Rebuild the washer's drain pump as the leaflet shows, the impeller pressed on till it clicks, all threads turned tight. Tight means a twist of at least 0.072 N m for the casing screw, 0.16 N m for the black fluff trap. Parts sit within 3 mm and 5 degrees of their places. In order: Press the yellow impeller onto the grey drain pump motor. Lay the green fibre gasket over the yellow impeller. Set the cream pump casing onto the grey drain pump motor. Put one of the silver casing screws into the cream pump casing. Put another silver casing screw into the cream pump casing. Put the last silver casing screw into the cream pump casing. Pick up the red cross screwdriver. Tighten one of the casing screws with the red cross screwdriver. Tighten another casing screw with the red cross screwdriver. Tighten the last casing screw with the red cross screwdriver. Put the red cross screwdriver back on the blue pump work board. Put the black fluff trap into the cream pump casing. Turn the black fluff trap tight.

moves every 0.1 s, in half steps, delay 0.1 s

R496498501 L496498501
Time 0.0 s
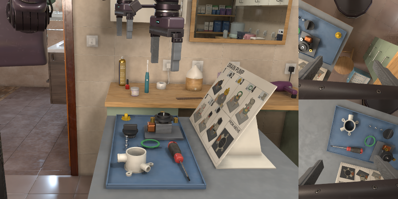C516 R513536451500600500460500591110e439453435 L477528563500600500460500591110e398437587

R496492501 L496492501
R496478501e506482503 L499478501e506484497
R496462501e506464503 L497464500e507466499
R497454500e506456503 L496456501e507458499
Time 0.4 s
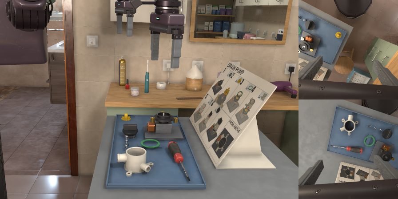C516 R513533451500600500460500591110e438451435 L478524563500600500460500591110e398436587

R496458501e507460501 L494460503e507460499
R496468501e507468501 L496468501e507468499
R497484500e507484501 L497484500e507486499
L499496501
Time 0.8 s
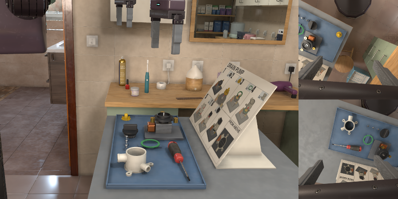C516 R513525451500600500460500591110e439441435 L477517563500600500460500591110e398426588

hold
hold
hold
R494496503
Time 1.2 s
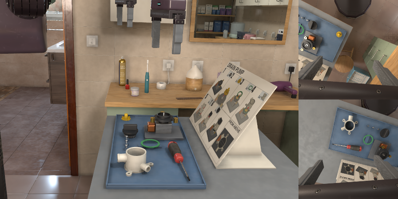C516 R513525451500600500460500591110e439442435 L477517563500600500460500591110e398427588

B500496498
B499489494
B498481489
B497474485
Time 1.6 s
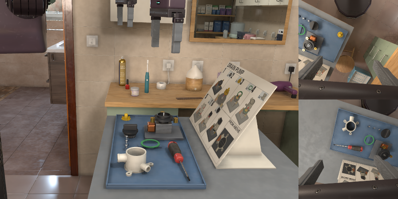C516 R513524448500600500461500592110e439442432 L478517560500600500461500592110e399427585

B496467481
B496461478
B495456475
B494452473
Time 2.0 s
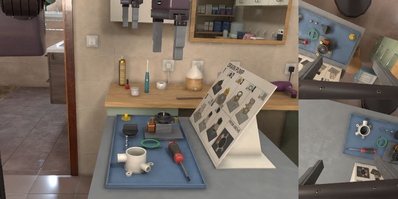C516 R512525419500600500468500595110e437442409 L486517533500600500467500595110e409426564

B494450472
B494449471
B494449471
B494450472
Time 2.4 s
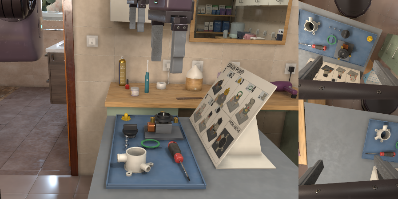C516 R509525389500600500475500597110e434442389 L492517505500600500475500597110e417426546

B495453474
B495457476
B496462478
B497468482
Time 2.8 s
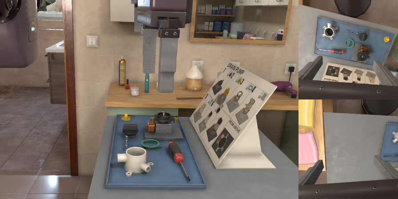C516 R503525356500600500483500599110e427441359 L496517473500600500484500599110e425426517

B498475486
B498483490
B499491494
hold
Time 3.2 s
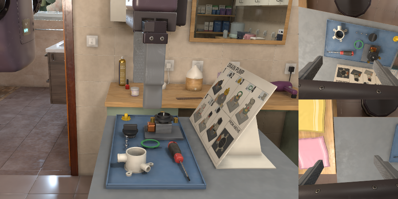C516 R500525344500600500487500599110e424441350 L497517461500600500487500599110e427426509

hold
hold
hold
hold
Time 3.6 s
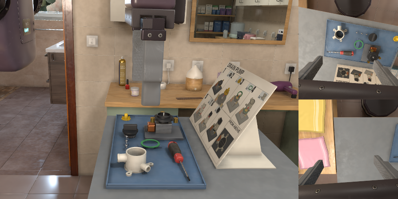C516 R500524346500600500487500599110e424441350 L497517463500600500487500599110e428426508

hold
hold
hold
hold
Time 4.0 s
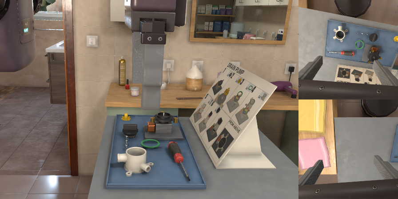C516 R500525344500600500487500599110e424442349 L497517461500600500487500599110e428427507

L492520525500488500460
L489544548500474500460
L486566568500462500460
L483578582500454500500e541526575
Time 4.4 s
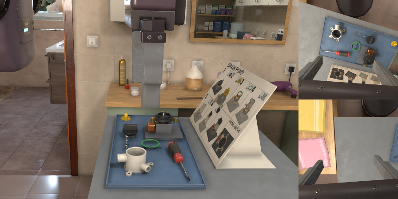C516 R500525345500600500487500599110e424441349 L495526470500600500469500595108e430427514

L482584589500450500460e552540595
R497498503 L482586592500450500460e548548593
L480586591501450499460e544562598
L480586588501450499467e541580603
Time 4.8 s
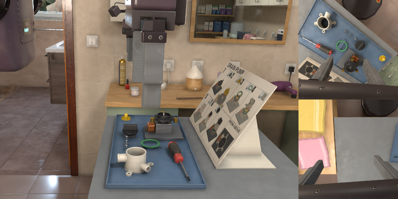C516 R500525345500600500487500599110e424441349 L493543488499600500439500579057e438434530

L480584588500452500500e533594606
L480584588500452500500e520604605
L482584589501450499500e506610596
L482586589501450499500e492614588
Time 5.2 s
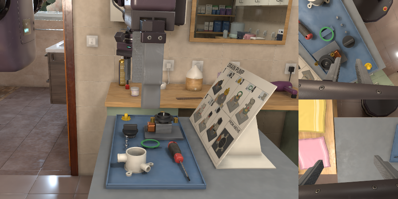C516 R500525345500600500487500599110e424442349 L489564509500600500412500547032e444461560

L482586589500450500500e479598572
L482586589500450500500e470580555
L482584589501450499500e463574548
L482584586501452499500e459576544
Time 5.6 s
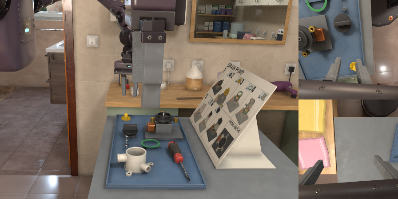C516 R500525345500600500487500599110e424442349 L485581527499600500401500514032e439476571

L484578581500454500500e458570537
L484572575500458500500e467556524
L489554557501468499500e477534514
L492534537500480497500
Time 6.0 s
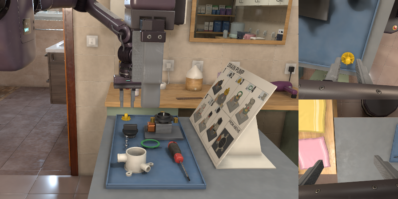C516 R500524345500600500487500599110e424441349 L482598544499600500402499480032e430491580

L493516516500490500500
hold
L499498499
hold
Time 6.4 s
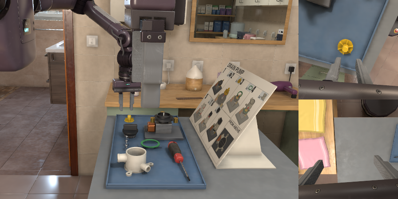C516 R500525345500600500487500599110e424442349 L482602547499600500404499474032e428494581

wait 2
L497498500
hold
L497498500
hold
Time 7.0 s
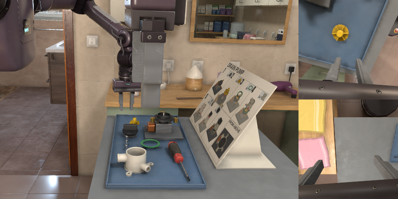C516 R500525345500600500487500599110e424442349 L482601547499600500403499474032e428493581

L497498500
hold
L507494487
L524486467500500497500
L537490452
L540504446
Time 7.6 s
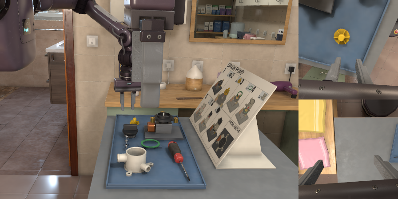C516 R500525345500600500487500599110e424442349 L484600544500600500403500474032e431493579

L531518458
L514528480
L501532496
L496528501
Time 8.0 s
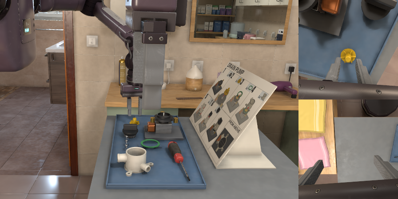C516 R500525344500600500487500599110e424442349 L491605535500600500403500474032e441496573

L497518503
L499508501
hold
hold
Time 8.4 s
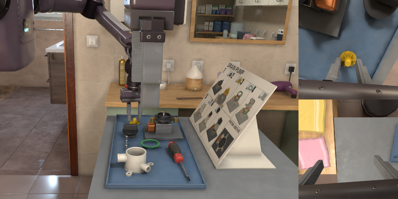C516 R500525345500600500487500599110e424442349 L491608535500600500403500474032e441497573

L497498500500500500468
hold
hold
hold
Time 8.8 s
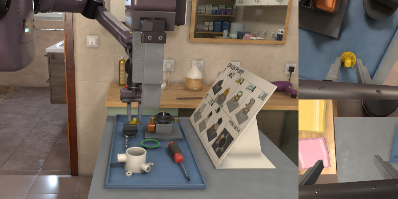C516 R500525345500600500487500599110e424442349 L491608535500600500403500474030e441497573

hold
hold
hold
hold
L500470500
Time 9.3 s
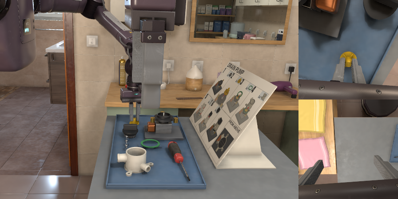C516 R500525345500600500487500599110e424442349 L491608535500600500403500474014e441497573

L503442497500496500500
L514422486500486500500
L530418473500476500500e520464486
L552426453500460500500
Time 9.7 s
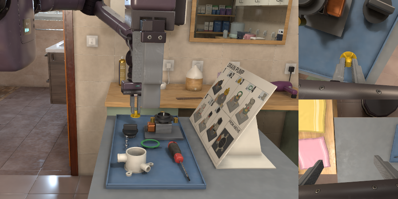C516 R500525345500600500487500599110e424442349 L493597534501600500405501469014e440493574

L571440438500448500500
L579450429499442501500e572480425
L579454429499442501500e569474417
L564472442500450500500e557478421
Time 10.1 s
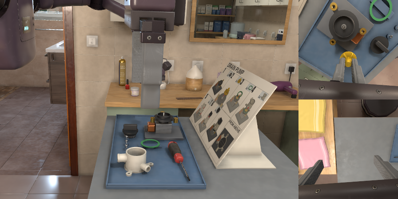C516 R500525345500600500487500599110e424441349 L507583521500600499422500437014e452487563

L545494458500462497500e542490435
L524514479500478497500e527510459
L508524494
L501518501499498499500
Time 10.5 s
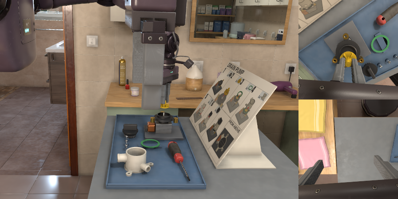C516 R500525344500600500487500599110e424442349 L519582510500600500444500417014e461486549

hold
hold
hold
L496500501
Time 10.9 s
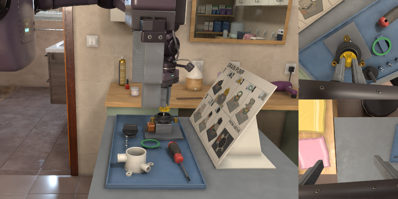C516 R500525345500600500487500599110e424442349 L519584511501600500445500417014e461487549

L496504501
L496508501
L496510501
L496512501
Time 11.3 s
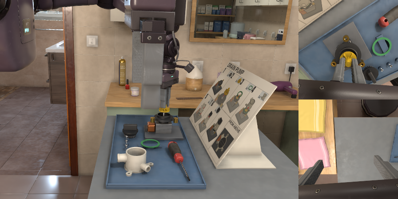C516 R500525345500600500487500599110e424442349 L519585510501600500445500417014e461488549

L496510501
L497508503500500500500
L497508503
L497510500
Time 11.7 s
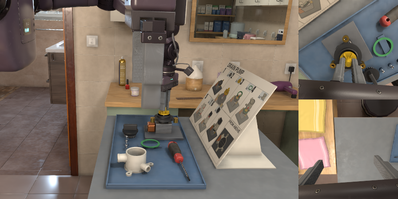C516 R500525345500600500487500599110e424442349 L519588510500600500445500417014e462489549

L497510500
L496510501
L496510501
L497510500
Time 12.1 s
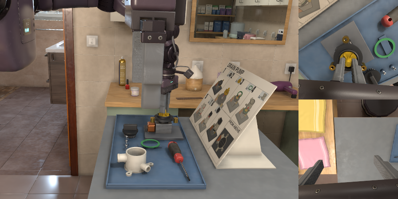C516 R500525345500600500487500599110e424442349 L519590510500600500445500417014e462490549

L499514501
L497518503
L497522503
hold
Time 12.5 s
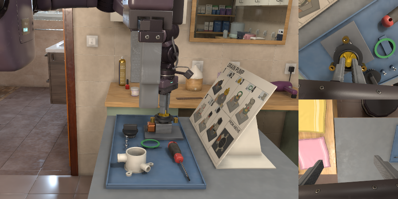C516 R499525344500600500487500599110e424442349 L519590510501600500445500417014e462490548

L496518501
hold
hold
L496504501
L496494501
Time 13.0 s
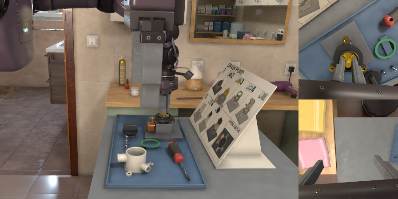C516 R500525345500600500487500599110e424442349 L519591510501600500445500417014e462491548

L496492501
hold
hold
hold
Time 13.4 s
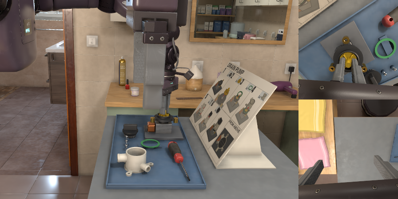C516 R500525345500600500487500599110e424442349 L519591510500600500445500417014e462490549

L497494500500500500512
L497496500
hold
hold
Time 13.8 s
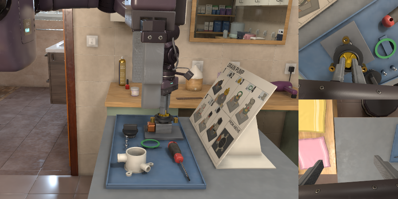C516 R500525345500600500487500599110e424442349 L519591510500600500445500417014e462490548

hold
hold
hold
hold
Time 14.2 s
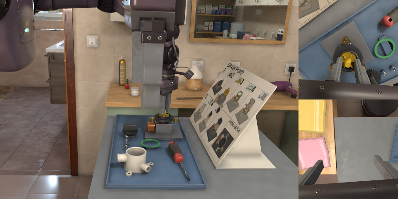C516 R500525345500600500487500599110e424442349 L519590510500600500445500417026e462490548

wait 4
L496498504
hold
hold
hold
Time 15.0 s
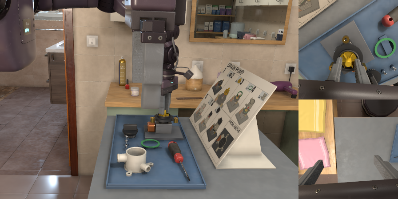C516 R500525345500600500487500599110e424442349 L519590511500600500445500417026e462490549

L496476499500496500500
L494452494500492500540
L492448486500476500540
L484458476500458500540e501480493
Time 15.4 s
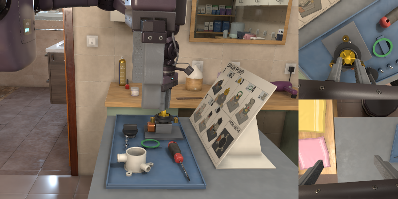C516 R500525345500600500487500599110e424442349 L518584510500600500449500414026e461487550

L479480462500438500540e507488484
L475502452500424500539e513498476
L473516448499418501500e514508475
L475518449499416501500e514514475
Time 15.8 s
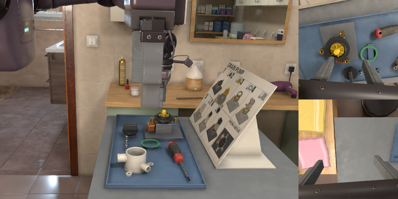C516 R500525345500600500487500599110e424442349 L514581500500600500497500400076e463485546

L473518451500416500500e516514470
L475522452500422500500e514520475
L477538458500434500500e514534477
L482552467500446500500e514542475
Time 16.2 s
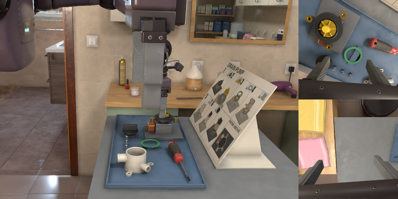C516 R500525345500600500487500599110e424441349 L509586489500600500555500416079e465490541

L487564479500462500500
L493570487500476500500
L494560494500488500500
L496540499499496499500
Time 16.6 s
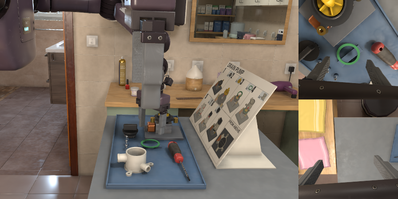C516 R500525345500600500487500599110e424441349 L507601484499600500575501433079e467500537

L496520501
hold
hold
hold
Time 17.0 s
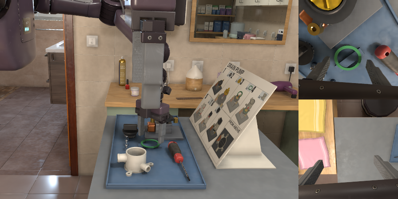C516 R500525345500600500487500599110e424441349 L507605484500600500575500434079e467501537

L497510503
L497520503500498500500
L496522501
L496518501
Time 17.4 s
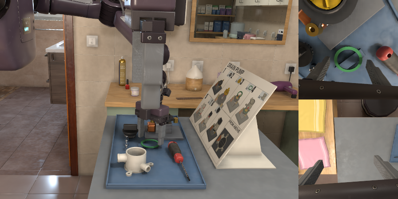C516 R500525345500600500487500599110e424441349 L507607484500600500575500434079e467503536

L497510503
hold
hold
L497500503500500500479
hold
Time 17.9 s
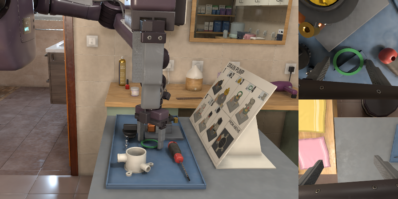C516 R500525345500600500487500599110e424441349 L507610484500600500576500434079e467504536

hold
L497498500
hold
hold
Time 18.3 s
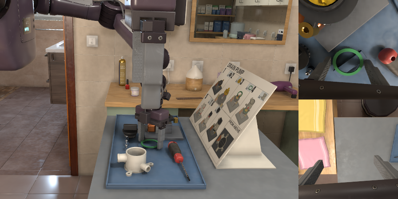C516 R500525345500600500487500599110e424441349 L507610483500600499575500434067e467505535

hold
hold
hold
hold
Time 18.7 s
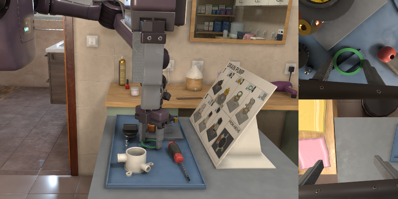C516 R500525345500600500487500599110e424441349 L507610483500600499575500434064e467505535

hold
L496472510
L497444511501500499500
L504422516500504500500
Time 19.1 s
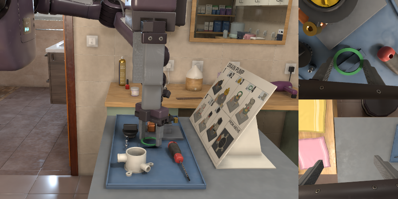C516 R500525345500600500487500599110e424441349 L507604484500600500575500434063e466501538

L507412527500506500500
L516416541500510500500
L523428557501516501500e489452525
L531440576501520501500e486458525
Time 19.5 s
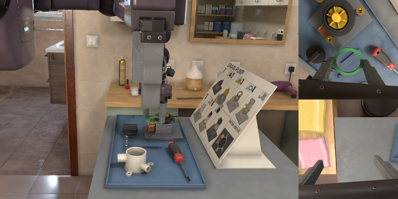C516 R500525345500600500487500599110e424441349 L511586493500600500570500428063e464491544

L535454586500522500500e484464524
L530480575500518500500
L520504557500514500500
L510520533
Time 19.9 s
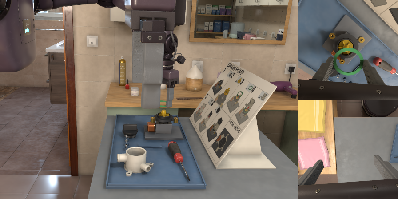C516 R500525345500600500487500599110e424442349 L517581508500600500560500420063e461486549

L503526511
L500516503
hold
L496500501499502499500
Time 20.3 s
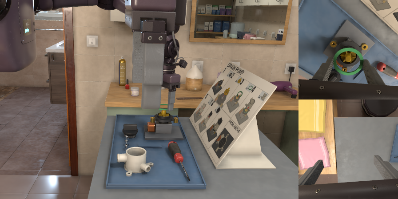C516 R500525344500600500487500599110e424442349 L519585510500600500558500419063e461488549

hold
L496500501500500500500
L497502503
L497512503
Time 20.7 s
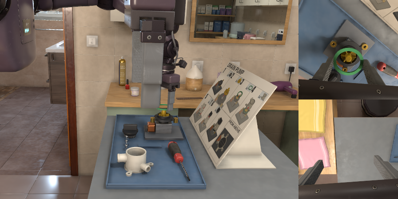C516 R500525345500600500487500599110e424442349 L518585510500600500558500418063e461488549

L499524504
L499526504
L500522503
L499516501
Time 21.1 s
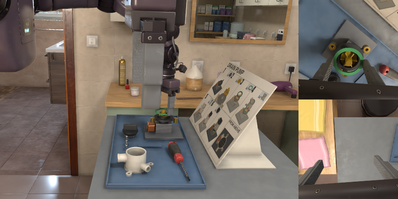C516 R500525345500600500487500599110e424442349 L519591511500600500558500418063e462491548

L496514501
L496512501
L496512501
L499506501
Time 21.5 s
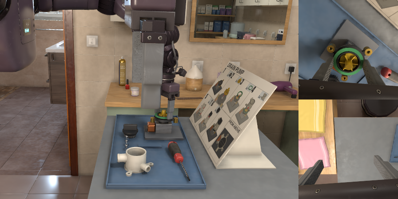C516 R500525345500600500487500599110e424442349 L518594511500600500558500418063e462493548

hold
hold
L497500503500500500512
hold
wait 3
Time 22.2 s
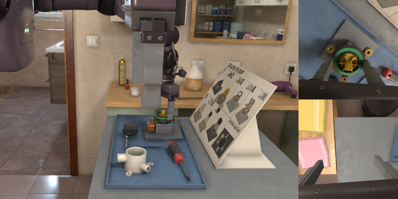C516 R500525345500600500487500599110e424442349 L518594511500600500558500418071e462493548

L497500500
hold
hold
hold
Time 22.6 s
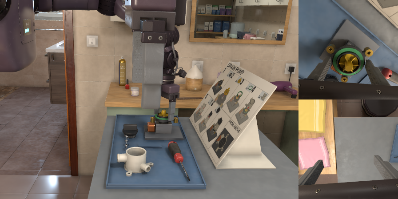C516 R500525345500600500487500599110e424442349 L518594511500600500558500418075e462493548

hold
L494476494
L490456479
L479462445
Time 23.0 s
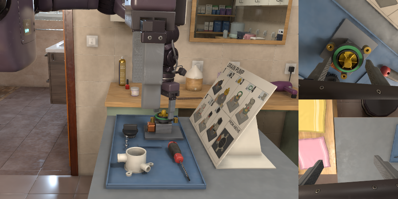C516 R500525345500600500487500599110e424442349 L518591509500600500558500418075e462492548

L465480411
L458490390
L456498383e525504441
L455500381e527498425
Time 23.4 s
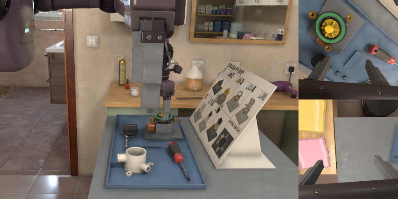C516 R500525345500600500487500599110e424442349 L511587489500600500558500418075e465490543

L455500384e524490419
L455500384e520494415
L455502387
L462510402
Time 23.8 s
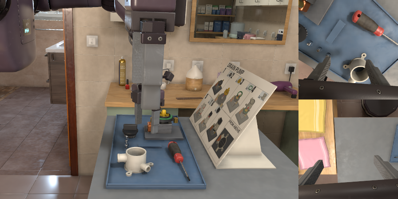C516 R500525345500600500487500599110e424442349 L500587459500600500558500418075e470490521

L470524422
L482532456
L492532486
L496520499
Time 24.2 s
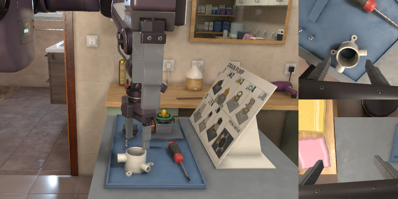C516 R500525344500600500487500599110e424442349 L496594447500600500558500418075e471495511

hold
L497500503
hold
L496502501
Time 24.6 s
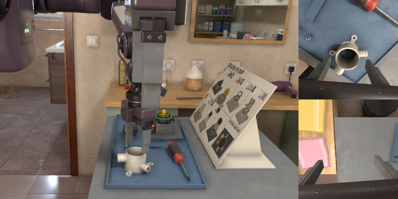C516 R500525345500600500487500599110e424442350 L496595447500600500558500418075e471496511

L496518501
L496536504
L496538504
L497528503
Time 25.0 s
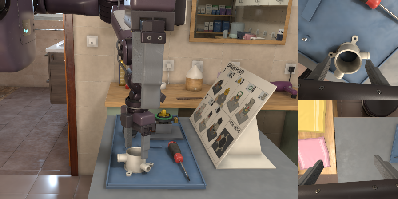C516 R500525345500600500487500599110e424442349 L496600448500600500558500418075e471498510

hold
L497502500
L497498500500500500460
L497498503500500500460
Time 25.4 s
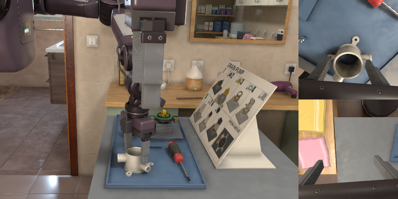C516 R500525345500600500487500599110e424442349 L495603447500600500558500418075e471501509

L497498503499500499460
L499500501499500499460
L499500501500500500460
L499500501500500500490
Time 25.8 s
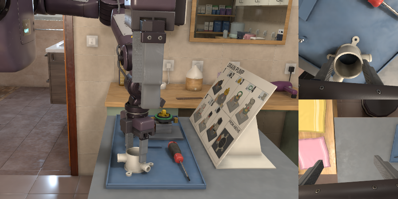C516 R500525345500600500487500599110e424442349 L495603447500600500558500418059e471501510

L497500503500500500490
L497500503500500500490
hold
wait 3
L499472504
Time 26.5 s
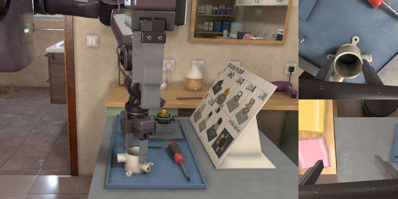C516 R500525345500600500487500599110e424442349 L495603447500600500558500418059e471501509

L500446511500504500500
L511434537500512500500
L521436566500520500500
L530446592500526500500e493448566
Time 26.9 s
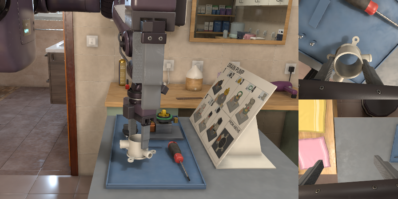C516 R500525344500600500487500599110e424442349 L498591455500600500550500414059e471492518

L533454603500532500500
L535458606500534500500
L537460607500534500500
L537460607500534500500
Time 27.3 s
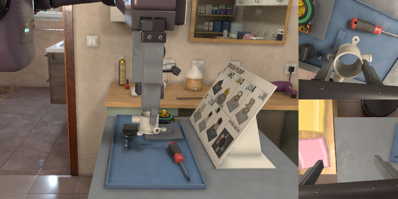C516 R500525345500600500487500599110e424442349 L506582475500600500530500405059e468484531

L535458606500534500500
L535458606500532500500
L534462605500532500500e479470530
L528480588500528500500e486478517
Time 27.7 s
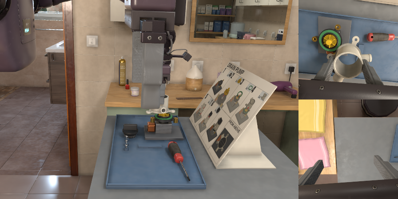C516 R500525345500600500487500599110e424442349 L515573502500600499502499400059e461475545

L520502565501520499500
L510518535501510499500
L503524514500504500500
L499518504
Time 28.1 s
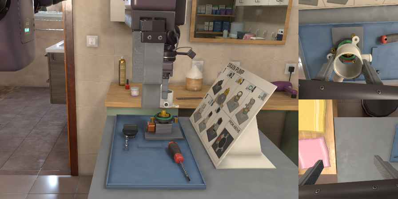C516 R500525345500600500487500599110e424442349 L519575510500600500492500400059e460474547

hold
hold
hold
L497512503
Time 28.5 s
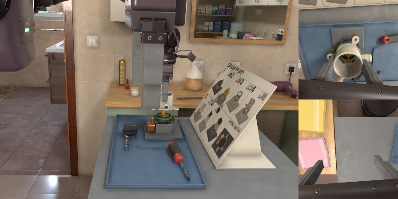C516 R500525345500600500487500599110e424442349 L519576511500600500492500400059e460476547

L497524503
L496526501
L497520500
L499516501
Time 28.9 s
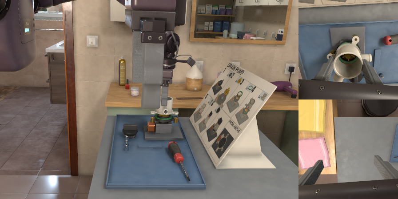C516 R500525345500600500487500599110e424442349 L519581511500600500492500400059e461478547

L497514503
L496512501
L496510501
hold
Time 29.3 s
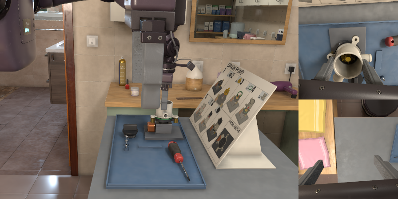C516 R500525345500600500487500599110e424442349 L519585511500600500492500400059e462481546

hold
L497500503500500500513
hold
hold
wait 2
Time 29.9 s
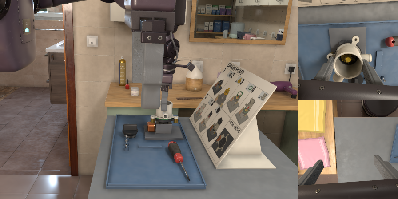C516 R500525345500600500487500599110e424442349 L519585511500600500492500400061e462481546

hold
hold
hold
L497472500
L494446497500500500460
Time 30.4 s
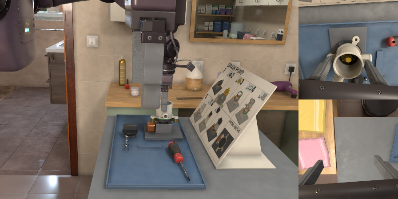C516 R500525345500600500487500599110e424442349 L519583511500600500492500400072e461480547

L479442482500500500460
L459456459500500500460
L441480438
L428502422500500500460
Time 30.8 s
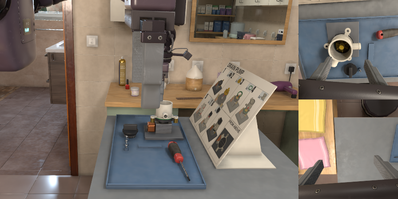C516 R500525345500600500487500599110e424442349 L513574504500600500492500400062e459475548

L422512417500500500469e513502476
L424514415
L428518422
L435530432
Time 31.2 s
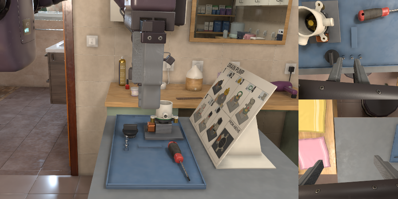C516 R500525344500600500487500599110e424442349 L496577485500600500492500400024e461475544

L449550449
L466570466
L482582484
L494584497
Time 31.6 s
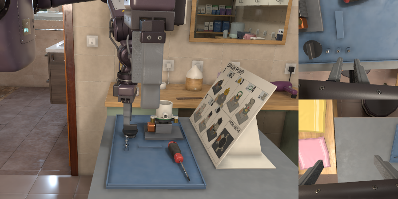C516 R500525345500600500487500599110e424442349 L487589475500600500492500400024e466482537

L497566500
L496544501e506524486
L497520503
hold
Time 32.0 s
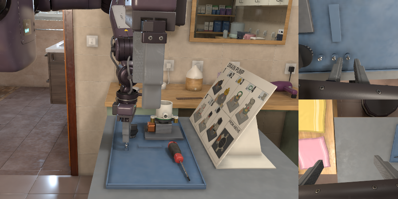C516 R500525345500600500487500599110e424442349 L487603475500600500492500400024e468491534

hold
hold
hold
hold
L497510503
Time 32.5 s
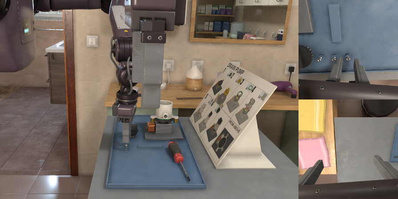C516 R500525345500600500487500599110e424442349 L487603475500600500492500400024e468491534

L497522503
L496524501
L496518501
L499510501
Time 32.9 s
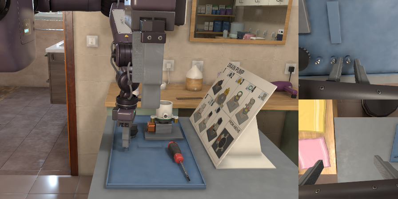C516 R500525345500600500487500599110e424442349 L487607475500600500492500400024e468494533

hold
hold
L496498501500500500476
hold
hold
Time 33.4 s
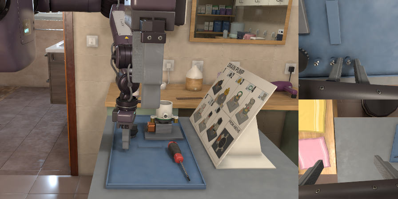C516 R500525345500600500487500599110e424442349 L487608475500600500492500400024e468495533

hold
hold
hold
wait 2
L499468501
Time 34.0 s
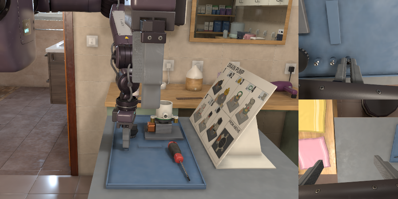C516 R500525345500600500487500599110e424442349 L487608475500600500492500400008e468495532

L501434504
L517416517500504500500
L537412531500508500500
L562422548500514500500e484444521
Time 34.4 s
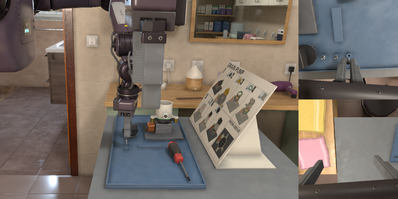C516 R500525345500600500487500599110e424442349 L490594477500600500489500401008e466484538

L582436562500518500500e486452514
L588442568501518501500
L589442569501518501500
L591442568500518500500
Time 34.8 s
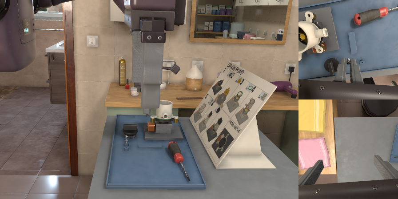C516 R500525345500600500487500599110e424442349 L505581488500600500478500402008e464477540

L586446566499518499500
L574468559500516497500
L558500547501514499500
L534544528e521546476
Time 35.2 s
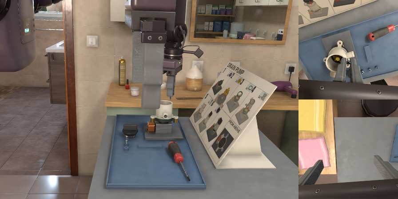C516 R500525345500600500487500599110e424442349 L525571502500600500466500406008e463473538

L513576513
L500576506
L496552501
L494524500
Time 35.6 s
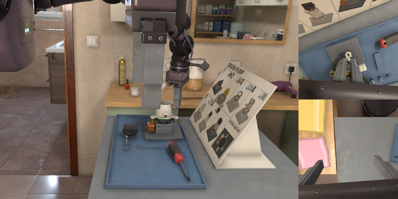C516 R500525345500600500487500599110e424442349 L530585506500600500462500407008e467484534

L496506501
hold
hold
L497506503500502500500
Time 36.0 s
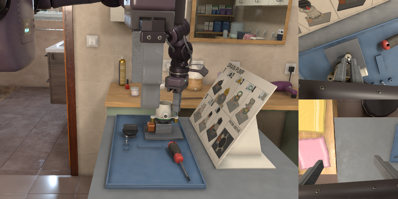C516 R500525345500600500487500599110e424442349 L530587506500600500462500407008e467484534

L496514504
L494514503e503522500
L496512501e503524500
L497514503
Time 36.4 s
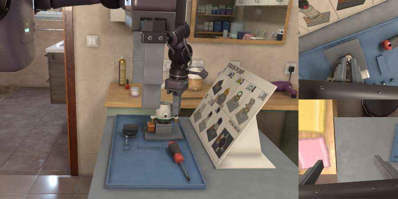C516 R500525345500600500487500599110e424442349 L530589506500600500462500408008e467487535

L496512501
L497506500
hold
hold
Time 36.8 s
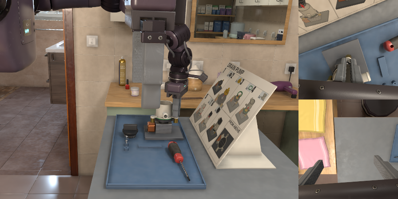C516 R500525345500600500487500599110e424442349 L530592506500600501462500408008e468489534

L496498501500500500510
L496498501500500500507
hold
hold
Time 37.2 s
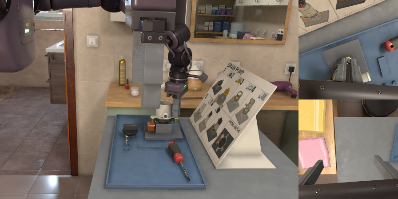C516 R500525345500600500487500599110e424442349 L530592506500600501462501408008e468489534

hold
hold
hold
hold
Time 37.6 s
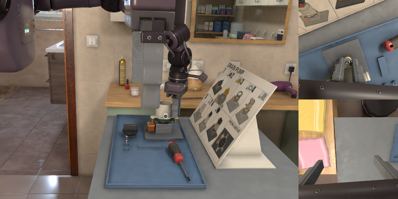C516 R500525345500600500487500599110e424442349 L529592506500600501462501408015e468489534

L497468503
L496438501499498499509
L483422494499490499500
L463424486499478501500
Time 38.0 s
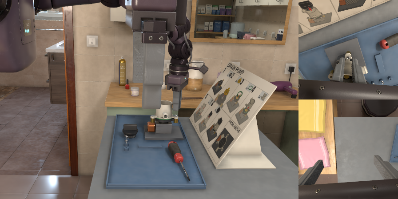C516 R500525345500600500487500599110e424442349 L529583506501600500463500407015e467485536

L436450470499458501500
L411484456500440500500
L397504448500430500500
L394510445499426501500e492504520
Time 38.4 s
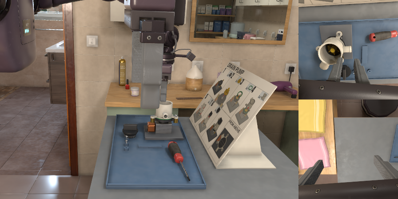C516 R500525345500600500487500599110e424442349 L511575496501600500506500400024e461481547

L395516446499426501500e499502504
L402524451499432501500e503526503
L421546460499446501500e508550497
L445568473499462501500
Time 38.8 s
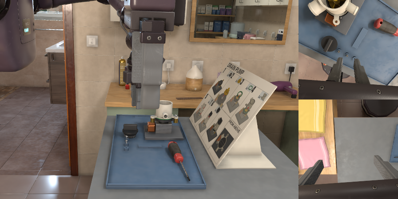C516 R500525344500600500487500599110e424442349 L491581485501600500553499415024e461486549

L470584487499480501500
L487590499500492500500
L494572500500498500500
L497548500
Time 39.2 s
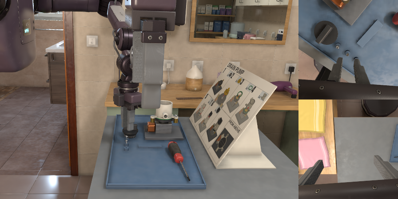C516 R500525345500600500487500599110e424442349 L487599484500600500561500421024e463497546

L497524500
L496506501
hold
hold
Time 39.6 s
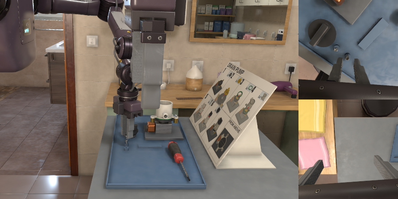C516 R500525345500600500487500599110e424442349 L487603483500600500561500421024e464499545

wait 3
L499498501
hold
hold
L497510503
L496522504
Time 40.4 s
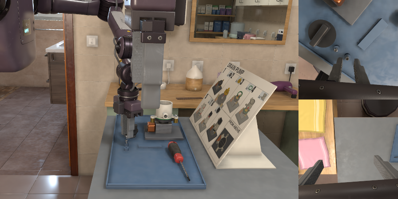C516 R500525345500600500487500599110e424442349 L487602483500600500561500421024e464499545

L494524503
L496520501
L496512501
hold
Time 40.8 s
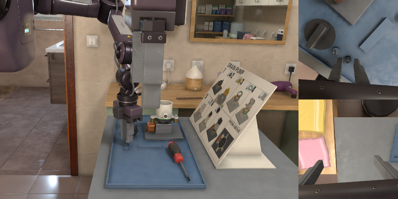C516 R500525345500600500487500599110e424442349 L486607484500600500561500421024e464502545

L499498501
L499498501500500500476
hold
hold
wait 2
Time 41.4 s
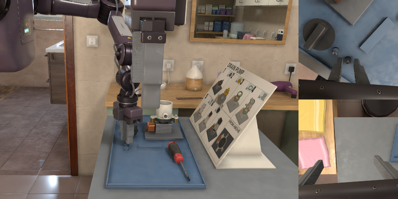C516 R500525345500600500487500599110e424442349 L486608484500600500561500421024e464502544

hold
hold
hold
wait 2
L497472503
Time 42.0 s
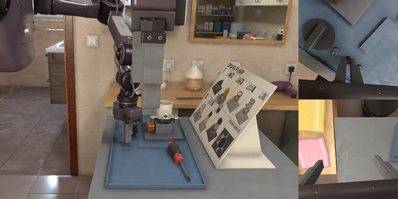C516 R500525345500600500487500599110e424442349 L486608484500600500561500421008e464502544

L500442506500498500500e500464506
L506418511500492500500
L511408517500488500500
L520410531500480500500e486440520
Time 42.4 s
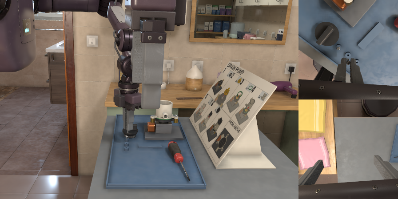C516 R500525345500600500487500599110e424442349 L488594485500600500564499423008e463495547

L530420544501472501500e484438518
L540432554500464500500e480444520
L550444564500456500500e480452517
L558454575499448501500e482474518
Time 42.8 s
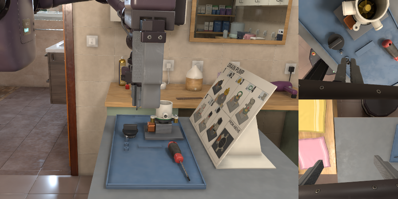C516 R500525345500600500487500599110e424442349 L496577495500600500580499441008e458482553

L564462583500442500500e486490517
L564474583500442500500e493486504
L558488578500446500500e500486494
L550508564501454499500e507506493
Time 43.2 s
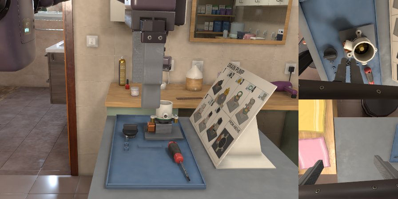C516 R500525345500600500487500599110e424442349 L512570515499600499599500485008e455477556

L538532549501466499500e513520490
L523554534501478499500e517536489
L511564520501486499500e514548494
L503556508
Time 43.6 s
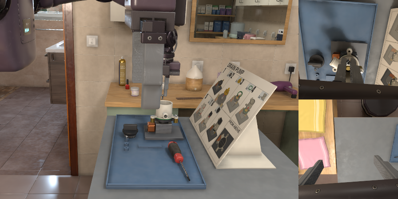C516 R500525345500600500487500599110e424442349 L518581522500600500600500505008e457484555

L499542504
L499522501
hold
L496498501
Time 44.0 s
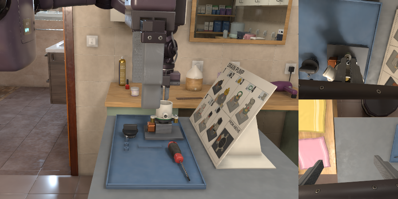C516 R500525345500600500487500599110e424442349 L519587523500600500600500505008e458487555

hold
hold
L497504503499500496500
L497508503499500493500
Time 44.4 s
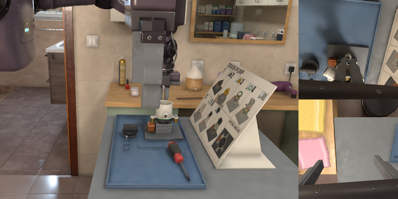C516 R500525345500600500487500599110e424442349 L518587523501600500600499505008e458487555

L496510501499500493500
L496510501
L497510500
L499510501
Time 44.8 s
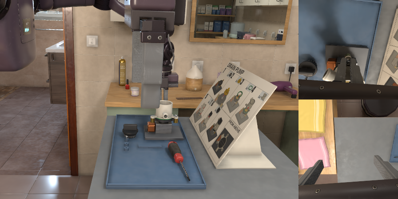C516 R500525345500600500487500599110e424442349 L518590523504600499600496505008e456489557

L499510501
L497510500
hold
hold
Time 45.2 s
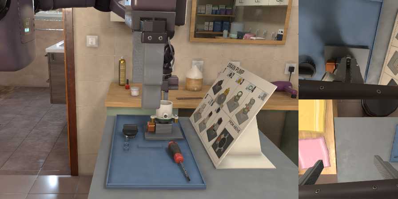C516 R500525345500600500487500599110e424442349 L518592522504600499600496505008e457490557

hold
L497498503500500500510
L497498503500500500507
hold
hold
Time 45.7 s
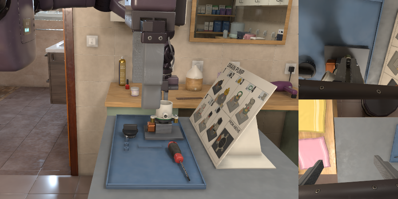C516 R500525345500600500487500599110e424442349 L518592522504600500600496505015e457490556

hold
hold
L497498500
hold
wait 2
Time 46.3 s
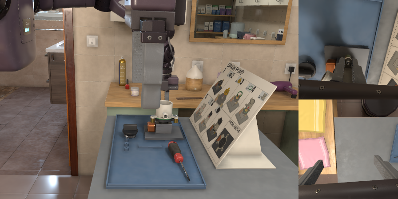C516 R500525345500600500487500599110e424442349 L518591522504600500600496505015e457490556

L497470503
L496442501500500500509
L487424493500502500500
L475424480499506501500e490462504
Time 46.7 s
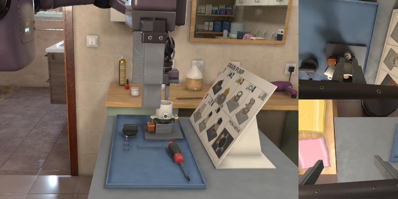C516 R500525345500600500487500599110e424442349 L518583522504600500600496505015e456487558

L453450459500510503500e492470503
L432482441500514503500e497488500
L419502428500518503500e503496494
L415510424501520504500
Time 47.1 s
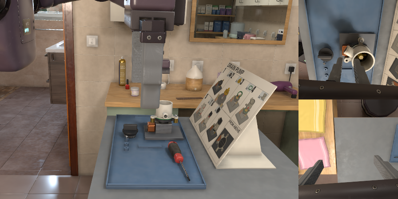C516 R500525345500600500487500599110e424442349 L507574512503600499600497496024e453480560

L418520426501520504500
L425530434500516503500
L443550449500512503500
L462568467499510501500
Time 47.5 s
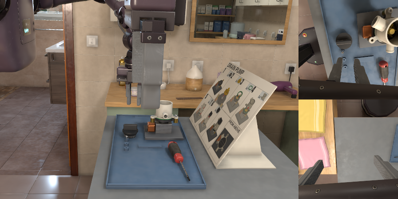C516 R500525344500600500487500599110e424442349 L489582495500600500598500481024e457484555

L477582483e520540477
L490586496
L496570501500500500500
L496546501
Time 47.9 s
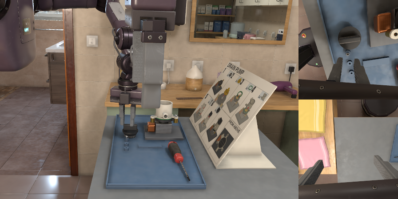C516 R500525345500600500487500599110e424441349 L486600492500600500598500479024e461493551

L499520501
hold
hold
hold
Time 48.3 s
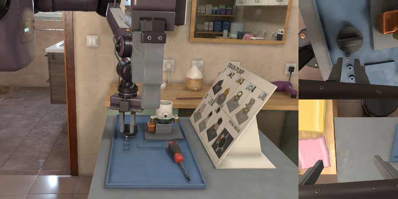C516 R500525345500600500487500599110e424441349 L486603492500600500598500479024e461495550

L497510503
L496522504
L496524501
L497520500
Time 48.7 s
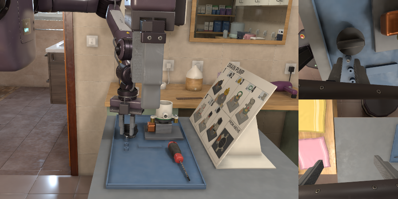C516 R500525345500600500487500599110e424441349 L486606493500600500598500479024e461497550

hold
hold
L499498501500500500476
hold
hold
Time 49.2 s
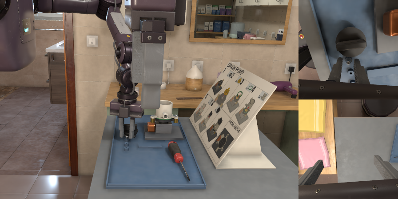C516 R500525345500600500487500599110e424441349 L486608492500600500598500479024e461498550

L497500503
hold
hold
hold
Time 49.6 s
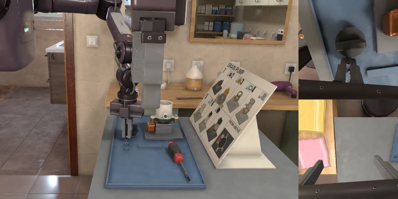C516 R500525345500600500487500599110e424441349 L486608492500600500598500479008e461498550

hold
L497472503500498500500
L500446503500492500500
L510438507500470500500
L517444514500448500500e492478511
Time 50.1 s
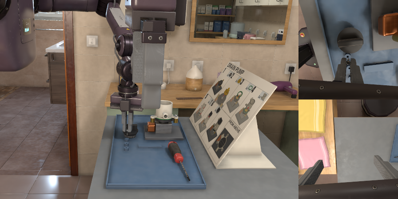C516 R500525345500600500487500599110e424441349 L487599493500600500599500490008e460494552

L525456517500430500500e493486513
L530466518500418500500e494496511
L531470520500416500500e496500507
L530470518500416500500e499496501
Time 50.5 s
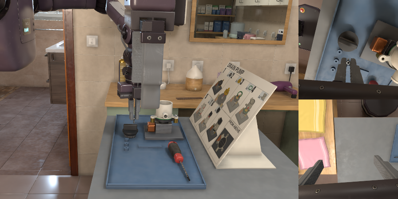C516 R500525345500600500487500599110e424442349 L493591496500600500592500540008e458492555

L528470520500414500500e501480496
L528468520500414500500e501478496
L531468520500416500500e501480496
L530470521500416500500e503478492
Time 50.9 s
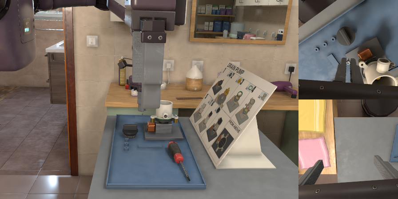C516 R500525345500600500487500599110e424441349 L500584500500600500548500588008e458489555

L531470520500414500500e501472493
L528476520500418500500e504486490
L521498516500436500500
L513522510499456499500
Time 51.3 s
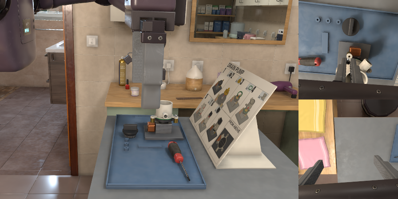C516 R500525345500600500487500599110e424442349 L507579504500600500488500599008e458484554

L506536506499478499500
L500536503500494500500
L497522503
L497506500501500499500
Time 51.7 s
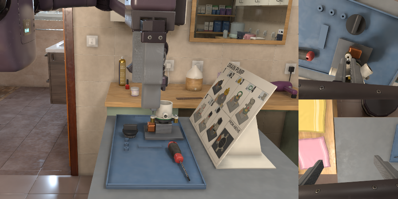C516 R500525345500600500487500599110e424442349 L508587505500600500473500596008e459489553

L496500501
hold
hold
hold
L499504501
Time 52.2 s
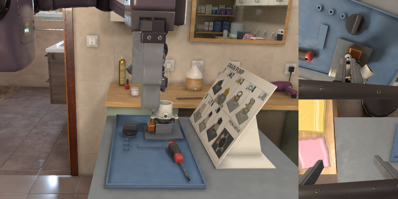C516 R500525345500600500487500599110e424442349 L508587505500600500473500596008e459489553

L499510501
L499512501
L499510501
L497508503
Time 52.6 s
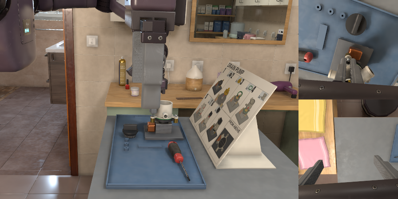C516 R500525345500600500487500599110e424442349 L508589505500600500473500596008e459491553

L497508503
L497510503
L497510500
hold
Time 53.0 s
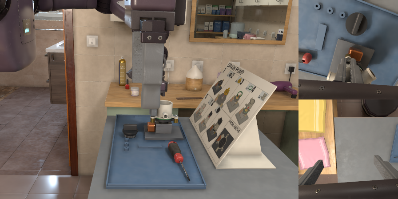C516 R500525345500600500487500599110e424442349 L508591505500600500473500596008e460492552

hold
L497500503499500499510
L497498503499500499507
hold
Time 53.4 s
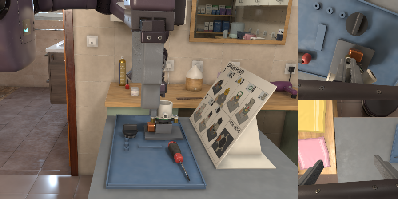C516 R500525345500600500487500599110e424442349 L508592505500600500473500596008e460492553

hold
hold
L497498500
hold
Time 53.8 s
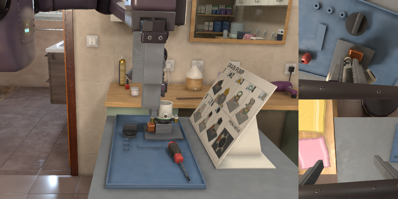C516 R500525345500600500487500599110e424442349 L508591505501600500473500596015e459492553

hold
hold
hold
R494500500501498499500
R493502496501496499500
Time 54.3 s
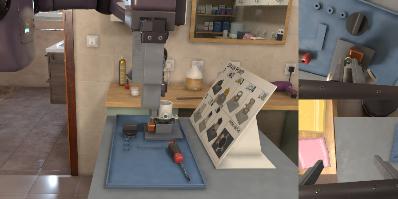C516 R500525345500600500487500599110e424442349 L508591505501600500473500596015e459492553

R492506492504494499500
R490510487506490497500
R489514486507486496500e493522479
R486518486510484496500e492528472
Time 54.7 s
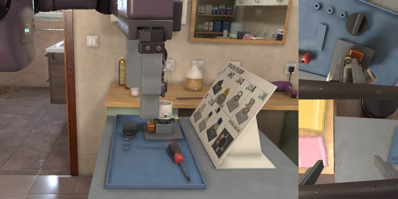C516 R498527342502600505479496598110e421445346 L508591505501600500473500596015e459492553

R484526484511482494500e489532472
R483532486513478493500e487536470
R484538490514472492500e487542467 L497498503
R486544494516468490500e489548466
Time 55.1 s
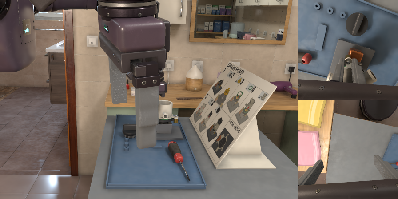C516 R495535338505599516461487591110e417453339 L508591505501600500473500596015e459492553

R486552503516464487500e490556467
R489558511517460486500e493562467
R492562523518456484500e500568469
R497566534518452482500e506572472
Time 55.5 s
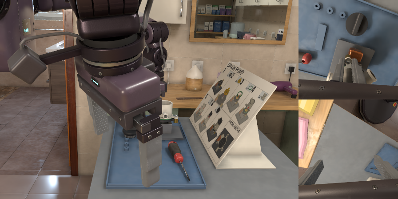C516 R494546339508595529438482576110e414462333 L508591505501600500473500596015e459492553

R503570548517448480500e511578475
R507570564517444477500e523582480
R513568578518438473500e531582486
R517562591517434469500e540584492
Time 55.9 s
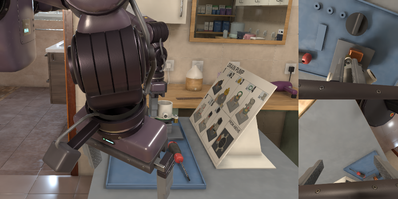C516 R496562351507589546410486541110e416479328 L508591505501600500473500596015e459492553

R520556602516430465500e547580499
R521550612516426462500e557572508
R518544620513424462500e565566514
R520534624513422459500e572556524
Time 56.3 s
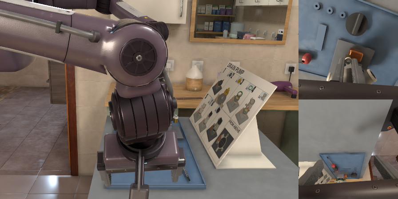C516 R501576377499580560403514479110e429499328 L508591505501600500473500596015e459492553

R521522626511420455500e581546530
R517518622510420453500e579536537
R511512619508418452500e585524542
R509506613506416452500e586508549
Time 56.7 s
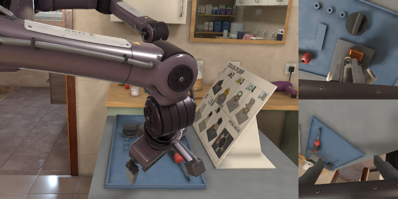C516 R506581404488577562444546431110e446506336 L509591505501600500473500596015e459492553

R507500603504416453500e583498555
R506498591501416453500e578488558
R504496581501418453500e576478559
R506494568499420456500e568470562
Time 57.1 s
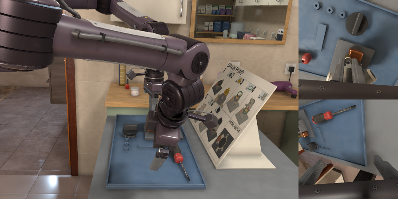C516 R508581423479582554506556417110e459505345 L509591505501600500473500596015e459492553

R507492555494422458500e561464564
R510490544493424459500e551456562
R513490533492428463500e545454559
R516488524490432467500e538454561 Le504496493
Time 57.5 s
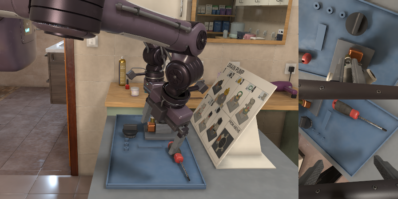C516 R510580434479591537567541438110e472497357 L508591505501600500473500596015e459492553

R518488516487436470500e533454561
R520486508486440472500e525454557
R520486503486446475500e518456552
R521482499486452480500e514460548
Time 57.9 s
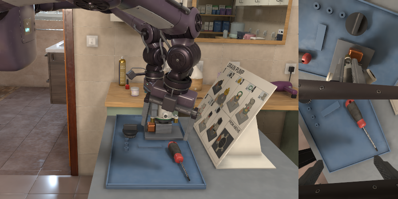C516 R516577437488598517597515480110e479483371 L508591505501600500473500596015e459491553

R520482494486458483500e510464544
R518484493487464484500e507468538
R517486494489470489500e506474534
R514486494490476490500e504480530
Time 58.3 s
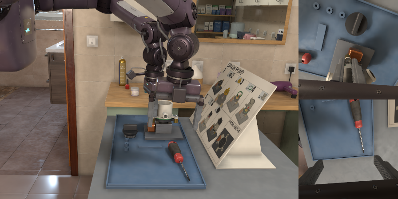C516 R520574436495600506600504505110e480477377 L508591505501600500473500596015e459491553

R511488494492484492500e503486523
R506492494494490494500e503492517
hold
R497498500500498500500
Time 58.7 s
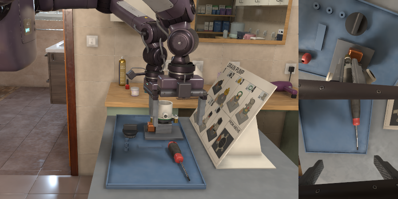C516 R523572435500600500599500517110e480473381 L508591505501600500473500596015e459491553

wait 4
R496498499
hold
R496498499
hold
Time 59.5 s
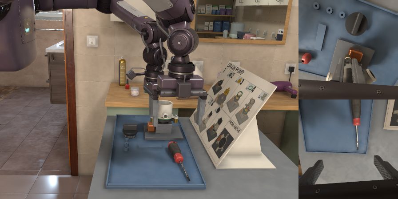C516 R522572435500600500599500517110e480473380 L508591505501600500473500596015e459491553

hold
R501520518500500500460 L497474500
R507546538500500500460 L497446503500504500500
R513570555499500499460 L496430510500516500500
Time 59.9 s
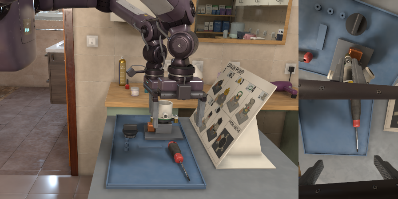C516 R523575438500600500599500517110e481474382 L508587505501600500474500596015e459490553

R516582566 L493428516499528501500
R516582569501500499460 L489440523501542501500
R514574562501500499460 L484456530501554501500e483452508
R508556545500500497466 L483470537500566500500e479450510
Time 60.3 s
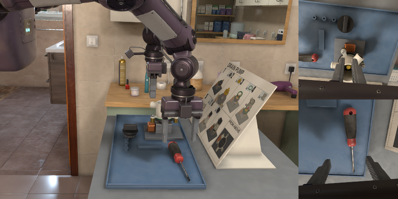C516 R527593452499600500599501517069e485486398 L507574510500600500499500600015e456482557

R504536530 L483480540500576500500e477464514
R501516513 L479488541500580500500
L482490541500582500500
R500498497 L483492542501582501500
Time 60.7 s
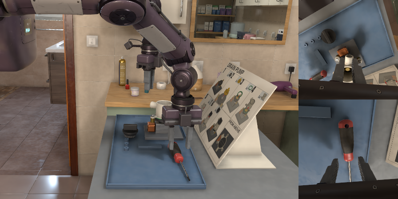C516 R528600458500600499599500517042e486493408 L504570519500600499555500584015e449474561

L482492541501584501500
L482490541500584500500
L482490544500582500500
L480490542500582500500
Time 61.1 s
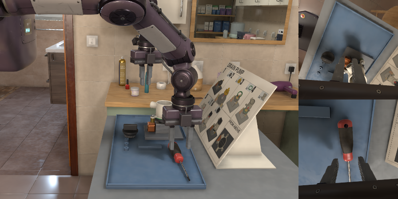C516 R529600458500600500599500517042e486493408 L500568529499600499594501535015e443471566

L482490541500582500500
L482490541501582499500e476500518
L482490541501582499500e476510521
L483490542500582500500
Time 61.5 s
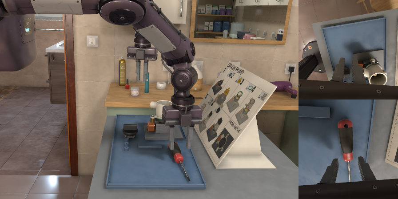C516 R529600458501600500599500517042e486493408 L496567539500600500596500472015e436470571

L483490542500582500500
L482490538500576500500
L484492533500566500500e483508511
L487494524500550500500e489510508
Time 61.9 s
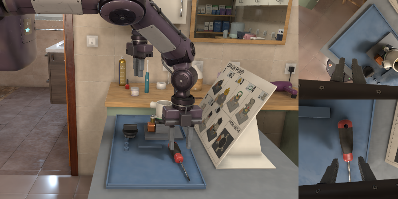C516 R529600458500600500599500517042e486493408 L493565548500600499564500423015e429470576

L490496516500534500500e496506504
L494496506501518499500
hold
L497498497501500501500
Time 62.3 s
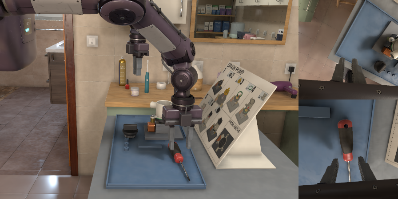C516 R529600458500600500599500517042e486493408 L492564551500600500546500411015e426472578

hold
L499498499
hold
hold
R497498497 L496498496
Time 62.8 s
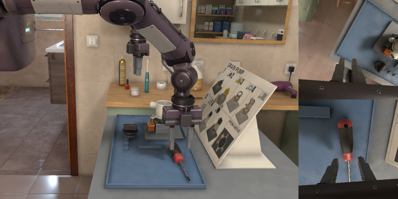C516 R529600458500600500599500517042e486493408 L492564552499600500546500411015e426471577

R499498496 L496498493
hold
hold
hold
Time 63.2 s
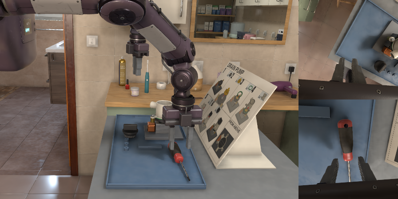C516 R529600458500600500599500517042e486493407 L492564551499600500546500411015e426471577

R497516492500502500500
R497534489501504501500
R497536492
R496528496
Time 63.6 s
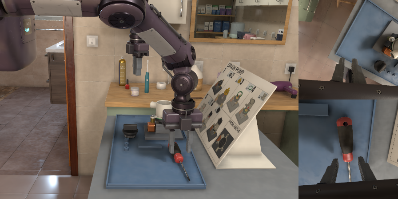C516 R529605456500600500599500515042e486497408 L492564551499600500546500411015e427471577

R496522499
R497518497
R497510497
hold
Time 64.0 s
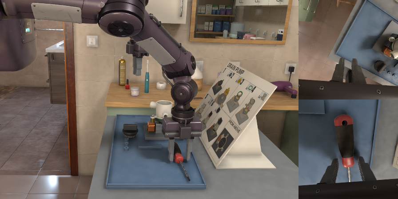C516 R529609456500600500599500515042e485499409 L492564551499600500546500411015e426471577

hold
R497498497500500500460
R497498497500500500460
R497498497500500500460
hold
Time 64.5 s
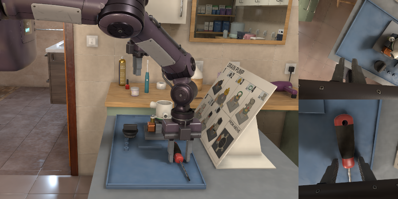C516 R529610456500600500599500515036e485500409 L492564551499600500546500411015e427471577

R499498499500500500472
hold
hold
hold
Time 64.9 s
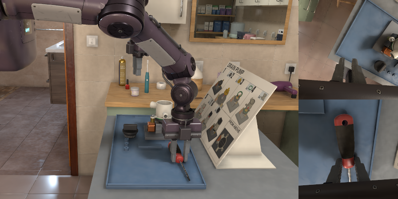C516 R529610457499600500599501516027e485500410 L492564551499600500546500411015e427471577

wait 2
R497474497 L511490477489504497533
R497448500504500499500 L527484453479510496500
R494432514513502499500 L538478431469514494500
R490428527521502499500 L548472415462516490500e524518493
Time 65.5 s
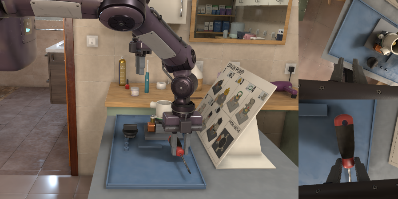C516 R529603458500600502599499515027e486496407 L496562545501599489541489410026e427472577

R489432540531504500500 L552468411458518489500e525524494
R489440551537504500500 L552468411458518489500e528520492
R487442555540504500500 L552468411458516486500e528518489
R487442555540502500500 L554468412459516484500
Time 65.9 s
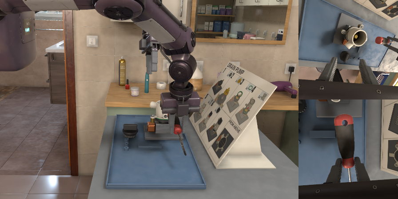C516 R526587469502595530599495511027e485490391 L510555523506589454525455415048e433476576

R487442555540502500500 L549468419460514483500
R486440554540504500500 L542470426465512484500
R487444547537504500500 L530478445473508487500
R489452540533502501500 L520484463483506492500
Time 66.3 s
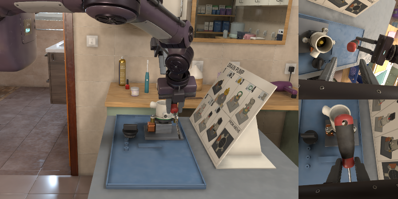C516 R524576480503585553599492507027e484492383 L519550509508575434513434426048e437480574

R492462531524502501500 L508490480492502494500
R494474520517502500500
R497486508
R497496500
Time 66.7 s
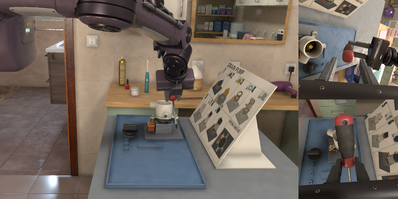C516 R523569486504575566600491504027e482495377 L521548505510571430509429430048e438483574

hold
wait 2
L500514483499500499500
L501528467
L503536460
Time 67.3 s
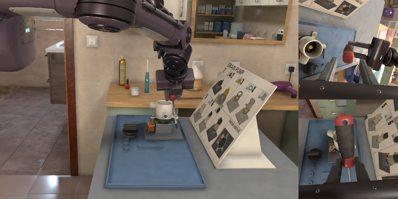C516 R523569486504575566600491504027e482495378 L521549504510570430509429430048e438483574

L504536459
L503534460
L501530465
L500524472
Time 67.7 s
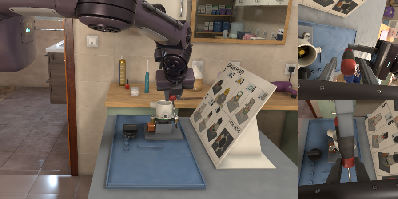C516 R524569486504575566600491504027e482495378 L522558496510570429509429430048e443487571

L500516480
L499508490
hold
hold
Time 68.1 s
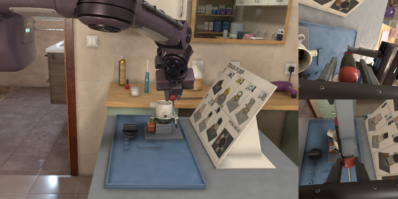C516 R523569486504575566600491504027e482495378 L523562491510570429509429430048e445490569

L496498499500500500460
L496498499500500500460
L499498499500500500460
L499498499
L497498497500500500466
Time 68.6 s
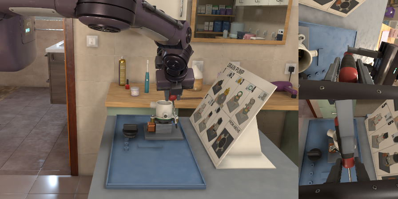C516 R523569486504575566600491504027e482495378 L523562491510570429509429430030e445490569

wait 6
R497498500500500500524
hold
hold
hold
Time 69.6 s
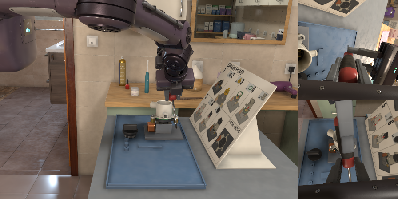C516 R523569486504575566600491504029e482495378 L523562491510570429509429430029e445490569

hold
hold
L497498500
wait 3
R496478479
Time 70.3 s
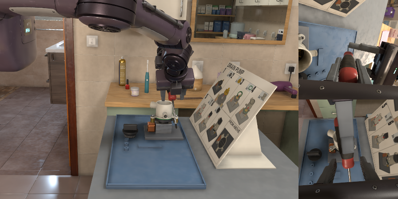C516 R523569486504575566600491504051e482495378 L523562491510570429509429430029e445490569

R497458458 L497494497
R500450432 L497468497
R501458411 L497440497500498500500
R507474394 L496420501501492507500e494460500
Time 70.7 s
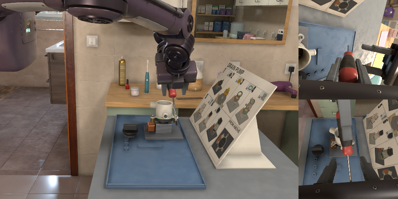C516 R524560473504575566600491504051e477490366 L523555492511570429510429431029e444487570

R511492387 L494418508506484517500e500458492
R511498393 L496440518510466533500e504470490
R513500405 L496470527514450548500e513476484
R510500431 L494488534517440554500e517478480
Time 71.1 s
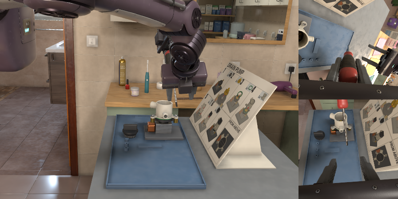C516 R526558452504575566600491504051e470489355 L522543494510576436536437431029e443481570

R506500455 L493492538518434552500
R500500477 L492494540520428548500
L490494538521426547500
L489494537523424542500
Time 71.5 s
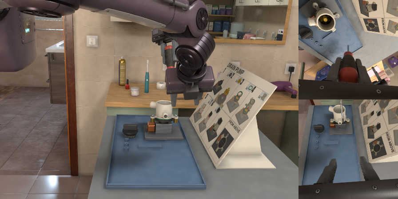C516 R527559443503575566600491504051e465489350 L521542503508588452585470458029e445477567

L490492535521422538500e517464469
L493492535523422534500e510444465
L493492538524420530500e511446460
L490490538524418524500e510452462
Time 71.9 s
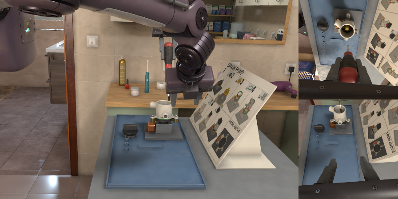C516 R527559443503575566600491504051e465489350 L520540511504596472599500513029e447469562

L490492538524416521500e510456459
L490494538524416516500e511460455
L492498537524422513500e514476460
L492522525518442507500e518502476
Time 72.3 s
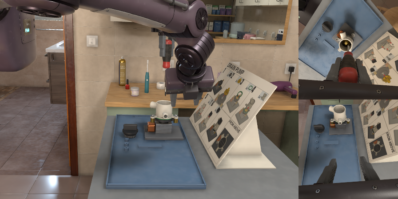C516 R527559443503575566600491504051e466489350 L518539520501600495566504575029e448458552

L494550514511466503500e521522490
L497554508504484501500
L497542503
L496522501
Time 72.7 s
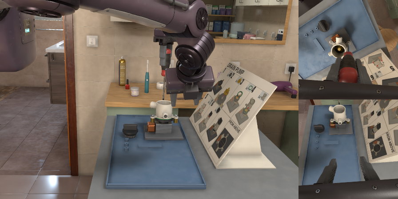C516 R528559443503575566600491504051e466489350 L518550522499600500552500585029e451463552

hold
hold
hold
hold
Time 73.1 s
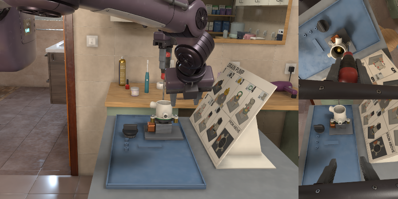C516 R527559443504575566600491504051e465489350 L518551522500600500553500585029e451463553

hold
R497500503 L497500503
R499500504 L497500503
hold
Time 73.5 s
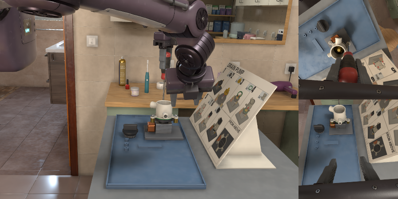C516 R528559443504575566600491504051e466489350 L518551522500600500553501585029e451463553

hold
R496498501
hold
L496504501
R497498500 L497514500
L497520500
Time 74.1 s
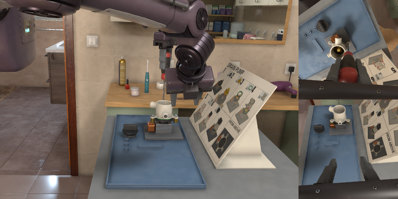C516 R528559443504575566600491504051e466489350 L518551522500600500553501585029e451463553

L497520500
L496512501501524499500
L497504500499568499500e504490487
L499502501500598500500
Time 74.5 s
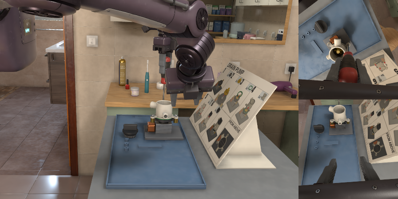C516 R528559443504575566600491504051e466489350 L518555522500600500565500576029e452464552

L499502501500606500500e506496489
L499502501500606500500
L499502501500606500500e504504496
L499502501499606499500
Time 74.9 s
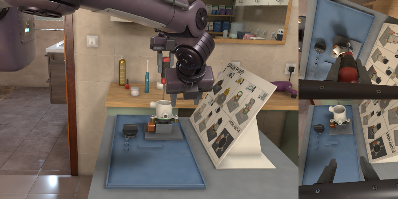C516 R528559443504575566600491504051e466489350 L518555522499600500600501506029e452462551

L497502503499606499500e503502497
L497502500499608499500e506508500
L497502500499606499500
L499502501500606500500e506508497
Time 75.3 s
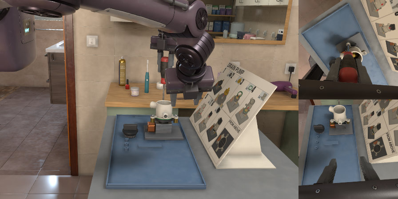C516 R527559443504575566600491504051e466489350 L518555522500600500579500439029e452462551

L497502500500606500500
L499502501499606499500e506506497
L497502500499608499500
L497502500499606499500e504504496
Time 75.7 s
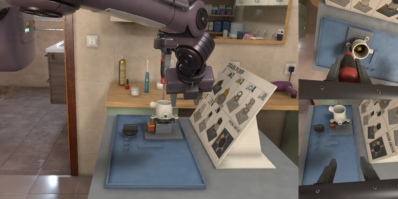C516 R528559443504575566600491504051e466489350 L519555522499600500500500400029e452461550

L497502500499606499500e506512500
L499502501499606499500
L497502500499606499500e506506497
L497502500500606500500e506510500
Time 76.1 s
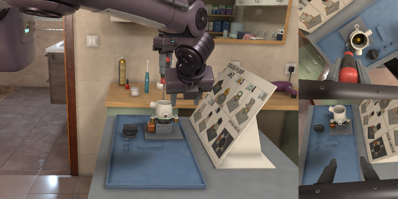C516 R527559443504575566600491504051e466489350 L519555522500600500434500425029e452462550

L497502500500606500500e507508499
L497502503499606499500
L497502503499606499500e504502496
L497502500500582500500
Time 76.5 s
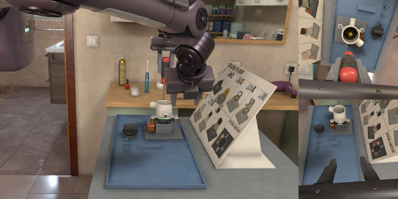C516 R528559443504575566600491504051e466489350 L518555522500600500400500497029e452461551

L499502501500538500500
hold
hold
L496494501499494499500
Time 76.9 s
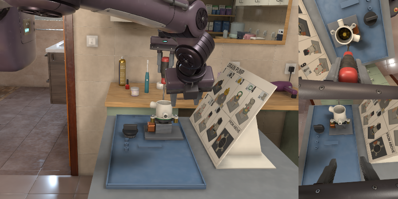C516 R528559443504575566600491504051e466489350 L519555522499600500406499534029e452461550

L496488501499482499500
L499488501500444500500
L499492501500408500500
L497498500500392500500
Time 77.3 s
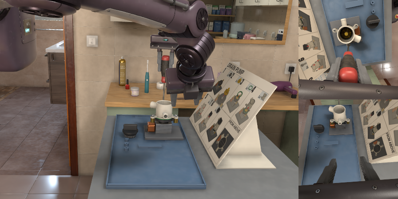C516 R528559443503575566600491504051e466489350 L519554522500600500401500514029e452462551

L497498500500390500500
L496498501500390500500e508516500
L497498503500390500500e506504494
L497498500500390500500e507504493
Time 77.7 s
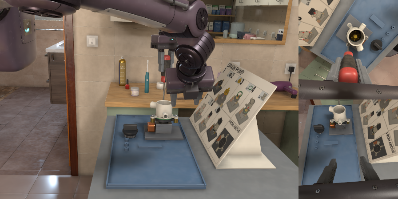C516 R528559443504575566600491504051e466489350 L519554522500600500431500428029e452466554

L497498500501390499500e507502493
L496500501501390499500e507502493
L496498501500390500500e506502494
L496498501500390500500e507504493
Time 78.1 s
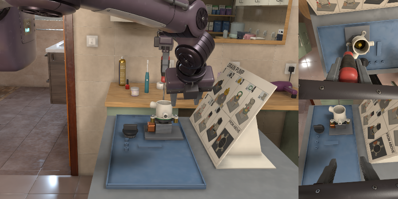C516 R528559443504575566600491504051e466489350 L519554522500600500497500400029e452466554

L497498503500390500500e506500492
L496498501500390500500e506498492
L497498500500390500500e506504494
L497498500500390500500e506504494
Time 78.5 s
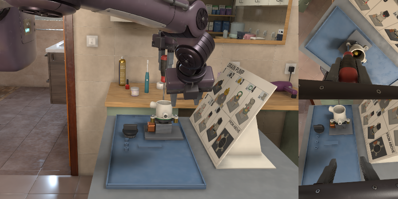C516 R528559443503575566600491504051e466489350 L519553523500600500573500432029e452466554

L496498501500390500500e506504494
L496498501500390500500e504500493
L494500500500390500500e506504494
L496498499500390500500e506502494
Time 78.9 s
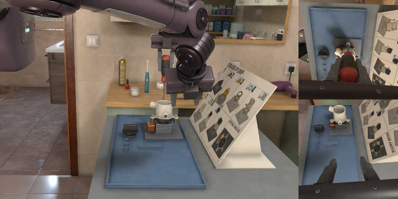C516 R528559443503575566600491504051e466489350 L519554523500600500598500520029e452466554

L496498501500390500500e506504494
L497498500500390500500e507504493
L496500499500398500500e506504494
L496506499500438500500
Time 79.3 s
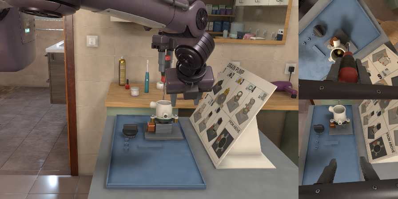C516 R528559443504575566600491504051e466489350 L518554522500600500551500586029e452466554

L496512501500486500500
L499510501499544499500
L499504501500590500500
L499502501500608500500
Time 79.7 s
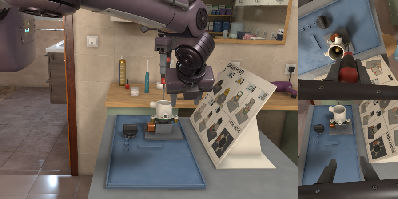C516 R528559443504575566600491504051e466489350 L518555522500600500548500588029e453467554

L499502501500612500500
L499502501499612499500e501480484
L497502500499612499500e503490489
L497502500500614497500
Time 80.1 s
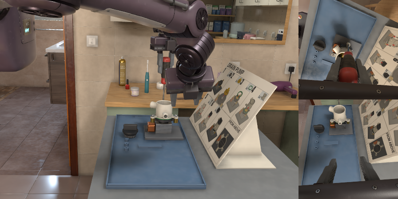C516 R528559443503575566600491504051e466489350 L518555523499600499599501513029e452462551

L497502500501614499500e506504494
L499502501500612500500
L499502501499610499500e504502496
L499502501499612499500e506510500
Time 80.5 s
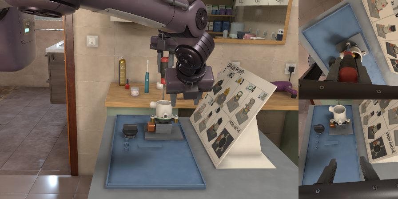C516 R528559443504575566600491504051e466489350 L519555522499600500574501433029e452462551

L499502501499612499500e507510499
L499502501499612499500e506506497
L497502500499612499500e506506497
L497502500499612499500
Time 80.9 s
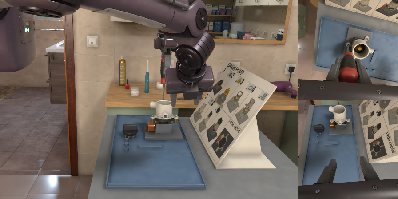C516 R527559443504575566600491504051e466489350 L519555522499600500509500400029e452462551

L497502500499612499500e506506497
L497502500499612499500
L497502500499610499500e506506497
L497502500499612499500e506506497
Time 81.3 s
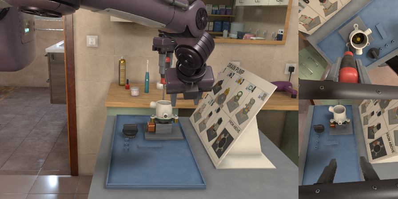C516 R528559443504575566600491504051e466489350 L519555522500600500430500428029e452462550

L497502500499612499500e506508497
L497502500499612499500
L497502500499602499500e504494490
L497494500500558500500
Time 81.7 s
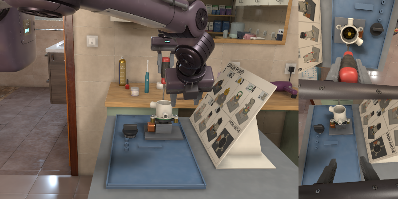C516 R527559443504575566600491504051e466489350 L518555522500600500401500516029e452461550

L497488500500504500500
L499488501500448500500
L497492500500408500500
L496496501500394500500
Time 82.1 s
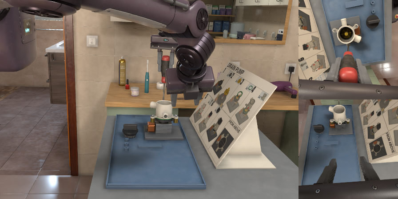C516 R528559443503575566600491504051e466489350 L519554522499600500400499504029e452462551

L497498503500390500500e507518504
L497500503500390500500
L497500500501390499500
L497498500501390499500e507518501
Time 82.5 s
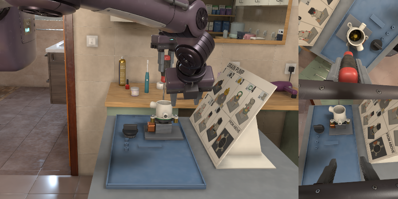C516 R528559443504575566600491504051e466489350 L519554522500600500431500428029e453466554

L497498503500390500500e506500492
L497498503500390500500e506498492
L497498500500390500500e506498492
L494498500500390500500
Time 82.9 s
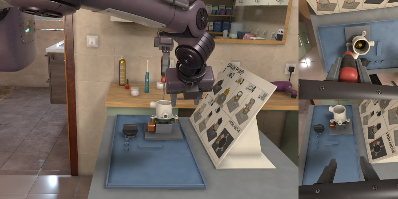C516 R528559443504575566600491504051e466489350 L519554523500600500497500400029e453466554

L496498501500390500500e504500493
L496500501500390500500
L497498500500390500500e504500493
L496498501500390500500e506500492
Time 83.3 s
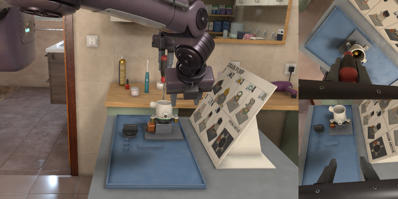C516 R528559443504575566600491504051e466489350 L519554522500600500580500440029e452466554

L496496501500390500500e506498492
L494498500500390500500
L496498499500390500500e507502493
L496500501500390500500e506500492
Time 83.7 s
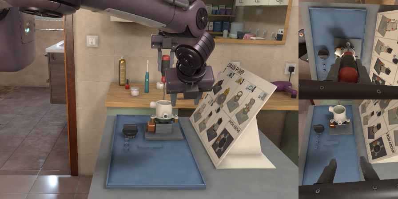C516 R528559443504575566600491504051e466489350 L519553522500600500600500509029e452467554

L497498500500390500500e506500492
L494500500500390500500e508506494
L497498500500398500500e506498492
L496506501500436500500
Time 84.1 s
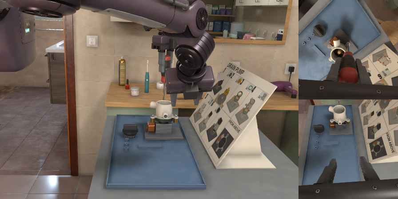C516 R528559443504575566600491504051e466489350 L518554522500600500559500581029e452466554

L497512500
L497510500
hold
hold
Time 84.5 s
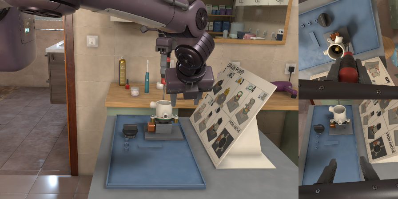C516 R527559443504575566600491504051e466489350 L518555522500600500534500594029e453467554

L496502501500548500500
L497502503500594500500e503484486
L497502503500610500500
L497502500500612500500
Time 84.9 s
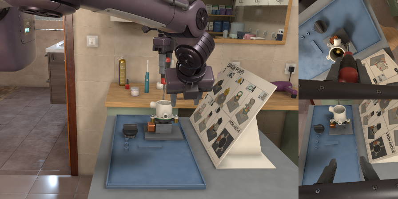C516 R527559443504575566600491504051e466489350 L518555522500600500572500570029e452464552

L497502500500614500500
L499502501500614500500e504502493
L497502503500612500500
L497502503499612499500e504508499
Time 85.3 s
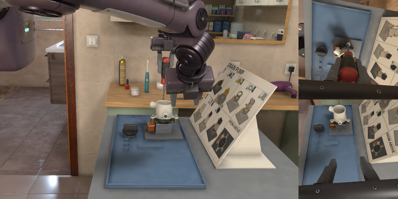C516 R528559443504575566600491504051e466489350 L518555522500600500600500502029e452462551

L499502501499612499500e506510500
L499502501500612500500e507506496
L499502501500612497500e507506496
L497502500500612497500
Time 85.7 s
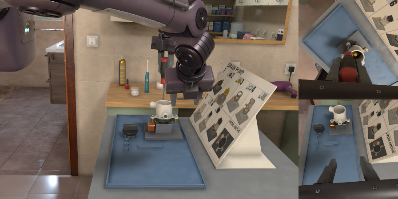C516 R527559443504575566600491504051e466489350 L519555522499600500567500426029e452463551

L499502501500612497500e506504494
L499502501500612500500e507508496
L499502501499612499500e506506497
L497502500499612499500e504504499
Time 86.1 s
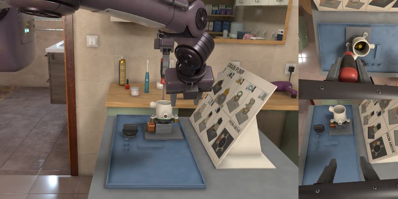C516 R527559443504575566600491504051e466489350 L519555522499600500488500401029e452462551

L497502500499612499500e506504497
L497502500499612499500e506506497
L497502500499612499500e504508499
L497502500499612499500e506506497
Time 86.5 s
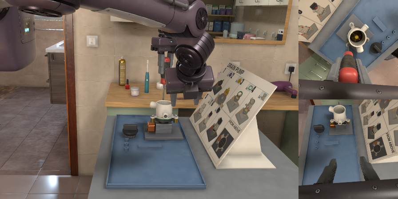C516 R527559443504575566600491504051e466489350 L518555522500600500411500454029e452462551

L497502500499612499500
L497502500499604499500
L497494500499560499500
L499488499500504500500
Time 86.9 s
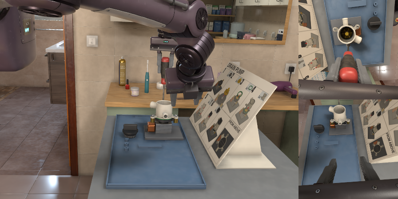C516 R527559443504575566600491504051e466489350 L518555522500600500404500529029e451460550

L500486500500448500500
L497494500500408500500
L496498501500394500500
L497498503500392500500e508518503
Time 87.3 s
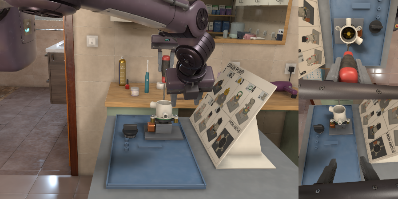C516 R528559443504575566600491504051e466489350 L519554522500600500401500483029e452463552

L499498501500390500500
L497498500500390500500
L496498501500390500500e506518503
L497498503501390499500e503500494
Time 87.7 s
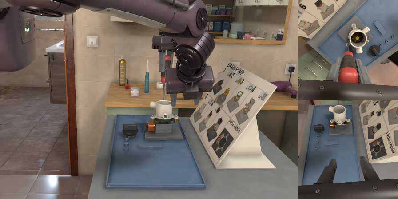C516 R528559443504575566600491504051e466489350 L519554522500600500447499415029e453467554

L497498500501390499500
L497498500500390500500e506502494
L496500501500390500500
L496498501500390500500e504500493
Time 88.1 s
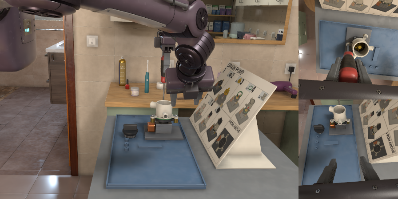C516 R528559443504575566600491504051e466489350 L519554522500600500518500402029e453467554

L496500501500390500500e503496492
L497498500500390500500e504498493
L496498501500390500500e506502494
L496498501500390500500e506504494
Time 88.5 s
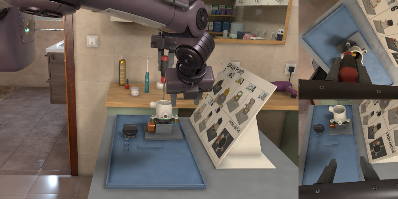C516 R528559443504575566600491504051e466489350 L519554522500600500591500458029e452466554

L496498501500390500500e506504494
L496498501500390500500e506502494
L494498500500390500500e507502493
L496498499500390500500e507504493
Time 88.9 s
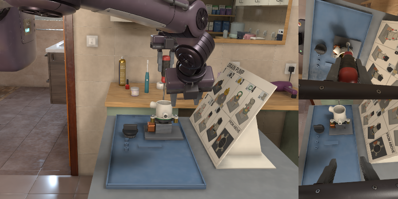C516 R528559443504575566600491504051e466489350 L519554523500600500595500530029e452466554

L497498500500390500500e507504493
L497500500500398500500e506500492
L497506500500436500500
L496512501500486500500
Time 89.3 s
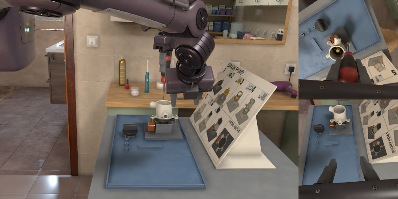C516 R528559443504575566600491504051e466489350 L518554522500600500543500590029e452466554

L496510501500544500500
L496504501500590500500
L497502500500608500500
L499502501500612500500
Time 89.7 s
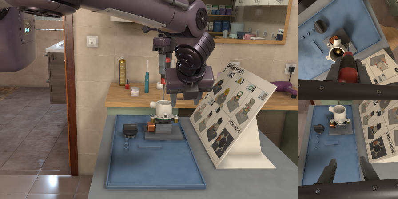C516 R527559443504575566600491504051e466489350 L518555522500600500572500569029e452465553

L499502501500612500500
L499502501500612500500
L497502500500612500500e504500493
L497502500501612499500
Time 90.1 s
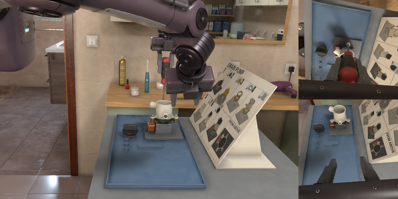C516 R528559443504575566600491504051e466489350 L519556522499600500600501491029e452462551

L497502503499612499500e506506497
L497502503499612499500
L499502501499612499500e506508497
L499502501501612499500e508512497
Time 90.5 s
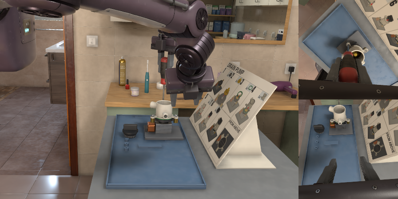C516 R528559443504575566600491504051e466489350 L518556522500600500567500425029e452462551

L499502501500612500500
L499502501499612499500e506506497
L497502500500612497500
L497502500499610499500e504506499
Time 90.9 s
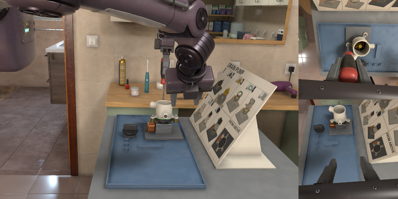C516 R528559443504575566600491504051e466489350 L519556522499600500476500403029e452462550

L499502501499610499500e507510499
L499502501499612499500e506506497
L497502500499612499500e506506497
L497502500499612499500
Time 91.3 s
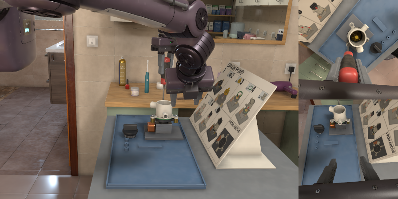C516 R528559443504575566600491504051e466489350 L519556522499600500411499454029e452462551

L497502500499612499500e504502496
L497502500499604499500
L497502500499564499500
hold
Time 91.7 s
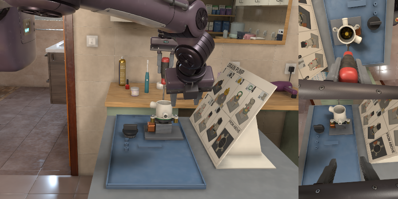C516 R527559443504575566600491504051e466489350 L518556522500600500405500530029e452461550

hold
hold
L497494500500494500500
L497488500500482500500
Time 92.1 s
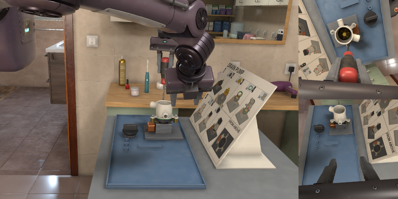C516 R527559443504575566600491504051e466489350 L518556522500600500406500534029e452461550

L497488500500444500500
L497492500500408500500
L499496501500392500500
L499498501500390500500
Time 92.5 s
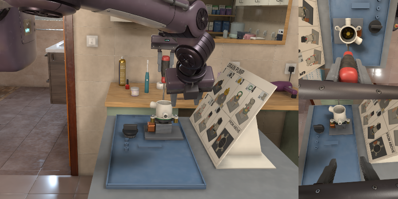C516 R528559443504575566600491504051e466489350 L519554522499600500401499484029e452464552

L496500501501390499500
L496500501501390499500e506510500
L497498500500390500500e506504494
L497496500500390500500e506500492
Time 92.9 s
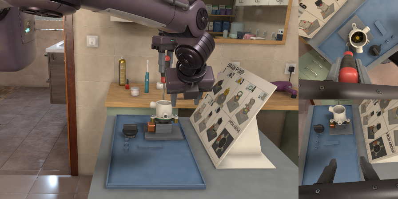C516 R528559443504575566600491504051e466489350 L519554522500600500438500421029e453467554

L496498501500390500500e504498493
L497498500500390500500e504500493
L497498503500390500500e506504494
L497498503501390499500e506502494
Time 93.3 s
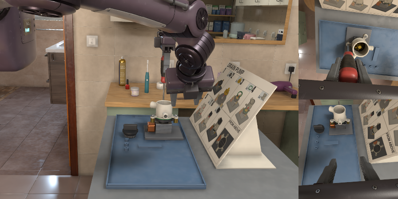C516 R528559443504575566600491504051e466489350 L519554522500600500529500404029e452467554

L496498501501390499500e506502494
L496500501500390500500e506504494
L496500501500390500500e507504493
L496498501500390500500e507502493
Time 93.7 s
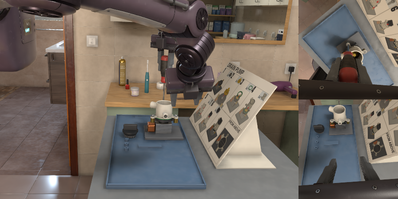C516 R528559443504575566600491504051e466489350 L519554523500600500586500448029e452467554

L496498499500390500500e506504494
L496498499500390500500e506504494
L496498501500390500500e506498492
L497498500500390500500e504500493
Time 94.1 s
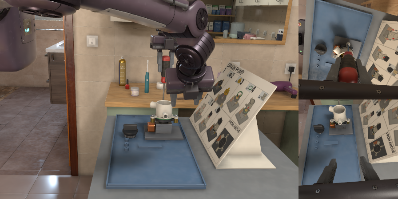C516 R528559443504575566600491504051e466489350 L518554522500600500595500530029e452467554

L496498499500390500500e504502493
L496500499500398500500e506504494
L497506500500436500500
L496514501500486500500
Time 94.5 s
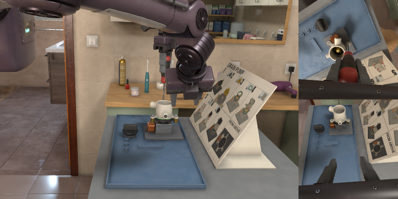C516 R528559443504575566600491504051e466489350 L518554522500600500538500593029e453467554

L497510503499544499500
L497502503499590499500e503486486
L499502501500608500500
L497502500500612500500
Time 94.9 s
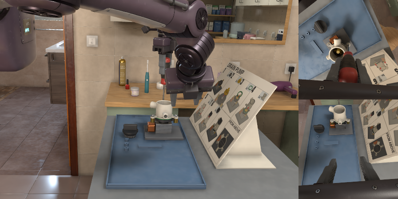C516 R527559443504575566600491504051e466489350 L518556523500600499564500577029e452466553

L497502500500614500500
L497502500500614500500e506498492
L497502500500612500500e507506496
L497502503499612499500
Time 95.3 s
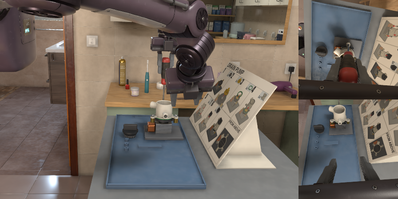C516 R528559443504575566600491504051e466489350 L518556522500600500600500502029e452463551

L497502503499612499500e506506497
L499502501501612499500
L499502501500612500500e506506494
L499502501499612499500
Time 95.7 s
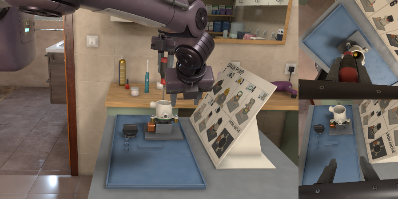C516 R527559443504575566600491504051e466489350 L519556522499600500567500426029e452462551

L499502501499612499500e506506497
L497502500500612497500e507508499
L497502500500612497500e506506497
L497502500499612499500e506508497
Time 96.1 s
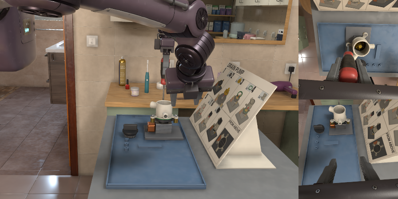C516 R527559443504575566600491504051e466489350 L518556522500600500477500403029e452462551

L499502501499612499500e506508497
L499502501499612499500e504502496
L497502500499612499500e506500494
L497502500499612499500e506506497
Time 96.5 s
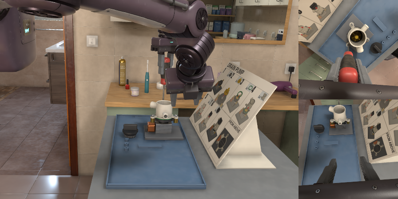C516 R528559443504575566600491504051e466489350 L518556522499600500411499454029e452462551

L497502500499612499500
L497502500499602499500
L497494500500558500500
L497488500500506500500
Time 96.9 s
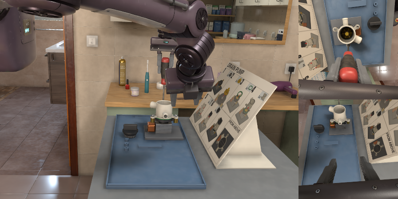C516 R527559443504575566600491504051e466489350 L518556522500600500404500529029e452460550

L497488500500450500500
L497494500500408500500
L497496500500392500500
L497498503500390500500e508520506
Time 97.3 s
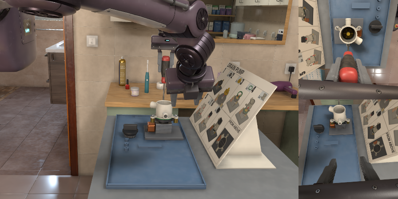C516 R528559443504575566600491504051e466489350 L519554522500600500401499483029e452463552

L497498503500392500500
L499498501501390499500
L497498500501390499500e507516499
L496500501500390500500e504502493
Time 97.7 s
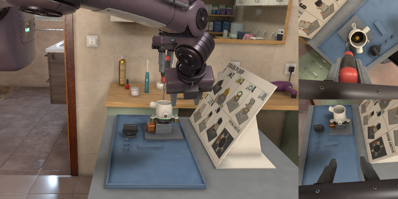C516 R528559443504575566600491504051e466489350 L519554522500600500447500415029e453467554

L497498500500390500500e506502494
L497496500500390500500e506502494
L496498501500390500500e506502494
L496500501500390500500e504498493
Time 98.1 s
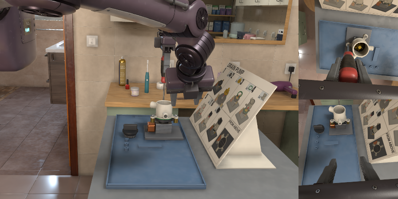C516 R528559443504575566600491504051e466489350 L519554522500600500528500404029e453467554

L496500501500390500500
L496498501500390500500e504500493
L496498501500390500500
L497496500500390500500e506500492
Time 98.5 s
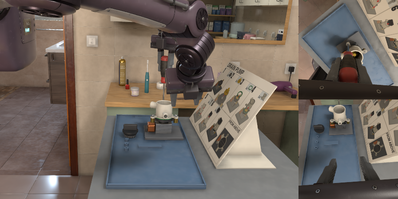C516 R528559443504575566600491504051e466489350 L519554523500600500586500449029e452467554

L496498501500390500500
L496498501500390500500e506498492
L496500501500390500500
L496498499500390500500e508502492
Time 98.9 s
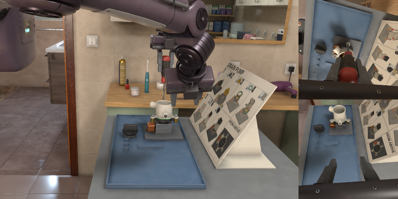C516 R528559443504575566600491504051e466489350 L519554523500600500592500540029e452467554

L494500500499390501500e507500490
L497498500500398500500e507500490
L497506500500436500500
L497512500500478500500
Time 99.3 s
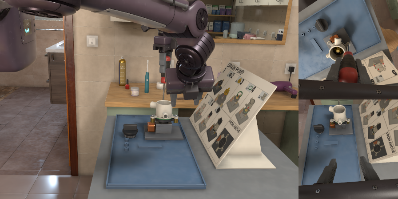C516 R528559443503575566600491504051e466489350 L518554522500600500543500590029e452467554

L496510501
hold
hold
hold
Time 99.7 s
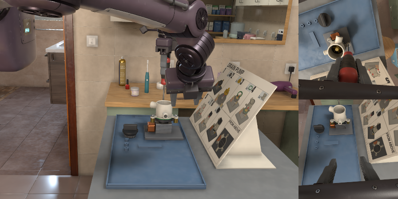C516 R527559443504575566600491504051e466489350 L518556522500600500534500594029e453468554

L497502500500546500500e504488487
L496502501500594500500
L496502501500610500500
L499502501500610500500
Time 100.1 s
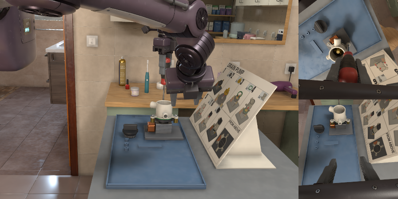C516 R528559443504575566600491504051e466489350 L518556522500600500564500577029e452465553

L499502501500612500500
L499502501500612500500e504502493
L497502500501610499500
L497502503499606499500e506508497
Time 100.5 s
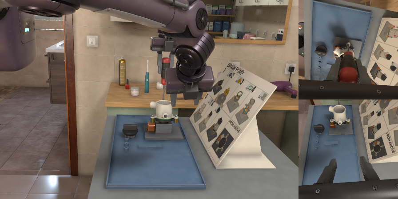C516 R527559443504575566600491504051e466489350 L518556522499600500600501503029e452463551

L497502503499592499500
L499502501499576499500e506506497
L499502501501568499500
L499502501501566499500
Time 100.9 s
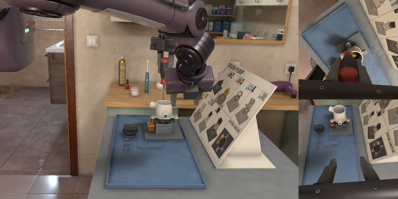C516 R527559443504575566600491504051e466489350 L518556522499600500579500438029e452463551

L499502501500566497500e506506497
L499502501500566497500e507514501
L499502501499568499500
L499502501499564499500
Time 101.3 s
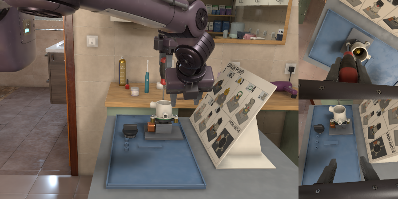C516 R527559443504575566600491504051e466489350 L518556522499600500540500409029e452463551

L497502500500540497500e506504497
hold
L499502501
hold
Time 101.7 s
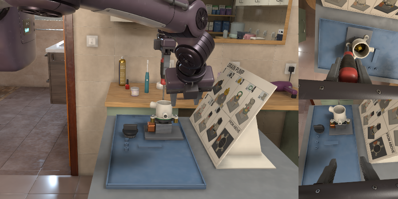C516 R527559443504575566600491504051e466489350 L518556522500600500512500401029e452463551

hold
L499500501500494500500
L499494501500488500500
L497470500501488499500
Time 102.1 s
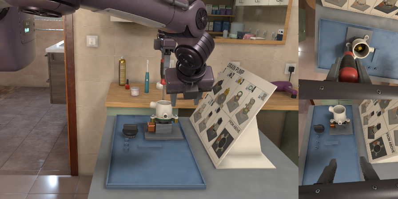C516 R528559443504575566600491504051e466489350 L519556522499600500515500401029e452463551

L496442499500488497500
L490432490500474500500
L487436484500454500500
L483458477500430500500e497482486
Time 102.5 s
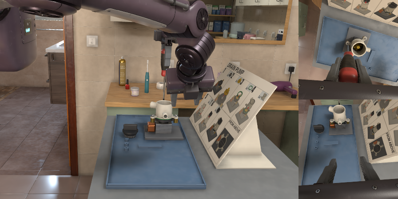C516 R527559443504575566600491504051e466489350 L518544521500600500532500405029e450458551

L482480473500410500500e500486486
L480492469500400500500e503492489
L479494470499398501500e503492489
L476494470499398501500e503494489
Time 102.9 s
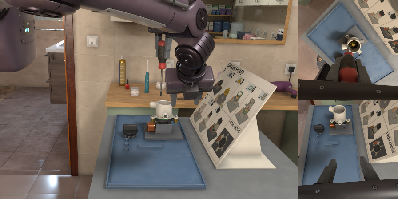C516 R528559443503575566600491504051e466489350 L514540515500600500585500448029e448455550

L476494470500398500500e503492489
L479498470500400500500e506500492
L480506472500408500500e507500490
L484528479499430501500e511508492
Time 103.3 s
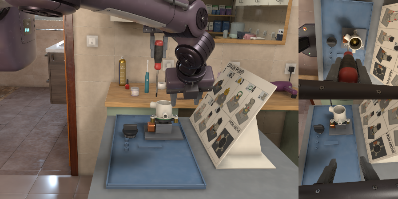C516 R527559443504575566600491504051e466489350 L511539509500600500599500513029e448454549

L490546487500454500500
L493550496500476500500
L494538500
L496520501500498500500
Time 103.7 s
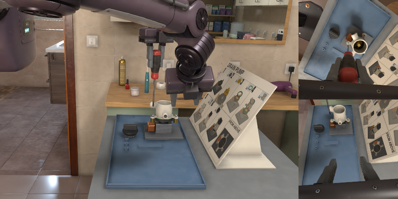C516 R528559443503575566600491504051e466489350 L509548505500600500587500549029e450457549

hold
hold
hold
L497510500
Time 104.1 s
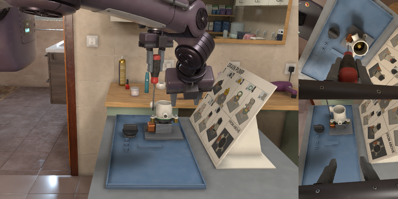C516 R528559443504575566600491504051e466489350 L508551505500600500587500550029e451459549

L499522499
L497522500
L497516500499506499500
L496508501499546499500
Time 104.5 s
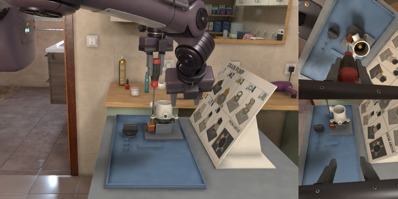C516 R528559443503575566600491504051e466489350 L509555505500600500587500549029e452461549

L496502501500590500500e500484483
L497502500500608500500e503490486
L497502500500612500500
L499502501500612500500e506504497
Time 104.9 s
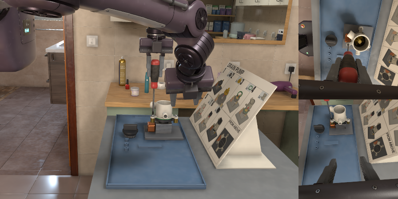C516 R527559443504575566600491504051e466489350 L508555505500600500600500496029e452459548

L496502501500612500500
L497502503499610499500e503506500
L497502503499612499500
L497502503499612499500e504506499
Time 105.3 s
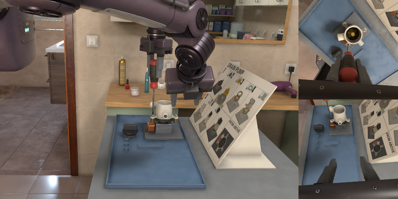C516 R527559443503575566600491504051e466489350 L508555505500600500554500416029e452458547

L499502501500612500500e507510501
L499502501500612500500
L499502501499610499500e504508499
L497502500499610499500
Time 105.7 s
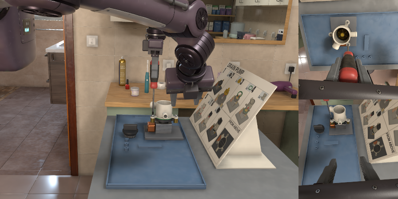C516 R528559443504575566600491504051e466489350 L508555505500600500472500404029e452458548

L499502501499612499500e504506501
L499502501499612499500
L499502501497612500500e504508501
L497502500499612499500
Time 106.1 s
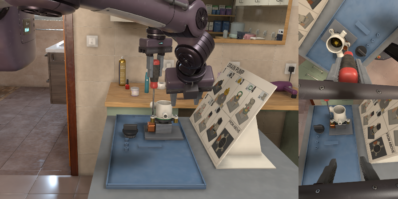C516 R527559443504575566600491504051e466489350 L508555505500600500409500457029e452458548

L497502500499612499500e504506499
L497502500499612499500
L499502501497604500500
L499502501500564500500
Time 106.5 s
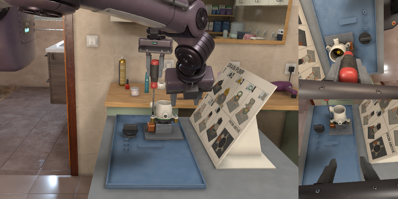C516 R527559443504575566600491504051e466489350 L508555505500600500405500530029e452457547

L499502499500522500500
hold
hold
L496494501499494499500
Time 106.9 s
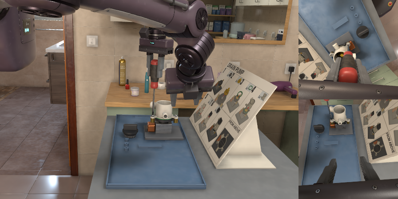C516 R528559443504575566600491504051e466489350 L509555505500600501417499556029e452456546

L496488501499482499500
L499486501497446500500
L497492503500408500500
L496498501500392500500
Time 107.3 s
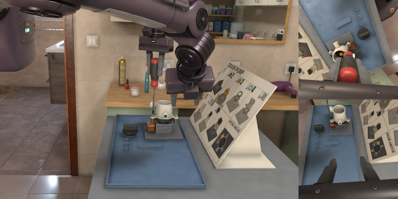C516 R528559443503575566600491504051e466489350 L509554505500600500408500538029e451457547

L497500500500392500500
L497500500500392500500
L496498501500390500500
L496498501500390500500e506510500
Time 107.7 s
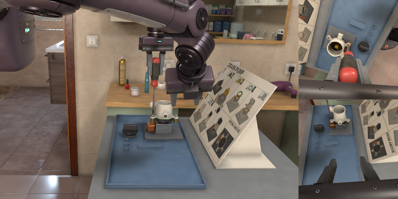C516 R528559443504575566600491504051e466489350 L509554505500600500409500458029e453462550

L496498501500390500500e504498493
L497498500501390499500
L497498500500390500500e506504494
L496498501500390500500e503498494
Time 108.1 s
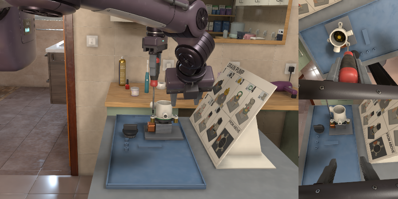C516 R528559443504575566600491504051e466489350 L508553505500600500472500404029e453464551

L497498500500390500500e503496492
L497500500500390500500
L499498501500390500500e504500493
L497498503500390500500
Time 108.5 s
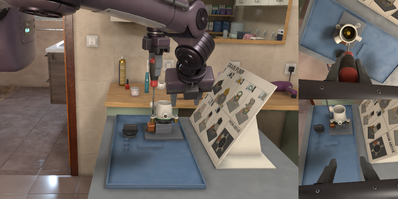C516 R528559443503575566600491504051e466489350 L509554505500600500553500415029e453464551

L496498501500390500500e504498493
L496500501500388500500e504500493
L497496500500388500500e504500493
L496498501500390500500e506502494
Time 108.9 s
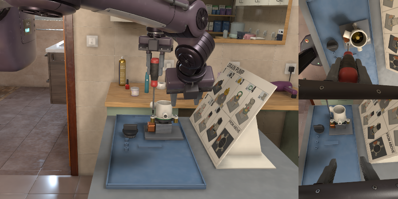C516 R528559443504575566600491504051e466489350 L509554505500600500600500495029e453464551

L499498501500390500500e504498493
L497500503500390500500e506502494
L497500503500398500500
L497506500500436500500
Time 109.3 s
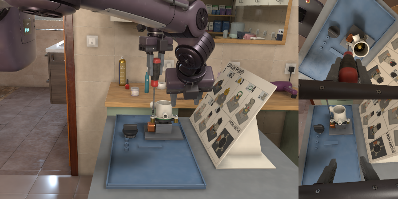C516 R528559443504575566600491504051e466489350 L509554505500600500577500563029e453463551

L497514500500486500500
L496510501500544500500e503496492
L496502501499590499500e499482487
L497502500500610500500
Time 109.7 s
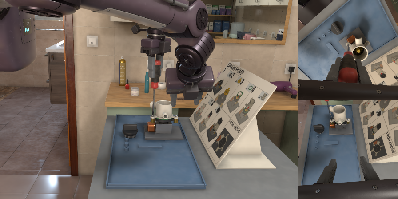C516 R528559443504575566600491504051e466489350 L509555505500600500568500573029e453465551

L497502500500612500500
L497502500500612500500
L496502501500612500500
L496502501499614499500
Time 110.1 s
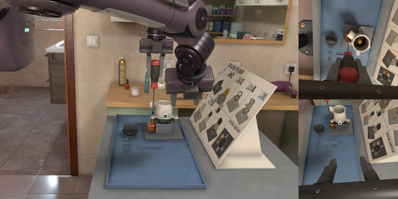C516 R528559443504575566600491504051e466489350 L509555505500600500600500498029e452460549

L496502501499614499500e503498494
L497502500500612500500e504504496
L499502501500612500500e504504496
L499502501499612499500e504508501
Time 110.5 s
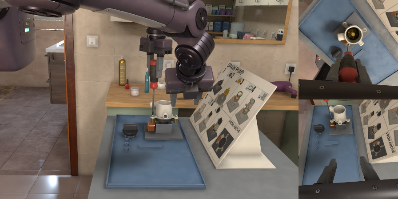C516 R527559443504575566600491504051e466489350 L508555505500600500564500423029e452458548

L497502503499612499500
L499502501499612499500e503506500
L497502500499612499500
L499502501499612499500e504506499
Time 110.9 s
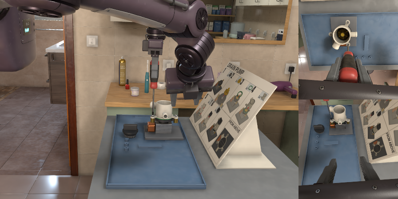C516 R527559443504575566600491504051e466489350 L508555505500600500473500404029e452458547

L497502500499614499500e506506500
L499502501499612499500e506506500
L499502501499612499500
L499502501497612500500e503504497
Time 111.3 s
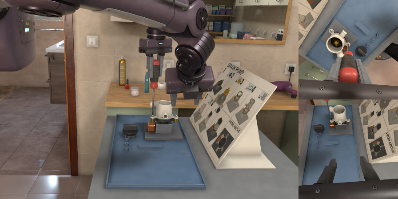C516 R528559443504575566600491504051e466489350 L508555505500600501415500448029e452458548

L497502500499612499500e506510500
L497502500499612499500
L497500500500604500500
L497494500500560500500
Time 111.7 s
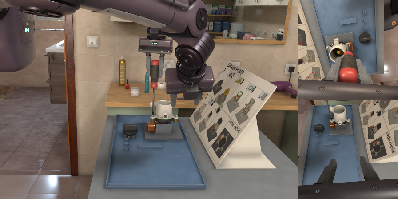C516 R528559443504575566600491504051e466489350 L508555505500600500405500530029e452457547

L497488500500506500500
L497486500497448500500
L497492503500408500500
L497498503500392500500
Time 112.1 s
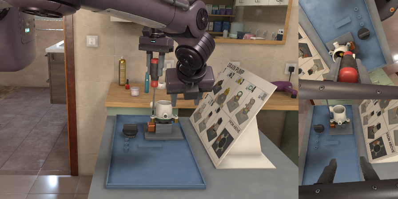C516 R528559443504575566600491504051e466489350 L509554505500600500404500529029e451458548

L497500500500390500500
L496500501500390500500e508516503
L496498501500392500500
L496498501500392500500
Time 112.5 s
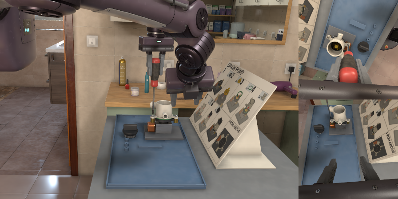C516 R528559443504575566600491504051e466489350 L509554505500600500410500457029e452461550

L497498500500390500500e508520503
L497498500501390499500e506510497
L497498500501390499500e503496492
L497498500500390500500e504502496
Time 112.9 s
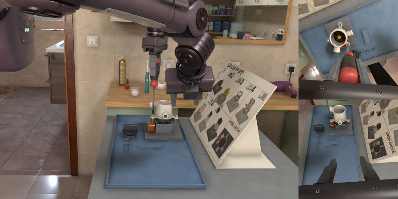C516 R528559443503575566600491504051e466489350 L508554505500600500482500402029e453464551

L497498500500390500500e504498493
L496500501500388500500e503500494
L496498501500390500500e504502496
L497498503500390500500e504502496
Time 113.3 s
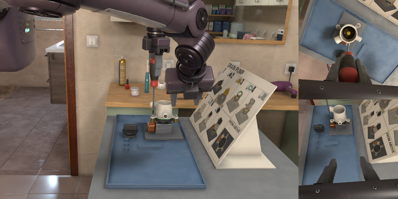C516 R528559443504575566600491504051e466489350 L508554505500600500562500422029e453464551

L499498501500390500500e504498493
L497500500500390500500e506502494
L497498500500390500500e506506497
L497498503500390500500e504502496
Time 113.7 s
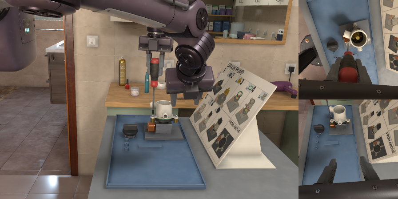C516 R528559443504575566600491504051e466489350 L509554505500600500600500494029e453464551

L497498503500390500500e503500494
L497498500500390500500e504500493
L497500500500398500500
L497506500500436500500
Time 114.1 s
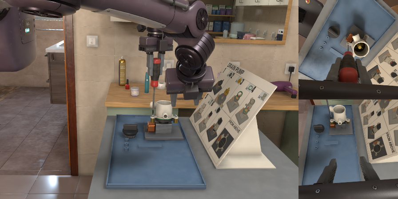C516 R528559443503575566600491504051e466489350 L509554505500600500577500563029e453463551

L496514501e506508497
L497510503
L496502501500500500500
hold
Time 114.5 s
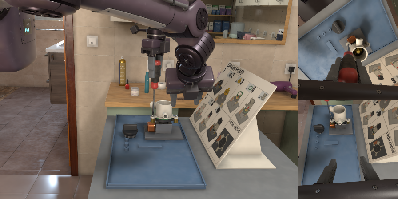C516 R528559443504575566600491504051e466489350 L509555505500600500557500582029e453465551

hold
L497502500500548500500
L496502501500596500500
L496502501500612500500e499480484
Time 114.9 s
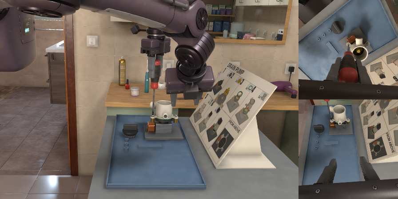C516 R528559443504575566600491504051e466489350 L509555505500600500575500566029e453464551

L497502500500612500500
L497502500500612500500e500478480
L499502501500614500500e501486487
L497502503500614500500
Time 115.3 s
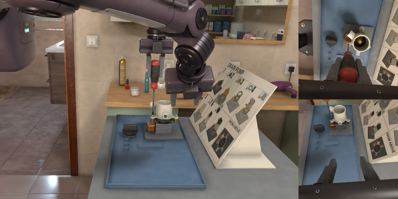C516 R527559443504575566600491504051e466489350 L508555505500600500599500487029e452459548

L497502503499612499500e504506499
L496502501499612499500
L499502501499612499500e504508499
L497502500499614499500
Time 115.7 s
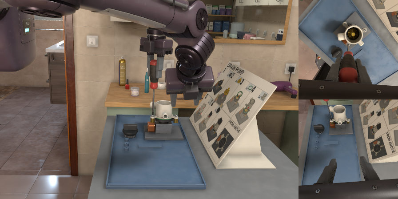C516 R528559443504575566600491504051e466489350 L508555505499600500555500417029e452459548

L499502501499612499500e503504500
L497502500499612499500e506508503
L499502501499614499500e504508501
L499502501499614499500e503504497
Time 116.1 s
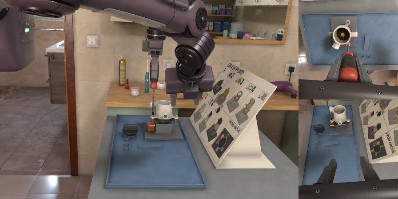C516 R527559443504575566600491504051e466489350 L508555505499600500484500401029e452458548

L499502501499612499500e503502497
L497502500499612499500e504508501
L497502500499612499500
L499502499497612500500e506506497
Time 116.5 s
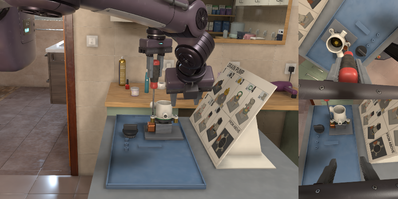C516 R527559443504575566600491504051e466489350 L508555505500600501415500448029e452459548

L499502499497614500500
L497502500497614500500
L497500500497604500500
L497494500500558500500
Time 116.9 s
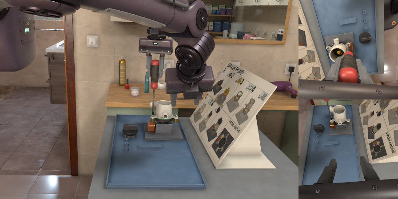C516 R528559443504575566600491504051e466489350 L509555505500600500405500531029e451457547

L496488499500506500500
L497488500499450501500
L496494501500408500500
L497498503500392500500
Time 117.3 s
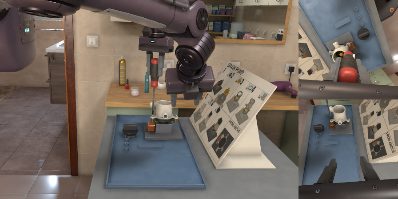C516 R528559443504575566600491504051e466489350 L509554505499600500404499529029e451457547

L497498503500390500500
L497498503501390499500e508518506
L497498500501392499500
L496498499500392500500e507518504
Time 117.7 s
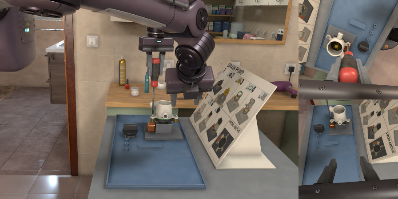C516 R528559443504575566600491504051e466489350 L509554505500600500415500448029e452461550

L494500500500390500500
L499498501500390500500e504508499
L499498501500390500500e504502496
L497498500501390499500e503498494
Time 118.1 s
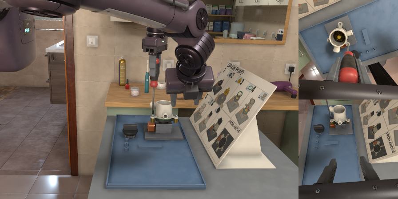C516 R528559443504575566600491504051e466489350 L509554505500600500482500402029e453464551

L497498500501390499500e504502496
L497498500500390500500e504504496
L496498501500388500500e504502496
L496498501500390500500e504500496
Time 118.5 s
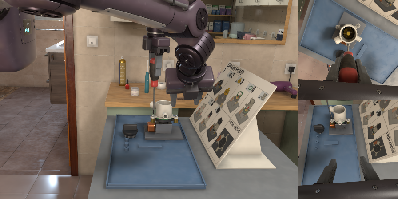C516 R528559443504575566600491504051e466489350 L509554505500600500562500422029e453464551

L497498500500390500500e504502496
L497500503500390500500e504506496
L499498501500390500500e503500494
L497498500500390500500e504502496
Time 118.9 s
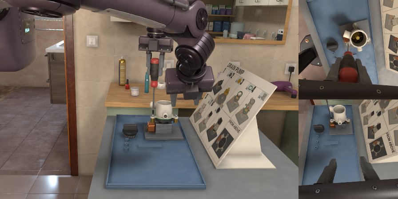C516 R528559443503575566600491504051e466489350 L509554505500600500599500484029e453464551

L497498500500390500500e503498494
L496500501500390500500
L496500501500398500500e504500496
L497506503500436500500
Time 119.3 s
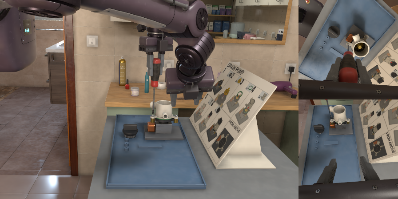C516 R528559443504575566600491504051e466489350 L509554505500600500577500563029e453464551

L499510501500486500500
L497510500499544499500e503494489
L496504501499590499500e500488489
L496502501500608500500
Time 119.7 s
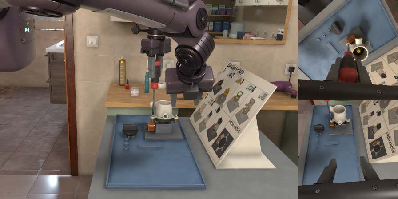C516 R528559443504575566600491504051e466489350 L509555505500600500569500573029e453463550

L497502500500612500500
L497502500500614500500
L496502501500614500500e503496492
L496502501499612499500
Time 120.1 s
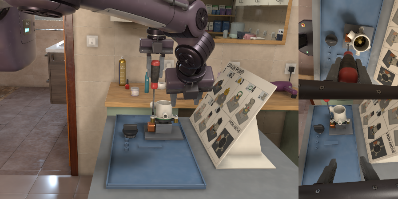C516 R528559443504575566600491504051e466489350 L509556505499600500599501487029e452459548

L497502503499612499500e503502497
L497502500499612499500e504506499
L499502501499612499500e504504499
L499502501499612499500e503502497
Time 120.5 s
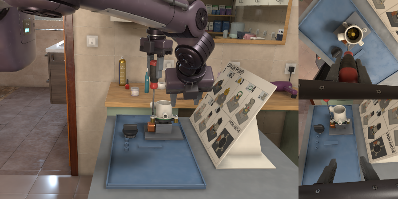C516 R527559443504575566600491504051e466489350 L508556505499600500564500423029e452459548

L497502500499612499500e503504497
L497502500499614499500e504508501
L497502500499614499500
L499502501499612499500e503504500
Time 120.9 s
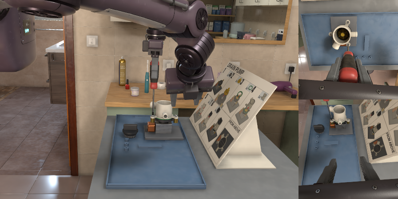C516 R528559443504575566600491504051e466489350 L508556505499600501473500404029e452458547

L497502500499612499500
L499502501499612499500e504508501
L497502500499612499500e506510503
L499502501497612500500e504508501
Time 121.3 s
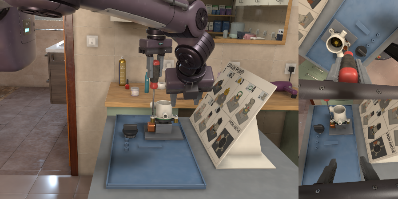C516 R527559443504575566600491504051e466489350 L508556505500600501415500448029e452458547

L497502500497612500500
L497502500497612500500e504504496
L499502499500606500500
L497502500500566500500
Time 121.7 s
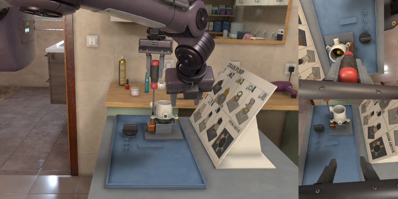C516 R528559443504575566600491504051e466489350 L509556505500600500405500530029e452458547

hold
hold
hold
L497494500497494500500
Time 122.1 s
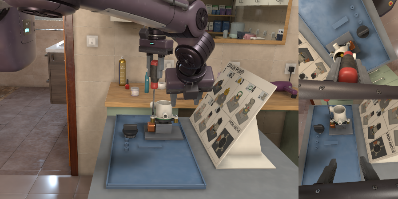C516 R528559443504575566600491504051e466489350 L509556505500600501417500556029e452457547

L497486500497482500500
L497488500500446500500
L496494501500408500500
L496498501500392500500
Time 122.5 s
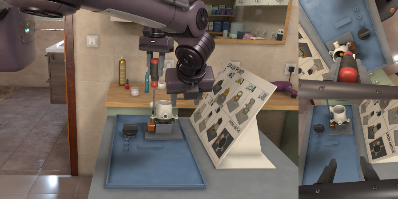C516 R528559443503575566600491504051e466489350 L509554505500600500408500538029e451458548

L496498501500390500500
L497500500500392500500
L499500501500392500500e508518503
L497498503500390500500e504502496
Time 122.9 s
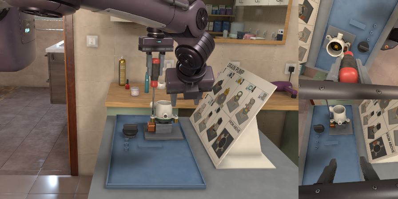C516 R528559443504575566600491504051e466489350 L508554505500600500409500458029e453463551

L496496501500390500500
L496498499501390499500e503502497
L496500501500390500500e504500493
L497498500500390500500e503496492
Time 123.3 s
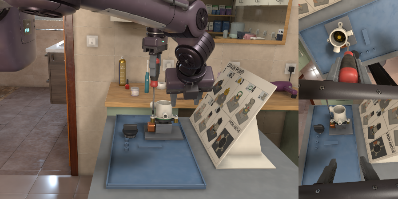C516 R528559443504575566600491504051e466489350 L508554505500600500472500404029e453464551

L497498500500388500500
L497498500500390500500e506502494
L497500503500390500500e504498493
L496498501500390500500e504498493
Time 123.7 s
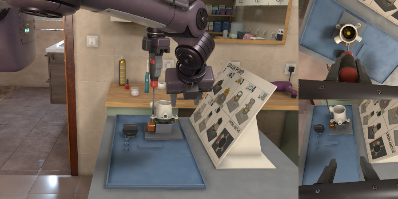C516 R528559443504575566600491504051e466489350 L508554505500600500553500416029e453464551

L496498501500390500500e506502494
L499498501500390500500e506502494
L499498501500390500500e504500493
L496498501500390500500e504502493
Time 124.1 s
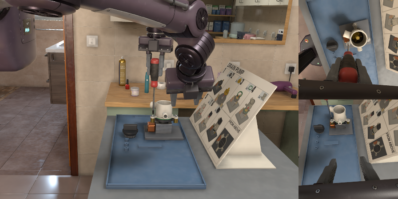C516 R528559443504575566600491504051e466489350 L509554505500600500600500495029e453464551

L497498500500390500500e504502496
L497498500500390500500e506506497
L496500501500398500500e504500493
L497508503500436500500
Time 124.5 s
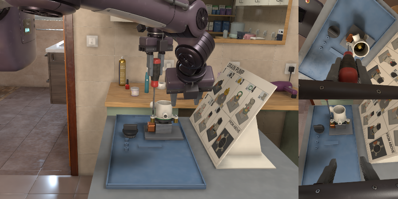C516 R528559443504575566600491504051e466489350 L509554505500600500577500563029e453464551

L499512501500486500500
L497508500500544500500
L496502501500590500500
L496502501499608499500
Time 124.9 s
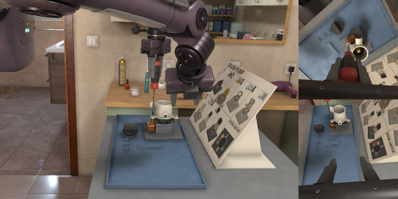C516 R528559443504575566600491504051e466489350 L509556505500600500575500566029e453463550

L496502501500612500500
L497502500500612500500e500478480
L497502500500612500500e500486486
L497502500500612500500
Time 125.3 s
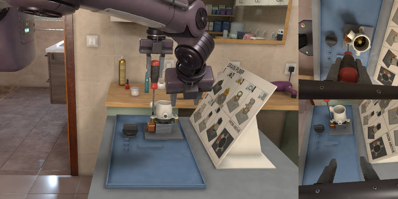C516 R527559443504575566600491504051e466489350 L508556505500600500600500498029e452460548

L497502503499612499500e504506499
L497502503499612499500
L497502503499610499500e504508501
L497502500499612499500
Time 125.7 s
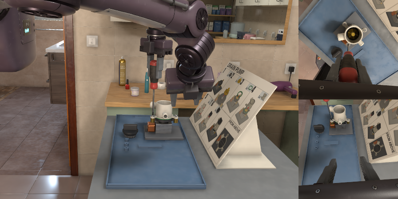C516 R528559443504575566600491504051e466489350 L508556505499600500563500423029e452458547

L499502501499612499500e504506499
L497502500499612499500e506508500
L499502501499610499500e506506500
L499502501499610499500e504504499
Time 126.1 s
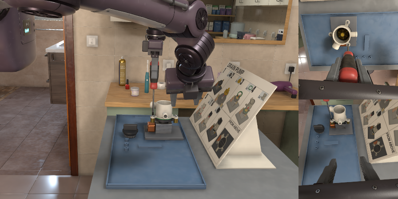C516 R527559443504575566600491504051e466489350 L508556505500600500483500401029e452459548

L497502500499612499500e503504497
L497502500499612499500e506510500
L499502499499612499500
L499502501497612500500e503500494
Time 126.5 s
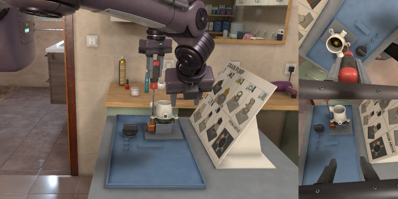C516 R527559443504575566600491504051e466489350 L508556505500600501409500458029e452458547

L497502500497612500500e506508500
L497502500497610500500
L497500500499602501500
L497494500500558500500
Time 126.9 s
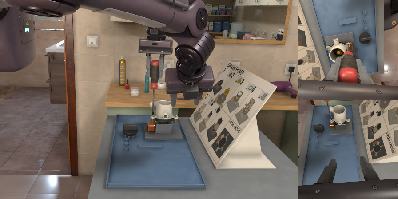C516 R528559443504575566600491504051e466489350 L509556505500600500408500540029e452457547

L496486499500504500500
L497486500500450500500
L497494503500408500500
L497500503499392499500
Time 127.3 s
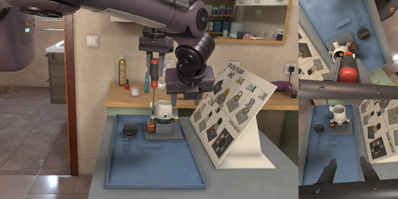C516 R528559443503575566600491504051e466489350 L509554505500600500408500539029e451456547

L497498503499390499500
L496498501500390500500e508518503
L497498500500390500500
L496498499500390500500
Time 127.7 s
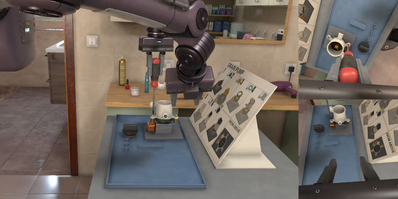C516 R528559443504575566600491504051e466489350 L509554505500600500415500448029e453463551

L497498500500390500500e508516500
L497500500500390500500e506504494
L496498501500390500500e503496492
L496498501500392500500e503498494
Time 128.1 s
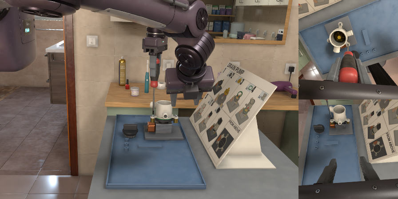C516 R528559443504575566600491504051e466489350 L509554505500600500472500404029e453464551

L497498500500390500500e504500493
L497498500500390500500
L499498501500390500500e506502494
L497500503500390500500e504498493
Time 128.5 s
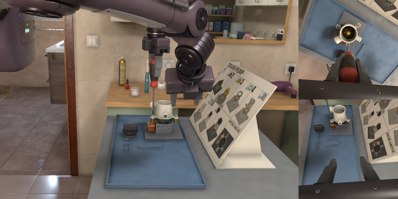C516 R527559443504575566600491504051e466489350 L508554505500600500553500415029e453465552

L496498501500390500500e503496492
L496498501500390500500
L497498500500390500500e506500494
L497500503500390500500
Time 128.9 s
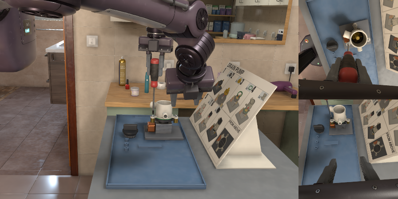C516 R528559443503575566600491504051e466489350 L509554505500600500599500484029e453464552

L499498501500390500500e504498493
L496500501500388500500e504500493
L497498500500398500500e504502493
L497506500499438501500e504502493
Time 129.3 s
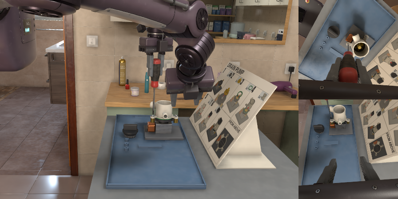C516 R528559443503575566600491504051e466489350 L509554505500600500577500564029e453464551

L496512501500478500500
L496508501
hold
hold
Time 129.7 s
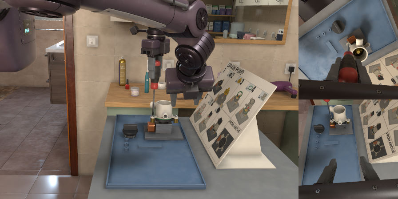C516 R528559443504575566600491504051e466489350 L509556505500600500556500583029e453464551

L499502501499544501500e503490489
L499502501499586501500
L497502500500600500500
L496502501500600500500e499480484
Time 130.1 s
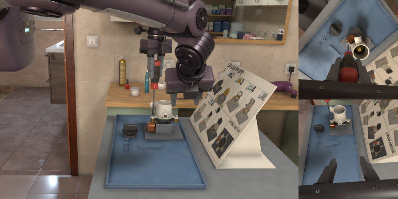C516 R528559443504575566600491504051e466489350 L509556505500600500579500561029e453462550

L496502501500600500500e501492490
L496502501499600499500
L496502501499600499500e503500494
L497502500500602500500e504502496
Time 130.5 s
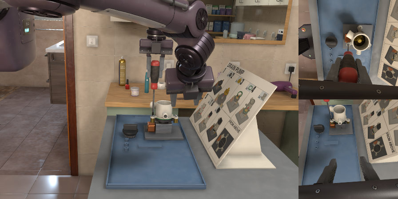C516 R528559443504575566600491504051e466489350 L508556505500600500598500480029e452459548

L497502500500602500500e506506497
L499502501499598499500
L497502503499584499500e503500497
L497502500499572499500e506512503
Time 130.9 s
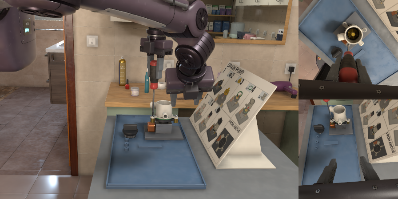C516 R528559443504575566600491504051e466489350 L508556505499600500558500419029e452458547

L497502500499568499500
L499502501499566499500
L499502501499566499500e504508501
L497502500499566499500
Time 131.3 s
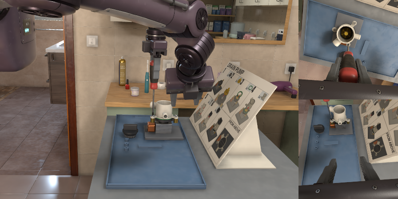C516 R528559443504575566600491504051e466489350 L508556505499600500517500401029e452458547

L497502500499566499500
L497502500499562499500e504500493
L497502500499540499500
hold
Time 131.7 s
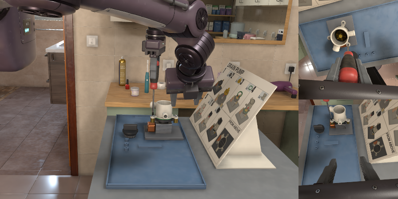C516 R527559443504575566600491504051e466489350 L508556505500600500470500405029e452458547

hold
L500500500499496499500
L500492500499488499500
L500468500499488499500
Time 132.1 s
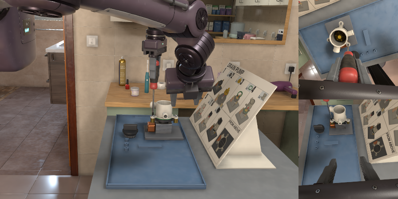C516 R527559443504575566600491504051e466489350 L508556505500600500466500406029e452458547

L500442500499488499500
L501434501500472500500
L506440503500450500500
L513460501500426500500
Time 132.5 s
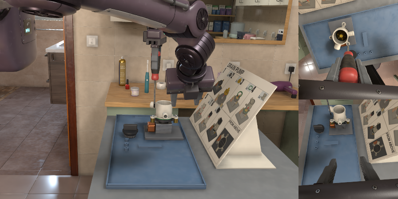C516 R527559443504575566600491504051e466489350 L509544505500600500485500401029e449454548

L520482503500408500500e516506482
L523494503501400501500e518504476
L521496501500396500500e517502475
L521496501500396500500e516506479
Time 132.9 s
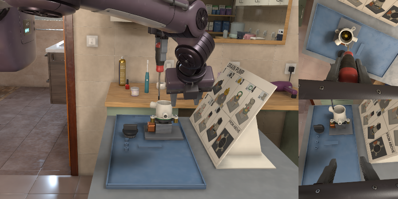C516 R528559443503575566600491504051e466489350 L514540505500600500553500415029e452455544

L520494503500396500500e516506476
L520494503500396500500e516506476
L520496503501396499500e514504475
L521496504501394499500e517508477
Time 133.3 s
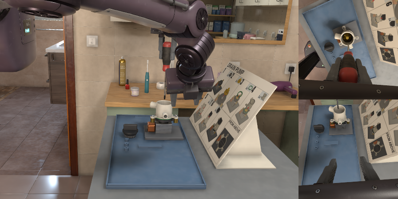C516 R527559443504575566600491504051e466489350 L519540505500600500595500469029e454456541

L523496503500394500500e517508475
L521496501500396500500e517508472
L520496503500396500500e516510473
L520500503499398499500e516510473
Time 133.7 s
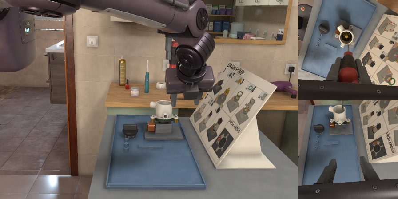C516 R528559443504575566600491504051e466489350 L525539506500600500583500556029e457457536

L517508503500406500500e517516477
L511528503500428500500e521528487
L507546501500454500500
L501550504500476500500
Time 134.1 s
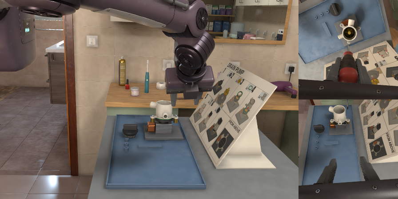C516 R528559443504575566600491504051e466489350 L529544506500600500534500594029e460462534

L499540504500490497500
L496522501
hold
L494498500500500500500
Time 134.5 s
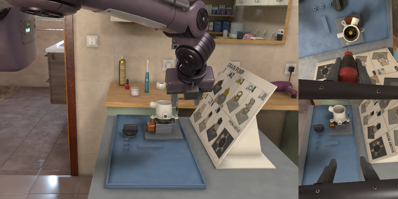C516 R528559443503575566600491504051e466489350 L530551506501600500526500596029e461465536

L496498501
L497500503
L497510503
L496520501
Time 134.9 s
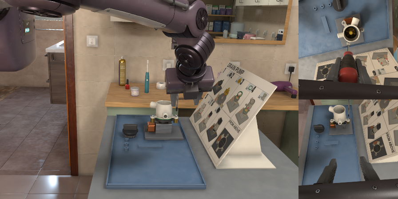C516 R528559443504575566600491504051e466489350 L530551506500600500526500596029e461465535

L496520501
L497514503500508500500
L496508501500548500500
L496502501500590500500e500486480
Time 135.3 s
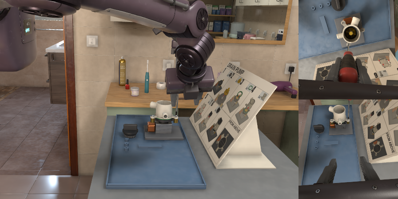C516 R528559443503575566600491504051e466489350 L530555506500600500534500594029e462466535

L496502501500610500500e501488482
L496502501500616500500e504502490
L496502501500616500500e507510493
L496502501500614500500
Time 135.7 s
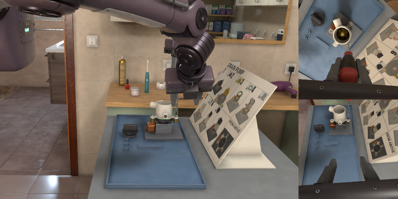C516 R528559443504575566600491504051e466489350 L530555506500600500588500548029e461464534

L496502501500614500500e504504493
L496502501500614500500e506512497
L494502503500614500500e504508496
L496502504499614499500e504504496
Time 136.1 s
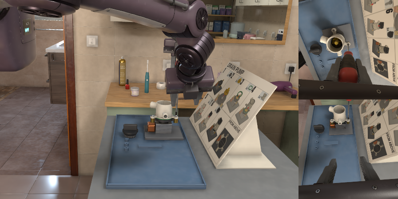C516 R527559443504575566600491504051e466489350 L530555506500600500593500463029e462464534

L496502504499614499500e504504496
L497502503500614500500e504508496
L497502503500614500500e506508494
L497502503500614500500e504508496
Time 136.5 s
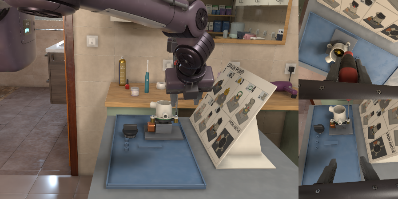C516 R527559443504575566600491504051e466489350 L530555506500600500532500405029e461464534

L497502503499614499500e504506496
L497502503499614499500e504506496
L497502503499614499500e506504494
L499502501499614499500e506506494
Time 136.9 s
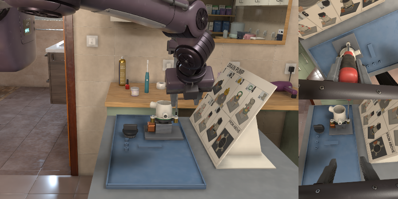C516 R527559443504575566600491504051e466489350 L530555506500600500447500415029e461464534

L499502501500614500500e506508494
L497502500500614500500e504506493
L497502500499614499500e504504493
L499502501499608499500
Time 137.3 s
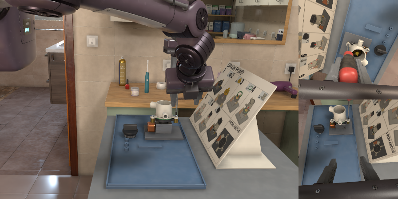C516 R528559443504575566600491504051e466489350 L530555506500600501401500486029e461464534

L499502501500566500500
L497502500500522500500
hold
L496502501
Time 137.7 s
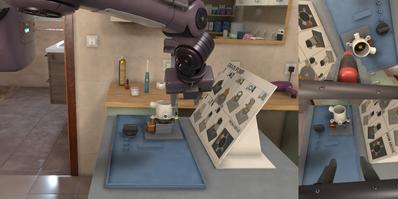C516 R527559443504575566600491504051e466489350 L530555506500600500407500537029e461462532

L496500501
L496494501499494499500
L496486501499480499500
L496486501497444500500
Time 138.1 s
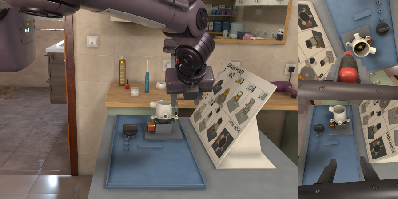C516 R528559443503575566600491504051e466489350 L530555506500600500406500534029e460462533

L496492501499408501500
L494498503501394501500
L496500501500390500500
L496500501500390500500e508522503
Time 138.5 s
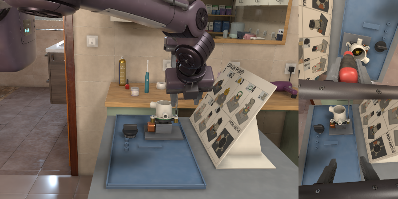C516 R528559443504575566600491504051e466489350 L530553506500600500403500477029e462465535

L496498504500390500500e507512496
L496498501500390500500e506504492
L494498500500390500500e504502490
L496498499501392499500e504504490
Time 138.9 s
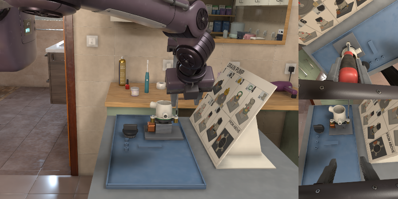C516 R528559443504575566600491504051e466489350 L530553506500600500463499407029e462468537

L496498501501390499500e506502489
L496498501500390500500e504502490
L496500501500390500500e506508492
L496500501500390500500e506506492
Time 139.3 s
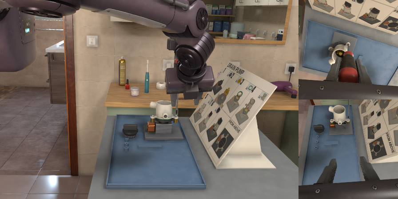C516 R528559443504575566600491504051e466489350 L530553506500600500535500406029e462467536

L497498500500390500500e504502490
L497498500500390500500e506504489
L496498501500390500500e506506492
L496498501500390500500e504504490
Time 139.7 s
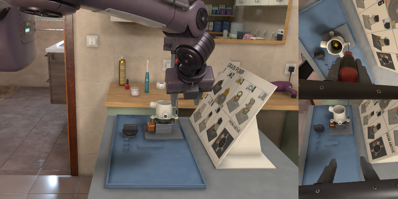C516 R528559443504575566600491504051e466489350 L530554506500600500593500464029e462468536

L497498503500390500500e506508492
L497498503500390500500e506506492
L497500503500390500500e504502490
L496498501500390500500e506504489
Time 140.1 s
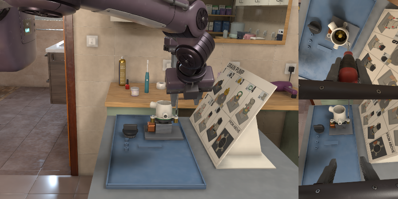C516 R528559443504575566600491504051e466489350 L530554506500600500583500556029e462468536

L496500501500398500500e503506494
L496506501500436500500
L496512501500486500500
L496510501499544499500e503496489
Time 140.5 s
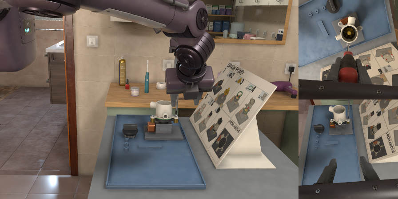C516 R528559443504575566600491504051e466489350 L530554506500600500538500592029e463468536

L496504501499590499500e500486486
L496502501500608500500
L496502501500612500500
L496502501500612500500e501496487
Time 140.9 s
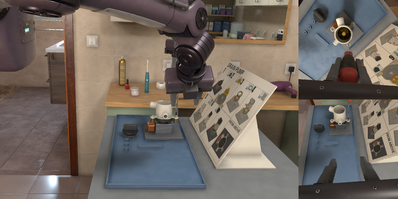C516 R527559443504575566600491504051e466489350 L530555506500600500581500558029e462465535

L496502501500612500500e506506492
L496502501500610500500e506510497
L494502503499610499500
L496502504499612499500e504504496
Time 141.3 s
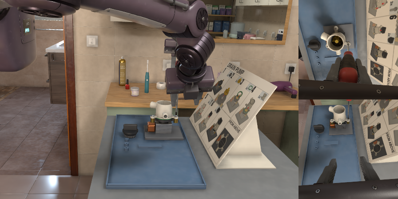C516 R528559443504575566600491504051e466489350 L530555506500600500594500467029e461464534

L497502503500612500500e506514497
L497502503500610500500e506510494
L497502503499610499500e504506496
L497502503499612499500e504504496
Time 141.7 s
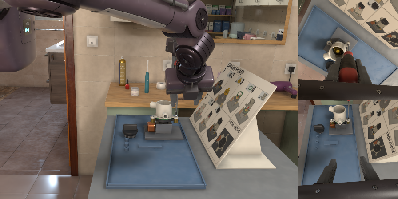C516 R528559443503575566600491504051e466489350 L530555506499600500537500407029e461464534

L497502503499612499500e504506496
L497502503499612499500e504506496
L499502501499612499500e504508496
L499502501499610499500e504506496
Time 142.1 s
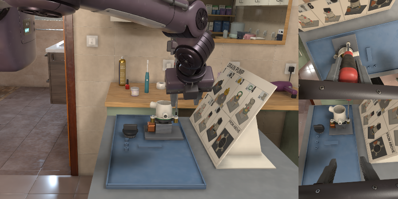C516 R527559443504575566600491504051e466489350 L529555506500600500463500407029e461464534

L497502500499610499500e506506494
L497502500499612499500e506506494
L497502500499612499500e506506494
L499502501499612501500e506506492
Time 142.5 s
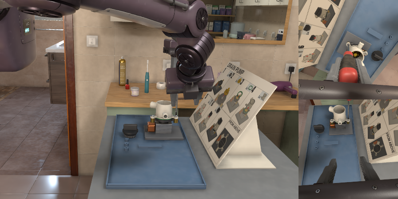C516 R528559443504575566600491504051e466489350 L530555506500600500403500477029e461464534

L499500501499604501500
L497494500499558499500
L494486500499504499500
L496486501500448500500
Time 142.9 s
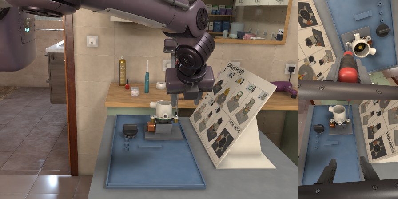C516 R528559443503575566600491504051e466489350 L530555506500600500406500533029e461462533

L497492503500408500500
L496500501500392500500
L496500501500390500500
L494500503500390500500e507520501
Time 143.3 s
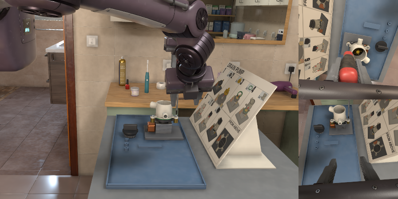C516 R528559443504575566600491504051e466489350 L530554506500600500403500476029e462466535

L494498503500390500500e506510494
L494496500500390500500e504508493
L494498500500390500500e504504493
L496498501500390500500e504500490
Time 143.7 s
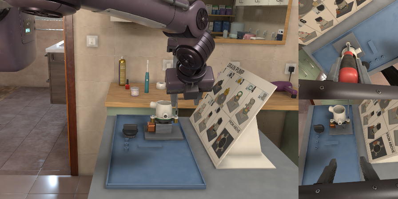C516 R528559443504575566600491504051e466489350 L530554506500600500463500407029e462468537

L497498500501390499500
L497498500501390499500e506506492
L496500501500390500500e503498489
L496498501500392500500e504502490
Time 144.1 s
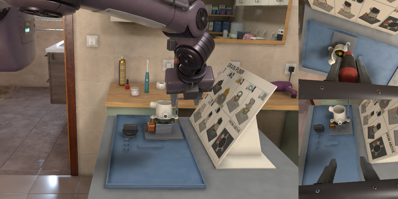C516 R528559443503575566600491504051e466489350 L530554506500600500545500411029e462468536

L496498501500390500500e506506492
L497498503500388500500e504502490
L499498501500390500500e504506490
L497498500500390500500e504508493
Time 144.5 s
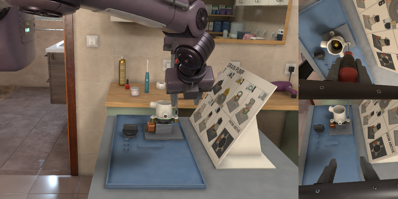C516 R528559443504575566600491504051e466489350 L530554506500600500594500465029e462468536

L496500501500390500500e504504490
L496498501500390500500e504502490
L496498501500390500500e506506492
L497498503500390500500e504502490
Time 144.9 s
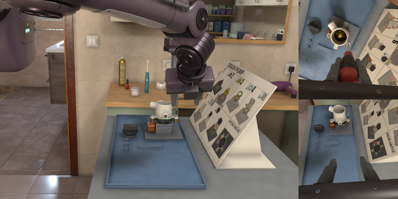C516 R528559443503575566600491504051e466489350 L530554506500600500588500547029e462468536

L497500503500398500500
L496506501500436500500
L494514503e506512494
L496510501e503502492
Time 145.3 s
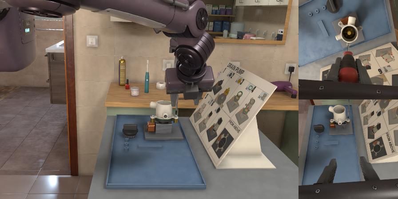C516 R528559443504575566600491504051e466489350 L530555506500600500537500593029e463469536

hold
L496502501500500500500
hold
L496502501499508501500
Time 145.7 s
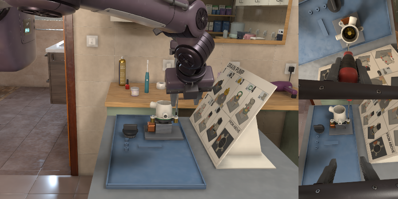C516 R527559443504575566600491504051e466489350 L530555506500600500537500593029e463469536

L496502501500548500500
L496502501500590500500
L496502501500608500500
L496502501500612500500
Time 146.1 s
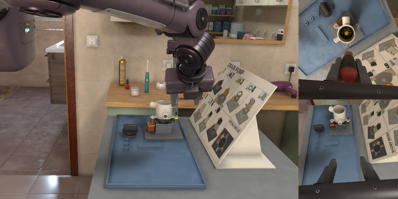C516 R528559443504575566600491504051e466489350 L530555506500600500567500575029e462467535

L496502501500614500500
L496502501500614500500e503500492
L496502501500612500500e504508496
L496502504499612499500e506510500
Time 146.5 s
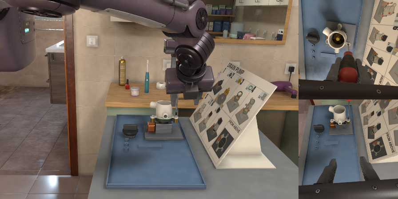C516 R527559443504575566600491504051e466489350 L530555506500600500600500498029e462464534

L496502504497614500500
L497502503499612499500e504504493
L496502501500612500500e507512496
L496502501500612500500e506510497
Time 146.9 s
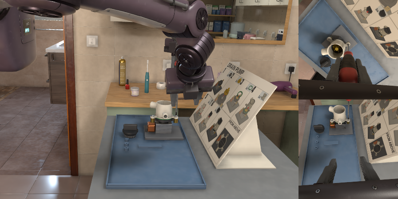C516 R527559443504575566600491504051e466489350 L530555506500600500556500417029e461464534

L497502503499612499500e504506496
L497502503499612499500e504506496
L497502503499612499500e504506496
L497502503499612499500e506508497
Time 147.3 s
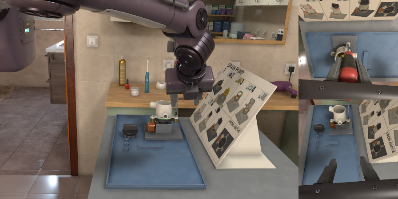C516 R527559443503575566600491504051e466489350 L529555506500600500484500401029e461464534

L499502501500614500500e506508494
L499502501499612501500e507510493
L499502501497612500500e506506494
L497502503497612500500e503506497
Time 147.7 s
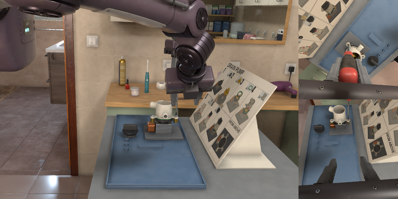C516 R528559443504575566600491504051e466489350 L530555506499600500410500457029e462464534

L497502500499612499500
L497500500499604499500
L497494500500560500500
L497486500500504500500
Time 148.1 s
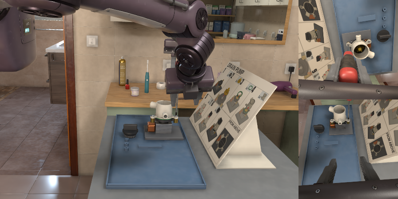C516 R527559443504575566600491504051e466489350 L530556506500600500404500528029e461462533

L496486501500448500500
L494494503500408500500
L494498503500392500500
L497498503500390500500
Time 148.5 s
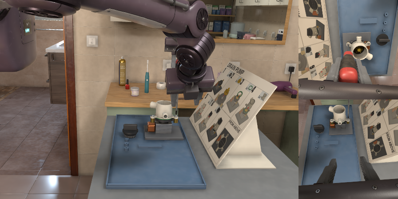C516 R528559443504575566600491504051e466489350 L530554506500600500401500487029e461465535

L497498503500390500500
L496500501500390500500e506516500
L494500500500390500500e503508497
L494498500501392499500e503504494
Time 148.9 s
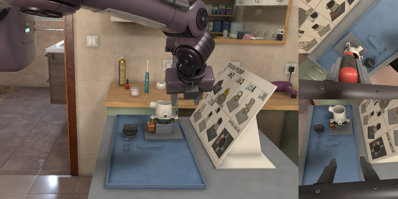C516 R528559443504575566600491504051e466489350 L530554506499600500444500417029e462468536

L496498501501390499500e503504494
L496496501500390500500e506506492
L496498501500390500500e504502490
L497500500500390500500e503502492
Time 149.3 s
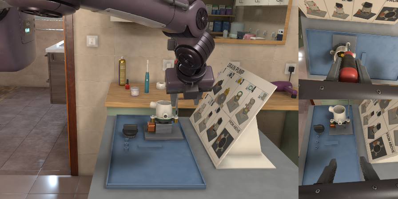C516 R528559443504575566600491504051e466489350 L530554506500600500515500401029e462468537

L497498500500390500500e506508492
L496498501500390500500e504504490
L496498501500390500500e504502490
L496498501500390500500e506506492
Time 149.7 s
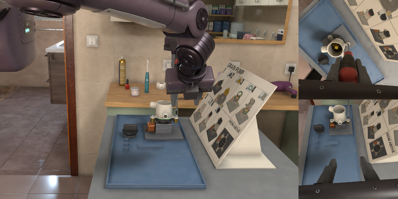C516 R528559443503575566600491504051e466489350 L530554506500600500589500455029e462468536

L497498503500390500500e504502490
L497500503500390500500e506502489
L497498500500390500500e506506492
L496498501500388500500e506506492
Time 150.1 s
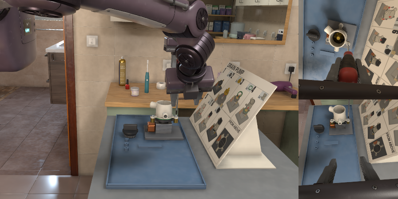C516 R528559443504575566600491504051e466489350 L530554506500600500596500527029e462468536

L497498503500390500500e504504490
L496500501500398500500e506508492
L496506501500436500500
L496514501500486500500
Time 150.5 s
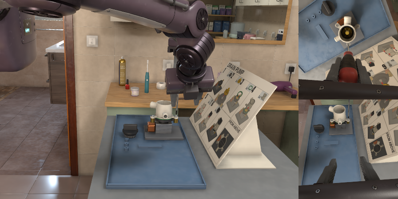C516 R528559443503575566600491504051e466489350 L530554506500600500540500591029e463469536

L496510501500544500500
L496504501499590499500
L496502501499608499500
L496502501500612500500
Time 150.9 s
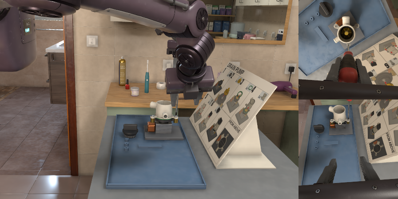C516 R528559443504575566600491504051e466489350 L530556506500600500567500574029e462468536

L496502501500612500500
L496502501500612500500e503498489
L496502501500612500500
L496502501500612500500e504504493
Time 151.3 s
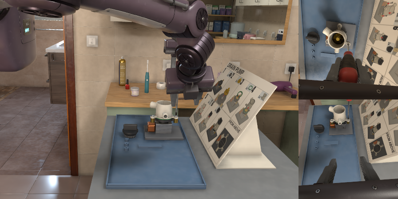C516 R528559443504575566600491504051e466489350 L530556506500600500600500498029e462465534

L496502501499612499500e506512500
L496502504499610499500e504508499
L497502503499610499500e504506496
L497502503499612499500e504506496
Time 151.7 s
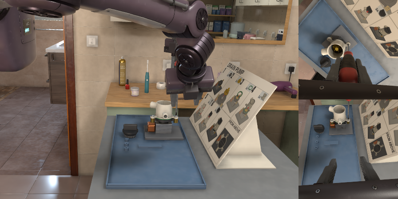C516 R527559443504575566600491504051e466489350 L530556506500600500564500423029e461464534

L497502503499612499500e504508499
L497502503499612499500e506510497
L499502501499610499500e506508494
L499502501499610499500e506506494
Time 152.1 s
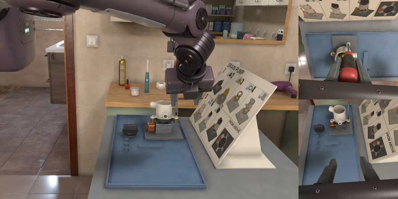C516 R528559443504575566600491504051e466489350 L529556506500600500483500401029e461464534

L499502501499612499500e506506494
L499502501499612499500e504506496
L497502500499612499500e506510497
L497502500499612499500e506506494
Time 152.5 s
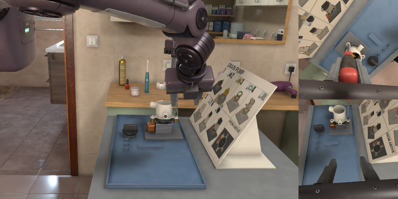C516 R527559443504575566600491504051e466489350 L530556506500600500415500448029e461464534

L499502501497610500500e504504493
L497502500497604500500
L497502500500564500500
L497502500500522500500
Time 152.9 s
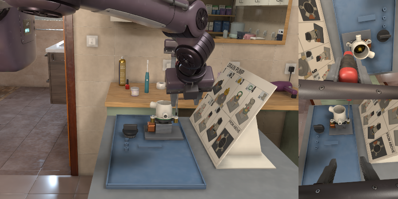C516 R528559443504575566600491504051e466489350 L530556506500600500406500533029e461463533

hold
L496502501
L496500501
L496494501499492499500
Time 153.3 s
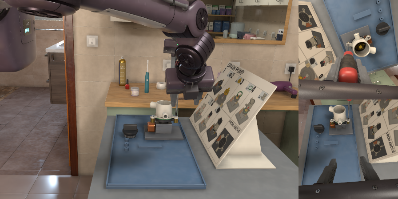C516 R528559443504575566600491504051e466489350 L530556506500600500407500538029e461463533

L496486501497480500500
L496486501499446501500
L496494501500408500500
L496500501500392500500
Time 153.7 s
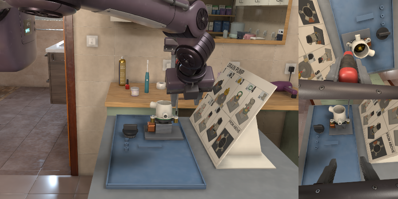C516 R528559443504575566600491504051e466489350 L530554506500600500400500508029e461464535

L497498503500390500500
L494498503500390500500e508518500
L494498503500390500500e506510497
L494498500500390500500e506506492
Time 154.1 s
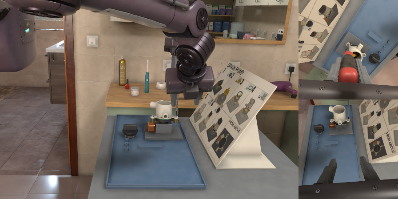C516 R528559443504575566600491504051e466489350 L530554506500600500428500430029e462468537

L494498500500390500500e506502489
L497498500500390500500
L497498500500390500500e507508490
L496500501501390501500e504498484
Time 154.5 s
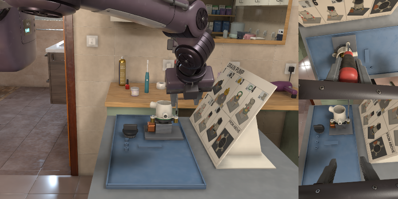C516 R528559443504575566600491504051e466489350 L530554506500600499505499400029e462469537

L496498501501390499500e506500489
L496498501501390499500e504504493
L496500501500390500500e504504490
L497498500500390500500e507506487
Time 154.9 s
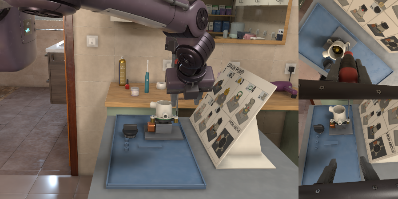C516 R528559443504575566600491504051e466489350 L530554506500600500571500429029e462468537

L499498501500390500500e506508492
L497498503500390500500e504506493
L496498501500390500500e503502492
L496498501500390500500e504502490
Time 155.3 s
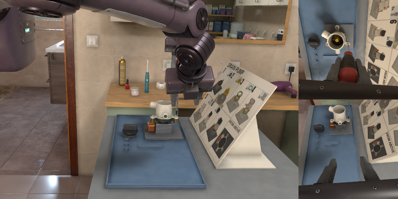C516 R528559443504575566600491504051e466489350 L530554506500600500600500506029e462468536

L496498501500390500500e504502490
L497498503500390500500e504504490
L497500503500398500500e504508493
L496508501500436500500
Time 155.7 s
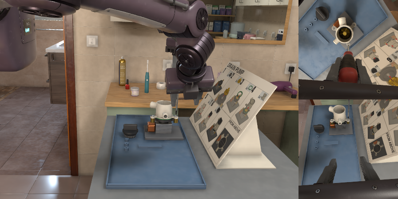C516 R528559443504575566600491504051e466489350 L530554506500600500554500584029e462468536

L496514501500486500500
L496510501499544499500e503496489
L496502501499590499500e500486486
L496502501500608500500
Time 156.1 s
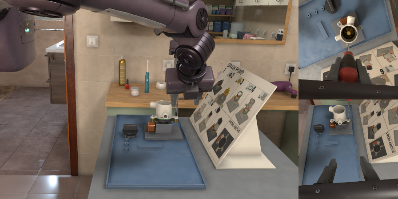C516 R528559443504575566600491504051e466489350 L530556506500600500559500581029e462467535

L496502501500612500500
L496502501500612500500e501494487
L496502501500612500500e504506493
L496502501500610500500e504508496
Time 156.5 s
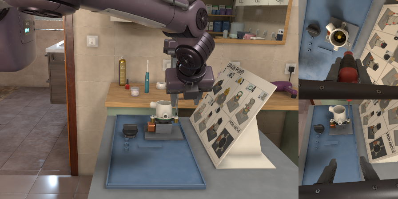C516 R528559443504575566600491504051e466489350 L530556506500600500598500519029e462465534

L494502503499612499500e504504496
L494502503499612499500e504504496
L497502503499612499500e504506496
L497502503500612500500e504508496
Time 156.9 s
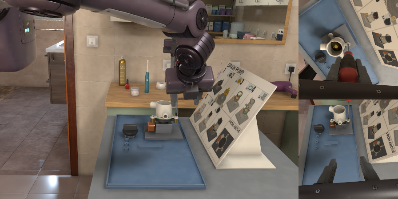C516 R527559443504575566600491504051e466489350 L529556506500600500572500430029e461464534

L497502503500610500500e506508494
L497502503499610499500e503504497
L497502503499612499500e504506496
L497502503499612499500e506510497
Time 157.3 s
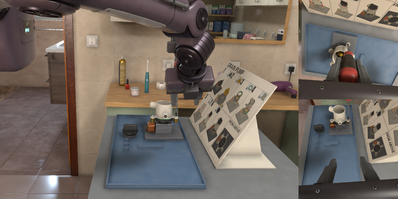C516 R528559443504575566600491504051e466489350 L529556506500600500494500400029e461464534

L499502501499612499500e506506494
L499502501499610499500e506506494
L497502500499612499500e506508494
L499502501499612499500e506504492
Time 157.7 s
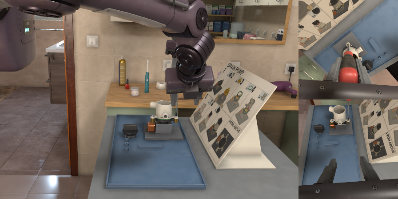C516 R528559443504575566600491504051e466489350 L530556506500600500421500439029e461464534

L499502501499612501500e504506493
L497502500500610500500
L497500500499602499500
L496494501497560500500
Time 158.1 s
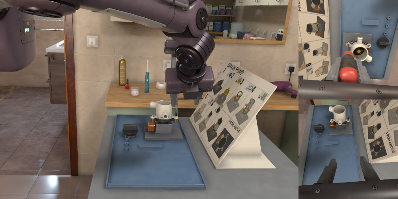C516 R528559443504575566600491504051e466489350 L530556506500600501400500509029e461463533

L497486500500506500500
L497486500500452500500
L496494501500416500500
L494498503500402500500
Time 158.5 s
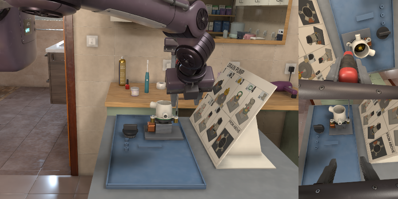C516 R528559443503575566600491504051e466489350 L530554506500600500400500510029e461463534

L496498504500400500500
L496498504500400500500
L496500501500400500500
L494500500500400500500e507514496
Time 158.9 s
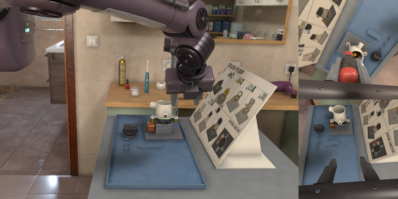C516 R528559443504575566600491504051e466489350 L530554506500600500416500446029e462467536

L494498500500400500500e504504493
L494496500501400499500e504504493
L496498501500400500500e503502492
L496500501500400500500e503502492
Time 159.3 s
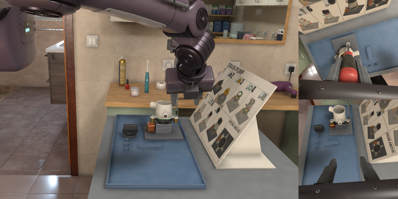C516 R528559443504575566600491504051e466489350 L530554506500600500478500403029e462468537

L497498500500400500500e504502490
L497498500500400500500e504502490
L496498501500400500500e506506492
L496498501500398500500e506506492
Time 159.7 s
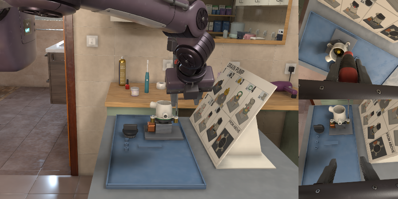C516 R528559443504575566600491504051e466489350 L530554506500600500560500420029e462468536

L497500503500406500500e506506492
L497506503500442500500
L496514501e506504489
L496510501
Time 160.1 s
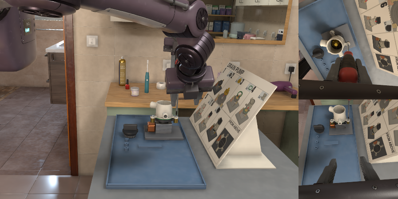C516 R528559443504575566600491504051e466489350 L530555506500600500593500462029e462469537

hold
hold
L496502501500500500500
hold
L496502501500506500500
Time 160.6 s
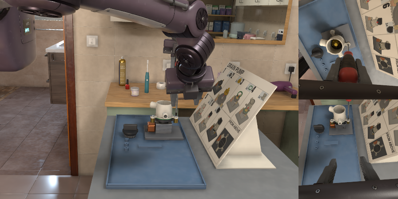C516 R528559443504575566600491504051e466489350 L530556506500600500593500463029e462468536

L496502501500538500500
L497502503500572500500
L497502503500586500500
L496502501499590499500
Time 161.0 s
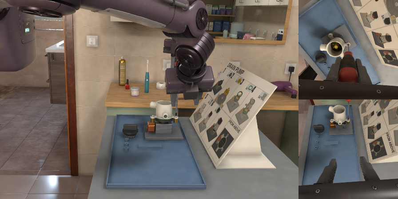C516 R528559443504575566600491504051e466489350 L530556506500600500579500439029e462466535

L496502501499590499500e500496492
L496502501500590500500e504508496
L497502503500590500500
L497502503499586499500e504504496
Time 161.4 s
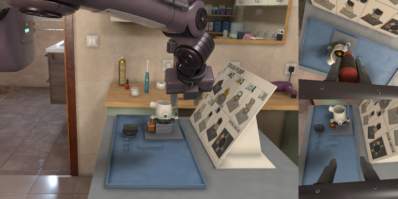C516 R527559443504575566600491504051e466489350 L529556506500600500523500403029e462465534

L497502503499578499500e506512500
L497502503499572499500
L497502503499568499500e504502493
L497502500500566500500e506510494
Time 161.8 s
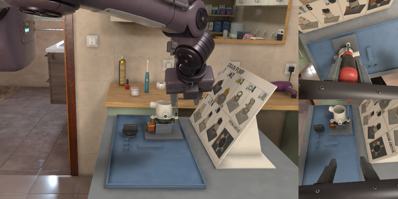C516 R528559443504575566600491504051e466489350 L530556506500600500458500409029e461464534

L497502500500566500500
L497502503499566499500e506510497
L497502503499568499500
L497502503499562499500e504502493
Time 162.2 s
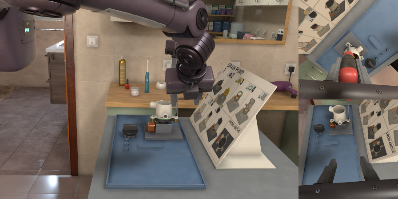C516 R528559443504575566600491504051e466489350 L530556506500600500424500435029e461465534

L497502500500540500500
hold
hold
hold
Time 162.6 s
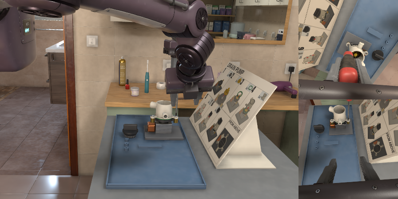C516 R528559443504575566600491504051e466489350 L530556506500600501409500460029e461464533

R493498530 L496500501499494499500
R489498559e527496533 L496494501499488499500
R486498588 L497474503497490500500
R483496605 L496456501493490499500
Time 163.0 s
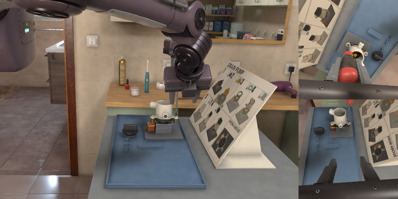C516 R527559449503575566600492505051e468489353 L530556506500600501410500456029e461464534

R480496605501500499500 L492464492484476499500
R482498592 L486486483473460501500
R487498569 L484508479465446504500
R490498547 L484524476459440507500
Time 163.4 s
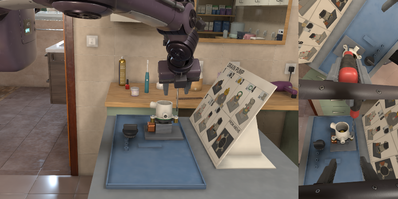C516 R523559473503574567599491505051e478490367 L528550503501599485424492436029e458466545

R494498523 L484530473458440511500
L484528470456440516500
L484526470456442521500
L483526472456444524500
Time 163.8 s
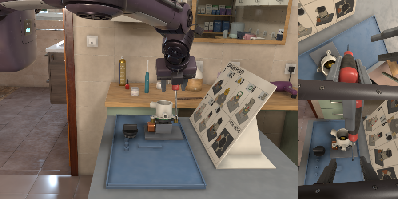C516 R523559478504575567599491505051e479490369 L526555498505591459457465417029e454477558

L484524473459450527500
L487520479463458525500
L490514484472470520500
L492510489480482514500
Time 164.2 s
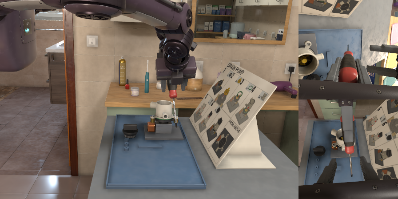C516 R523558478504574567599491505051e479490369 L523561493508576436498436424029e447492567

L494504492490492507500
hold
L497498497500500500500
hold
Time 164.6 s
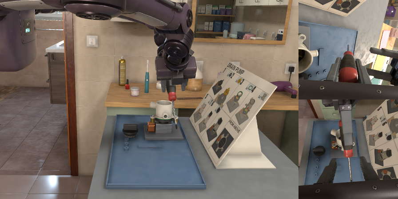C516 R523559478504574567599491505051e479490369 L523562492509571430509429430029e446497569

hold
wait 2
R497498497 L496498496
hold
hold
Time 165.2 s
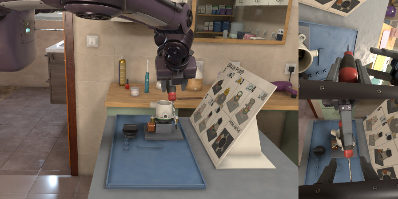C516 R523559478504574567599491505051e479490369 L523563491509571430509429430029e446497569

hold
R500514514500494506500 L497498500
R501530527499488510500
R500536528499490507500
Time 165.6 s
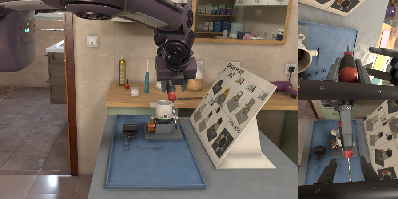C516 R523561479499575567600494508051e481491374 L522562491509571430509429430029e446497569

R499530527500496503500
R496526524
R496522518
R494512508500500500500
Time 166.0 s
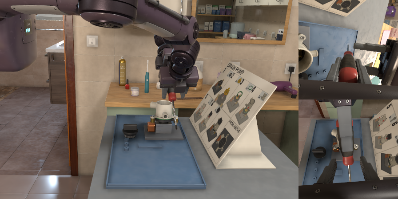C516 R523568486495575566599497511051e483495380 L523563491509571430509429430029e445497569

R496502501
hold
R499498499500500500460
R499498499500500500460
R497498497500500500460
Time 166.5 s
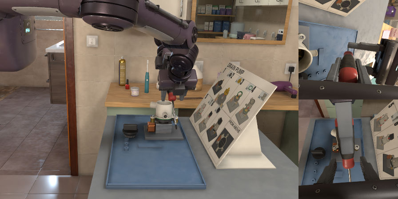C516 R523569486495575566599497511051e483495380 L523563491509571430509429430029e446497569

hold
R497498497500500500460
R499498499500500500466
hold
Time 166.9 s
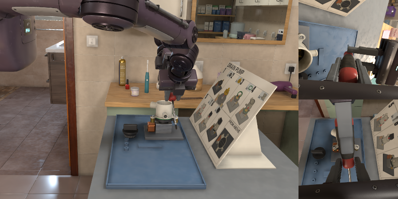C516 R523569486495575566599497511026e483495380 L522562491509571430509429430029e446497569

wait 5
L496498499500500500519
hold
hold
hold
hold
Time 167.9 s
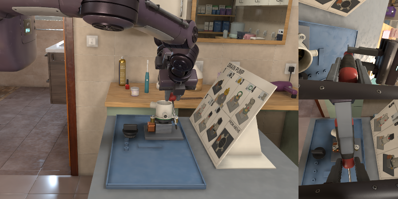C516 R523569486495575566599497511026e483495380 L522562491509571430510429430031e445497569

R496498499 L499498499
hold
hold
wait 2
L494480517
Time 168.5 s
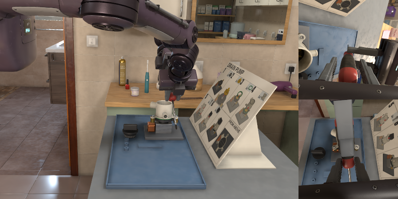C516 R523569486495575566599497511026e483495380 L523562491509571430509429430048e446497569

L492460537
L487444555
R497500497499500499500 L482440564504498501500
R500514483490500499500 L472468554518494507500
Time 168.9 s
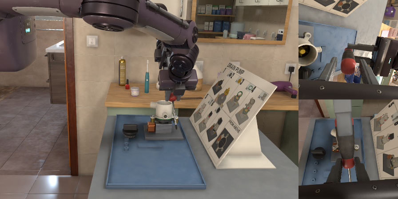C516 R523569486495575566599497511026e483495380 L521553501510571430510430430048e440491574

R504532467480498497500 L460504537531490514500
R508550452467498496500 L456524527537486517500
R508560441459500496500 L456526524538486516500
R508562438456500496500 L456526527538486513500
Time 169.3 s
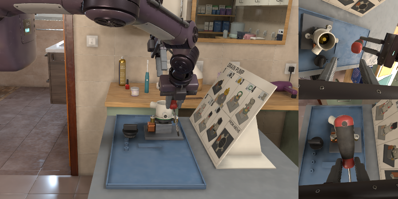C516 R525578479496586550599497513026e485492386 L513554510507586449523449417048e438487574

R508562435456498496500 L452526528540486511500
R508562435456498496500 L452524528540484511500e514472486
R510560436458498494500 L453522527538484510500e518460479
R508562443462498496500 L459520524537486508500e521462476
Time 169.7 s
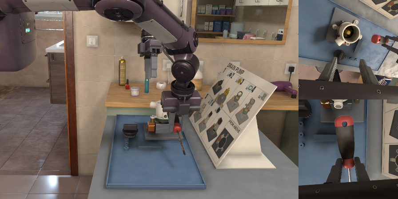C516 R527592465498598519599499514026e486491399 L503560516504597477536477410048e439481573

R506562455470498496500 L465518521533486507500e523468475
R501556473483500497500 L473512516524490504500e517476480
R499546487493500499500 L480506508516494501500e513482484
R496532496 L487502504e508490489
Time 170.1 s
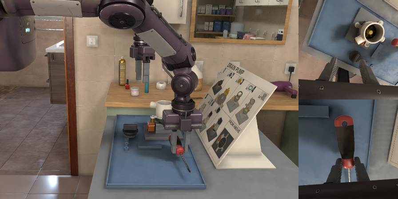C516 R529604457500600501599500515026e486496407 L497564521501600497544497410048e442476569

R496520499
L497498497500500500500
hold
R497500497
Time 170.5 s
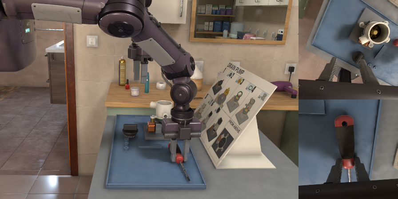C516 R529610457500600500599500516026e485499409 L496564522501600500546500411048e442474569

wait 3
L499498496
R497500494
L499498496
hold
hold
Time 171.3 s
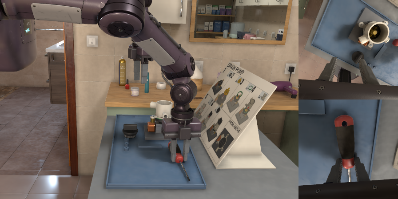C516 R529610457500600501599500516026e486499409 L496564521501600500546499411048e442474568

R496500496500500500517
hold
hold
hold
hold
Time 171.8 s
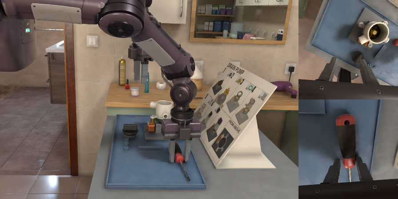C516 R528610457500600500599500516041e486499409 L496564521501600500546500411048e442474568

R499498499
hold
hold
hold
hold
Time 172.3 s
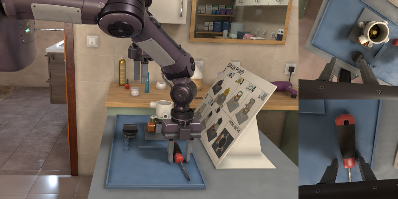C516 R528610457500600500599500516043e485499409 L496564521501600500546500411048e442474568

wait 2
R497496500
hold
R497498497
hold
R497494497 L497500497500496500484
R496472496500502500500 L496508493500478500500e510490487
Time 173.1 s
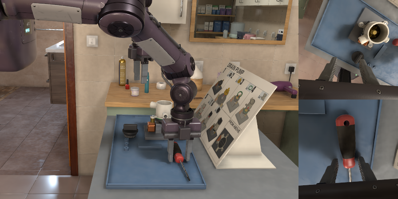C516 R528610457500600500599500516043e485499409 L496564521501600500546499411048e442474569

R494448492500510500500 L493518487500456500500e514494486
R487438476500536500500 L490526482501434501500e518514490
R476440459500562500500 L489534477500418500500e520528492
R470442451499576501500 L490534476501412499500e518530493
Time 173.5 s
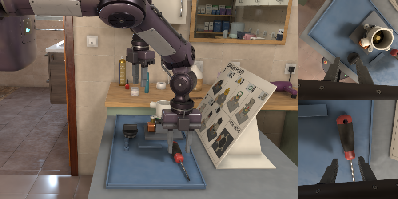C516 R527600455500600500600500503043e486493403 L495568519500600500571500430032e444475567

R469442449499580501500 L490534476500410500500e518532493
R469442449500582500500 L489536477500410500500e520528489
R470444451500582500500e486476438 L489536477500410500500
R469444449500582500500e483468446 L489536477500410500500
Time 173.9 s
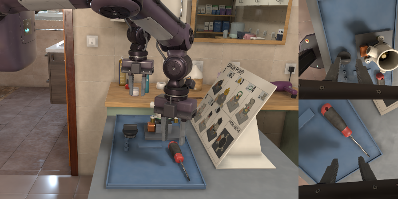C516 R521588444500600500584500446043e484489386 L493576514500600500600500491032e447481566

R469444449499582501500e479458448 L490534479500410500500
R469444449499582501500e477456458 L490534479500410500500
R470444451499582501500e473456456 L490536479501410499500
R472448455500576500500e472460460 L489536477500410497500
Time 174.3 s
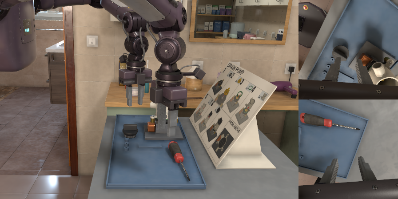C516 R514574432500600500528500404043e477478370 L491586509499600500577500563032e451490563

R475454460500566500500e473468465 L489534477499412499500
R482466470500550500500e480476477 L489532480500416500500
R486478480500534503500e487480490 L492530483500424500500
R492488492499516501500e496486501 L494524489500442500500
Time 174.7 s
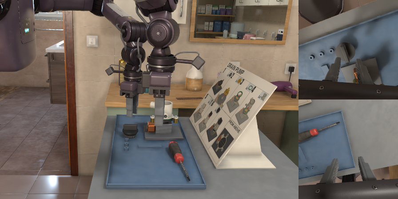C516 R509565424500600500483500401043e472471364 L489593504500600501522499598032e453497561

L494514492499462499500
R499498501500500500500 L496506496499482499500
L497500500500494500500
L497498500
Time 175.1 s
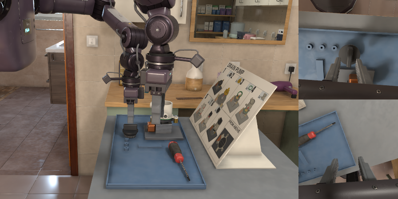C516 R509564423500600500479500402043e471471364 L489597503500600500498500600032e454499561

hold
hold
hold
L497500503
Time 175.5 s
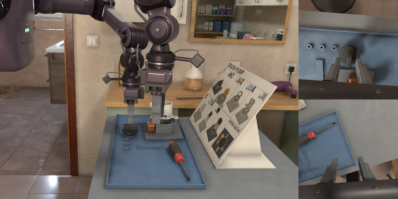C516 R509564423500600500479500402043e471471364 L489596503500600500497500600032e454499561

R497500503 L497500506
hold
L497498500
hold
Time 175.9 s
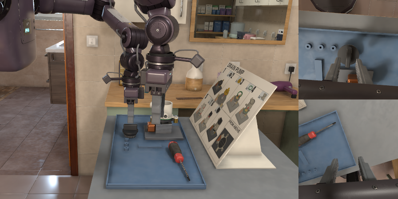C516 R509564423500600500479500402043e472471364 L488597503500600500497500600032e453499561

hold
L497518500
L496534501
L496536501
L500526500
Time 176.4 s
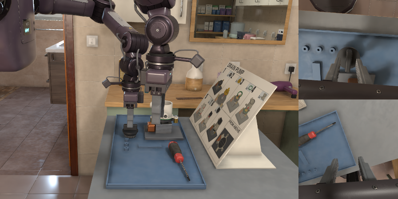C516 R509564423500600500479500402043e472471364 L488601503500600500497500600032e453501561

L499514501
hold
hold
L497498500500500500468
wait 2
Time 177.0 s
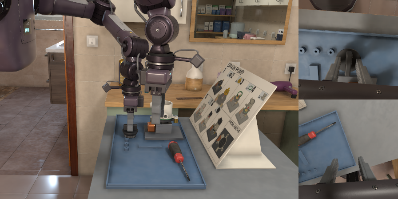C516 R509564423500600500479500402043e472471364 L488604503500600500497500600032e454503560

hold
hold
hold
hold
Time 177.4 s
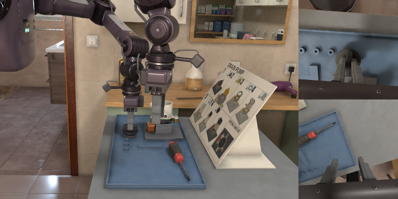C516 R509564423500600500479500402043e472471364 L488604503500600500497500600011e454503560

hold
L497470500
L497440500
L501412501e496454510
Re504502507 L507398501500500500500e500426503
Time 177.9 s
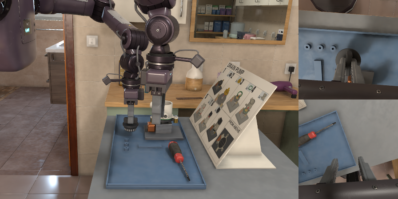C516 R509564423500600500479500402043e472471364 L489593503500600500497500600011e453497562

L518400504e503408492
L531410508e503410483
L548422511500498500500e504432479
L562434514e508440469
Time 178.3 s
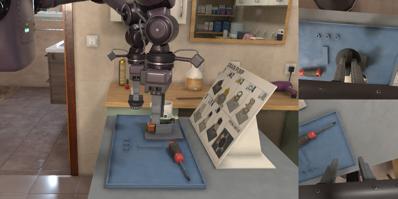C516 R509564423500600500479500402043e472471364 L496573505500600500497500600011e452479560

L576448520e517456460
L585460523500498500500e524476456
L578484521e530498456
L562508517
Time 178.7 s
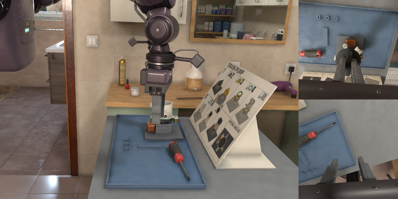C516 R509564423500600500479500402043e472471364 L512564509500600500496500600011e455472554

L534524508
L510530504
L499520501
hold
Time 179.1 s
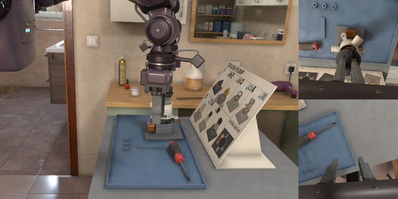C516 R509564423500600500479500402043e472471364 L519570511500600500496500600011e459475549

hold
hold
L496510501
L496520501
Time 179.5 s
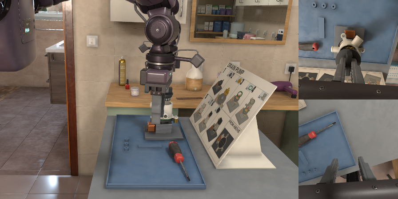C516 R509564423500600500479500402043e472471364 L519571511500600500496500600011e459476549

L496522501
L497518500
L497516500
L497514500
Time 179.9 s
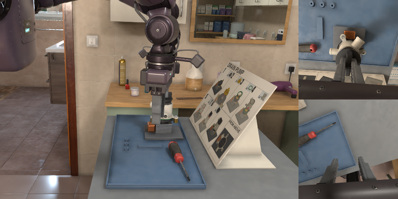C516 R509564423500600500479500402043e472471364 L519575511500600500496500600011e460478549

L496508501
hold
hold
L497500500500544500500
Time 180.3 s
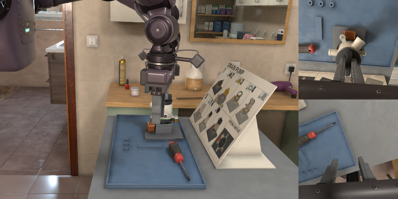C516 R509564423500600500479500402043e472471364 L519577511500600500496500600011e460480549

L497500500500590500500e504478482
L497500500500604500500
L497500500500604500500e504492487
L497500500500606500500
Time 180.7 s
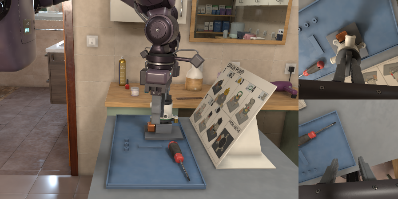C516 R509564423500600500479500402043e472471364 L519577511500600500564500577011e460475547

L497500500500606500500e503500494
L497500500500606500500e504510499
L497500500500606500500
L497500500500606500500e503502494
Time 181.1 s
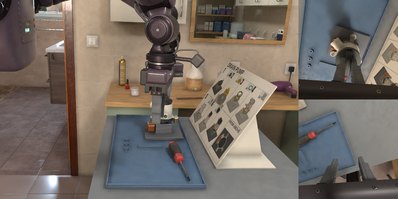C516 R509564423500600500479500402043e472471364 L519577511500600500599500516011e460475546

L497500500500606500500e504508496
L497500500500606500500e504506496
L497500500500606500500e504506496
L497500500500606500500e503506497
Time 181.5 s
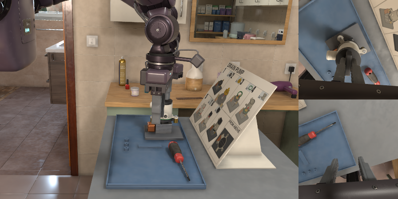C516 R509564423500600500479500402043e472471364 L519577511500600500580500439011e460475546

L497500500500606500500e503506497
L497500500500606500500e504506496
R497498500 L497500500500606500500
L497500500500604500500e504502493
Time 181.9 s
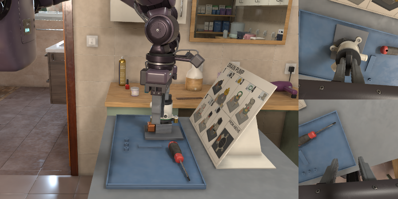C516 R509564423500600500479500402043e472471364 L519577511500600500510500401011e460476547

L497500500500604500500e504506496
L497500500500606500500e504506496
L497500500500606500500e506504492
L497500500500606500500e504502493
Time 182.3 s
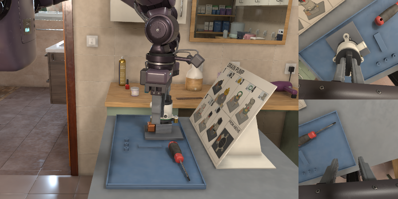C516 R509564423500600500479500402043e472471364 L519577511500600500435500424011e460475547

L497500500500606500500e504508496
L497500500500606500500
L497500500500606500500e506504492
L497500500500606500500
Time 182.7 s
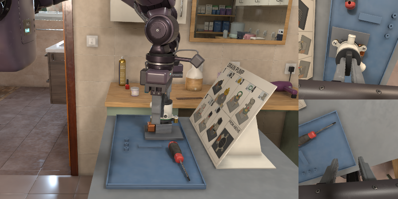C516 R509564423500600500479500402043e472471364 L519577511500600500400500495011e460475546

L497500500500598500500
L497500500501560499500
L497500500500520500500
hold
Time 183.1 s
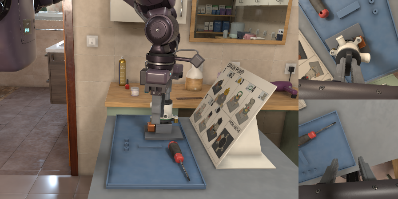C516 R509564423500600500479500402043e472471364 L519577511500600500413500550011e460473545

hold
L497500500500500500540
L497500500500500500540
L497500500500500500540
L497500500500500500540
L497498503501500499526
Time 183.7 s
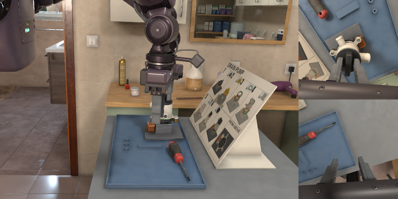C516 R509564423500600500479500402043e472471364 L519577511500600500414500550038e460473545

hold
L497498500
hold
L497498500500492500500
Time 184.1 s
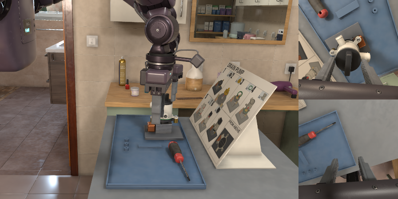C516 R509564423500600500479500402043e472471364 L519577511500600500414500550057e460472545

L497498500500456500500
L497498500500418500500
L496498501500402500500
L497498503499398499500
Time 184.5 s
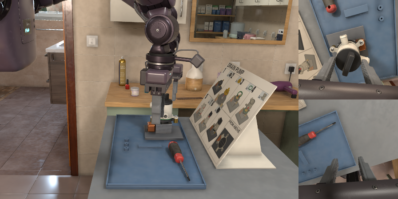C516 R509564423500600500479500402043e472471364 L519577511500600501400500510057e460476547

L497498503499398499500
L497498500500398500500
L497498500500398500500
L497500500500398500500
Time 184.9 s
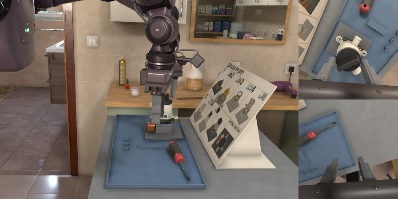C516 R509564423500600500479500402043e472471364 L519577511500600500417500444057e460481549

L497500500500398500500e503516500
L497498500500398500500e504502493
L497498500500398500500e504500493
L496498499500400500500e504500493
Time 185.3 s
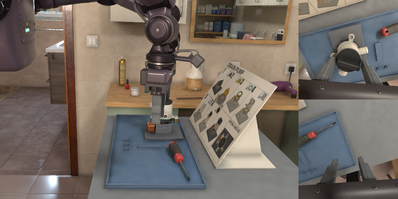C516 R509564423500600500479500402043e472471364 L519577511500600500491500400057e460484550

L496498501500400500500e504502493
L497498500500398500500e503500494
L497498500500398500500e504502493
L497500500500406500460e504500493
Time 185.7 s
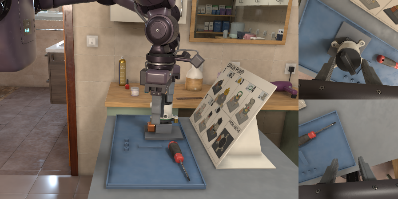C516 R509564423500600500479500402043e472471364 L519577511500600500563500423057e460483550

L497500500500442500460
L497498500501480499460
L497498500501496499460
L497498500500500500460
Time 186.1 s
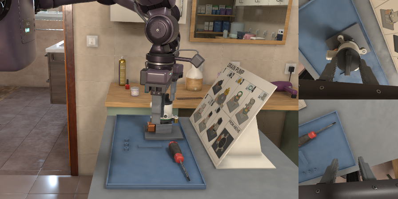C516 R509564423500600500479500402043e472471364 L519577511500600500587500450033e460483550

hold
hold
hold
L497500500500508500500
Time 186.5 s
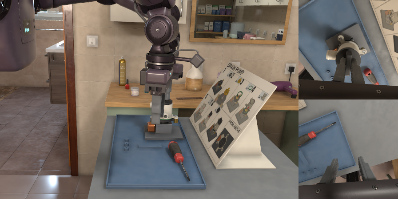C516 R509564423500600500479500402043e472471364 L519577511500600500587500450011e460483550

L497500500500544500500
L497502500500582500500
L497502500500600500500e504478484
L497502500500602500500
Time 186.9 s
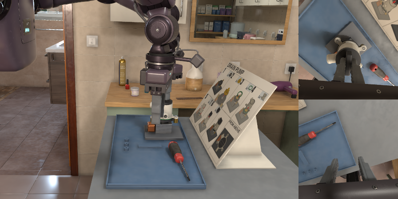C516 R509564423500600500479500402043e472471364 L519577511500600500566500425011e460482549

L497502500500602500500
L497502500500602500500
L497502500500602500500e504492487
L497502500500602500500e504498490
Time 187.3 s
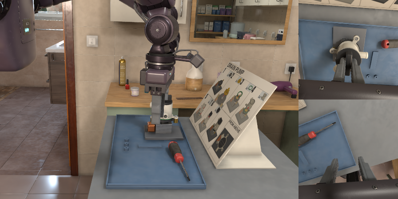C516 R509564423500600500479500402043e472471364 L519577511501600500484500401011e460476547

L497502500500602500500e504502493
L497502500500602500500e506508494
L497502500501602501500
L497502500500602500500e506502492
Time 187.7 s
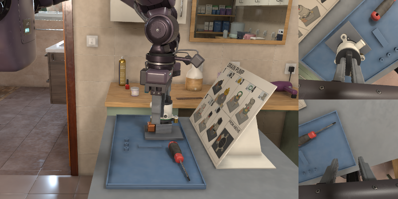C516 R509564423500600500479500402043e472471364 L519577511500600500425500434011e460475547

L497502500500602500500e506508494
L497502500501602501500e506510494
L497502500500602500500
L497502500501594499540
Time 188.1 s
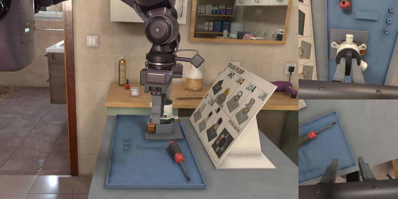C516 R509564423500600500479500402043e472471364 L519577511500600500401500516011e460475546

L497502500501560499540
L497500500500520500540
L497500500500502500540
L497500500500500500539
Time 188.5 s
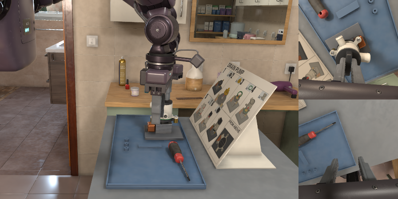C516 R509564423500600500479500402043e472471364 L519578511500600500414500550025e460473545

hold
hold
hold
hold
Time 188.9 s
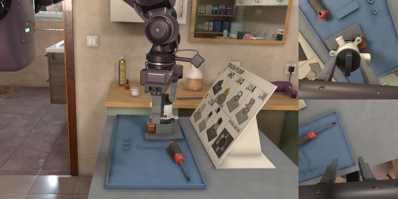C516 R509564423500600500479500402043e472471364 L519578510500600500414500551057e460473545

hold
L499498501500492500500
L499498501500456500500
L496498501500418500500
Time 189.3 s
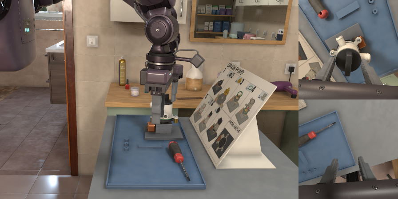C516 R509564423500600500479500402043e472471364 L519578511500600500412500548057e460473545

L496498501500400500500
L496500501500398500500
L497500500500398500500
L497498500500398500500
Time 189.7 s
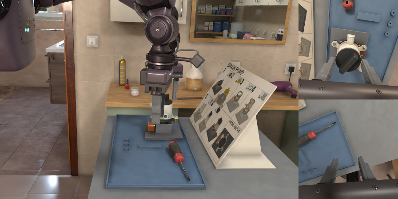C516 R509564423500600500479500402043e472471364 L519577511500600500402500480057e460478548

L497498500501398499500
L497500500501398499500
L497498500500398500500e504510496
L496498501500398500500e504502493
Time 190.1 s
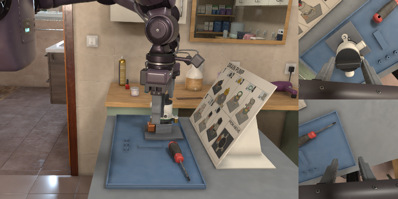C516 R509564423500600500479500402043e472471364 L519578511500600500453500412057e460484550

L497498500500398500500e503500494
L497500500500400500500e504504493
L497498500500398500500e504500493
L497498500500398500500e504500493
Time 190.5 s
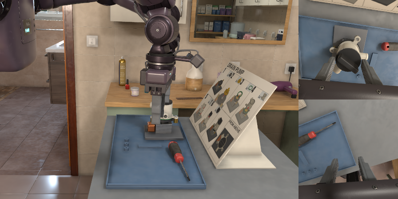C516 R509564423500600500479500402043e472471364 L519578511500600500519500402057e460484550

L497498500500398500500e504502493
L497500500500406500460e504502493
L497498500500442500460
L497498500500480500460
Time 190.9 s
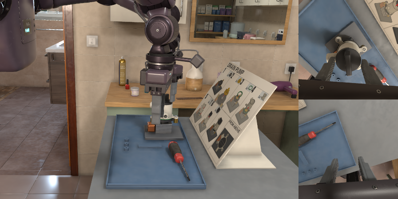C516 R509564423500600500479500402043e472471364 L519578511500600500582500443057e460483550

hold
hold
L497498500501500499460
L497498500501500499472
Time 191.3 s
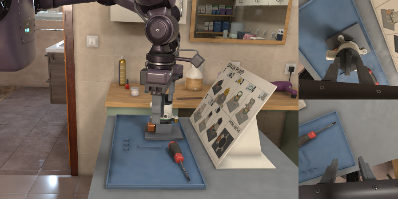C516 R509564423500600500479500402043e472471364 L519578511500600500587500450021e460484550

hold
hold
hold
L497500500500544500500
L497500500500588500500
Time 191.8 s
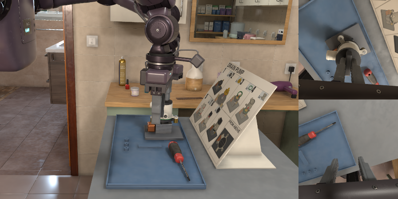C516 R509564423500600500479500402043e472471364 L519578511500600501587500450011e460484550

L497500500500602500500
L497500500500602500500
L497500500500602500500e504476482
L497500500500602500500
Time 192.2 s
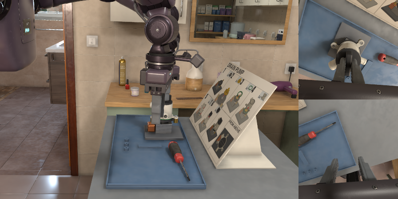C516 R509564423500600500479500402043e472471364 L519578511500600500532500405011e460480548

L497500500500602500500
L497500500500602500500e506496489
L497500500500602500500e504510499
L497500500500602500500
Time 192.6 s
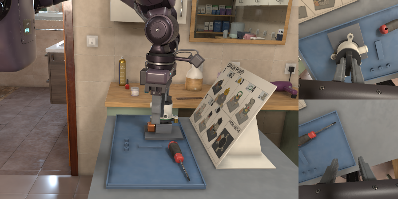C516 R509564423500600500479500402043e472471364 L519578511501600500447500415011e460476547

L497500500501602501500e506500489
L497500500501602501500e506504492
L497500500500602500500e506504492
L497500500500602500500
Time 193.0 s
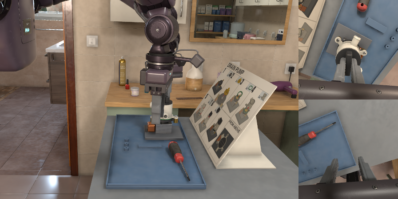C516 R509564423500600500479500402043e472471364 L519578511500600500405500468011e460475546

L497500500501602501500
L497500500501594501540
L497500500500558500540
L497500500501520499540
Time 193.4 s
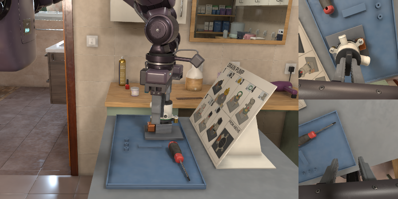C516 R509564423500600500479500402043e472471364 L519578511500600500409500542011e460472544

L497500500501504499540
L497500500500500500540
L497498500500498500534
hold
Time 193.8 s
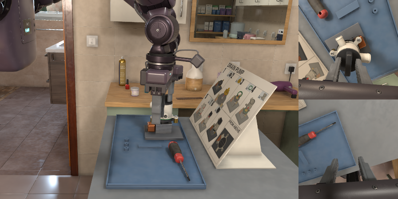C516 R509564423500600500479500402043e472471364 L519578511500600500414500550038e460471543

hold
L497498503500494500500
L497498503500458500500
L497498500500418500500
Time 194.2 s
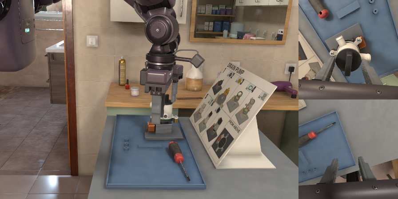C516 R509564423500600500479500402043e472471364 L519578511500600500410500544057e460472544

L497498500500400500500
L496500501500398500500
L497500500500398500500
L497498500500398500500
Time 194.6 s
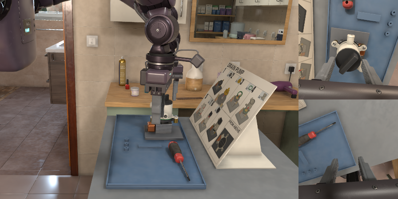C516 R509564423500600500479500402043e472471364 L519578511500600500402500481057e460476547

L497498500501398499500
L497498500501398499500
L497498500500398500500
L496500501499398499500e503516500
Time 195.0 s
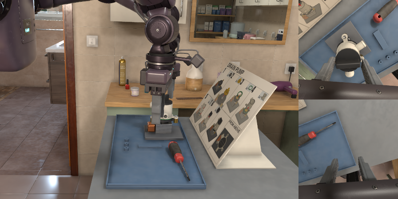C516 R509564423500600500479500402043e472471364 L519578511500600500445500417057e460482549

L496500501499398499500e501504499
L497498500500398500500
L499498499500400500500e506504492
L497500500500398500500e504500493
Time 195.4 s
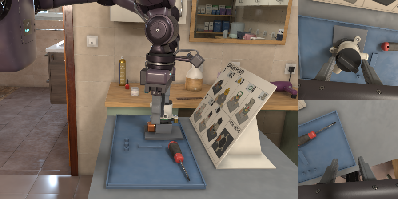C516 R509564423500600500479500402043e472471364 L519578511500600500520500402057e460485550

L497498500500398500500e503498494
L496498501500406500460
L497498500500442500460
L497500503500480500460
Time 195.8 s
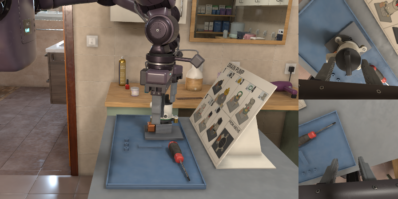C516 R509564423500600500479500402043e472471364 L519578511500600500582500442057e460485550

L499500501500498500460
L497498500500500500464
hold
hold
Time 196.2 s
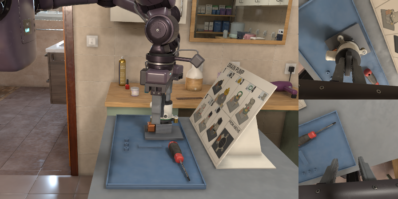C516 R509564423500600500479500402043e472471364 L519578511500600500587500450012e460485551

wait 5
L496496499
hold
hold
L496498499500544500500
L496498499500588500500e504480487
L496498499500600500500
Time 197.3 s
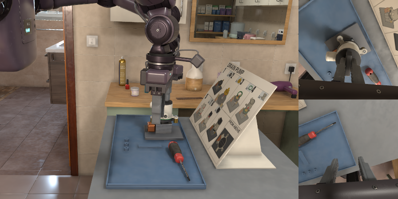C516 R509564423500600500479500402043e472471364 L519578511500600500573500432011e460483550

L496498499500598500500
L496498499500578500500
L496498499500554500500
L496498499500538500500
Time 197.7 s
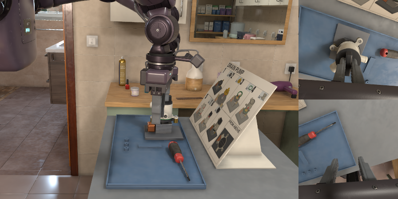C516 R509564423500600500479500402043e472471364 L519578511500600500517500402011e460480548

L496498499500526500500
L496498499500514500500
hold
hold
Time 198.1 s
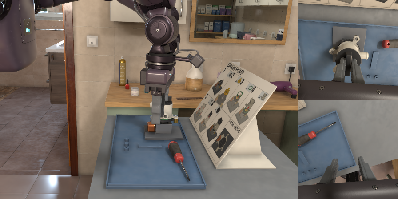C516 R509564423500600500479500402043e472471364 L519578511500600500502500400011e460479548

L496498499500500500521
L496498499500496500500
hold
hold
hold
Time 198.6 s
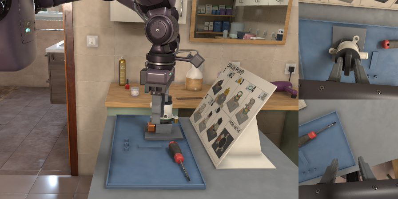C516 R509564423500600500479500402043e472471364 L519578510500600500504500400031e461479548

hold
hold
hold
hold
L496468501500500500540e497478494
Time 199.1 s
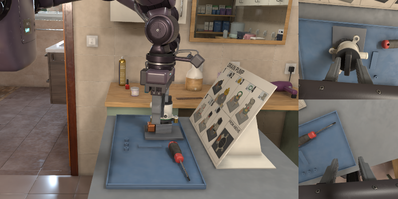C516 R509564423500600500479500402043e472471364 L519578510500600500504500400032e461479548

L497434500500500500540
L497404500500500500540
L496388499500500500540
L497386500500500500540e480434483
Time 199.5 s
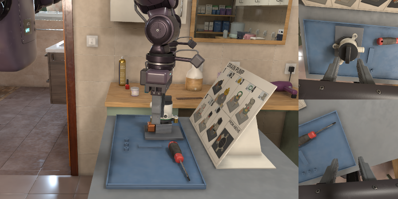C516 R509564423500600500479500402043e472471364 L519562511500600500504500400045e458472548

L496398501500500500528e482436476
L497422500e487452476
L497450500e493464476
L497476500
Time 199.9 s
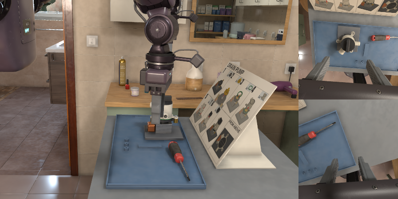C516 R509564423500600500479500402043e472471364 L519542510500600500504500400080e453459546

L497492500
hold
hold
hold
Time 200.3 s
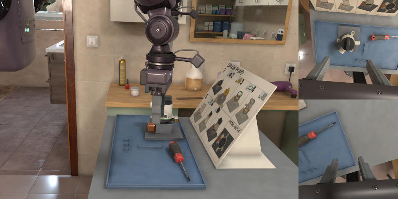C516 R509564423500600500479500402043e472471364 L519540510500600500504500400080e452456545

hold
L496500501
hold
hold
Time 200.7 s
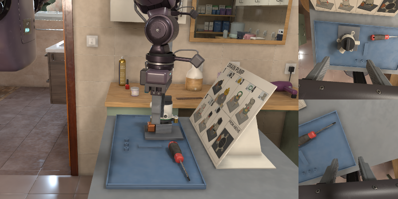C516 R509564423500600500479500402043e472471364 L518540510500600500504500400080e452456545

hold
hold
hold
hold
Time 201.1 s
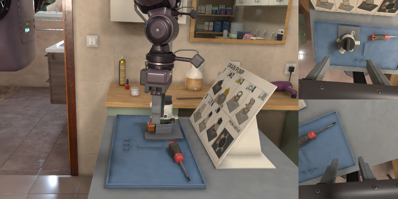C516 R509564423500600500479500402043e472471364 L518541510500600500504500400080e452456545

done
